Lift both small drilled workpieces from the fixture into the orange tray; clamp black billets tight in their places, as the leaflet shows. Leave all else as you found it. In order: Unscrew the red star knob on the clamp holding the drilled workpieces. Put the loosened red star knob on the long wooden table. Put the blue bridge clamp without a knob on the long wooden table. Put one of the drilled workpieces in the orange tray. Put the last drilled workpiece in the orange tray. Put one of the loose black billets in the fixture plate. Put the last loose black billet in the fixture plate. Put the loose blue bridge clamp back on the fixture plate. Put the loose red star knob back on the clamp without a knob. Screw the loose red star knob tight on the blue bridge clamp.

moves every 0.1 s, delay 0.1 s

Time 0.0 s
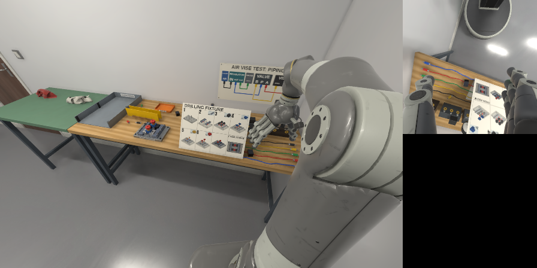C540 R578609377500600500400500490152t500408676i530590678m500590678r470590678e546527284

hold
R500498500
R500492500e500492500
R500485500e500484500
R500479500e500479500
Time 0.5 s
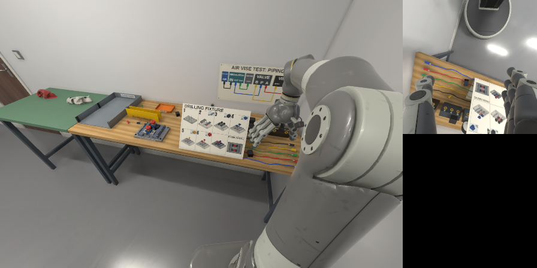C540 R578609377500600500400500490152t500408676i530590678m500590678r470590678e546528284

R500475500e500479499
R500475500e500479499
R500477500e500479500
R500479500e500479500
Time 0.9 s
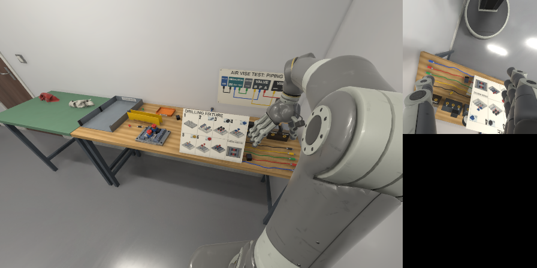C540 R578608377500600500400500490152t500408676i530590678m500590678r470590678e546528284

R500479500e500479500
R500479500e500479500
R500480500e500479500
R500480500e500479500
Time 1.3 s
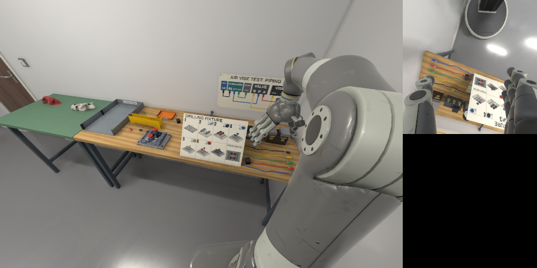C540 R578608377500600500400500490152t500408676i530590678m500590678r470590678e546528284

R500481500e500479500
R500485500e500479501
R500492500e500487501
hold
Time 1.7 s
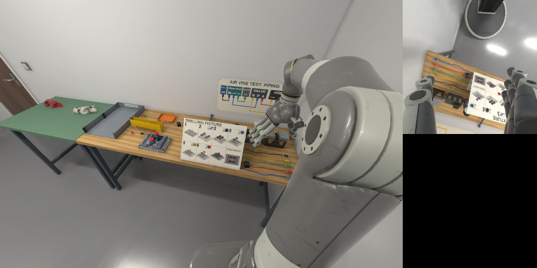C540 R578609377500600500400500490152t500408676i530590678m500590678r470590678e546528284

hold
hold
hold
hold
B501500503
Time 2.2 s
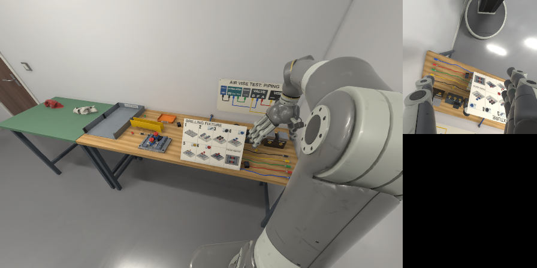C540 R578609377500600500400500490152t500408676i530590678m500590678r470590678e546527284

B502500512
B504500524
R498500500 B505500535
B507500546
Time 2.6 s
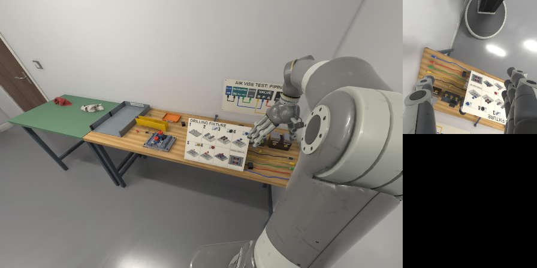C540 R578609377500600500400500490152t500408676i530590678m500590678r470590678e546527284

B509500555
R499499501 B510501563
B511501569
R499500500 B512501573
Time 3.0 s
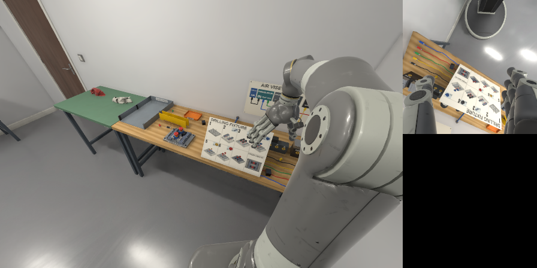C540 R578609377500600500400500490152t500408676i530590678m500590678r470590678e546527283

B513501576
B513501577
B512501576
B511501573
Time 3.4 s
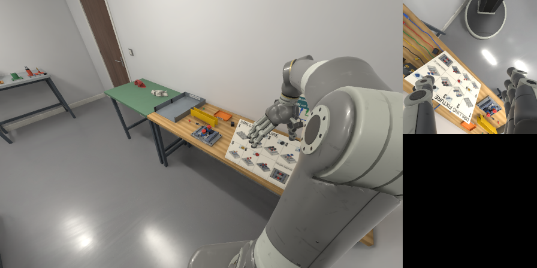C540 R578609377500600500400500490152t500408676i530590678m500590678r470590678e547527283

B511501568
B510501561
B509501553
B507500544
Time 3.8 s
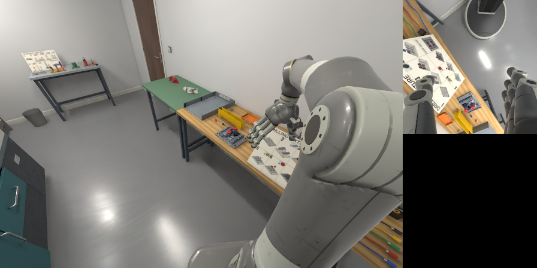C540 R578609377500600500400500490152t500408676i530590678m500590678r470590678e546527284

R501499499 B506500534
B504500523
B502500511
R501500499 B503500503
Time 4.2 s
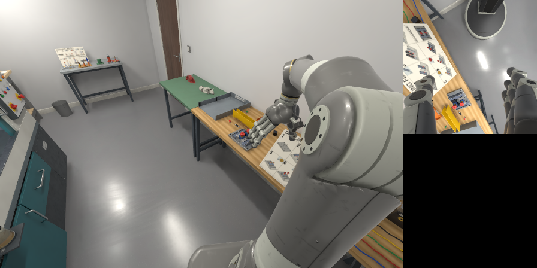C540 R578609377500600500400500490152t500408676i530590678m500590678r470590678e546527284

B510500500
B519500500
R500501503 B528500499
B537500499
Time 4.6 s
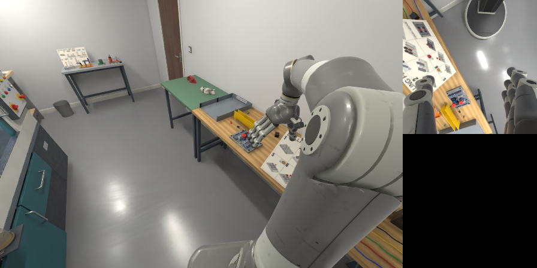C540 R578609377500600500400500490152t500408676i530590678m500590678r470590678e546527283

B544500500
B551500500
B557500500
B562500500
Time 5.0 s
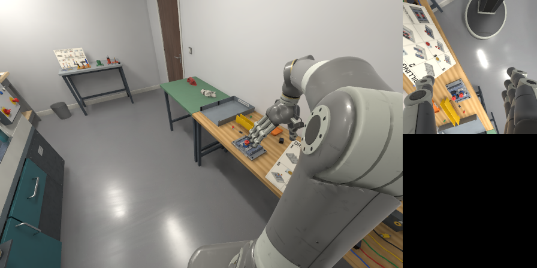C540 R578609377500600500400500490152t500408676i530590678m500590678r470590678e546527281

B565500501
B568500501
B569500501
B568500501
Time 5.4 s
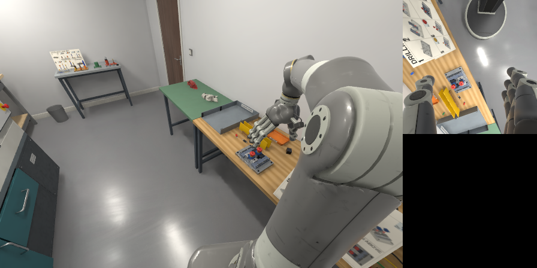C540 R578609377500600500400500490152t500408676i530590678m500590678r470590678e546527281

B567500501
B565500501
B560500501
B555500500
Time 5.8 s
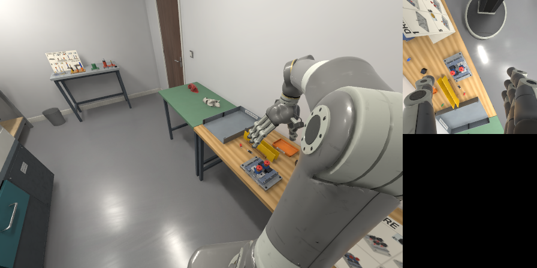C540 R578609377500600500400500490152t500408676i530590678m500590678r470590678e546527281

B549500500
B542500501
B534500501
B526500500
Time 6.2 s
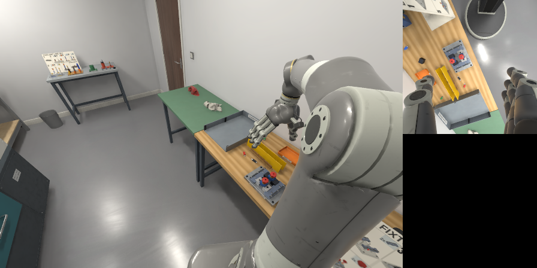C540 R578609377500600500400500490152t500408676i530590678m500590678r470590678e546527282

B517500500
B508500500
B502500496
B501500487
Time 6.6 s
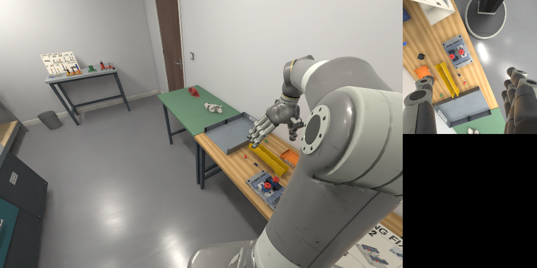C540 R578609377500600500400500490152t500408676i530590678m500590678r470590678e546527284

B503500476
R501501501 B505500466
B506500456
B507500447
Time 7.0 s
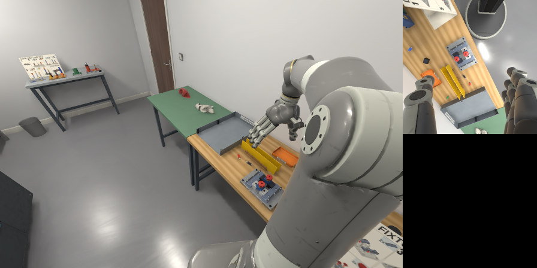C540 R578609377500600500400500490152t500408676i530590678m500590678r470590678e545527284

B508500439
R501500500 B509499432
B510499427
B511499425
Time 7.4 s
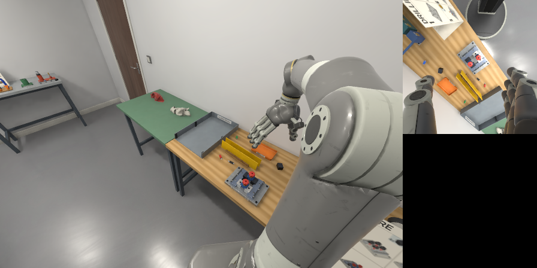C540 R579609377500600500400500490152t500408676i530590678m500590678r470590678e545527284

B511499423
B511499422
B511499423
B511499426
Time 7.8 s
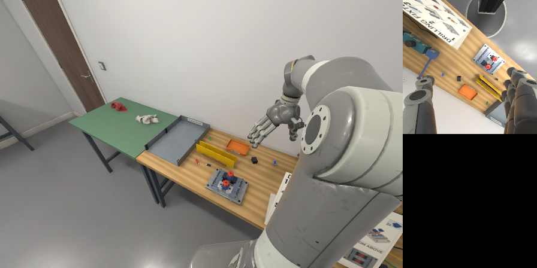C540 R579609377500600500400500490152t500408676i530590678m500590678r470590678e545527284

B510499430
B509499435
B508499442
B507500450
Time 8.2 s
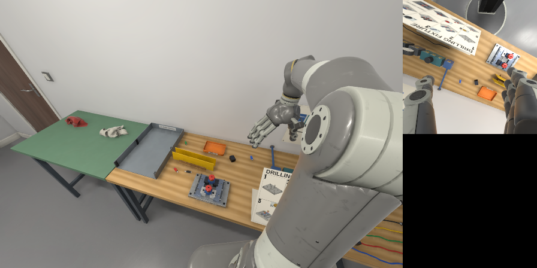C540 R579609377500600500400500490152t500408676i530590678m500590678r470590678e545527284

B506500459
B504500469
R499500500 B503500479
B501500490
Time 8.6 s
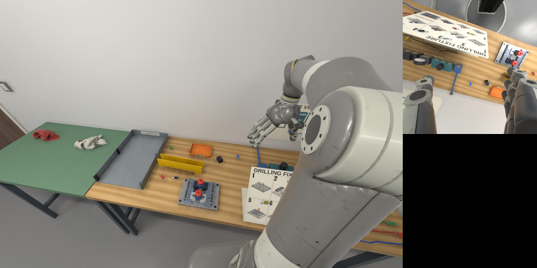C540 R578609377500600500400500490152t500408676i530590678m500590678r470590678e545527284

hold
R499499500
hold
hold
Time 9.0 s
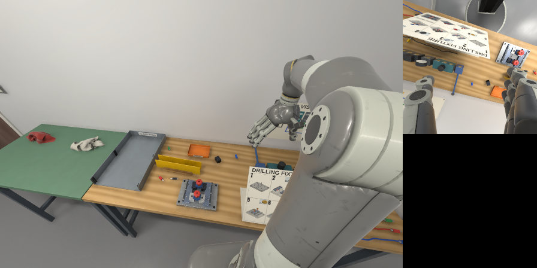C540 R578609377500600500400500490152t500408676i530590678m500590678r470590678e546527284

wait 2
Ri500501500r500501500
Ri500508497r500508497
Ri500517491r500517491
Ri500528483r500528483
Ri500523485r500523485
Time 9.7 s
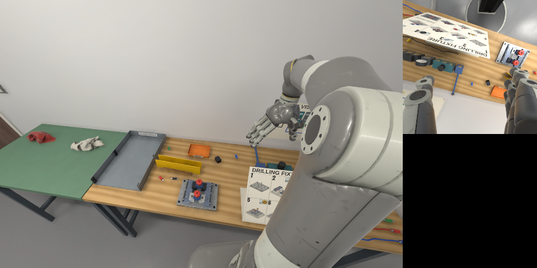C540 R578609377500600500400500490152t500408676i530598675m500590678r470598675e546527284

Ri500517487r500517487
Ri500509493r500509493
hold
hold
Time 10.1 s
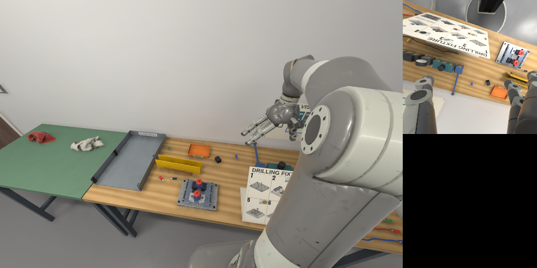C540 R578609377500600500400500490152t500407676i530623659m500590678r470623659e546527284

R491498498500503500500t500506500m500494500
R481498495500507501500t500512500m500488500
R468503492500511501500t500511500m500489500
R457509490500514501500t500510499m500490499
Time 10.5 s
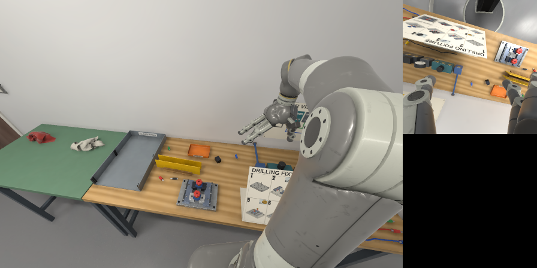C540 R574609376499600500400499495147t500413677i530625657m500583679r470625657e544527282

R450515489500516501500t500508499m500490499
R448519488500518501500t500507500m500489500
R449521488500518502500t500506500m500488500
R450523488501517502500t500507500m500488500
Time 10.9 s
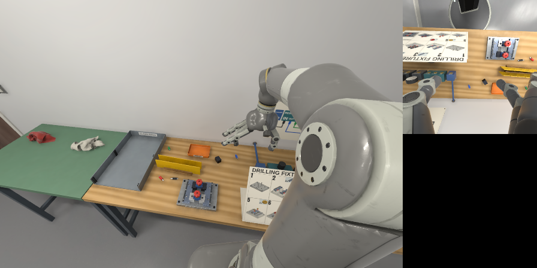C540 R554615371499600500402498520122t500424676i530625657m500570678r470625657e539526275

R450525488501517502500t500507500m500488500
R450526487501517502500t500508500m500488500
R451527488501517502500t500508499m500488500
R452529489501516502500t500509500m500488500
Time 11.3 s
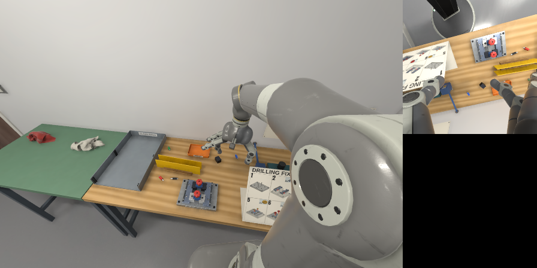C540 R532626365497600502411496545100t500432676i530625657m500555678r470625657e536525270

R454531489501516502500t500509500m500488500
R456534489501515502500t500510500m500488500
R458537490501514502500t500510500m500488500
R460540491501513502500t500510500m500495500
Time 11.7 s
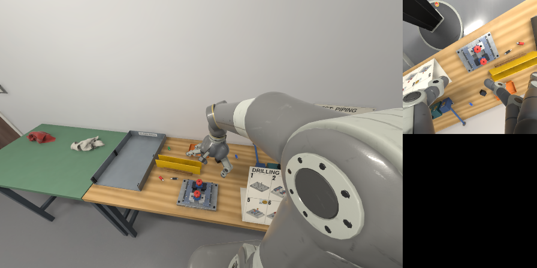C540 R511640360496600504425495566076t500442676i530625657m500541678r470625657e535526272

R466544492501512502500t500511500m500495500
R474548494502509501500t500512500
R484551496501505501500t500512500
R493550499t500512500
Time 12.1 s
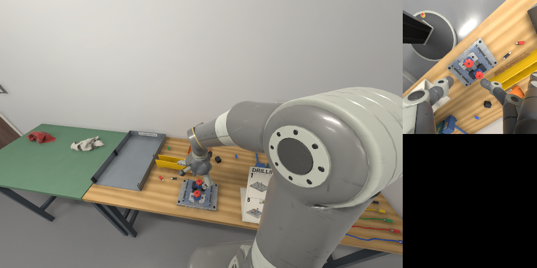C540 R496659356496600506438493578056t500454676i530625657m500533678r470625657e535527285

R499539501501500501500t500506499i500498502m500490498r500498502
R501526500t500503500i500499500m500500499r500499500
R501513500t500503500m500502500
Rt500502500i500501499r500501499
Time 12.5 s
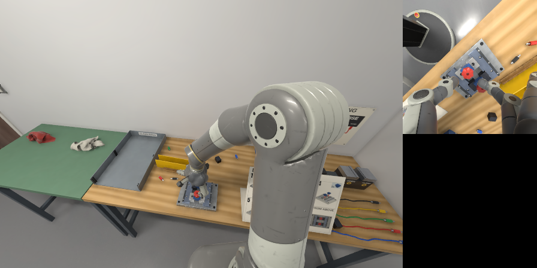C540 R494676356496600506439493579041t500463676i530624658m500528677r470624658e533531300

R501500500i500503497r500503497
Ri500503497r500503497
Ri500505496r500505496
hold
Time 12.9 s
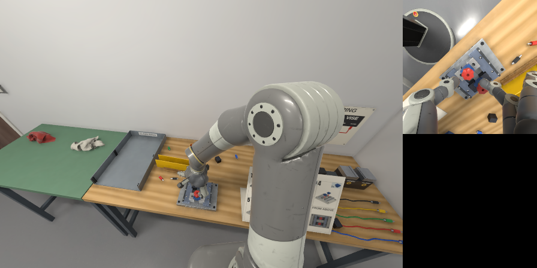C540 R494677356495600506439492579044t500465676i530620661m500532678r470620661e533532301

R500504500i500505496r500505496
R501511500r500503497
R501518501
R501521501e500509520
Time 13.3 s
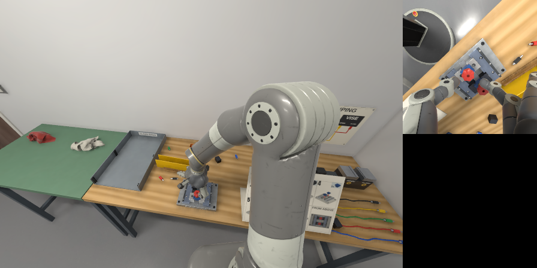C540 R494680356495600506439492579044t500465676i530624658m500532678r470624658e533532303

R501520500e499508518
R501516499
R500511499
hold
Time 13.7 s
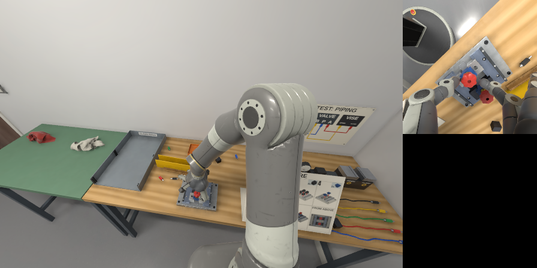C540 R495688356495600506439492579044t500465676i530625657m500532678r470625657e532536310

hold
hold
hold
R499501501t500505500m500496500
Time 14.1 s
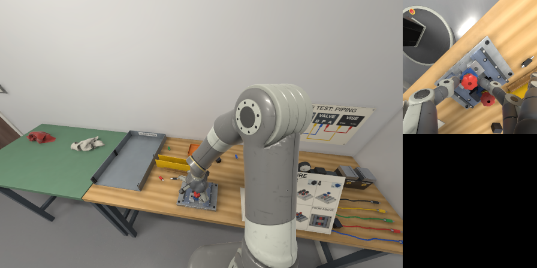C540 R495689356495600506439492579044t500465676i530625657m500532678r470625657e531536311

R499501501500500501500
Rt500505500m500496500
Rt500505500m500496500
Rt500499500m500496500
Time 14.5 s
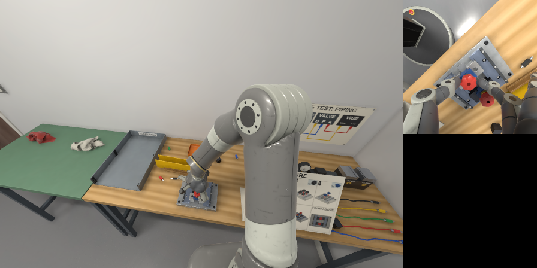C540 R495690356495600506439492579037t500468676i530625657m500529678r470625657e532537312

Rt500499500m500496501
Rm500496501
Rm500495500
Rm500494500
Rt500509498i500498502m500487496r500497503
Rt500518494i500494505m500476489r500493506
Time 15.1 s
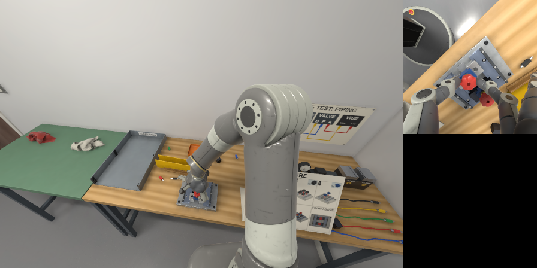C540 R495690356494600506439492579032t500468676i530625657m500523679r470625657e532537312

Rt500525491i500493506m500466483r500493506
Ri500493506r500492506
Ri500492506m500466484r500492506
Ri500492506r500492506
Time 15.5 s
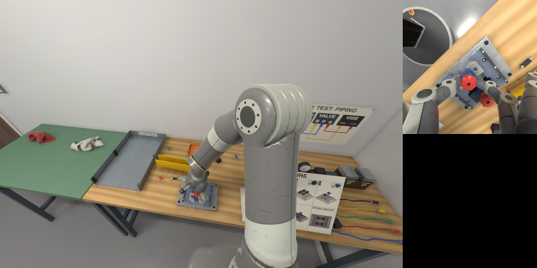C540 R495690356495600506439492579028t500470675i530619662m500522678r470618663e532537312

Ri500492506r500492505
Ri500492505r500492505
Ri500494504r500492505
Ri500497502r500492505
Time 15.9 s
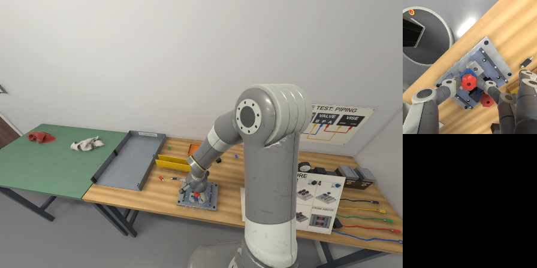C540 R495690356495600506439492579028t500470675i530609670m500522678r470608670e532537312

R501499500i500497502r500492504
Ri500498501r500495502
Ri500499500r500497501
Rr500496501
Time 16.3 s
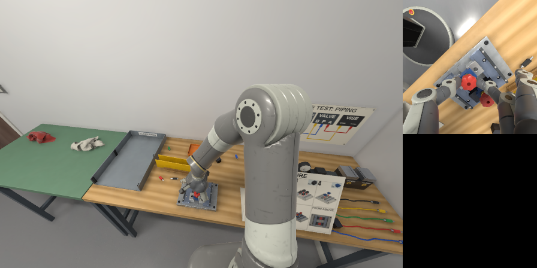C540 R495690356494600506439492579028t500470675i530604673m500522678r470598675e532537312

R501499499i500498501
Ri500496502r500498501
R501499500500494500500
R501498500500483500500
R501498500501471500500t500523492i500497501
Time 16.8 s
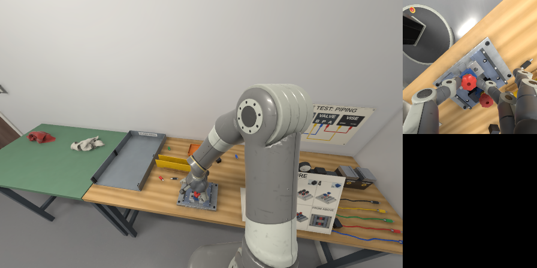C540 R495690356494600506434492575028t500471675i530601674m500522678r470595676e532537312

R501499500501461500500
R501498500500455500500i500496501
R501498501500453500500i500496502m500465483
R501499501500454500500
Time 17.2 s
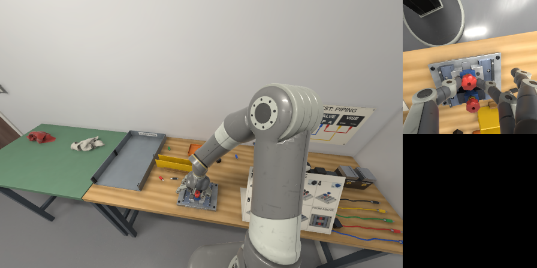C540 R495690356492600502404491525028t500471675i530596675m500522678r470595676e539538315

R501499501501454500500
R501498501501454500500
R501498501500454500500
R501499502500464500500
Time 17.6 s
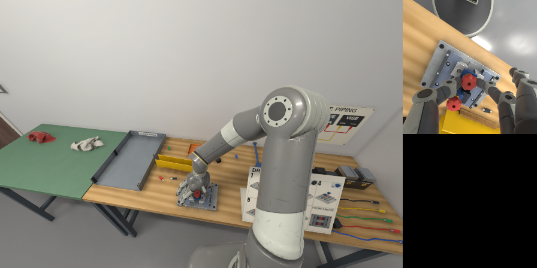C540 R495690356492600497410492457028t500471675i530594677m500522678r470595676e548542321

R501499502500483500500
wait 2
Rt500517494m500473488
R501498502501500500500t500506498m500490497
Rt500499500m500501500
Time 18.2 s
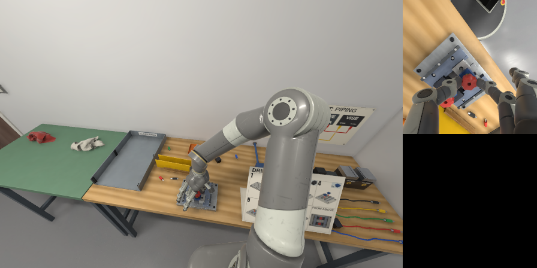C540 R495690356493600495423491437028t500471675i530594677m500523678r470595676e551545323

Rt500498500m500501500
R500499501t500496500m500502500
Rt500495500m500502499
Ri500515492m500506499r500514492
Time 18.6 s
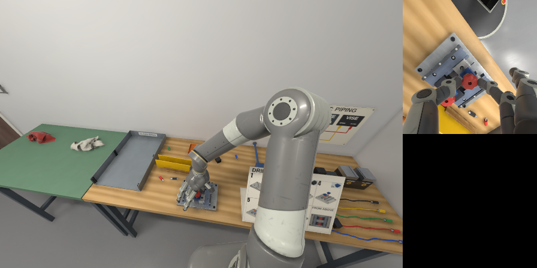C540 R495689356493600495423492437034t500469675i530594677m500526679r470595676e551544323

Rt500499500i500522487m500506499r500517491
Ri500522486m500504500r500517490
Ri500515489m500501500r500515490
R498500500500500499500i500510492r500513490
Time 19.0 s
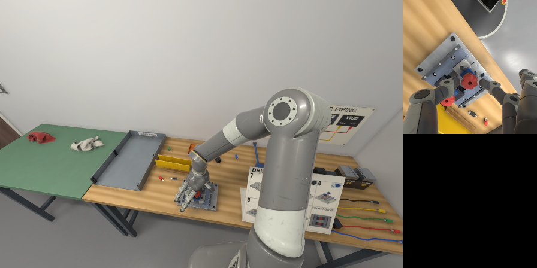C540 R495689356493600495423492437042t500466676i530613666m500532678r470610668e551544323

R487501501503500496500r500510492
R475503501506500493500i500504497
R471503496507500491500i500502498
R474503489507500491500i500501499
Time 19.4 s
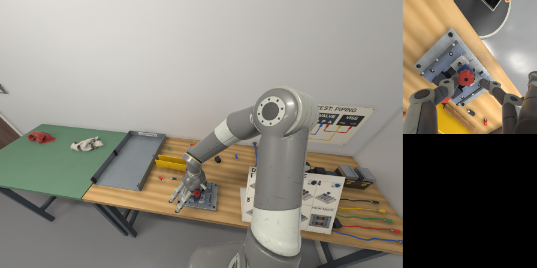C540 R490690357499600500422499437045t500464676i530624658m500532678r470623658e543544323

R482502480506500493500t500506499r500501499
R491501474504501494500t500507499
R505501472t500507499i500505496
R517501475t500503500
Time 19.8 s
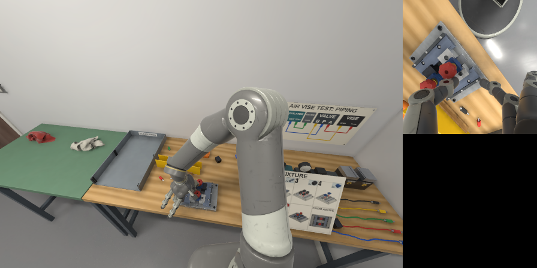C540 R482691351509599509424513437042t500466676i530621660m500532678r470624657e529542320

R524500487500501500500i500503497
R526501498t500496501
R524501510t500492502
R519501519t500489503
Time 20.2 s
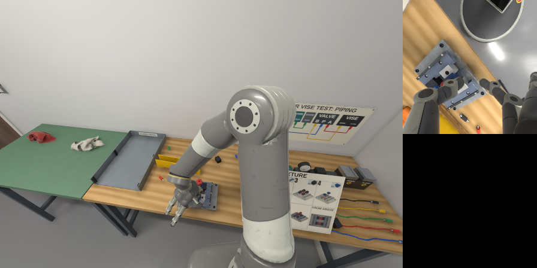C540 R489691345511599509423514437032t500476674i530625657m500532678r470624657e530539316

R508500527t500486504
R495500530t500486503e507509515
R482501524t500491501
R478500513t500497500
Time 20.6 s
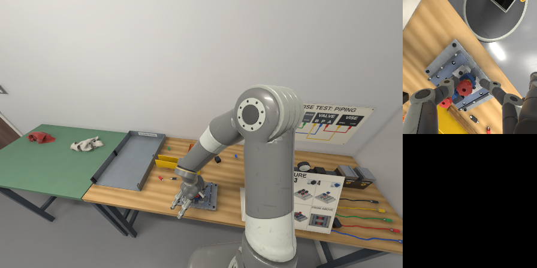C540 R493691353511599509423514438046t500463677i530625657m500532678r470624657e533540318

R477499501t500501500
R478499492t500503500
R484500483t500506499
R492500475t500509499
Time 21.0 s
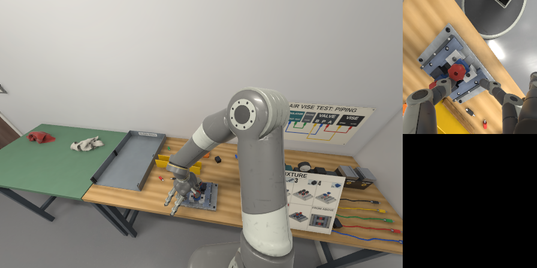C540 R484691355511599509423514437052t500457677i530625657m500532678r470624657e529543322

R505500471t500511498
R519501473t500509498
R527501485
R528501499
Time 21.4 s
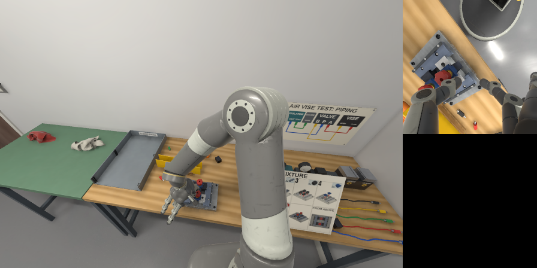C540 R484690346511599510424514436037t500471675i530625657m500532678r470624657e528540318

R524501511t500494502
R519501519t500490503
R508500527t500486504
R496500530t500485504
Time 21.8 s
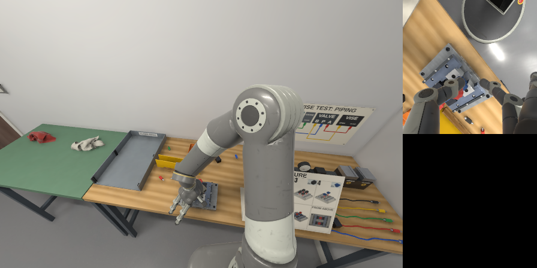C540 R494691347511599509423514438032t500477673i530625657m500532678r470624657e532539316

R482500526t500490502
R477501514
R478500501t500500499
R479499492t500503499
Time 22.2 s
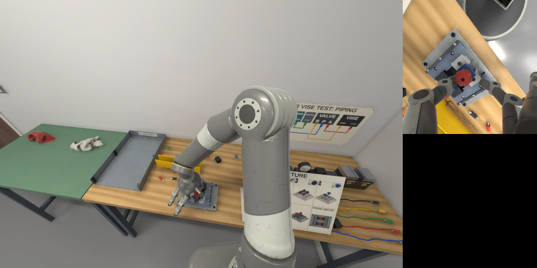C540 R489691356511599509423514438049t500459677i530625657m500532678r470624657e532542321

R484499483t500506499
R492500476t500510499
R505500471t500512498
R518500473t500509498
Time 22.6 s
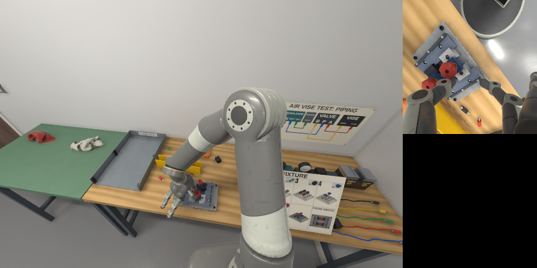C540 R481690351510599510424514436049t500460677i530625657m500532678r470624657e528542319

R527501484t500502500
R528501499t500498501
R525501510t500495502
R519501519500502500500t500490503
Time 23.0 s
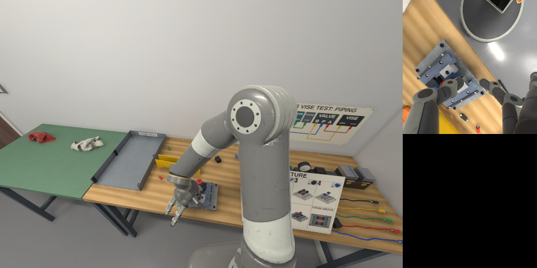C540 R489690345511599509424514437032t500476673i530625657m500532678r470624657e530538315

R507501529500506501500t500486503e510507513
R493500534500512501500t500485503e505511519
R479500532500520501500t500490502
R474500521500528500500
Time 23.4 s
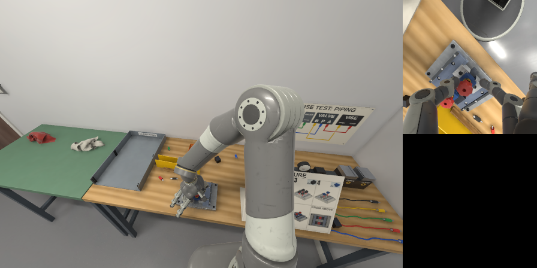C540 R492690354511599508417514446045t500463676i530625657m500532678r470624657e532541319

R474499511500531500500t500501500
R476499502500532500500t500504499
R482500492500533500500t500508499
R491500481499534501500t500511498
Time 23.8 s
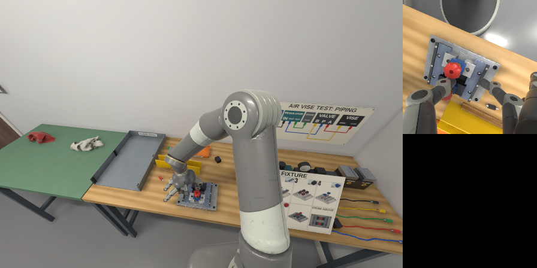C540 R482690360513599503402514486053t500456678i530625657m500532678r470624657e526545324

R508500475499536502500t500507499
R521499485502535505500t500499500
R529498498503535508500t500496501
R534498506505534510500t500493502
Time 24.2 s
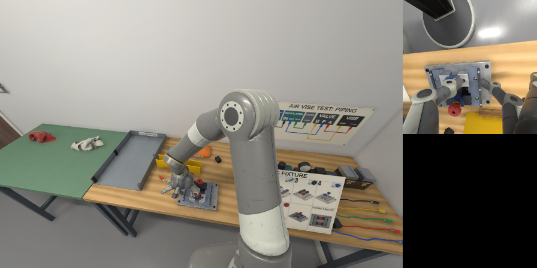C540 R483689354510600497407510535035t500473674i530625656m500532678r470624657e526543322

R532497507507533510500t500492502
R526497507508530509500t500494501
R512499503505519505500t500497501
Rt500499500
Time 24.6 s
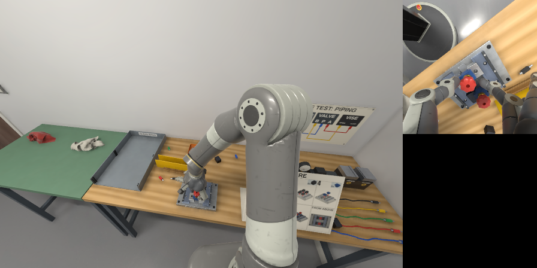C540 R494688356496600505435493576043t500466676i530625656m500532678r470624657e533537312

Rt500501500
hold
Rt500505500m500496500
R500501499t500506500m500495500
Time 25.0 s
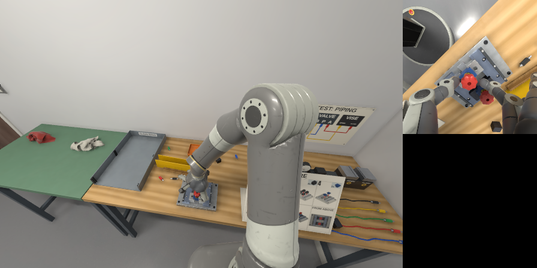C540 R495688356495600507440491579043t500465676i530625656m500532678r470624657e533536311

Rt500506500m500495500
Rt500506500m500495500
Rt500502500m500495500
Rm500499500
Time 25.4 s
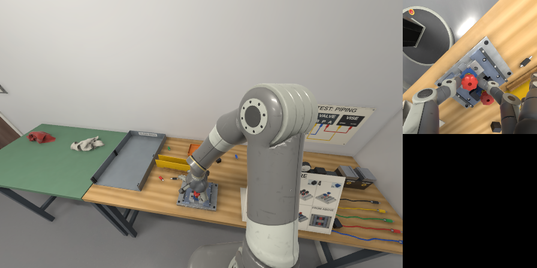C540 R495689356495600507440492579032t500471676i530625656m500527678r470624657e533536311

Rt500506498i500497503m500492497r500498502
Rt500512496i500493506m500485494r500493506
Rt500515495i500493506m500480493r500493506
Ri500492506r500492506
Ri500492506r500492506
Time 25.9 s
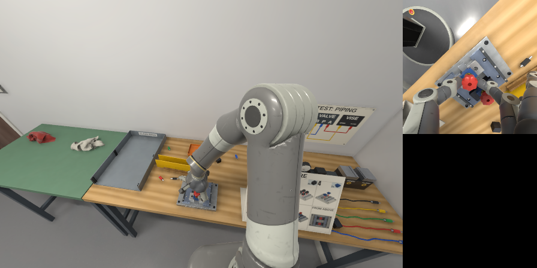C540 R495689356495600507440492579029t500472676i530620661m500525677r470619661e533536311

R500500500500497500500i500492506r500492506
R500500500500486500500i500492505r500492505
R500500500500474500500i500492505r500492505
R500500500500463500500i500492505r500492505
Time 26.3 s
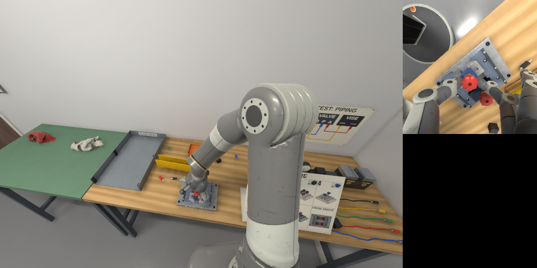C540 R495689356494600506432492573029t500472676i530610668m500525677r470610668e535536312

R500500500500455500500i500492505r500492505
R500500501500451500500i500492504r500492504
R500500501500449500500e527512516
R500499500500449500500r500496502
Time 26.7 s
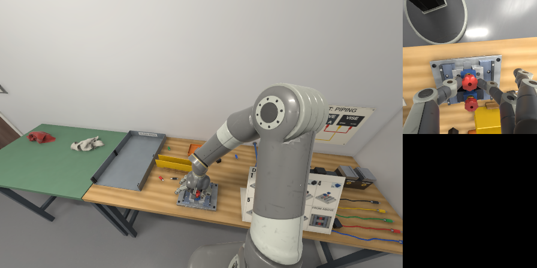C540 R495689356492600502402492517029t500472676i530601674m500525677r470600674e543539316

R500499501500449500500i500496501r500496501
R499500500500449500500
R500500500500449500500
R500499500500449500500
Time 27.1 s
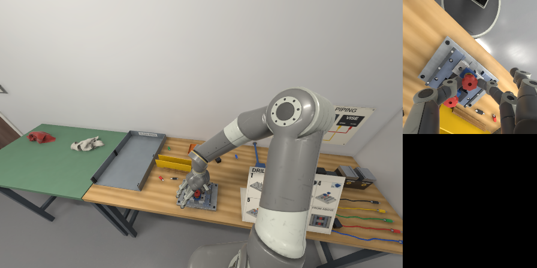C540 R495688356493600496419492442029t500472676i530595676m500524677r470594676e553545323

R499498500500449500500
R499498500500449499500
R499498500500451499500
R500499500500469500500
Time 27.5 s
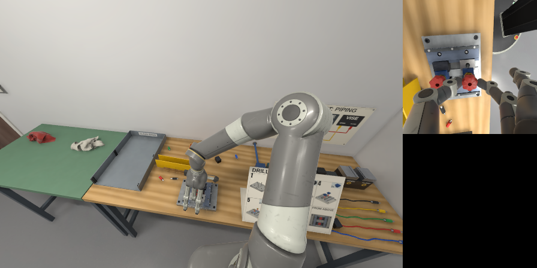C540 R495688356499600492484492402029t500472676i530594676m500525677r470594676e558550328

R500500500500489500500
hold
hold
R501488500500502500500
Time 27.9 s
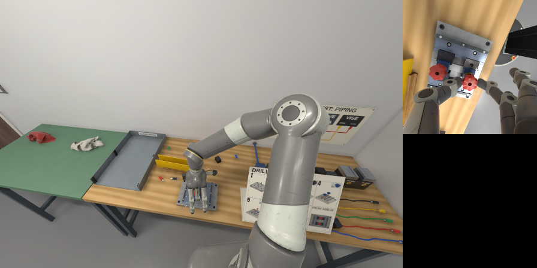C540 R495687356501600492512492401029t500472676i530594676m500525677r470594676e559551329

R502477502500506500500
R505472506500517500500
R508473511500530500500
R511479515499542500500e504488481
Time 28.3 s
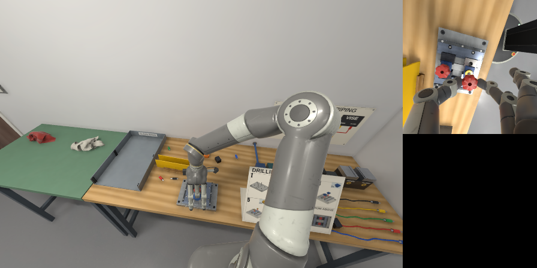C540 R496679357500600493499493400029t500472676i530594676m500525677r470594676e560547323

R513487517499550500500
R514494519500553500500
R515498520500554500500
R515501520500554500500
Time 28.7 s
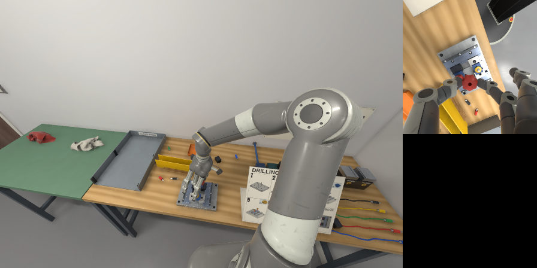C540 R501673364495600494433492426029t500472676i530594676m500525677r470594676e560542316

R514504519500554500500
R514506519501554500500
R514507518501554500500
R514509518501553500500
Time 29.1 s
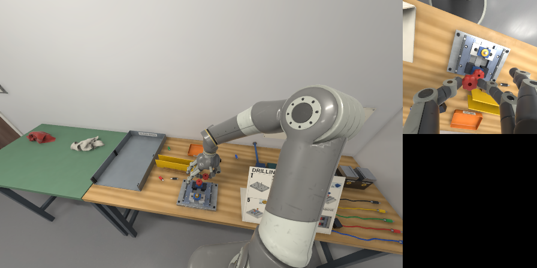C540 R507674373492600500400492500029t500472676i530594676m500525677r470594676e555539314

R513510519500552500500
R512511518500550500500
R512513517500549499500e486505511
R512514517500549499500e486506513
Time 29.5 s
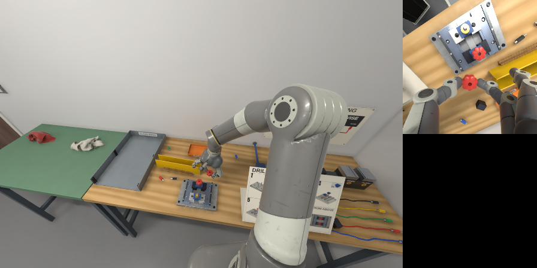C540 R513679382494600505431492572029t500472676i530594676m500525677r470594676e549540316

R512515518501549499500
R512518517501550499500
R512520517501551500500
R512523518501550500500
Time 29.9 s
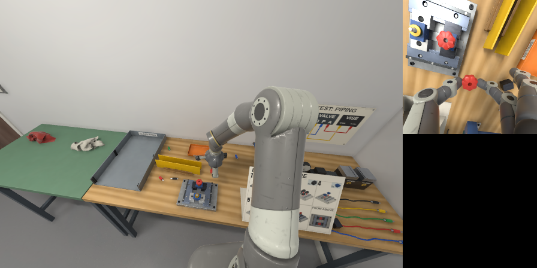C540 R518686390500600507500493600029t500472676i530594676m500525677r470594676e542543323

R512526518500549499500
R511529516500543499500
R508529511501532500500
R505526506501520500500
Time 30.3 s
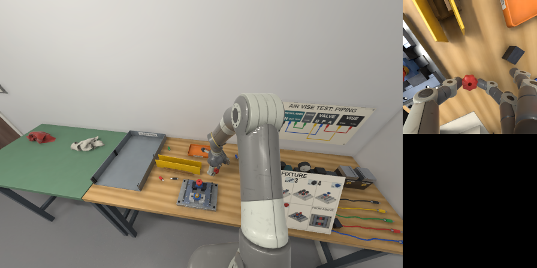C540 R524697397505600505566493574029t500472676i530594676m500525677r470594676e533552333

R502520503501509499500
R500514501
hold
R501501499
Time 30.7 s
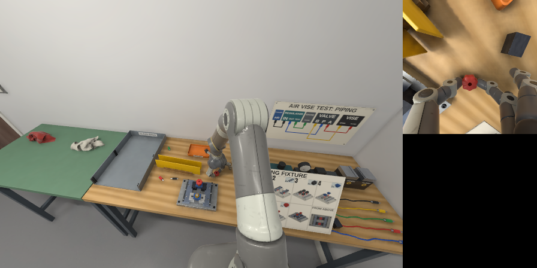C540 R525706399507600504579492560029t500472676i530594676m500525677r470594676e530558338

hold
hold
Rt500508498m500489497
R500502500t500501500m500499500
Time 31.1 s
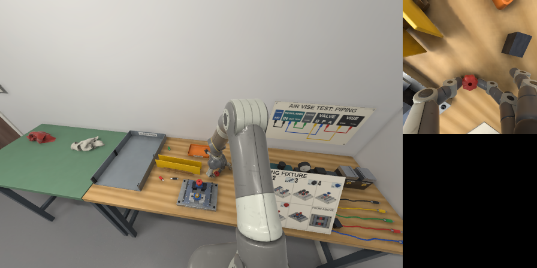C540 R525706399507600505579492561029t500472676i530594676m500525678r470594676e530558339

Rt500499500m500501500
Rt500497500m500502500
hold
R500500499
R500489499t500497501i500504498r500504498
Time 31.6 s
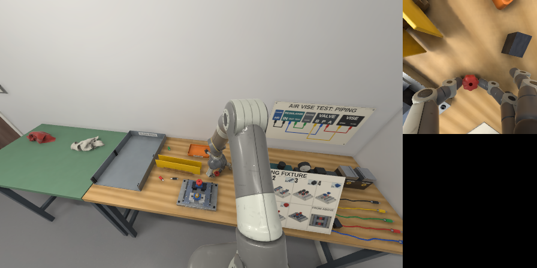C540 R525706400507600505579492561033t500472675i530594676m500528678r470594676e530558339

R499477499
R497467496500498500500t500499500i500508496r500508496e506480481
R493463489500494500500i500514493r500517491
R485462478501489499500i500520488m500501500r500516491
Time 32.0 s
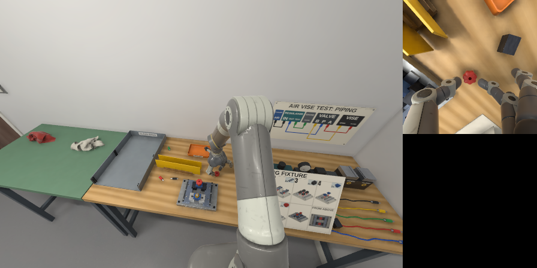C540 R524698398507600505578492562035t500469676i530598674m500528678r470598674e531552333

R476463467502484497500r500518489
R471467460503480497500i500512491r500513491
R470473457503478497500i500509493r500509493
R469479455503477497500
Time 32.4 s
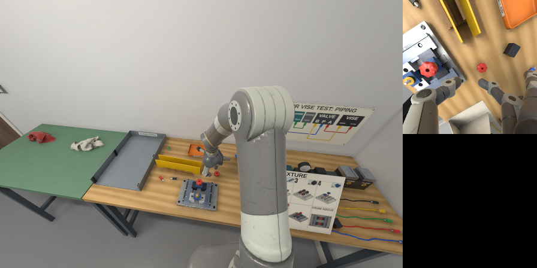C540 R516682386508599511562487577036t500469676i530618662m500529678r470620661e529539316

R467486453503476498500r500502498
R468497453503477498500
R471509457503479499500r500501499
R478524468502484500500r500503497
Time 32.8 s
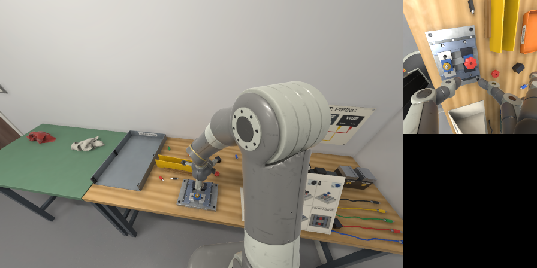C540 R502676365506598519530480593036t500469676i530624657m500529678r470623659e527531298

R486535480501489500500
R493535490
R498530496
R500525499500500500500
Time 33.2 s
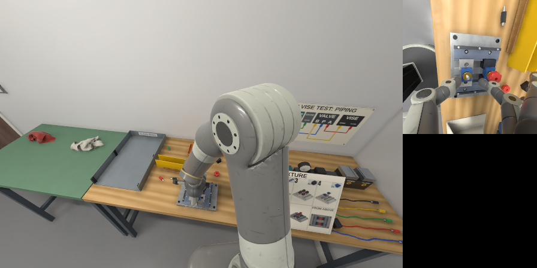C540 R495688355503597523513477596036t500469676i530624657m500529678r470622659e519534301

R500520500
R500511501
hold
hold
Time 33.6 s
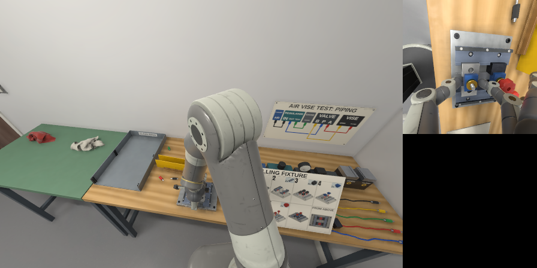C540 R495697355503597522513477597036t500469676i530624657m500529678r470622659e510538306

hold
hold
hold
R500501501t500504500m500495500r500502498
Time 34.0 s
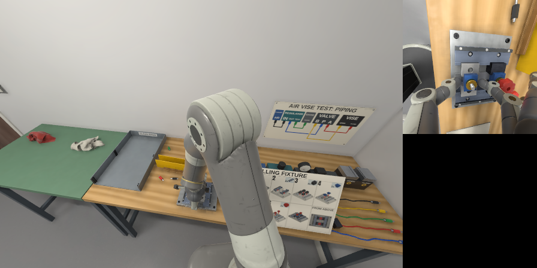C540 R495697355503597523513477596036t500469676i530624657m500529678r470622659e510538306

R500502501499500501500
R500502501498500501500t500504500m500495500
R501500502498500500500t500504500m500499500r500503497
R500500501498500500500t500504500
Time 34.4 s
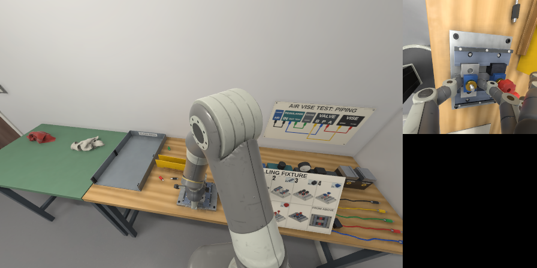C540 R495697355503598521513479597029t500472676i530624657m500525678r470621660e511539308

R499500501498500500500t500504499i500499501m500493498r500503498
R500500501t500508497i500493506m500484495r500499501
Rt500512496m500478492r500495504
Ri500492506m500481493r500492506
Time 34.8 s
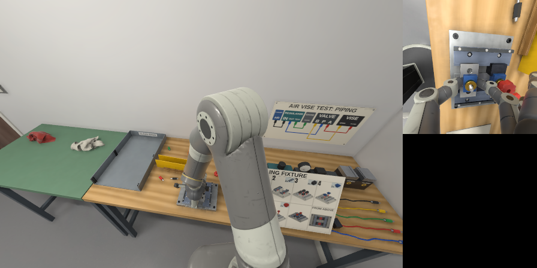C540 R495697356503598519513481597026t500474676i530623659m500523678r470622659e514539310

Rt500514496i500492506m500480493r500492506
R500498500i500492506r500492506
R500491500i500492505r500492505
R500483500i500492505r500492505
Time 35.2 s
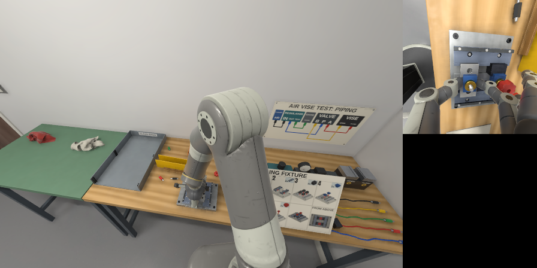C540 R495697356503598519513481597024t500474676i530613667m500522678r470613667e514539310

R501479500i500492505m500481493r500493504
R501477500i500492505r500493504
R499474500
R498472501500497500500r500495503
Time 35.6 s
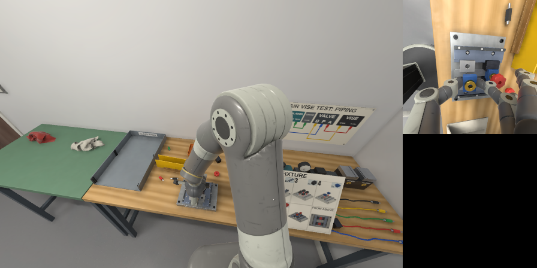C540 R495689356503598519513481597024t500474676i530603673m500522678r470604672e521534304

R492472502499488500500
R485475504498478500500
R478484506498468500500e514500502
R473495507498459500500
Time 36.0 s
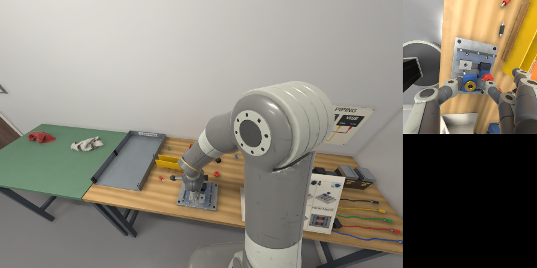C540 R491677356499598518496482598024t500474676i530600675m500522678r470599675e528530296

R469505508498453499500
R465512510498449499500
R464518510498448499500
R464522509498448499500
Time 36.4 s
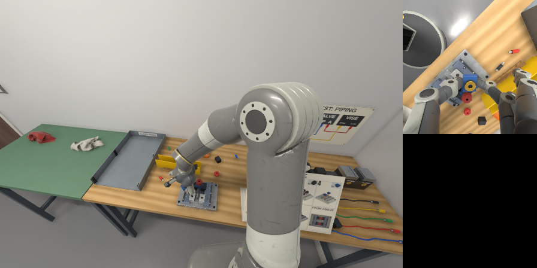C540 R477678360491599512434485573024t500474676i530600675m500522678r470599675e531535308

R465526509499448498500
R464529509500449498500
R466530508500452499500
R470529507501457499500
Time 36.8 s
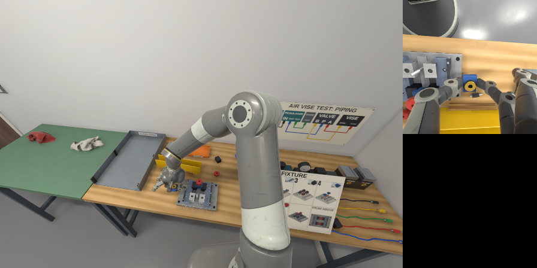C540 R462689363489599500401489504024t500474676i530600675m500522678r470599675e530550331

R477527505501466499500
R482524503501475499500
R490519502501485500500
R496514501501494501500e497512508
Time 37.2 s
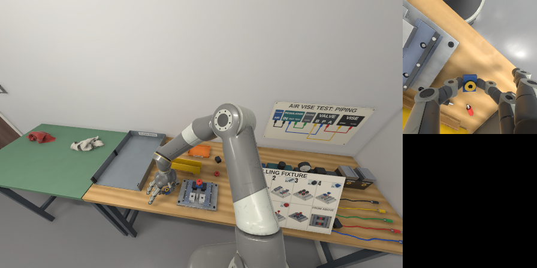C540 R451702365493600495413491452024t500474676i530600675m500522678r470599675e523565343

R500508500
hold
hold
hold
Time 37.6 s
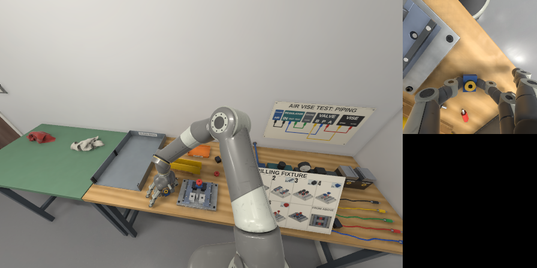C540 R449706366492600495416491447024t500474676i530600675m500522678r470599675e522568346

Rt500512496m500484495
R500501500t500505498m500493498
Rt500499500m500501500
Rt500498500m500502500
Rt500497500m500503500
R500499500t500496500m500503500
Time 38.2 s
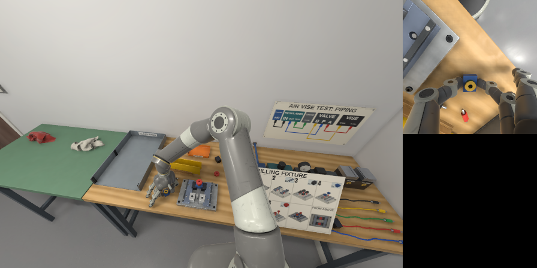C540 R449706366492600496415491447028t500473676i530600675m500524678r470599675e522568346

R501490500t500489500i500510494m500509500r500511494
R502479500500499500500t500491500i500515491r500518488
R507467498500495499500t500494500i500515490r500517488
R514459497499491498500t500498500i500512491r500509493
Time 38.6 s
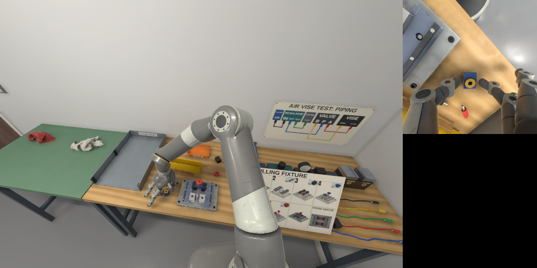C540 R450702366492600496416491447042t500465676i530608670m500531678r470609669e524566344

R526461494499483497500r500507494
R537468491498476495500
R545480489498471494500i500507495r500507495
R548492488499468493500i500505496r500505496
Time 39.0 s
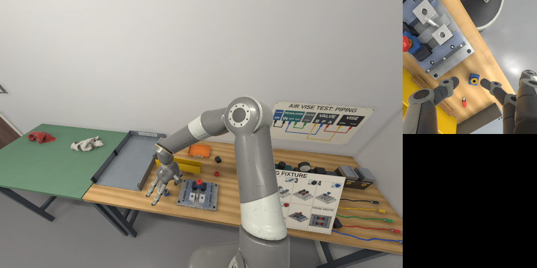C540 R461685363498600494431494428047t500464676i530615665m500534678r470614666e533555337

R548502488500468493500i500505496r500506495
R544509489500471493500i500506495r500505496e514494493
R535515491500477494500
R524518494501484496500r500505496
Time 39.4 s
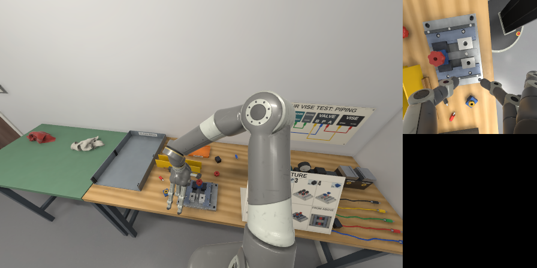C540 R481685358510599496471499404047t500464676i530622660m500534678r470617664e542550332

R512521496501492498500r500505495
R504523498500497499500r500505496
R501522500
R500518501
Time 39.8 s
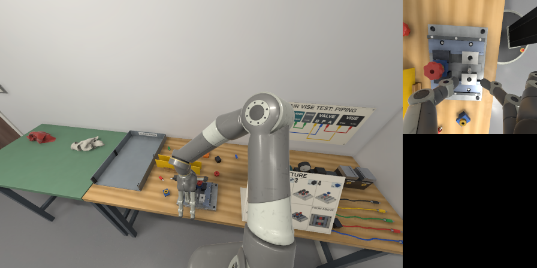C540 R488694357514599498486500401047t500464676i530624658m500534678r470620661e541553335

R500510500r500504496
hold
hold
R501500499t500504500m500496500r500503497
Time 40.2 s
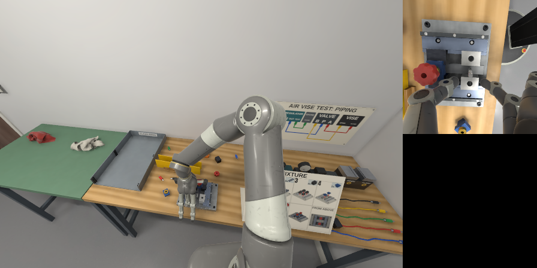C540 R488699357514599498486500401047t500464676i530624658m500534678r470622660e540556337

R501501499t500505500m500495500r500503497
Rt500505500m500495500
Rt500505500m500495500
Rt500499500m500495500
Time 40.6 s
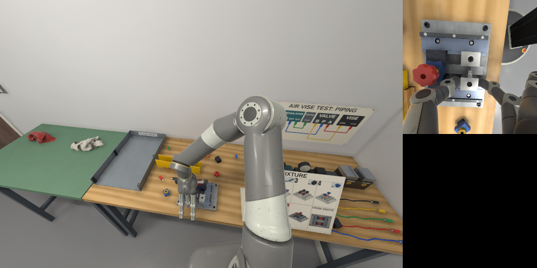C540 R488699357514599498486500401038t500467676i530624658m500529678r470621661e540556337

Rt500501500m500499500
Rt500511497i500499501m500485495r500502498
Rt500522493i500496504m500471488r500499501
Rt500528489i500492507m500461482r500495504
Ri500491507r500493505
R500498500i500492506m500461482r500492506
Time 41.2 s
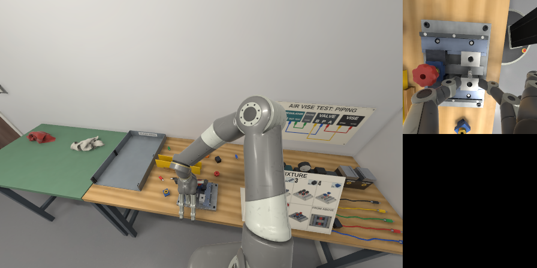C540 R488699356514599498486500401033t500470675i530620661m500527678r470618663e540556337

R500492500t500526490i500492506r500492505
R500484500i500492505r500492505
R501474499
R501466501r500493504
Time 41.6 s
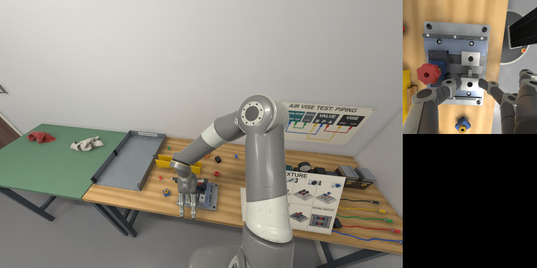C540 R488696356514599498486500401033t500470675i530610669m500527678r470608670e541554335

R501463507i500495503r500494503
R503465517i500493504r500495503
R506471533r500496502e511498497
R508478546499501500500r500496502
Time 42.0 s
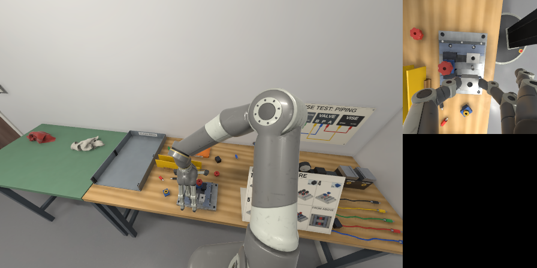C540 R489681360514599499486501401033t500470675i530603673m500527678r470601674e544546327

R510486554
R510491556
R510494555
R510497556i500498500r500498500
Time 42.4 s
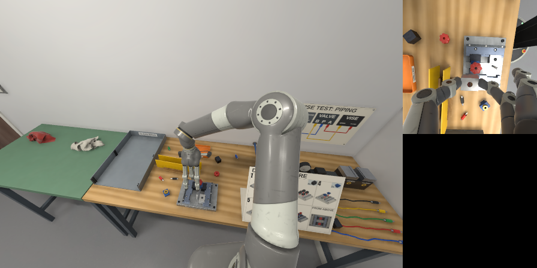C540 R493674382513599497485499401033t500470675i530599675m500527678r470597676e548551332

R510500556
R510502556i500498501r500498501e496527524
R509504555i500497501e494530524
R510506555e490532524
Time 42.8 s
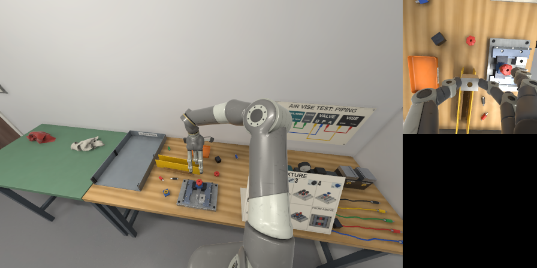C540 R497674407513599497485499401033t500471675i530597675m500527678r470595676e546562342

R509509555e487536524
R509512554
R509515550
R508517546
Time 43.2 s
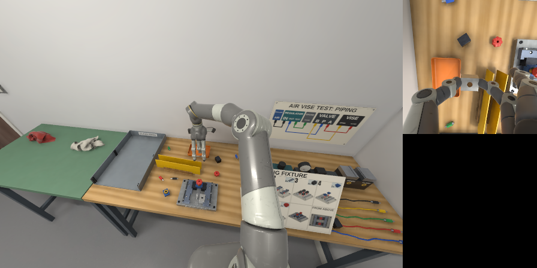C540 R501678431513599496485498401033t500470675i530594676m500527678r470594677e540578353

R506522538502501499500
R504530530
R503531519
R501526508
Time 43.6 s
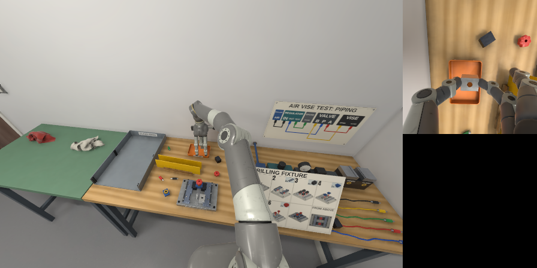C540 R504688448514599496484499401033t500470675i530594676m500527678r470594677e530599361

R500515502
R499505500
hold
hold
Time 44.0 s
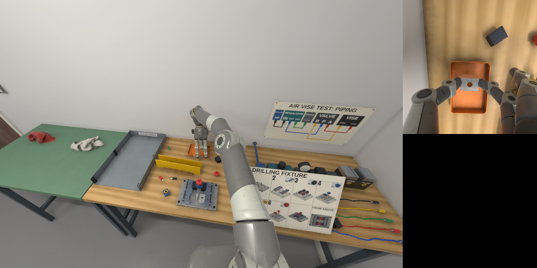C540 R504696450514599497484500401033t500471675i530594676m500527678r470594677e529605362

R500500500
R499506500500500501500
R498511500499500502500
R499512500
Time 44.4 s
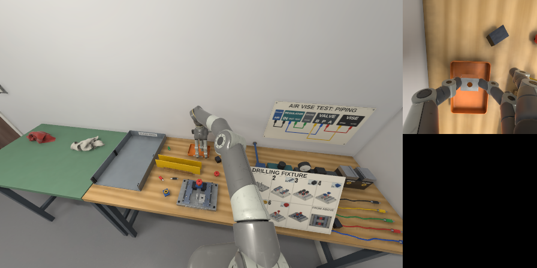C540 R504697450514599498484500401033t500471675i530594676m500527678r470594677e529606362

R500511500
R500510499
R500508500
R500504500
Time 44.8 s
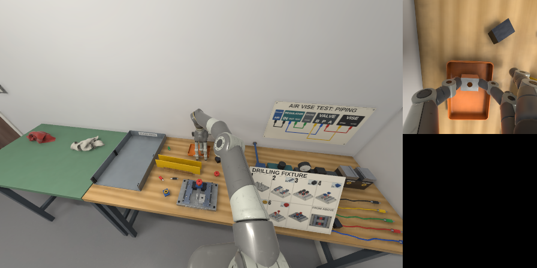C540 R503702450513599497484499401033t500471675i530594676m500527678r470594677e529610362

R500501500
hold
hold
R500501500t500513496m500479493
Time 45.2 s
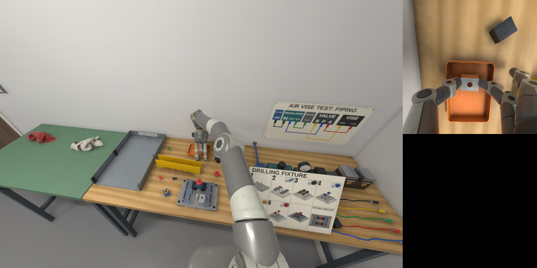C540 R503703450513599497484499401034t500470675i530594676m500527678r470594677e528610363

Rt500499500m500499500
R500502500t500498500m500501500
Rt500498500m500502500
Rt500497500m500503500
Rt500497500m500503500
Rt500497500
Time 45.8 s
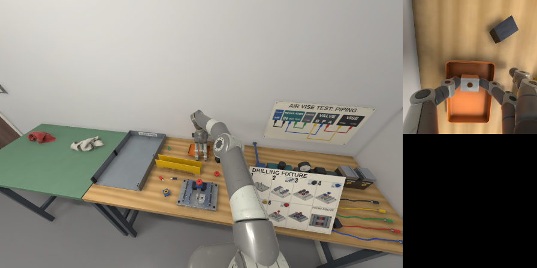C540 R503704450513599497484499401040t500467675i530594676m500531678r470594677e528611363

R501498500i500514493m500503500r500514493
R501488500i500520489r500520488
R500476499r500520487
R500465498i500515489r500517488e507481498
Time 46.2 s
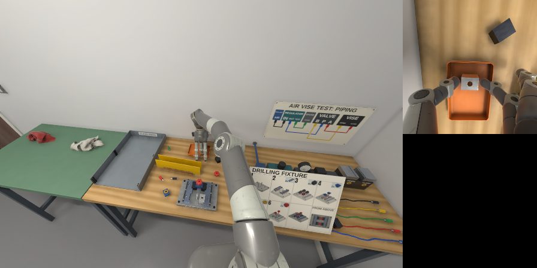C540 R504701450513599497484499401045t500465675i530609669m500534678r470609669e529609362

R500460495t500499500i500512491r500512491e514479497
R500463485500500501500i500510493r500507494e524466493
R500469474500500502500e530457489
R499472466500500503500i500502498r500503497e532456485
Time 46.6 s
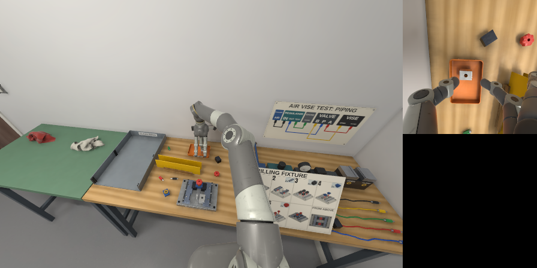C540 R503685445512599498484500401046t500464675i530624658m500534678r470622660e535598360

R499476461500500504500
R499480457500500504500i500503497
R499482451500500504500
R499484446499500505500r500504496
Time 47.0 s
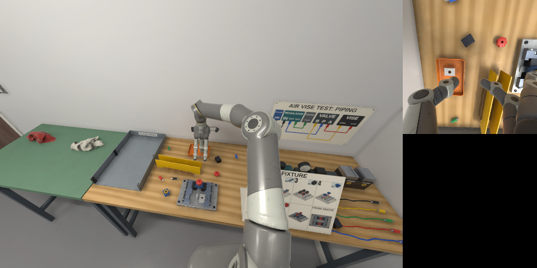C540 R503675428507600500485501401047t500464675i530621660m500534678r470622660e550578352

R498486444499500505500r500504496e531467470
R499489443500500505500i500504496e529471469
R499492443499500505500r500503497
R498494442499499505500
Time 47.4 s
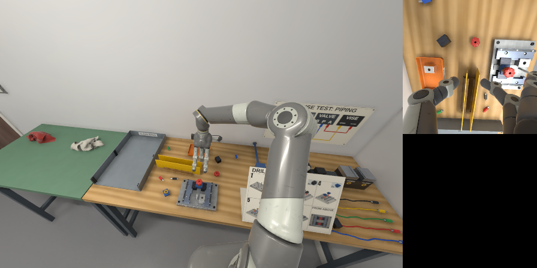C540 R503669403500600501485501401047t500464675i530622659m500534678r470622660e563562338

R498497443500499505500
R498501443500500505500i500503498
R498505443499500506500r500503497e518485471
R498510444499500506500e517489474
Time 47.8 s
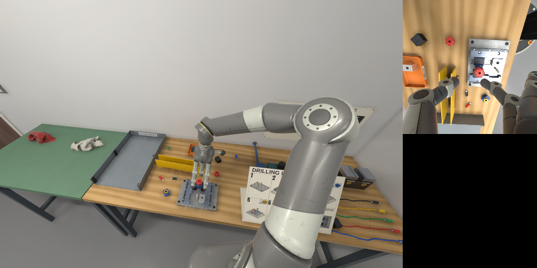C540 R502669378493600502485501401047t500464675i530623658m500534678r470621660e571550323

R499519448499500505500e512493481
R499529454499500504500r500503497e506498492
R498539470499500503500e500506509
R499544486r500503497e494513524
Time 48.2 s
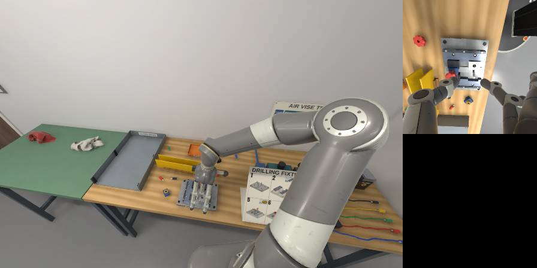C540 R502679357487599502485501401047t500464675i530625657m500534678r470619662e575546315

R499540495r500503497
R500532498500499501500r500503497
R500525499r500507494
R500519500
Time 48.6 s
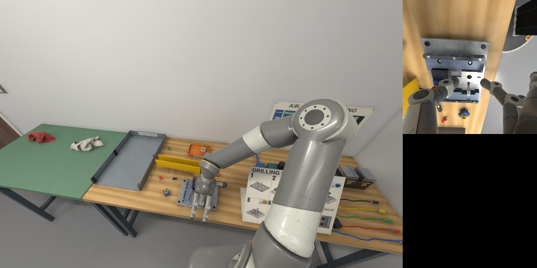C540 R501695354486599502486500401047t500464675i530625657m500534678r470617663e571552325

R500510501r500508493
Rr500503497
hold
hold
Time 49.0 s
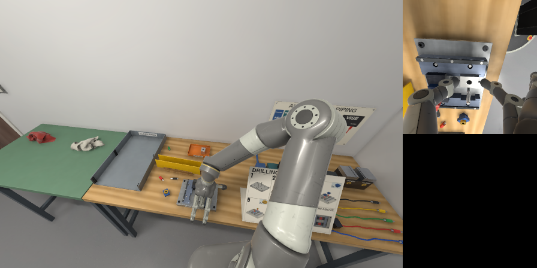C540 R501699355486599502486500401047t500464675i530625657m500534678r470625657e569555329

hold
hold
R500501500500501499500t500504500m500495500
hold
R500501501m500495500
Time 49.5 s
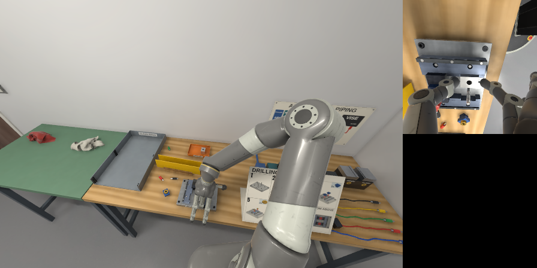C540 R501699355486599502485500401043t500465675i530625657m500532678r470625657e569555329

Rt500504500m500495500
Rt500504500m500495500
Rt500499501m500499500
Rt500508498i500497503m500485495r500497503
Rt500518494i500493506m500471488r500493506
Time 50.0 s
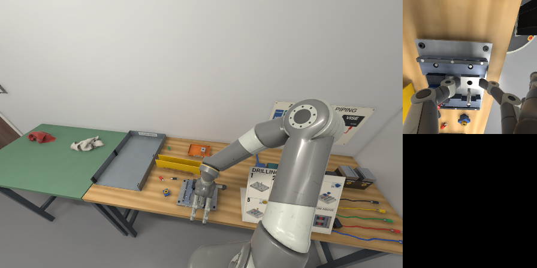C540 R501699355486599502485500401037t500468676i530625657m500529678r470625657e569555329

Rt500526490i500493506m500461482r500493506
Rt500521493i500492506m500470488r500492506
R500498500t500514495i500492506m500478492r500492506
R500491500t500510497i500492506m500484495r500492506
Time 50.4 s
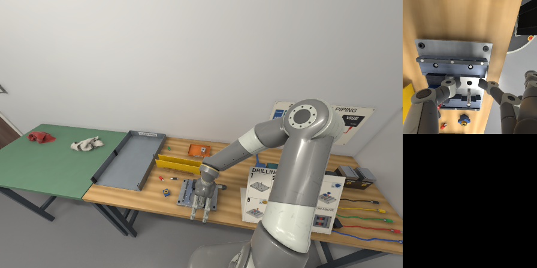C540 R501700355487599502485500401033t500469675i530617663m500526677r470618663e569555329

R500482500i500492505r500492505
R501472499i500492505r500492505
R500463501t500513496i500492505m500479493r500492505
R499456510t500516495i500492505m500475491r500492505
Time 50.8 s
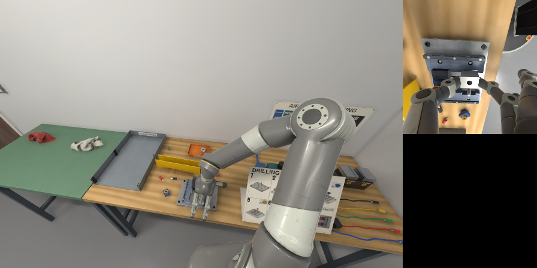C540 R501692355487599502485500401034t500469675i530607670m500527678r470607670e571551324

R497454521t500519494i500493504m500471489r500493504
R495461536t500521492m500468486r500496502
R493470548t500524491m500465484e503510514
R493480555t500525491i500498501m500463483r500498500e499516524
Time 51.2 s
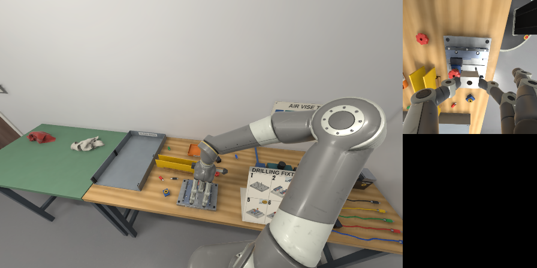C540 R500674364487599502485500401033t500469675i530599675m500526678r470599675e574547316

R493487557500501500500r500498501e493519529
R492492558r500497501e490521531
R492496559
R493500559
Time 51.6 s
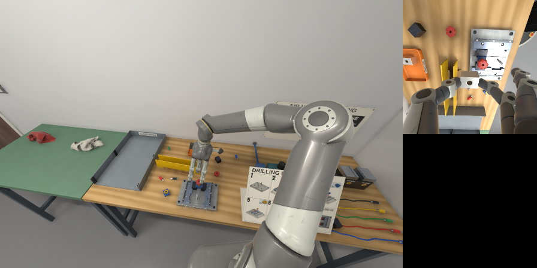C540 R497667388486599501485499401033t500470675i530598675m500526678r470597675e572555328

R493503559
R493506558
R493510558502501500500
R494514558e475537531
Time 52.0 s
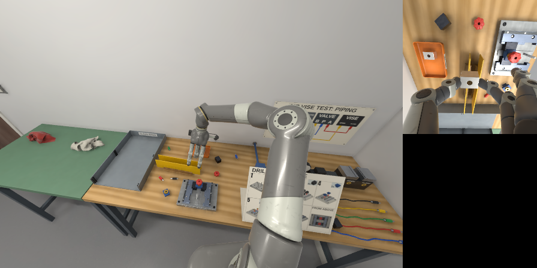C540 R493669414486599501485499401033t500470675i530598676m500526678r470595676e564568343

R494517556e473540529
R494522552e469542527
R494525547e467544524
R495533540
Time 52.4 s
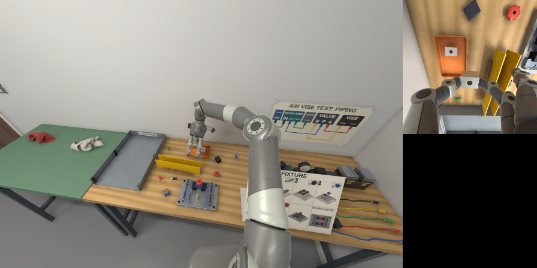C540 R490676438486599501484499401033t500470675i530598676m500526678r470595676e551586356

R497539533
R498536521
R499528509
R500514502
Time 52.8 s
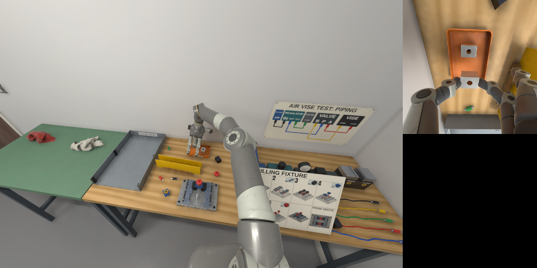C540 R489692451486599501484499401033t500470675i530598676m500526678r470595676e538605362

R501504500
hold
hold
R498504501499500498500
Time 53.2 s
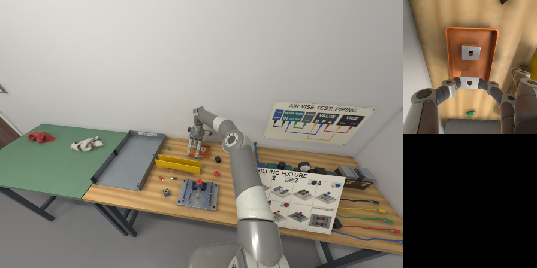C540 R488696452486599502484500401033t500470675i530598676m500526678r470595676e538607363

R496510501498499496500
R495513500
R498511500499500498500
R502509500500500499500
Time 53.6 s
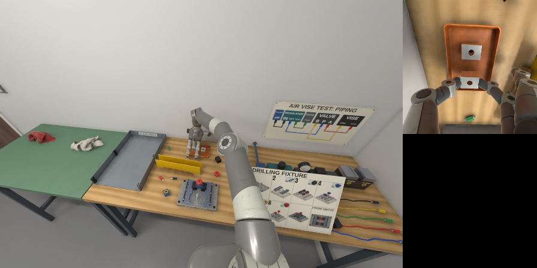C540 R487700452490599500485499401033t500470675i530598676m500526678r470595676e533611363

R500509500
R499505500
hold
hold
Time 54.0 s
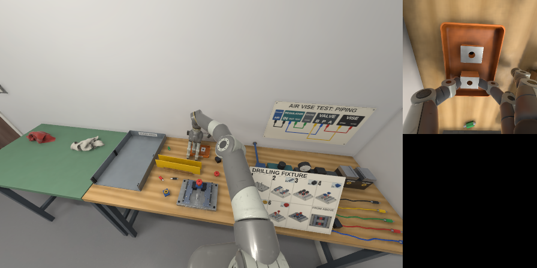C540 R487704453491600500485499401033t500470675i530598676m500526677r470595676e531614363

hold
R500501500t500513496m500480493
Rt500499500m500499500
Rt500498500m500501500
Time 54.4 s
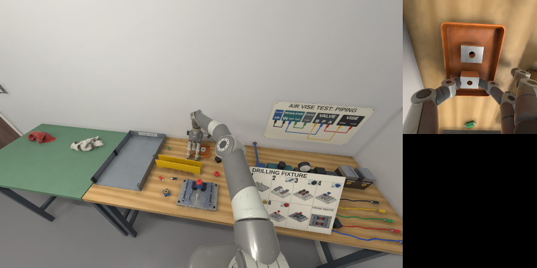C540 R487704453491600500485499401033t500470675i530598676m500527678r470595676e531614363

Rt500498500m500502500
Rt500497500m500503500
Rt500497500m500503500
hold
R500498500t500499500i500511494m500503500r500512494
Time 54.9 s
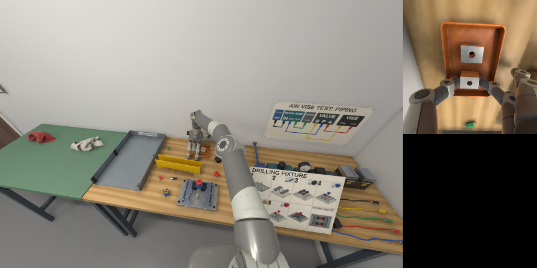C540 R487704453491600500485499401041t500466675i530598676m500530678r470595676e531614363

R500488499i500516490r500519489
R501477499500501500500t500499501i500520487m500502500r500519488
R505466497500508499500i500514490r500516489
R509462494499517498500i500511491r500512491
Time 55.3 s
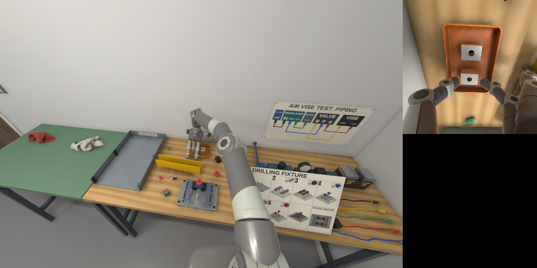C540 R487699452491600501484499401045t500465675i530612667m500533678r470611667e532611363

R517467490498529496500i500507494r500508494e510462492
R523476487497539495500r500504496e504460489
R527485485496546495500r500502498e497462488
R529492484495550496500e496471490
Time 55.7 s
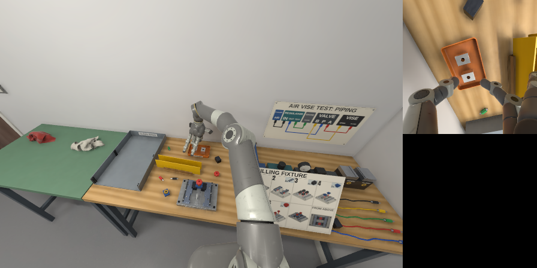C540 R494685449496600501446499416046t500464676i530624658m500534678r470624658e536594360

R530498484494552496500e502483493
R531502484493552497500
R532506484493553498500
R532509483493553500500
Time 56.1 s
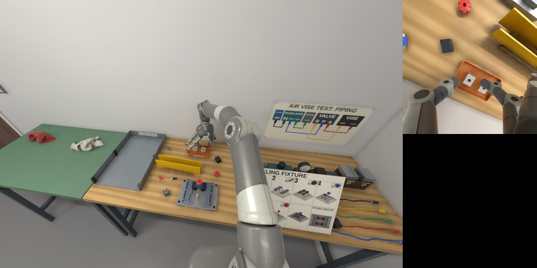C540 R507684442500600494402499480046t500464676i530625657m500534678r470621660e537585356

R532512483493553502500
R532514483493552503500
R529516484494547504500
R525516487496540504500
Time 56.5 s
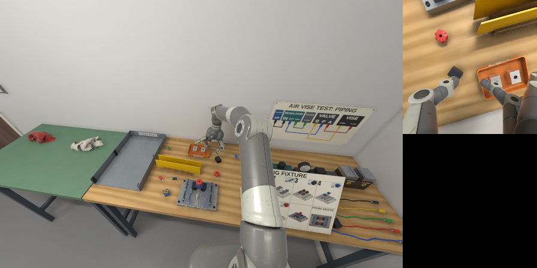C540 R521689434491599487418500557046t500464676i530625657m500534678r470621660e546581354

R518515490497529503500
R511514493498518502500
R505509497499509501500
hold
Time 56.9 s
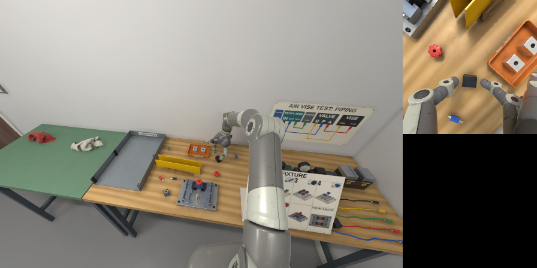C540 R529696430480597489453500588046t500464676i530624657m500534678r470621660e553579352

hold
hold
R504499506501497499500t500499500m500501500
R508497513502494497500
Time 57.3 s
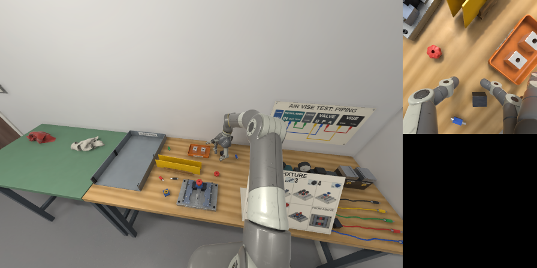C540 R530697430480597489455500589046t500464676i530624657m500534678r470621660e554579352

R512499520503491496500
R515502523503489495500m500501500
R513509518503492496500
R507516511502495498500
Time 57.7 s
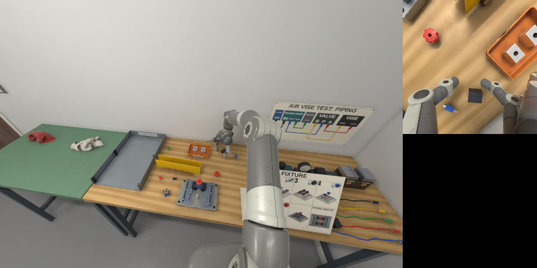C540 R535696438486599491444500583048t500463676i530624657m500535678r470621660e552585355

R503518504
R500516501
R500509500
R500503500
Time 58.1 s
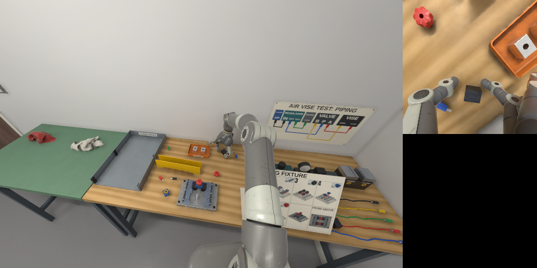C540 R537703440488599492441500580048t500463676i530624657m500535678r470621660e552591358

hold
hold
R500492497500504500500
R500483493500511500500
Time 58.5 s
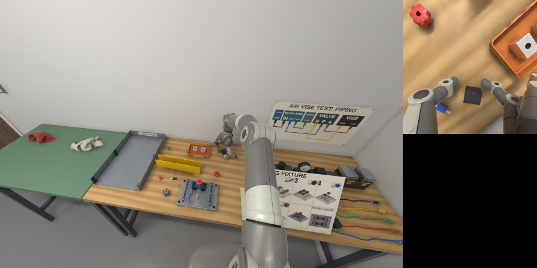C540 R537704440488599492441500581048t500463676i530624657m500535678r470621660e552592358

R501478488500522500500
R502478483500534500500
R503479483500543500500
R502480484500547500500
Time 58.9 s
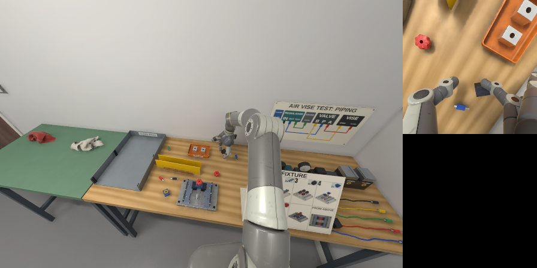C540 R537695435487599498478499598048t500463676i530624657m500535678r470621660e552579352

R502482487500549500500e491468481
R502485491500550500500
R503487495500550501500
R502488499500550501500
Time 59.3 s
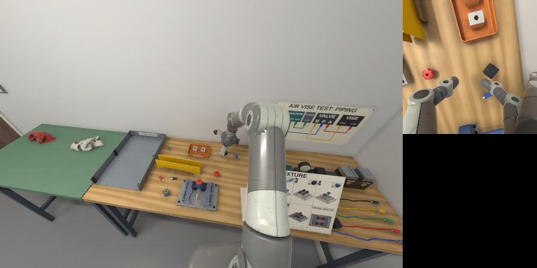C540 R538688430489599508552499586048t500463676i530624657m500535678r470621660e548564344

R503490502499550500500
R503493505500550500500
R502495508500550500500
R503497511500550500500
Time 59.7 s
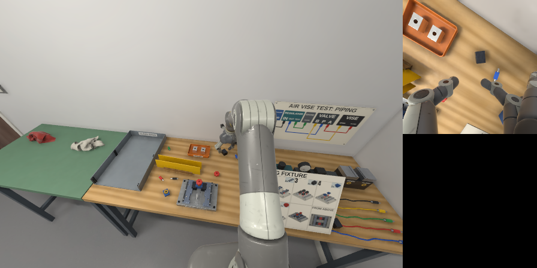C540 R540684432496599514597500525048t500463676i530624657m500535678r470621660e537559341

R503499515500550500500
R503504519500551499500
R503508523500551499500
R503517524500546500500
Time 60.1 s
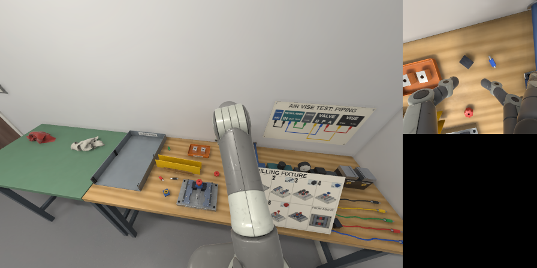C540 R542684439507599512586500449048t500463676i530624657m500535678r470621660e523566344

R504525524500539500500
R503532517501525499500
R501535508501512499500
R501530502501504500500
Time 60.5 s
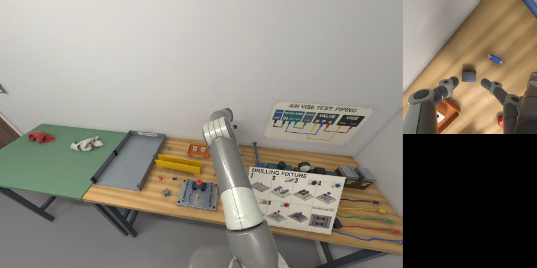C540 R543696447512599507551500414048t500463676i530624657m500535678r470621660e516585353

R502523501
R501513500
hold
hold
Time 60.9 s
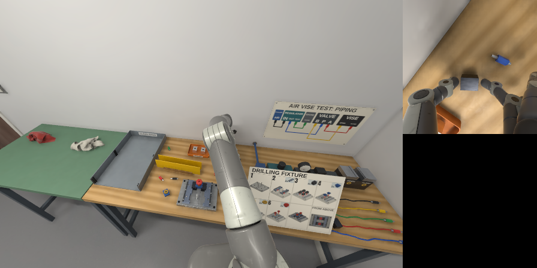C540 R543704447512599507550500413048t500463676i530624657m500535678r470621660e516592356

hold
R501501500t500504500m500497500
R501501500t500505500m500495500
Rt500505500
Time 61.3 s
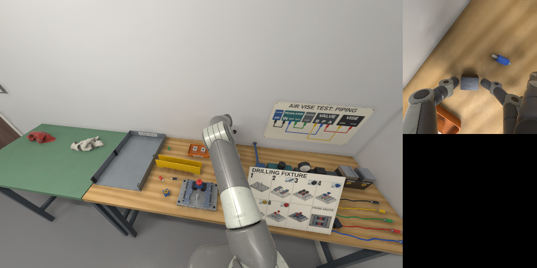C540 R543704448512599507550500413046t500464676i530624657m500534678r470621660e516591356

R501500500t500505500m500495500
Rt500505500m500495500
Rt500500499m500495500
Rt500505498m500494498
Rt500515495i500497503m500479492r500500499
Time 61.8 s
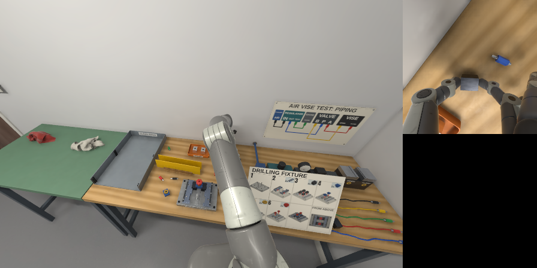C540 R543704448512599507550500413037t500468676i530624657m500528678r470621660e517591356

Rt500525491i500493506m500466485r500497503
Rt500528490i500491507m500462483r500494505
R500498499500499500500i500490508r500494505
R498489497500496500500i500493505r500493505
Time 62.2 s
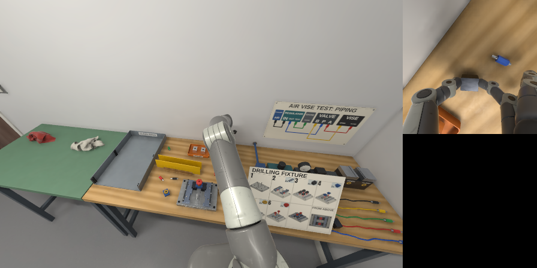C540 R543704447512599507550500413033t500471675i530614666m500527677r470616665e517591356

R496479494500491500500i500497502r500494504
R492473487500478500500i500498501r500496503
R488472479499465500500i500497502r500495503e509455480
R485473473499454500500i500496503
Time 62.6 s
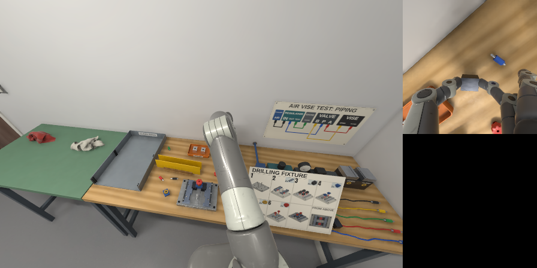C540 R541696443510599510570500429033t500471675i530609670m500527677r470609669e517582352

R483476470500447500500i500495503r500498501
R482480469500445500500i500498501r500497501
R482482469499446500500i500501499r500497502
R483484470499446500500i500499500r500496502
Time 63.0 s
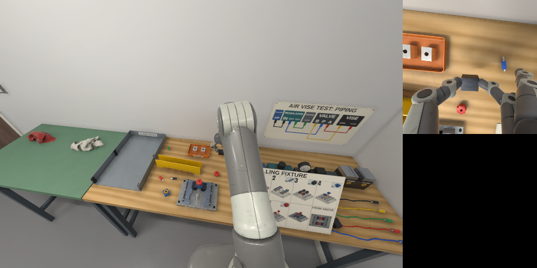C540 R533686430501599515600499501033t500471675i530604672m500527677r470604672e525562341

R482485470499446500500i500497501r500496502
R482486470498447500500
R482488471498447501500i500495502m500461482r500497501
R483489471498446501500i500494503r500497501
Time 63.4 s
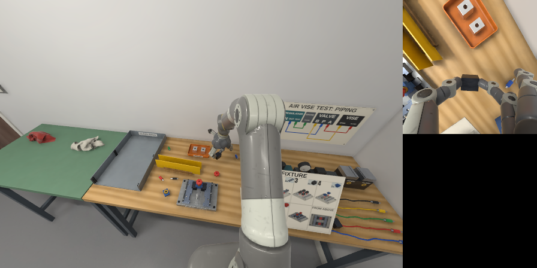C540 R525680417491599510567498574033t500471675i530602673m500527677r470600674e536551333

R483490470498446500500
R481491470499446500500i500495502r500497501
R481492470499445500500
R481493470498444500500e511498496
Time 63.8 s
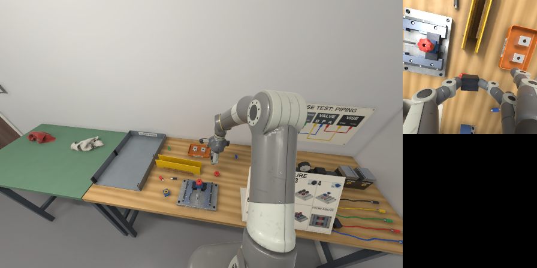C540 R517676403487599500489498599033t500471675i530595676m500527677r470596676e543547328

R480493470498444500500
R480494469498444500500
R479495469498444500500
R480497468499444500500
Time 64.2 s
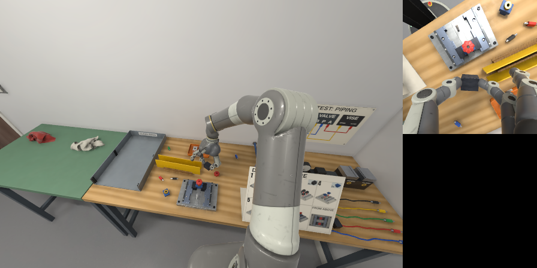C540 R508673389493599489417500556033t500471675i530594676m500527677r470595676e546545325

R480498469499443500500
R480499468499444499500
R479501468499444499500
R479504468499444500500
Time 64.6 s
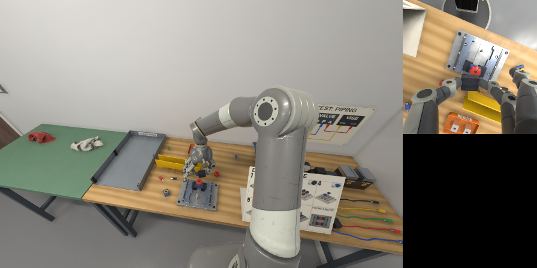C540 R500673375504599487404501472033t500471675i530594676m500527677r470595676e544543322

R480507468499444500500
R481512469499447500500
R482517472499452500500
R487525479500463500500
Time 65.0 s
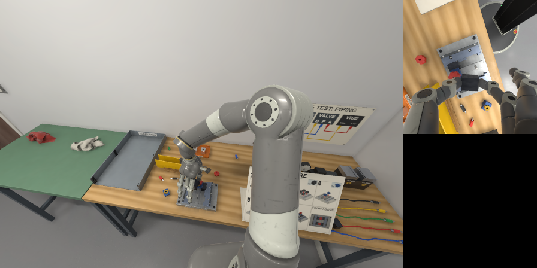C540 R492678362513599494456500410033t500471675i530594676m500527677r470595676e540542321

R492531487500478500500e494513519
R496531494500490500500
R499526498
R500516499500500501500
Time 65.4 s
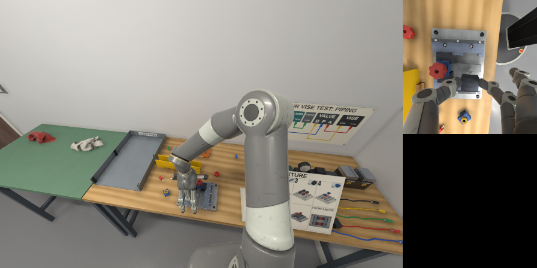C540 R489691357515599498485500401033t500471675i530594676m500527677r470595676e537547328

R501506500
R501500500
hold
hold
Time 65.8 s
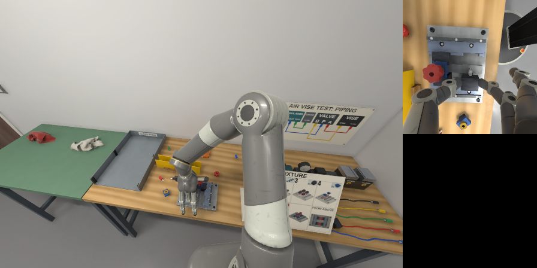C540 R489694357514599498485500401033t500471675i530594676m500527677r470595676e536550331

R500500500
R500502501500499502500
R500503501
R500504500499499501500
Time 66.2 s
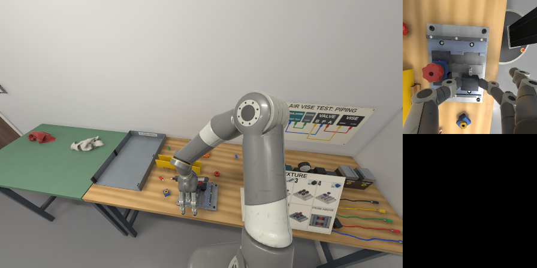C540 R489695357512599498486500401033t500471675i530594676m500527677r470595676e536550331

R499504500
R499504500
R499504500
R499505500
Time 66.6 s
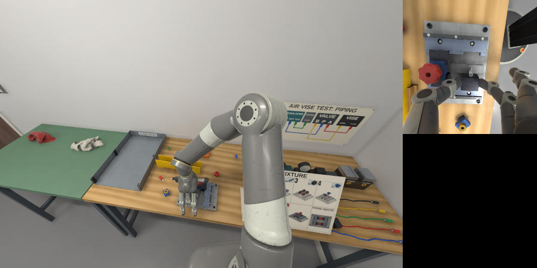C540 R488697357512599497487499401033t500471675i530594676m500527677r470595676e536551333

R500505500
R500505500
R500503500
R500501500
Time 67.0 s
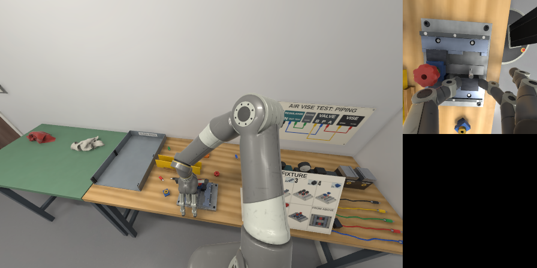C540 R488700357512599497487499401033t500471675i530594676m500527677r470595676e536553334

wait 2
R500501500t500513496m500479493
R500502500t500501500m500499500
Rt500498500m500501500
Rt500497500m500502500
Rt500496500m500503500
hold
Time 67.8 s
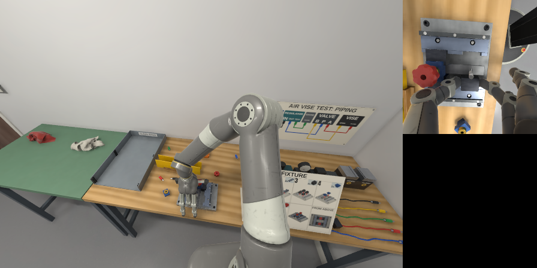C540 R488700357512599497487499401038t500468675i530594676m500530678r470595676e535553334

Rt500497500m500502500
R500498500t500497500
R500488500
R500475500t500498500
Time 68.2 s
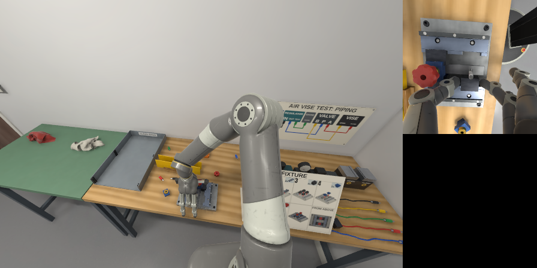C540 R488699357512599497487499401043t500465675i530594676m500532678r470595676e535553334

R502460500500501499500i500511494m500501500r500511494
R505449502500504499500i500520489r500517491
R512444505501509499500i500520489r500517490
R519443508501515499500i500515490m500501500r500515490
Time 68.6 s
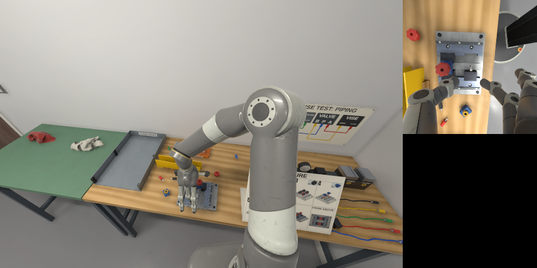C540 R490680358513599498482500402045t500464675i530608669m500533678r470607670e540544323

R527445510500521499500i500512491r500513490
R533448511500526498500i500509493r500510492
R539452511501531497500i500506495r500507495
R543456512501536497500
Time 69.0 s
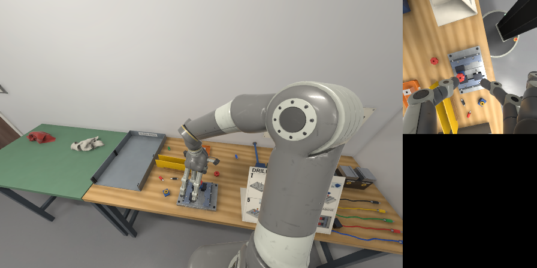C540 R502657362513599496451503413046t500464675i530623658m500534678r470622659e543533303

R547460511500540498500
R551464511500542497500i500503497
R555467510501545497500
R556470508501547497500
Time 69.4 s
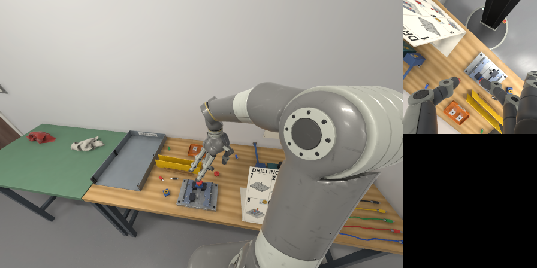C540 R523640367511599490410506457046t500464675i530622660m500534678r470624657e542528290

R558473506500548497500
R559476504500549497500
R561479501501551497500
R561481497501552496500
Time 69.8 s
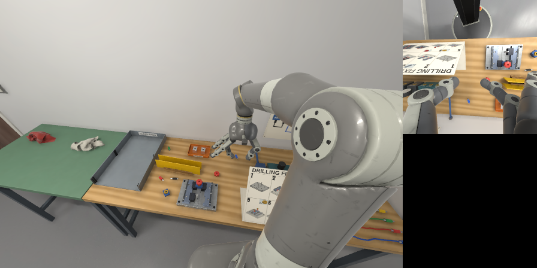C540 R548628369505599485405509529046t500464675i530622659m500534678r470624657e544528286

R561484494501552496500
R561486491502552496500
R561489488502552495500
R561492485501552494500
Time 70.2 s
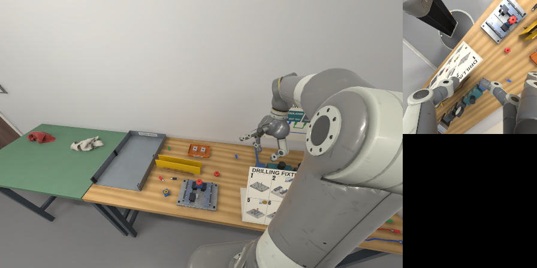C540 R575621366498599487456511589046t500464675i530622659m500534678r470624657e548528284

R560495483500552494500
R560497481499552494500
R559499479498552494500e518504502
R558502477497551494500
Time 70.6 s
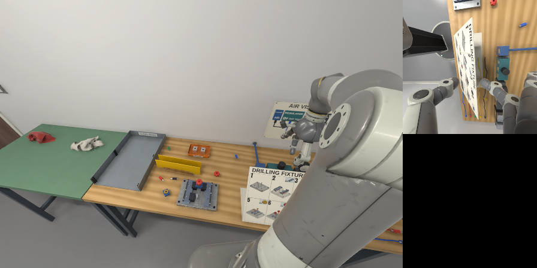C540 R602619359496599489536512593046t500464675i530622659m500534678r470624657e552528285

R557505475496550494500
R556506475495549494500
R556508474495549495500
R556511472494549496500
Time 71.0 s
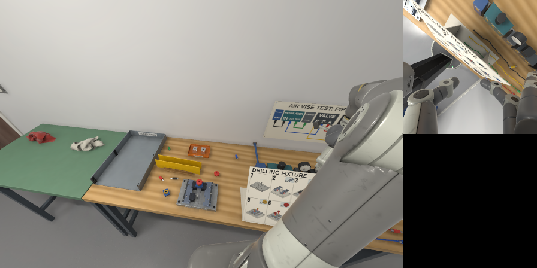C540 R627621348494599485591511540046t500464675i530622659m500534678r470624657e563531288

R555514471494548498500
R554516471494547499500e540520512
R553520471493547500500e543524510
R551525471493547500500
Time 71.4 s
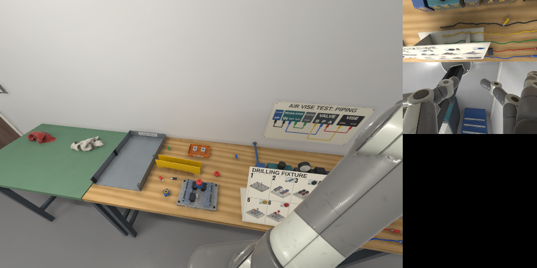C540 R651627336484597483594509466046t500464675i530622659m500534678r470624657e578538294

R547531473494546501500
R543537476495544502500
R535546480496540502500
R526554486497535501500
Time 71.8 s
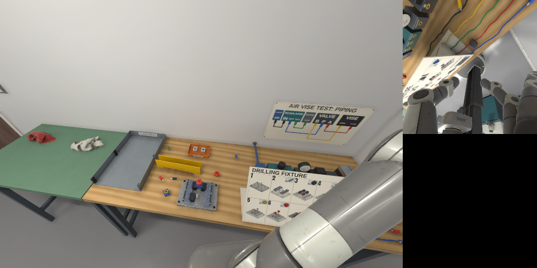C540 R671642325471595489550505413046t500464675i530622659m500534678r470624657e598553299

R513558495498527500500
R503560501499520500500
R496561507499514499500e510516505
R492561510499510498500
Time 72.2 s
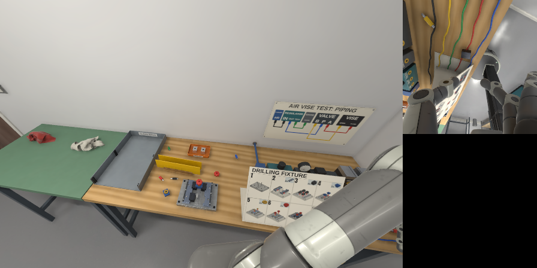C540 R676668323466594498513502401046t500464675i530622659m500534678r470624657e609566301

R488557511499506498500
R487551512499503498500
R490539509500501498500
R494526505
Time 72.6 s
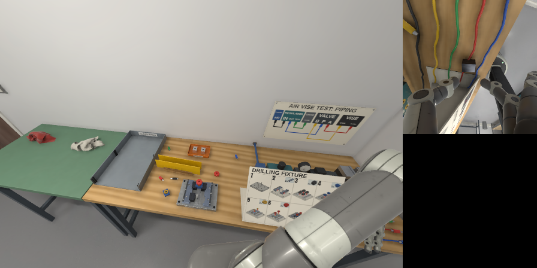C540 R672692327467594499504500400046t500464675i530622659m500534678r470624657e613574305

R497513502
R499504501500500499500
hold
hold
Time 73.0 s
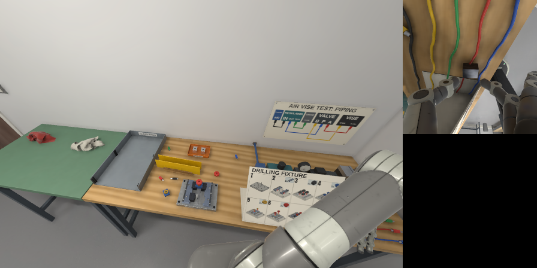C540 R671697328468595499504500400046t500464675i530622659m500534678r470624657e613576307

R500507499t500499500m500501500
R500514498
R500517499
R500515500500500499500
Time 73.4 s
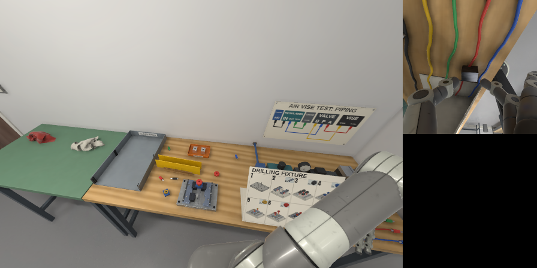C540 R671701327468595499504500400047t500464675i530622659m500535678r470624657e614578307

R500508500
hold
hold
R500501500t500503500i500502498m500496500
R499502500500500501500t500504500
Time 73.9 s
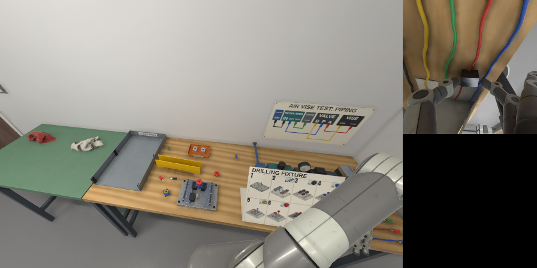C540 R671704327469595499504500400048t500463675i530622659m500535678r470624657e615580308

Rm500496500
Rt500504500i500503497m500496500
R500500500t500504500m500496500
Rt500499500m500496500
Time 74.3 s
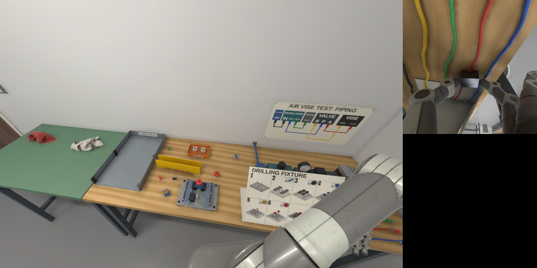C540 R671705327468595499504500400040t500467675i530621660m500530678r470624657e615581308

Rt500499500m500499500
Rt500509498i500502498m500486496r500498502
Rt500520494i500499501m500472489r500495505
Rt500527491i500495504m500462483r500492506
R500498500i500493505r500492507
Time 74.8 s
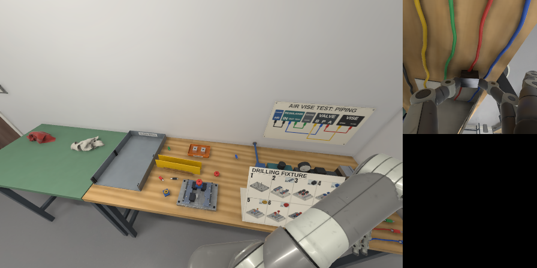C540 R671705327468595499504500400034t500469675i530619662m500527677r470623659e615581308

R501487498t500526490i500492506m500462482r500492506
R502474496i500492505r500492506
R505458491i500492505r500492505e493479488
R508446486500498501500i500493504r500492505
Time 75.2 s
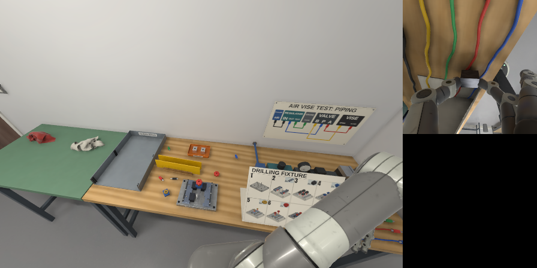C540 R671699327468595499504500400033t500470675i530611668m500527677r470612667e614578307

R510439484500495501500i500493504r500493504
R507437485500493501500i500493504r500493504
R502436489500489501500
R497435493499483501500i500496502r500495503
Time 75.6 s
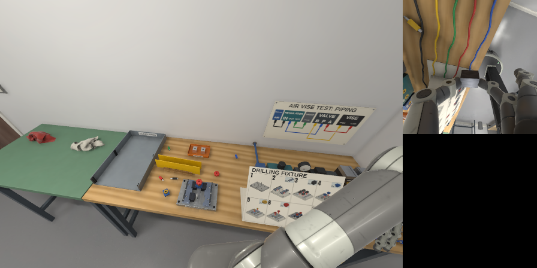C540 R674674320468595497510500400033t500470675i530602673m500527677r470603672e609567301

R489437501498476500500
R480441510498469500500
R469447519499462500500i500498501r500499500e465468501
R461454526499457499500e458466500
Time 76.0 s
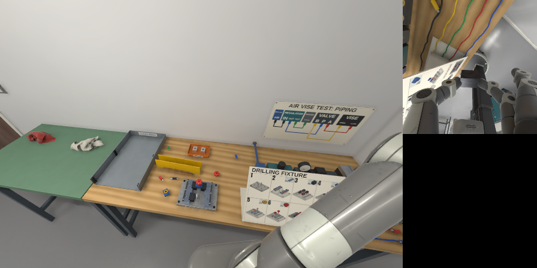C540 R670647320472595486543499410033t500470675i530598675m500527677r470599675e599555300

R456461532499453498500e452467499
R452468537499451498500m500462483r500498501e451470495
R449474539500451498500
R448479539501451498500
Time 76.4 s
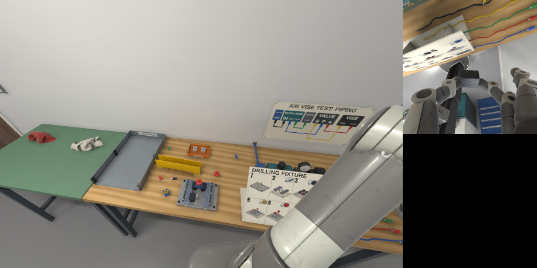C540 R652631332491596472591496458033t500470675i530597676m500527677r470598675e579540298

R448483539502451499500
R448487539502452500500
R448492539502453500500
R448496538502453501500
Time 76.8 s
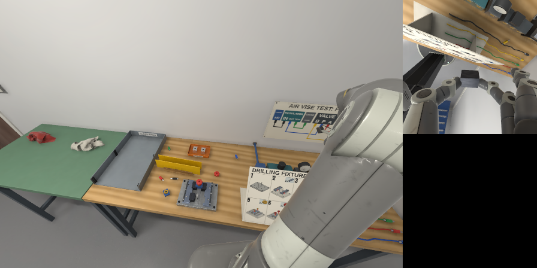C540 R630623349514596476595494531033t500470675i530597676m500527677r470596676e560531291

R448500537501453502500
R448504537500452502500
R448509536500452502500
R448512534499453503500
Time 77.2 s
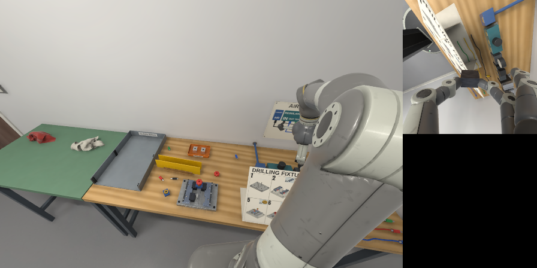C540 R607624366525597492549494587033t500470675i530597676m500527677r470596676e550528286

R447515531498453503500
R447518529497451502500
R445520525497450501500
R444520520497449501500
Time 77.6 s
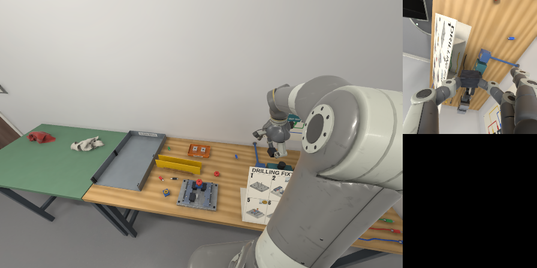C540 R583631380522597506477499597033t500470675i530597676m500527677r470596676e547528286

R442521514498446500500
R442523508498445500500
R443525500499446499500
R445527493500447499500e500500498
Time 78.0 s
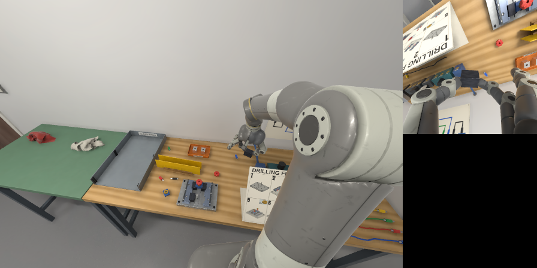C540 R558640387513598516413503549033t500470675i530597676m500527677r470596676e545528288

R448530485501449500500
R452532480501451502500
R454535475502453503500
R457536473502456503500
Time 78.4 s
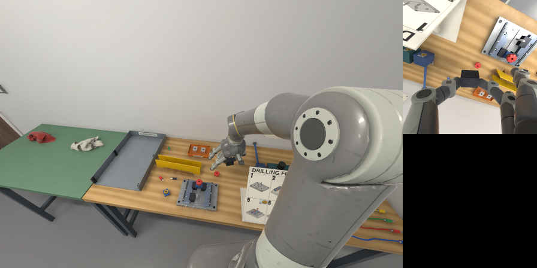C540 R534654381499598522404505473033t500470675i530597676m500527677r470596676e545528287

R460538470502459504500
R462539469501461505500
R464540469501463505500
R466541470500465505500
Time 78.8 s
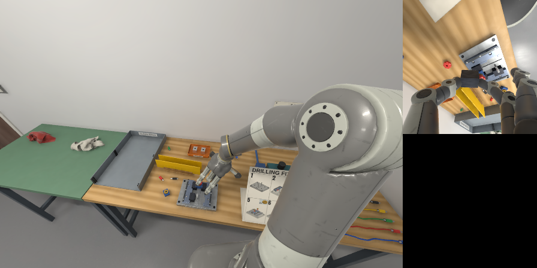C540 R516670368481597518440503420033t500470675i530597676m500527677r470596676e551530294

R471539473500470504500
R478536479499477504500
R488529487499487502500
R496522494
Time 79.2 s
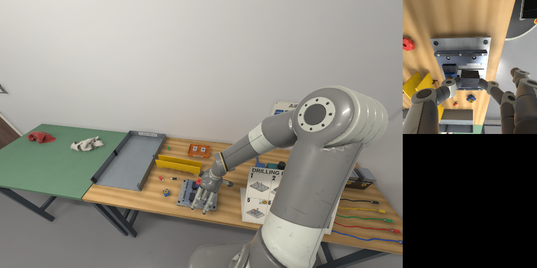C540 R503688356470595506482501402033t500470675i530597676m500527677r470596676e561540312

R499511498
R500503499500500500500
hold
hold
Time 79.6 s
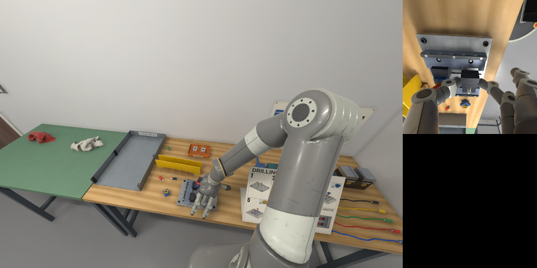C540 R501694355469595505486500401033t500470675i530597676m500527677r470596676e560543318

hold
R500501500499501500500
R500502500499501499500
R500503500
R500504500
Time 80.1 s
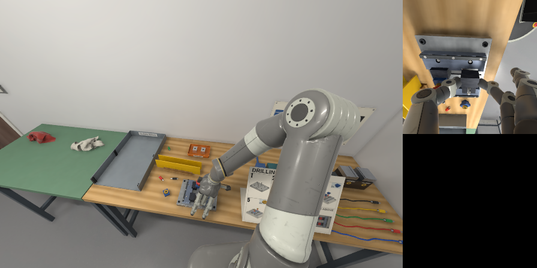C540 R501695355470595504485499401033t500470675i530597676m500527677r470596676e560544319

R501505499
R502505500
R501505500
R500504500
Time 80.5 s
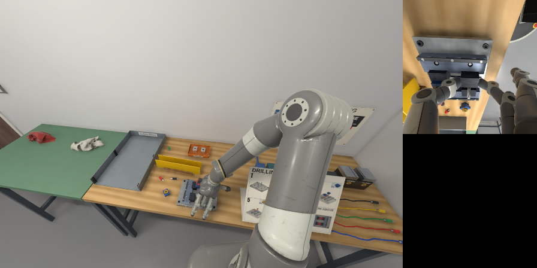C540 R502697355470595504485499401033t500470675i530597676m500527677r470596676e559545321

R500504500
R500505499
hold
R500499500
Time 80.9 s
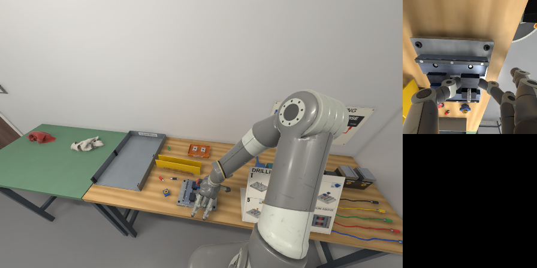C540 R502699355470595504485500401033t500470675i530597676m500527677r470596676e559546323

hold
hold
hold
hold
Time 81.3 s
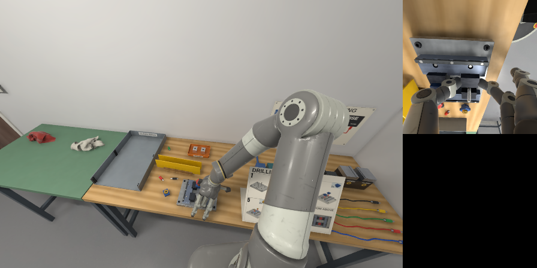C540 R502699355470595504485499401033t500470675i530597676m500527677r470596676e559546322

hold
R500498500
R500497500499500499500
hold
R500498500500500499500
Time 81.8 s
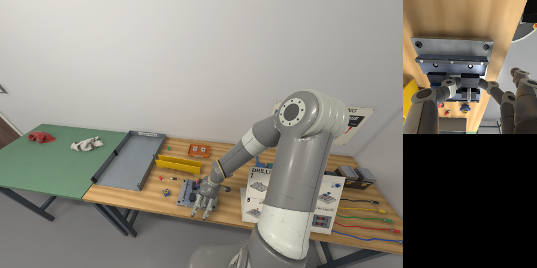C540 R502698355471596504485499401033t500470675i530597676m500527677r470596676e558545322

R500499500
R500501500
R500503500
R500504500
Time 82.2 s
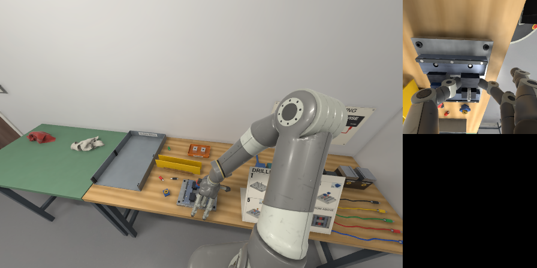C540 R502698355472596504485499401033t500470675i530597676m500527677r470596676e557545322

R500503500
hold
hold
R500501500t500515495m500476491
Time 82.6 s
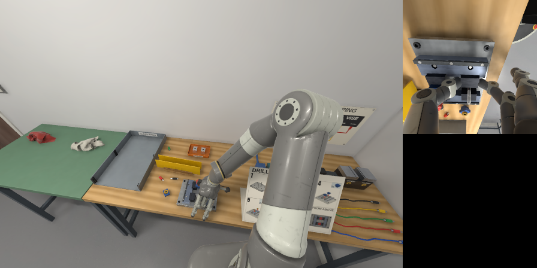C540 R502700355472596503485499401033t500470675i530597676m500527677r470596676e557546323

Rt500503499m500495499
Rt500499500m500501500
Rt500498500m500502500
Rt500497500m500503500
Rt500497500
R500501499t500497500m500502500
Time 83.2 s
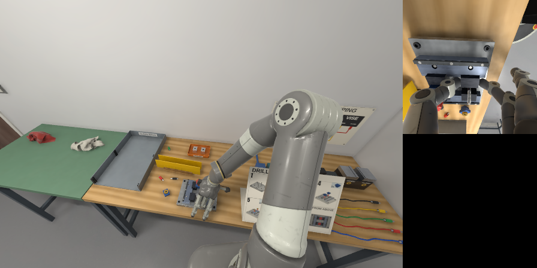C540 R502700355472596504485499401039t500468675i530597676m500530678r470596676e557546323

R500499500t500497500
R500490500
R500478500
R497465500500501500500t500500501i500512494m500501500r500512494
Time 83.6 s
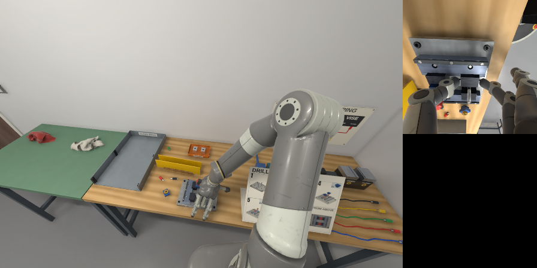C540 R502698355472596504485499401043t500465675i530597676m500532678r470596676e557545322

R493458501499503499500i500517490m500502500r500517490
R482462504498508498500i500515491r500520487
R469471507497513496500t500499500i500507494r500516488
R462485509496516495500i500514489r500512491
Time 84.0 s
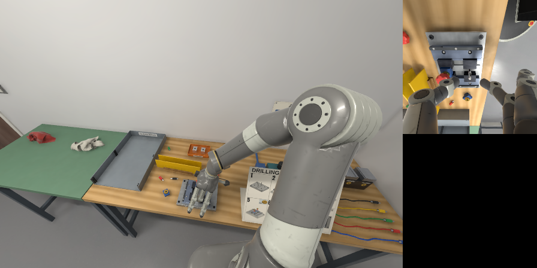C540 R498682356474596505478499402045t500465676i530610669m500533678r470611667e555536308

R461495509495517495500r500507494e471503513
R461501509495517496500r500504496e478510523
R458507510495519496500i500505496e477515530
R454513510494521495500i500504497e473521536
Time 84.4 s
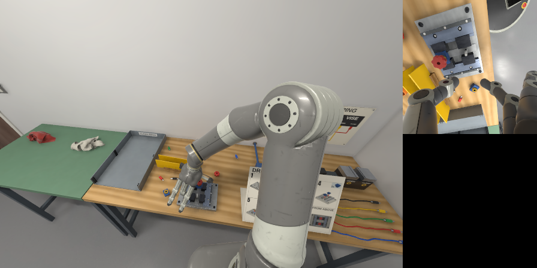C540 R481678359482598503454494411047t500464676i530621660m500534678r470623658e542537312

R452519511493522495500i500502498e467525537
R453522511493522497500e461527532
R458524509494519498500i500501499e460526525
R465524507496516498500i500503497
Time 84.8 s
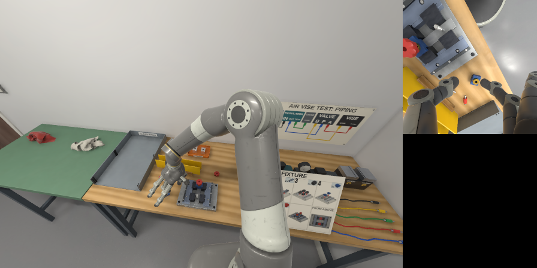C540 R461686363489599497427490432047t500464676i530623659m500534678r470624657e527547327

R476521505497511499500
R487516503498506500500i500503497
R495508502i500503497
hold
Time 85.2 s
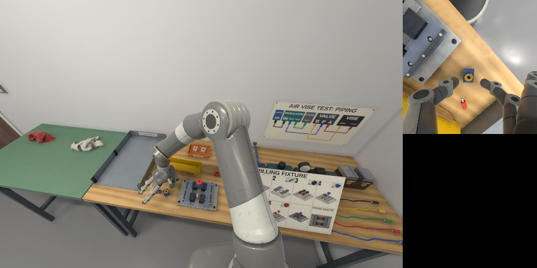C540 R450696365491599493416489447047t500464676i530623659m500534678r470624657e516557334

hold
hold
R501510500501501500500t500504500i500502498m500497500
R500519499501502500500t500506499i500501499m500491498r500499502
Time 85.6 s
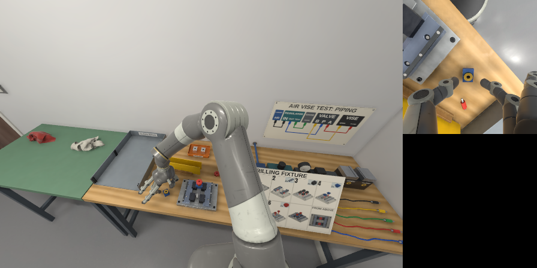C540 R449696366491599493416488447047t500464676i530622659m500534678r470624657e515557335

R499522499t500503500i500503498m500498500r500501500
R500519500t500507499i500502498m500490498r500498502
R501511500t500500501i500503497m500502501r500500499
hold
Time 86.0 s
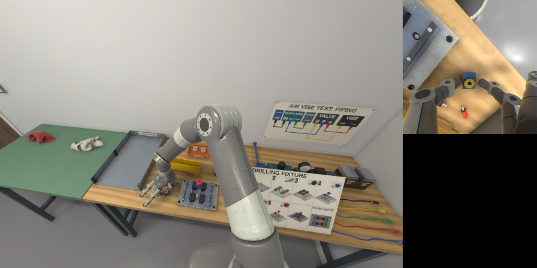C540 R449705366491599494415489448036t500468675i530623659m500528677r470625657e512561338

Rr500503497
Rr500503497
Rt500504500m500497501r500505496
R500501500t500505500m500496501
R500501500500500501500t500506500m500495500
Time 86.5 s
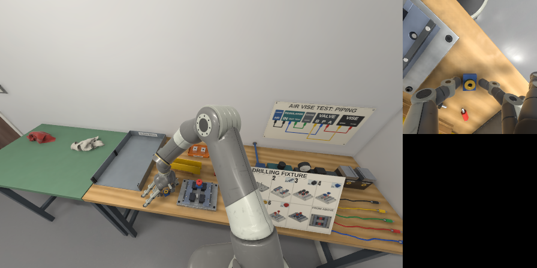C540 R449706366490599494415489448038t500468676i530625657m500530678r470620661e512562338

R500501500t500505500m500494500
Rt500502500m500494500
Rt500499500m500494500
Rt500505498i500498502m500493497r500501499
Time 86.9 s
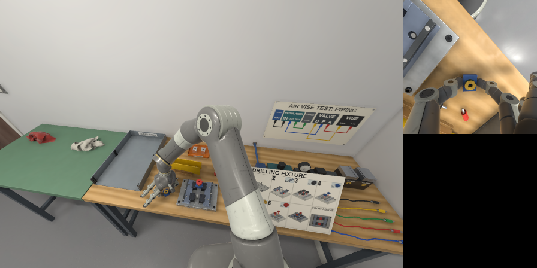C540 R449706366490599494415488448027t500473676i530625657m500524679r470623658e512562338

Rt500511496i500493506m500486494r500497503
Rt500516495m500481492r500493506
Ri500492506r500490508
Ri500492506m500481493r500491507
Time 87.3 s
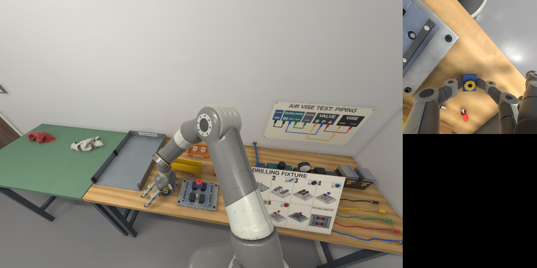C540 R449706366490599494415488448024t500475676i530619662m500522678r470619662e512562338

R500498499i500492506r500492505
R502490499500503500500i500492505r500495504
R506482499500508500500i500492505r500494504
R513477497500518500500i500492505r500493504
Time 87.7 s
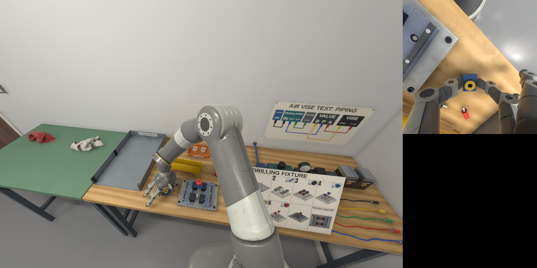C540 R450703365489599495414488451024t500475676i530609669m500522678r470610669e513561337

R521475495499529499500i500492505r500496502
R529476493499540499500i500492504r500497501
R535478492500548499500r500496502
R537481491500551499500i500496502r500495503
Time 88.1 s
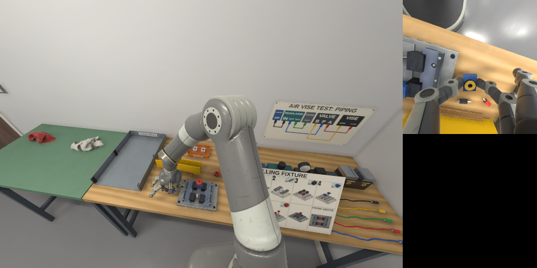C540 R460693363489599500401489499024t500475676i530599674m500522678r470603672e517549327

R536483491499552499500i500496501r500494503
R536486491499552499500
R536487491499552499500
R536489491499552499500r500498501
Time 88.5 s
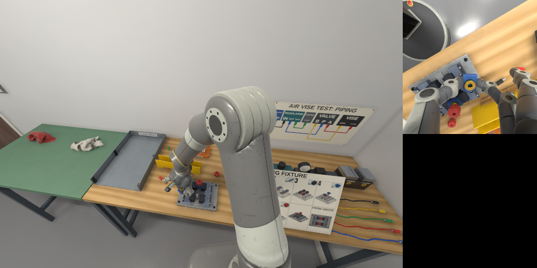C540 R476686360492599507430489571024t500475676i530594676m500522678r470597676e518538311

R535492492499550499500
R530496494499543499500
R525499495499536499500
R517504496499526499500
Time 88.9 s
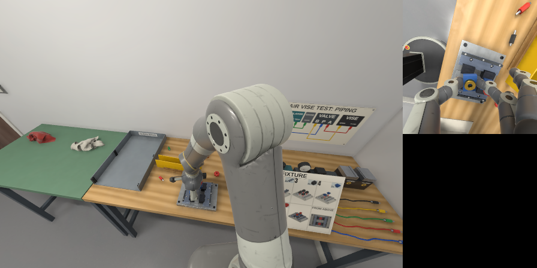C540 R491684357498600509494491599024t500475676i530594676m500522678r470596676e518534301

R511506497500515499500
R505505499500507499500
R501501500
hold
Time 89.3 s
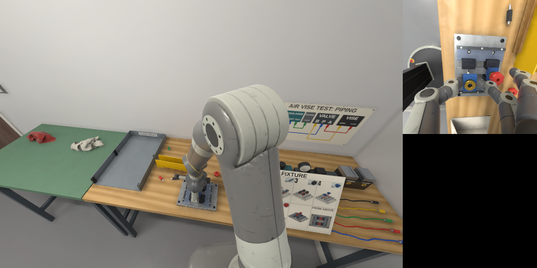C540 R495686356501600509515491598024t500475676i530594676m500522678r470595676e516534300

hold
hold
R500501500
R500502500500499499500
R499504500
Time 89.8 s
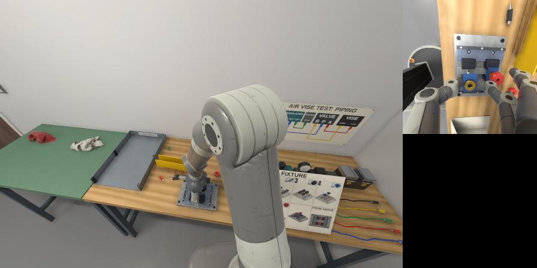C540 R495686356501600509515491599024t500475676i530594676m500522678r470595676e516534300

R499505500
R500505500
R501504500
R501505500
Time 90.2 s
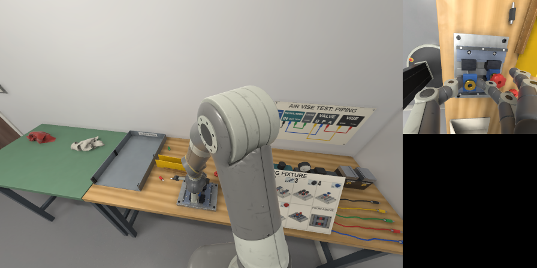C540 R495688356502600509514491599024t500475676i530594676m500522678r470595676e514535302

R500505500
R500505500
R500505500
R500505500
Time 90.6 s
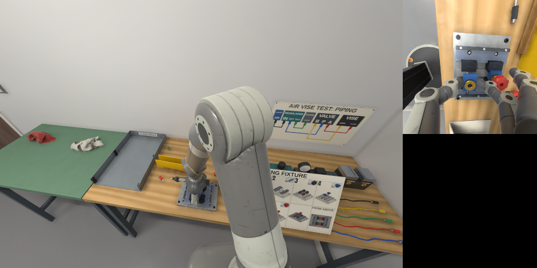C540 R495691356502600508514491599024t500475676i530594676m500522678r470595676e513536304

R500504500
R500504500
R500505499
R500505500
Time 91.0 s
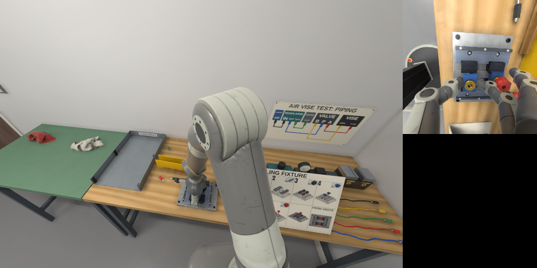C540 R495693356502600509514491599024t500475676i530594676m500522678r470595676e512537306

R500505500501500500500
R500505499505500499500
R500505498509500499500
R499505498507500499500
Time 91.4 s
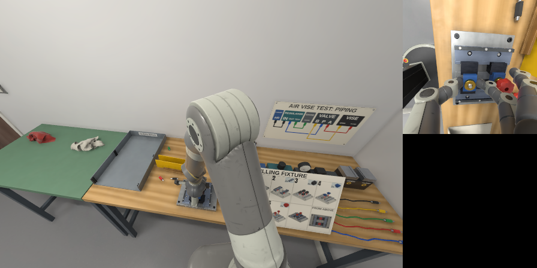C540 R495696356503599513514486598024t500475676i530594676m500522678r470595676e509538306

R500504499504500499500
R501503500
hold
hold
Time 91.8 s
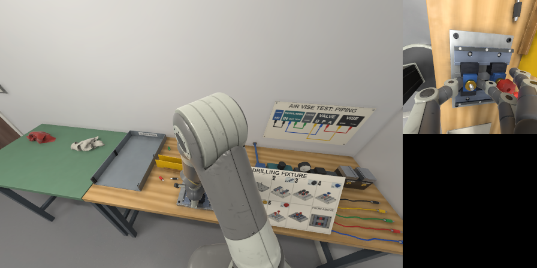C540 R495697355504598519514481597024t500475676i530594676m500522678r470595676e504539303

R500501501t500507498m500490497
R500502501t500500501m500499500
Rt500498500m500501500
R500501500t500497500m500502500
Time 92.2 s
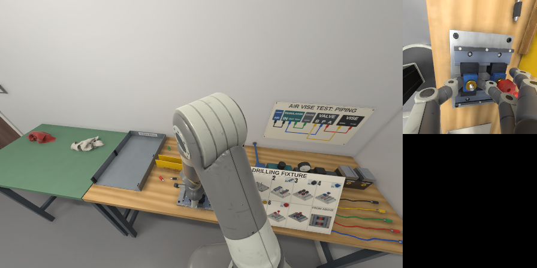C540 R495697356504598519514481597026t500474676i530594676m500524679r470595676e504539304

R500500499502500500500t500497499m500503499
R500497498503500500500i500502499r500502499
R500488498i500504498r500504498
R501477500m500501500
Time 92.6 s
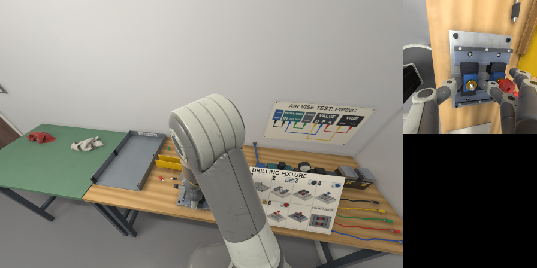C540 R495696355504598521514479597032t500471675i530595676m500527678r470596676e503539302

R504467504500499500500i500512494r500512493
R507461509499498499500i500518490r500516490
R514464520498495500500i500516491r500516490
R522472532497492500500i500516489r500515489
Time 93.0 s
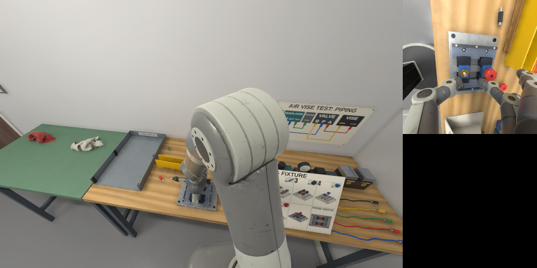C540 R497681358503598521511479597033t500471675i530610668m500527678r470610668e513532293

R527482539496491500500i500511492r500511491
R529490542496490500500i500508493r500508494e510505522
R530498543496489500500
R531506545496488500500i500502498r500502498
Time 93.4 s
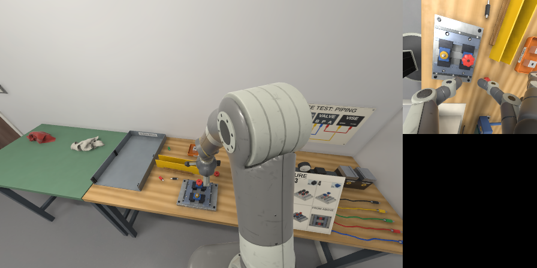C540 R508674375500599516497484599033t500471675i530623659m500527678r470623658e522532298

R532515545496488500500
R530524542497489500500
R524533534498491500500
R517539525498494500500
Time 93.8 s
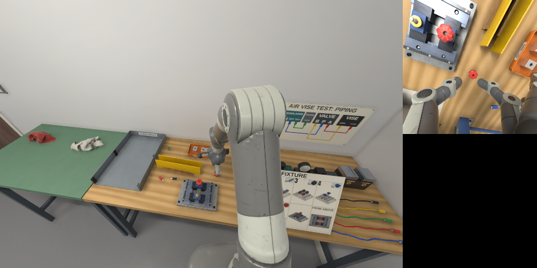C540 R521683394498600509480491597033t500471675i530625657m500527678r470624657e525540317

R511537515499496500500
R505529506
R501516501
R500506500
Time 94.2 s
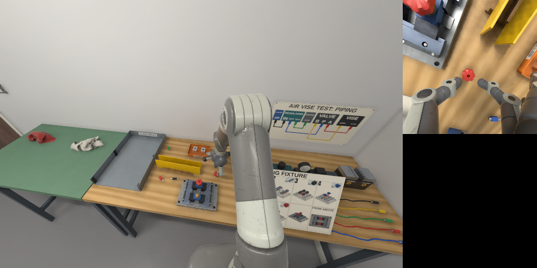C540 R525697399498600506475493596033t500471675i530625657m500527678r470624657e528551332

hold
hold
Rt500498500m500502500
R499501500t500495500m500505500
R500503500
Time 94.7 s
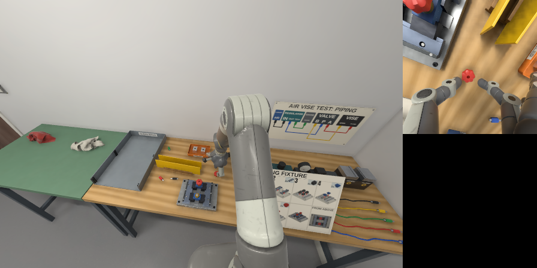C540 R525698400498600508475492596035t500470675i530625657m500528678r470624657e528552333

R500509499501500499500
R500515499
R499516499
R500515500
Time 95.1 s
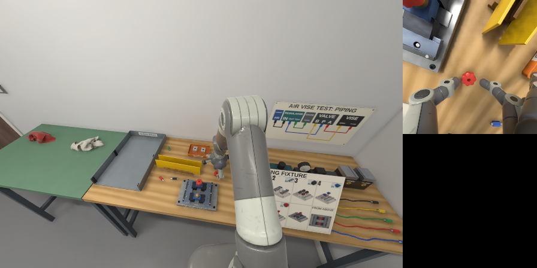C540 R525703399499600508475492596043t500466675i530625657m500532678r470624657e527554334

R500508500
R500503499
hold
hold
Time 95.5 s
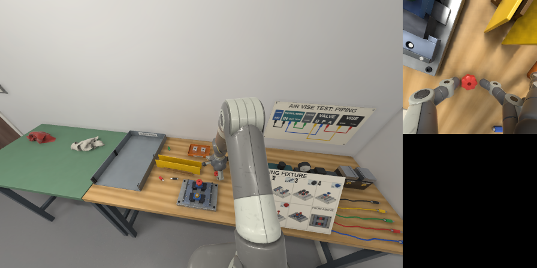C540 R525706399499600508475492596043t500466675i530625657m500532678r470624657e527556337

Rt500503500m500496500
R500501500500500501500t500504500m500495500
hold
Rt500504500m500495500
Rt500504500m500495500
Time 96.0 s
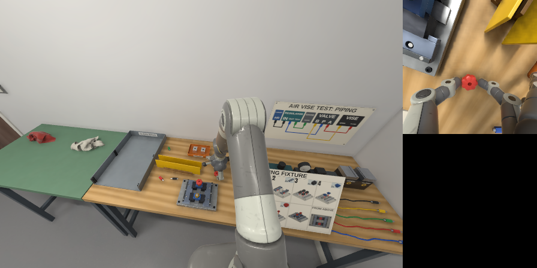C540 R525706399498600508475491596035t500469675i530625657m500528678r470624657e528556337

R500500499
Rt500503499i500498502m500494498r500499502
Rt500508498i500493506m500486495r500496504
R500500500t500512496i500493506m500480492r500493506
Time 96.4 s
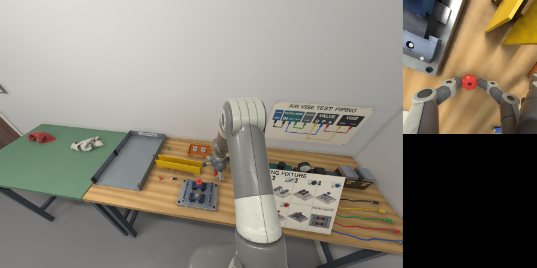C540 R525706399498600508475491596032t500471676i530624658m500526678r470624657e528556337

Ri500492506m500481493r500493506
R500498500t500514496i500492506m500481494r500492506
R500488500i500492506r500492506
R500475500i500492505r500492506
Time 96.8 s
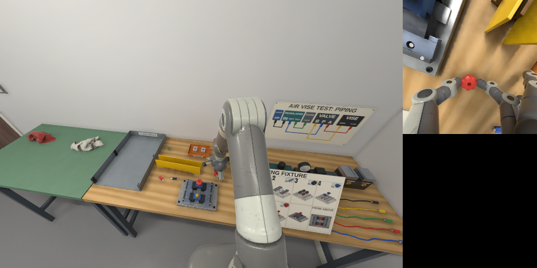C540 R525705399498600508475491596030t500471675i530614666m500524677r470615665e528556337

R500461499500499500500t500513496i500492505r500492505
R498452497499496500500i500492505r500492505
R494452491499486500500t500512496i500492505m500480493r500493504
R489458484500474499500i500492504r500493504
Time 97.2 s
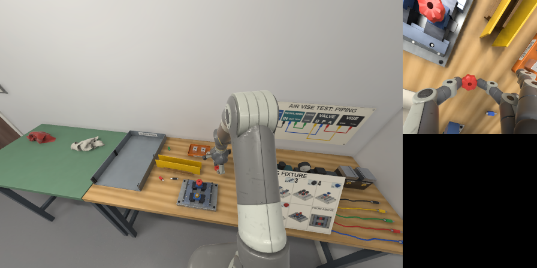C540 R524688398497600508469491595029t500472675i530604672m500525678r470606671e529547327

R482469474500461499500
R477479468499451500500i500496502r500495502
R475488465499446500500i500496501
R474495465499444500500i500497501r500497501
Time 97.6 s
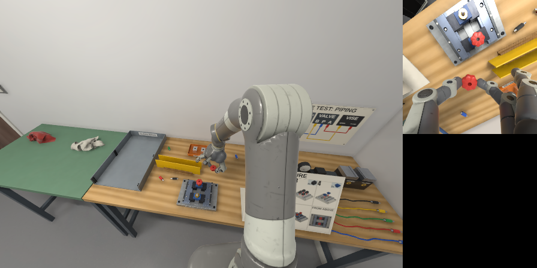C540 R516675386493600506419491558029t500472675i530597675m500525678r470599675e533538314

R474501464499444500500r500496501
R474506465499444500500
R474510465499445500500e498499498
R475512466500448500500
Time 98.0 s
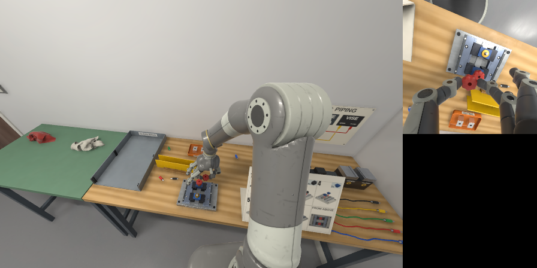C540 R505676370492600499403492477029t500472675i530594676m500525678r470594676e536535309

R477514470500454500500
R482515476500462500500
R488515483499474500500
R492512490499485500500
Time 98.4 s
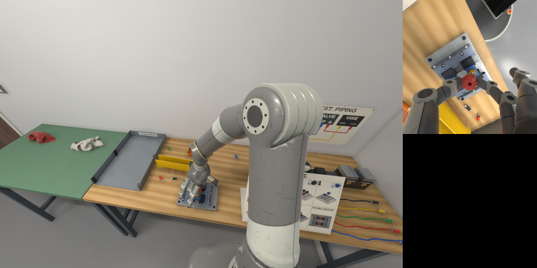C540 R496682358495600495437493423029t500472675i530595676m500525678r470594676e534536310

R496507495500493500500
hold
hold
hold
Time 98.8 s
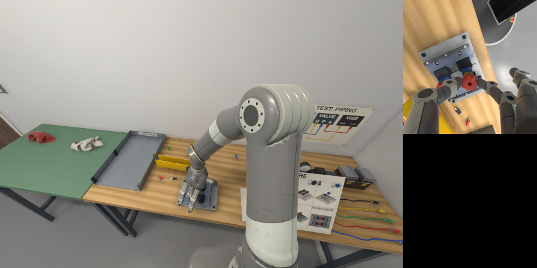C540 R495685356496600494445493417029t500472675i530595676m500525678r470594676e534537313

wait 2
R500501500
R501504500
R501505500
R500505500500500499500
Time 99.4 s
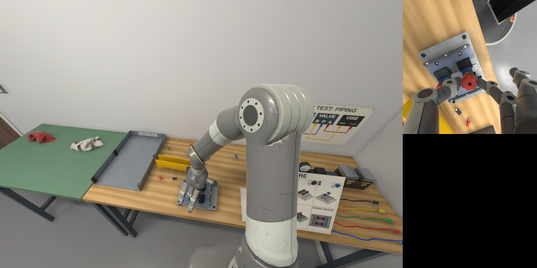C540 R495686356496600494445493417029t500472675i530595676m500525678r470594676e534537313

R500505499
R500506500
R501504500
hold
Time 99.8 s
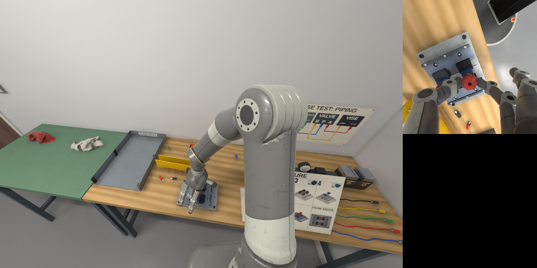C540 R495689356497600494444493417029t500472675i530595676m500525677r470594676e533539315

R500500500
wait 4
R500501500
hold
hold
R500501500500518500500
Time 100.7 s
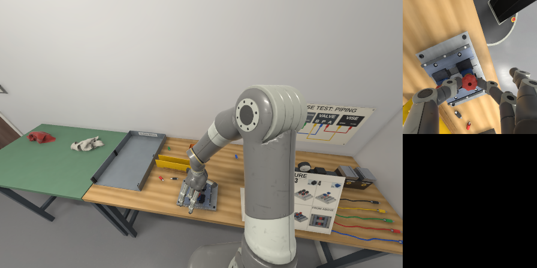C540 R495689356497600494445493417029t500472675i530595676m500525677r470594676e533539316

R500501500501537500500
R500501500501549500500
R500501499500555500500
R500501500500556500500
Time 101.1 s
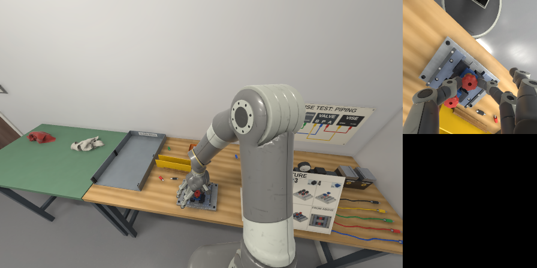C540 R495689356494600498408494461029t500472675i530595676m500525677r470594676e530537313

R500501500500552500500
R500501500500533500500
R500501500500512500500
hold
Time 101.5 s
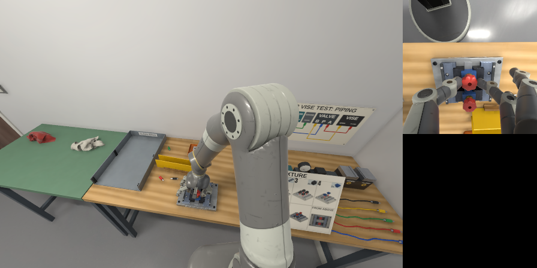C540 R495689356494600501403493522029t500472675i530595676m500525677r470594676e525536309

hold
Rt500510497m500485495
Rt500504499m500494499
Rt500499500m500501500
Rt500498500m500502500
Rt500497500m500503500
R500501500t500497500m500503500
Rt500497500i500504498m500503500r500504498
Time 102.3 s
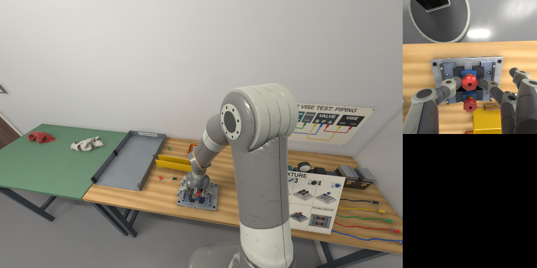C540 R495689356494600501403493522034t500470675i530595676m500527678r470594676e524536309

Rt500499500i500512494r500512494
R499500499t500499500i500517491m500502500r500516491
R490501494499500497500i500516490r500520488
R479502488498500492500i500515489
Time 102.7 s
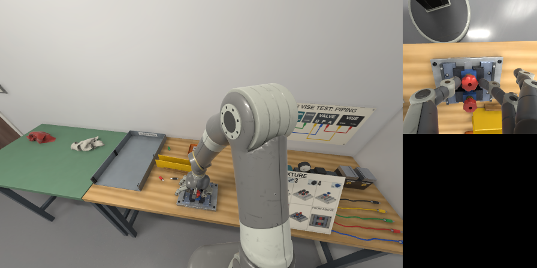C540 R495689356494600501403493522039t500467675i530605671m500530678r470604671e524536309

R473503491498500489500i500512491r500509494
R471503498498500489500t500503500r500507495
R474503509498500491500i500504497r500506496
R480502519499499494500t500508499i500502499
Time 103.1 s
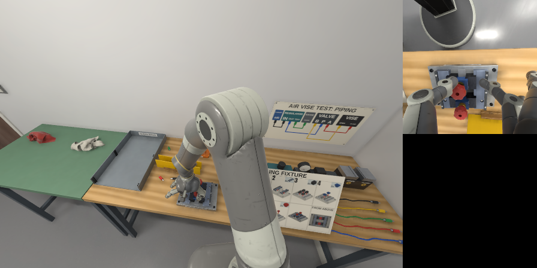C540 R486690352507600498403508523047t500461676i530621660m500531678r470619661e512539309

R491501528500498497500t500509499
R504500531
R516501522
R523501512500499500500t500496501
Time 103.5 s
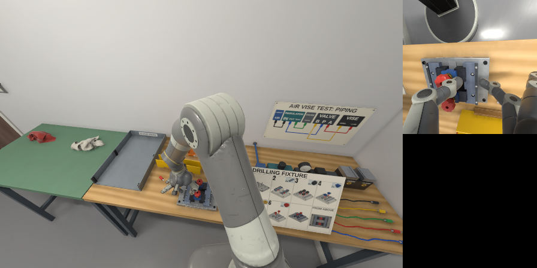C540 R481690360514599497404514523035t500473675i530623658m500531678r470623658e507544313

R525501501t500494501e507497499
R525502491t500491502
R520502480t500488502
R512501472t500487502
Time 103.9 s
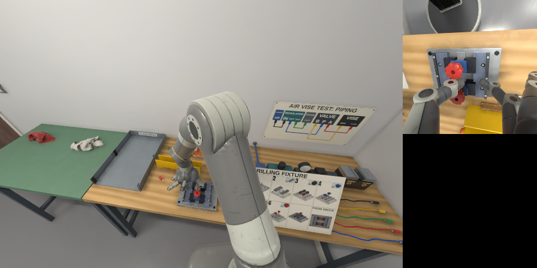C540 R489691363514599498403514521032t500475674i530623659m500531678r470623658e509543313

R498501469t500491501
R486501476
R480501487t500501500
R477500496t500504500
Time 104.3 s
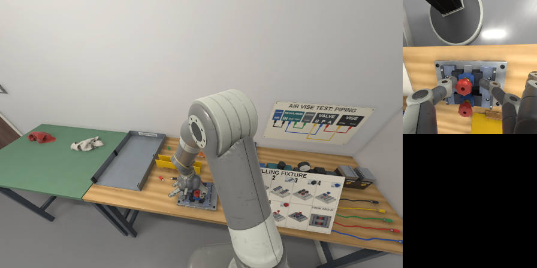C540 R490691354514599497403514521049t500459676i530623659m500531678r470623658e510540310

R477500507t500507500
R480500518t500510499
R490500528t500512498
R503500533t500510498
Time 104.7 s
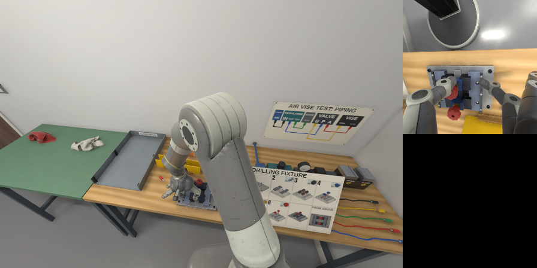C540 R481691354514599496404515523048t500460677i530623659m500531678r470623658e506542311

R517501525t500503500
R524501513t500498501
R525501501t500495502
R525501491t500492502
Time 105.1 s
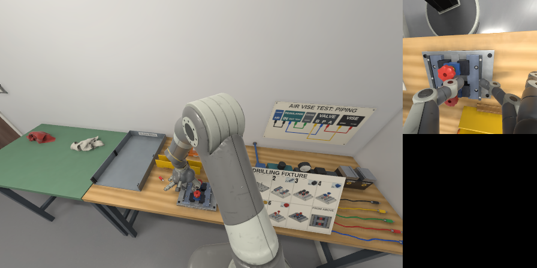C540 R484691364514599497403514522032t500475674i530623659m500531678r470623658e507544315

R521502480t500489503
R513502472t500487503
R498501468t500490502
R485500476
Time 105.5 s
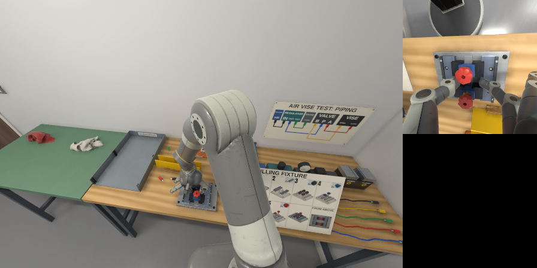C540 R492691358514599497403514521043t500465677i530623659m500531678r470623658e510541312

R479500487
R477501497t500504499
R478500507t500507498
R480500518t500510498
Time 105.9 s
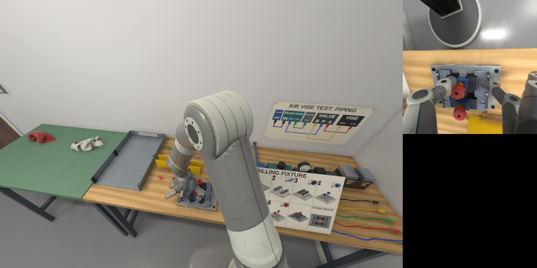C540 R485691352514599497404514522051t500457678i530623659m500531678r470623658e507541310

R489500528t500513498
R502500533t500510498
R517501525
R524501513
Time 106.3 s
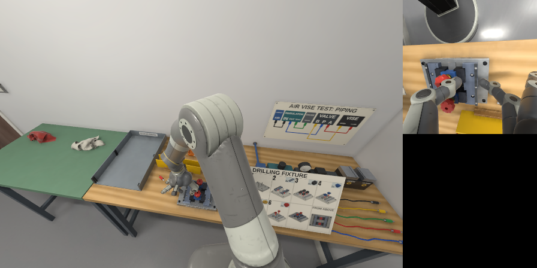C540 R480691360514599497404514523036t500471675i530623659m500531678r470623658e506544314

R525500500t500496501
R525501491t500492502
R520502480t500489503
R512502472t500487504
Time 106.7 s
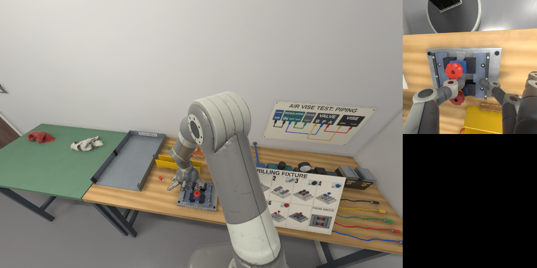C540 R489691363513599498403514521031t500476673i530623659m500531678r470623658e510543314

R498501468t500490503
R486500475t500497501
R479501487t500501500
R477501497t500504499
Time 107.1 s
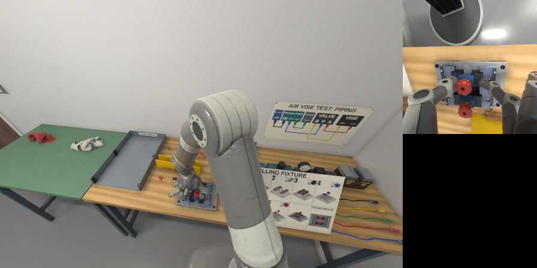C540 R490691354514599497403514521048t500459677i530623659m500531678r470623658e510540311

R478500508t500507499
R480500518t500509498
R490500527t500511498
R503500533t500509498e498507511
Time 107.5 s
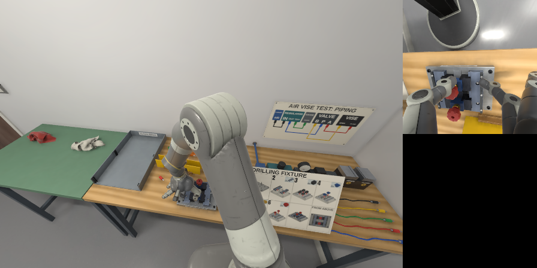C540 R481692354514599496404515524047t500460677i530623659m500531678r470623658e506542312

R517501526t500503500
R524501513t500498501
R526500501501499503500t500495501
R525500490501500505500t500492502
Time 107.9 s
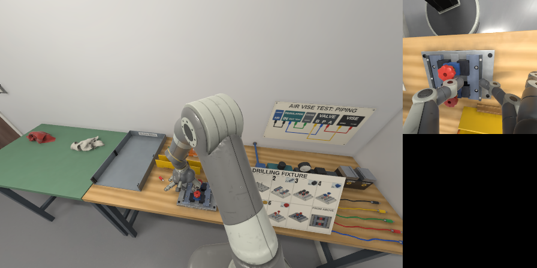C540 R485692364514599497403514522033t500475674i530623659m500531678r470623658e507544315

R522499480501500507500t500488503
R516499471502501510500t500485504
R513499473502502511500t500483504
R515500473499502510500t500481504
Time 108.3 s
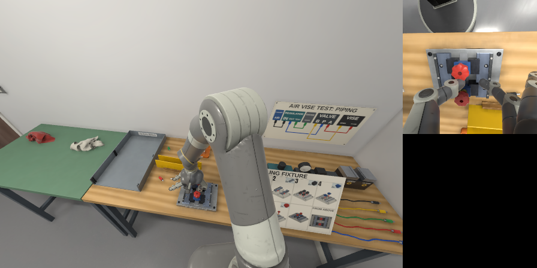C540 R491690361502600502402502520030t500477673i530623659m500531678r470623658e517539310

R512500475498503507500t500479504
R501498495t500494501i500501499
R499501501t500504499r500501499
Rt500507499i500501498
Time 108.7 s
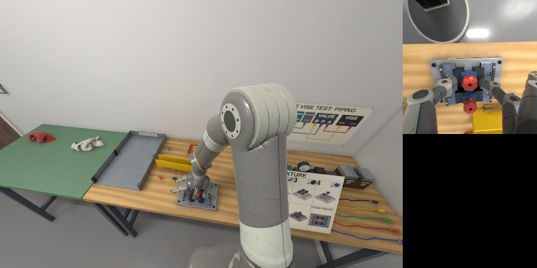C540 R494690356492600502403492522049t500458677i530623659m500531678r470623658e524537310

R502499500500500500500t500507499i500503498
R501500500i500504496r500501499
R500500500t500506499i500503497m500496500
R501499499t500506499
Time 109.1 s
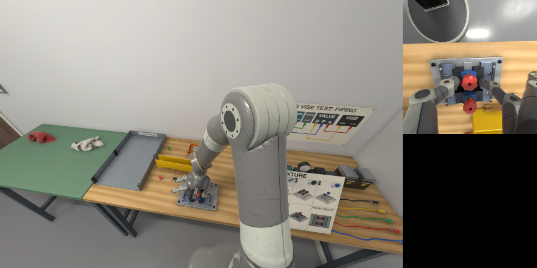C540 R495690356492600502403492522043t500465676i530623658m500531678r470624658e525537310

R502498499t500506500m500496500
Rt500505500m500496500
Rt500504500m500499500
Rt500501500
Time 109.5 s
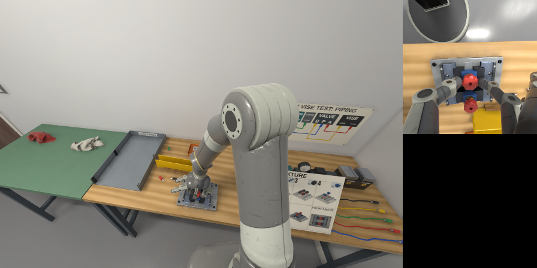C540 R495690356492600502403492522032t500471676i530625657m500527678r470624657e525536309

Rt500508498i500497502m500486496r500497502
Rt500518494i500493506m500471489r500494505
Rt500526489i500492506m500460481r500493506
Ri500492506m500462482r500492506
Rt500526489i500492506m500461481r500492506
R500499500500505500500i500492505r500492506
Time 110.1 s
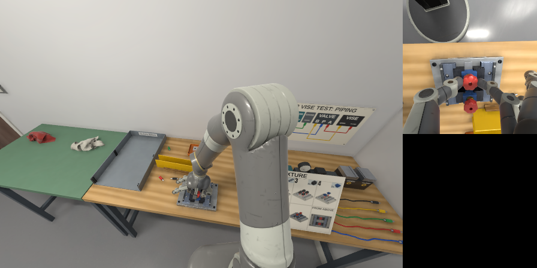C540 R495690356492600502403492522028t500474675i530616663m500525678r470617663e525536310

R500499500500517500500i500492505r500492505
R500499500500530500500i500492505r500492505
R500499500500541500500i500492505r500492505
R500500500500547500500i500492504r500492505
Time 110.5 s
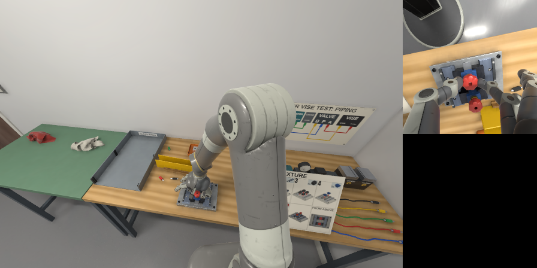C540 R495690356493600503411492544028t500474675i530607669m500525678r470607670e523536308

R499500500500549500500i500492504r500493504
R499500500501550500500i500493504
R497500498500550500500
R495499498500550500500
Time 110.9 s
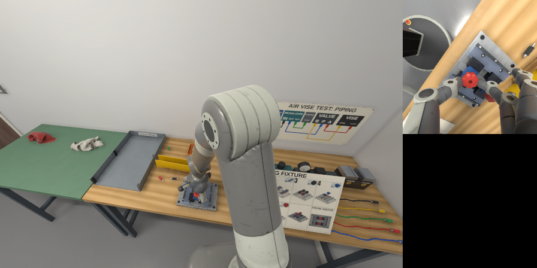C540 R496690356497600507462492592027t500474675i530598675m500525677r470599675e514536303

R493500499500549500500m500463482r500498501
R493500500501540500500
R491499502501520500500
hold
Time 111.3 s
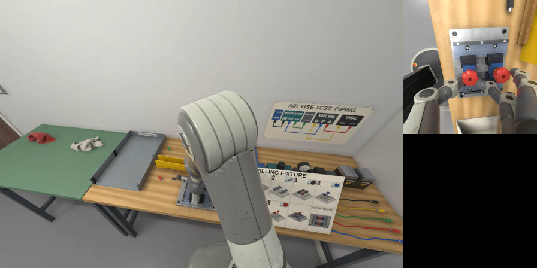C540 R497690355503600507530492595023t500475675i530597676m500522677r470597676e505537300

hold
hold
R491500504501498501500t500514495i500498501m500479492
R491500504501496501500t500501500i500499500m500498500
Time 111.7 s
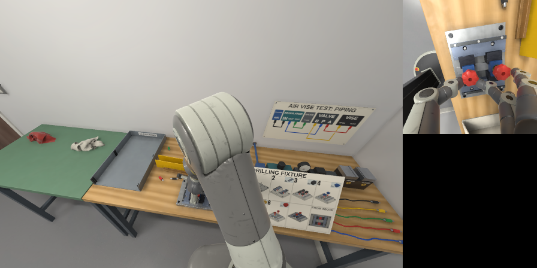C540 R497690355503600507534492594023t500475675i530597675m500522677r470597676e504537299

Rt500499500i500499500m500501500
Rt500498500i500501500m500502500
Rt500498499i500501500m500502499
Rt500495499i500507497m500504499r500507497
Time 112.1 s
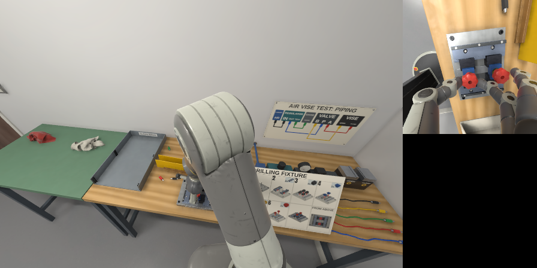C540 R496690356503600508531492595031t500472675i530597675m500526678r470597676e505537299

Rt500494500i500516491m500506500r500516491
R500499500t500494500i500520487r500515491
R501491500t500497501i500517488m500503501r500510493
R501481499t500499501i500509492r500512490
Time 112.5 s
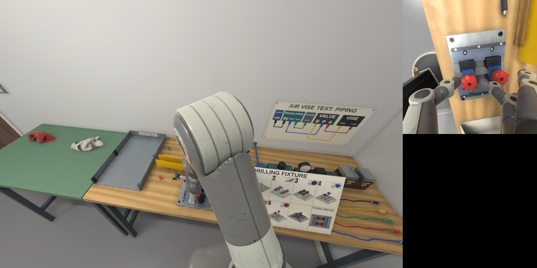C540 R495690356502600508531492595042t500466675i530613667m500532678r470610669e505537299

R502470494499500500500i500509493r500511490
R504462490498501500500i500505496r500509492
R507456485497501501500i500505496r500505496
R509453481496501501500i500504496
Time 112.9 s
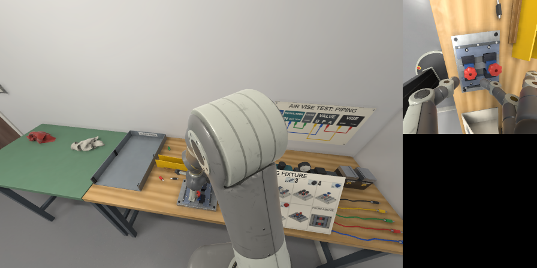C540 R496677354502600507532493595045t500465676i530621661m500533678r470622659e514531290

R509455479496502500500
R509459480496502500500i500503497
R507469484496501500500
R505479489
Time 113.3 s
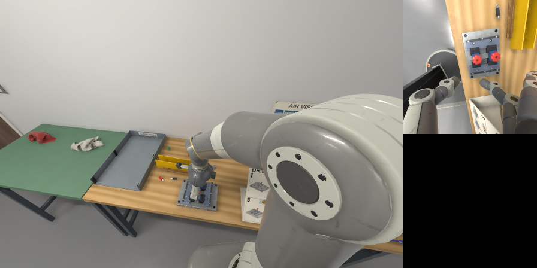C540 R500658345500600503534497594044t500465676i530621660m500533678r470624657e534526275

R502490495i500504496
hold
hold
R500500500499500500500i500504496
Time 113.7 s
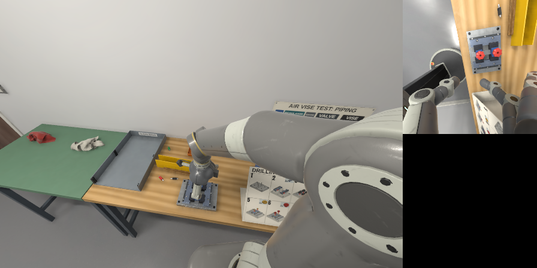C540 R501652342500600501534499594044t500465676i530622659m500533678r470624657e540525271

hold
hold
hold
hold
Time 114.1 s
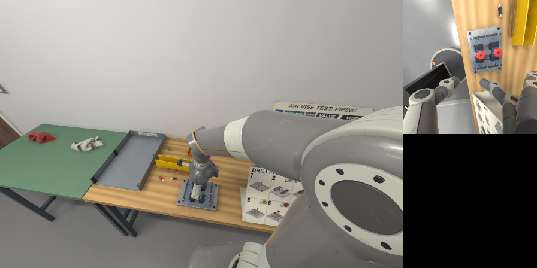C540 R501652342500600500534500594044t500465676i530622660m500533678r470624657e540525272

hold
hold
hold
hold
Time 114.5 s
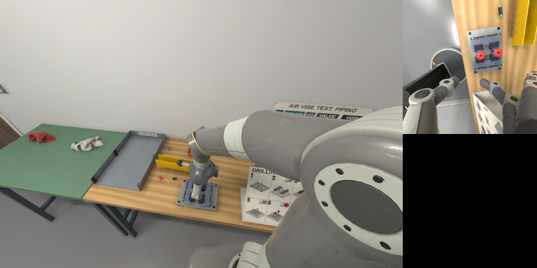C540 R501652342500600500534500594044t500465676i530622660m500533678r470624657e540525272

hold
hold
hold
hold
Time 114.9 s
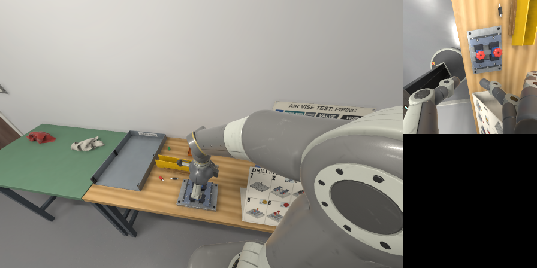C540 R501652342500600500534500594044t500465676i530622660m500533678r470624657e540525272

done
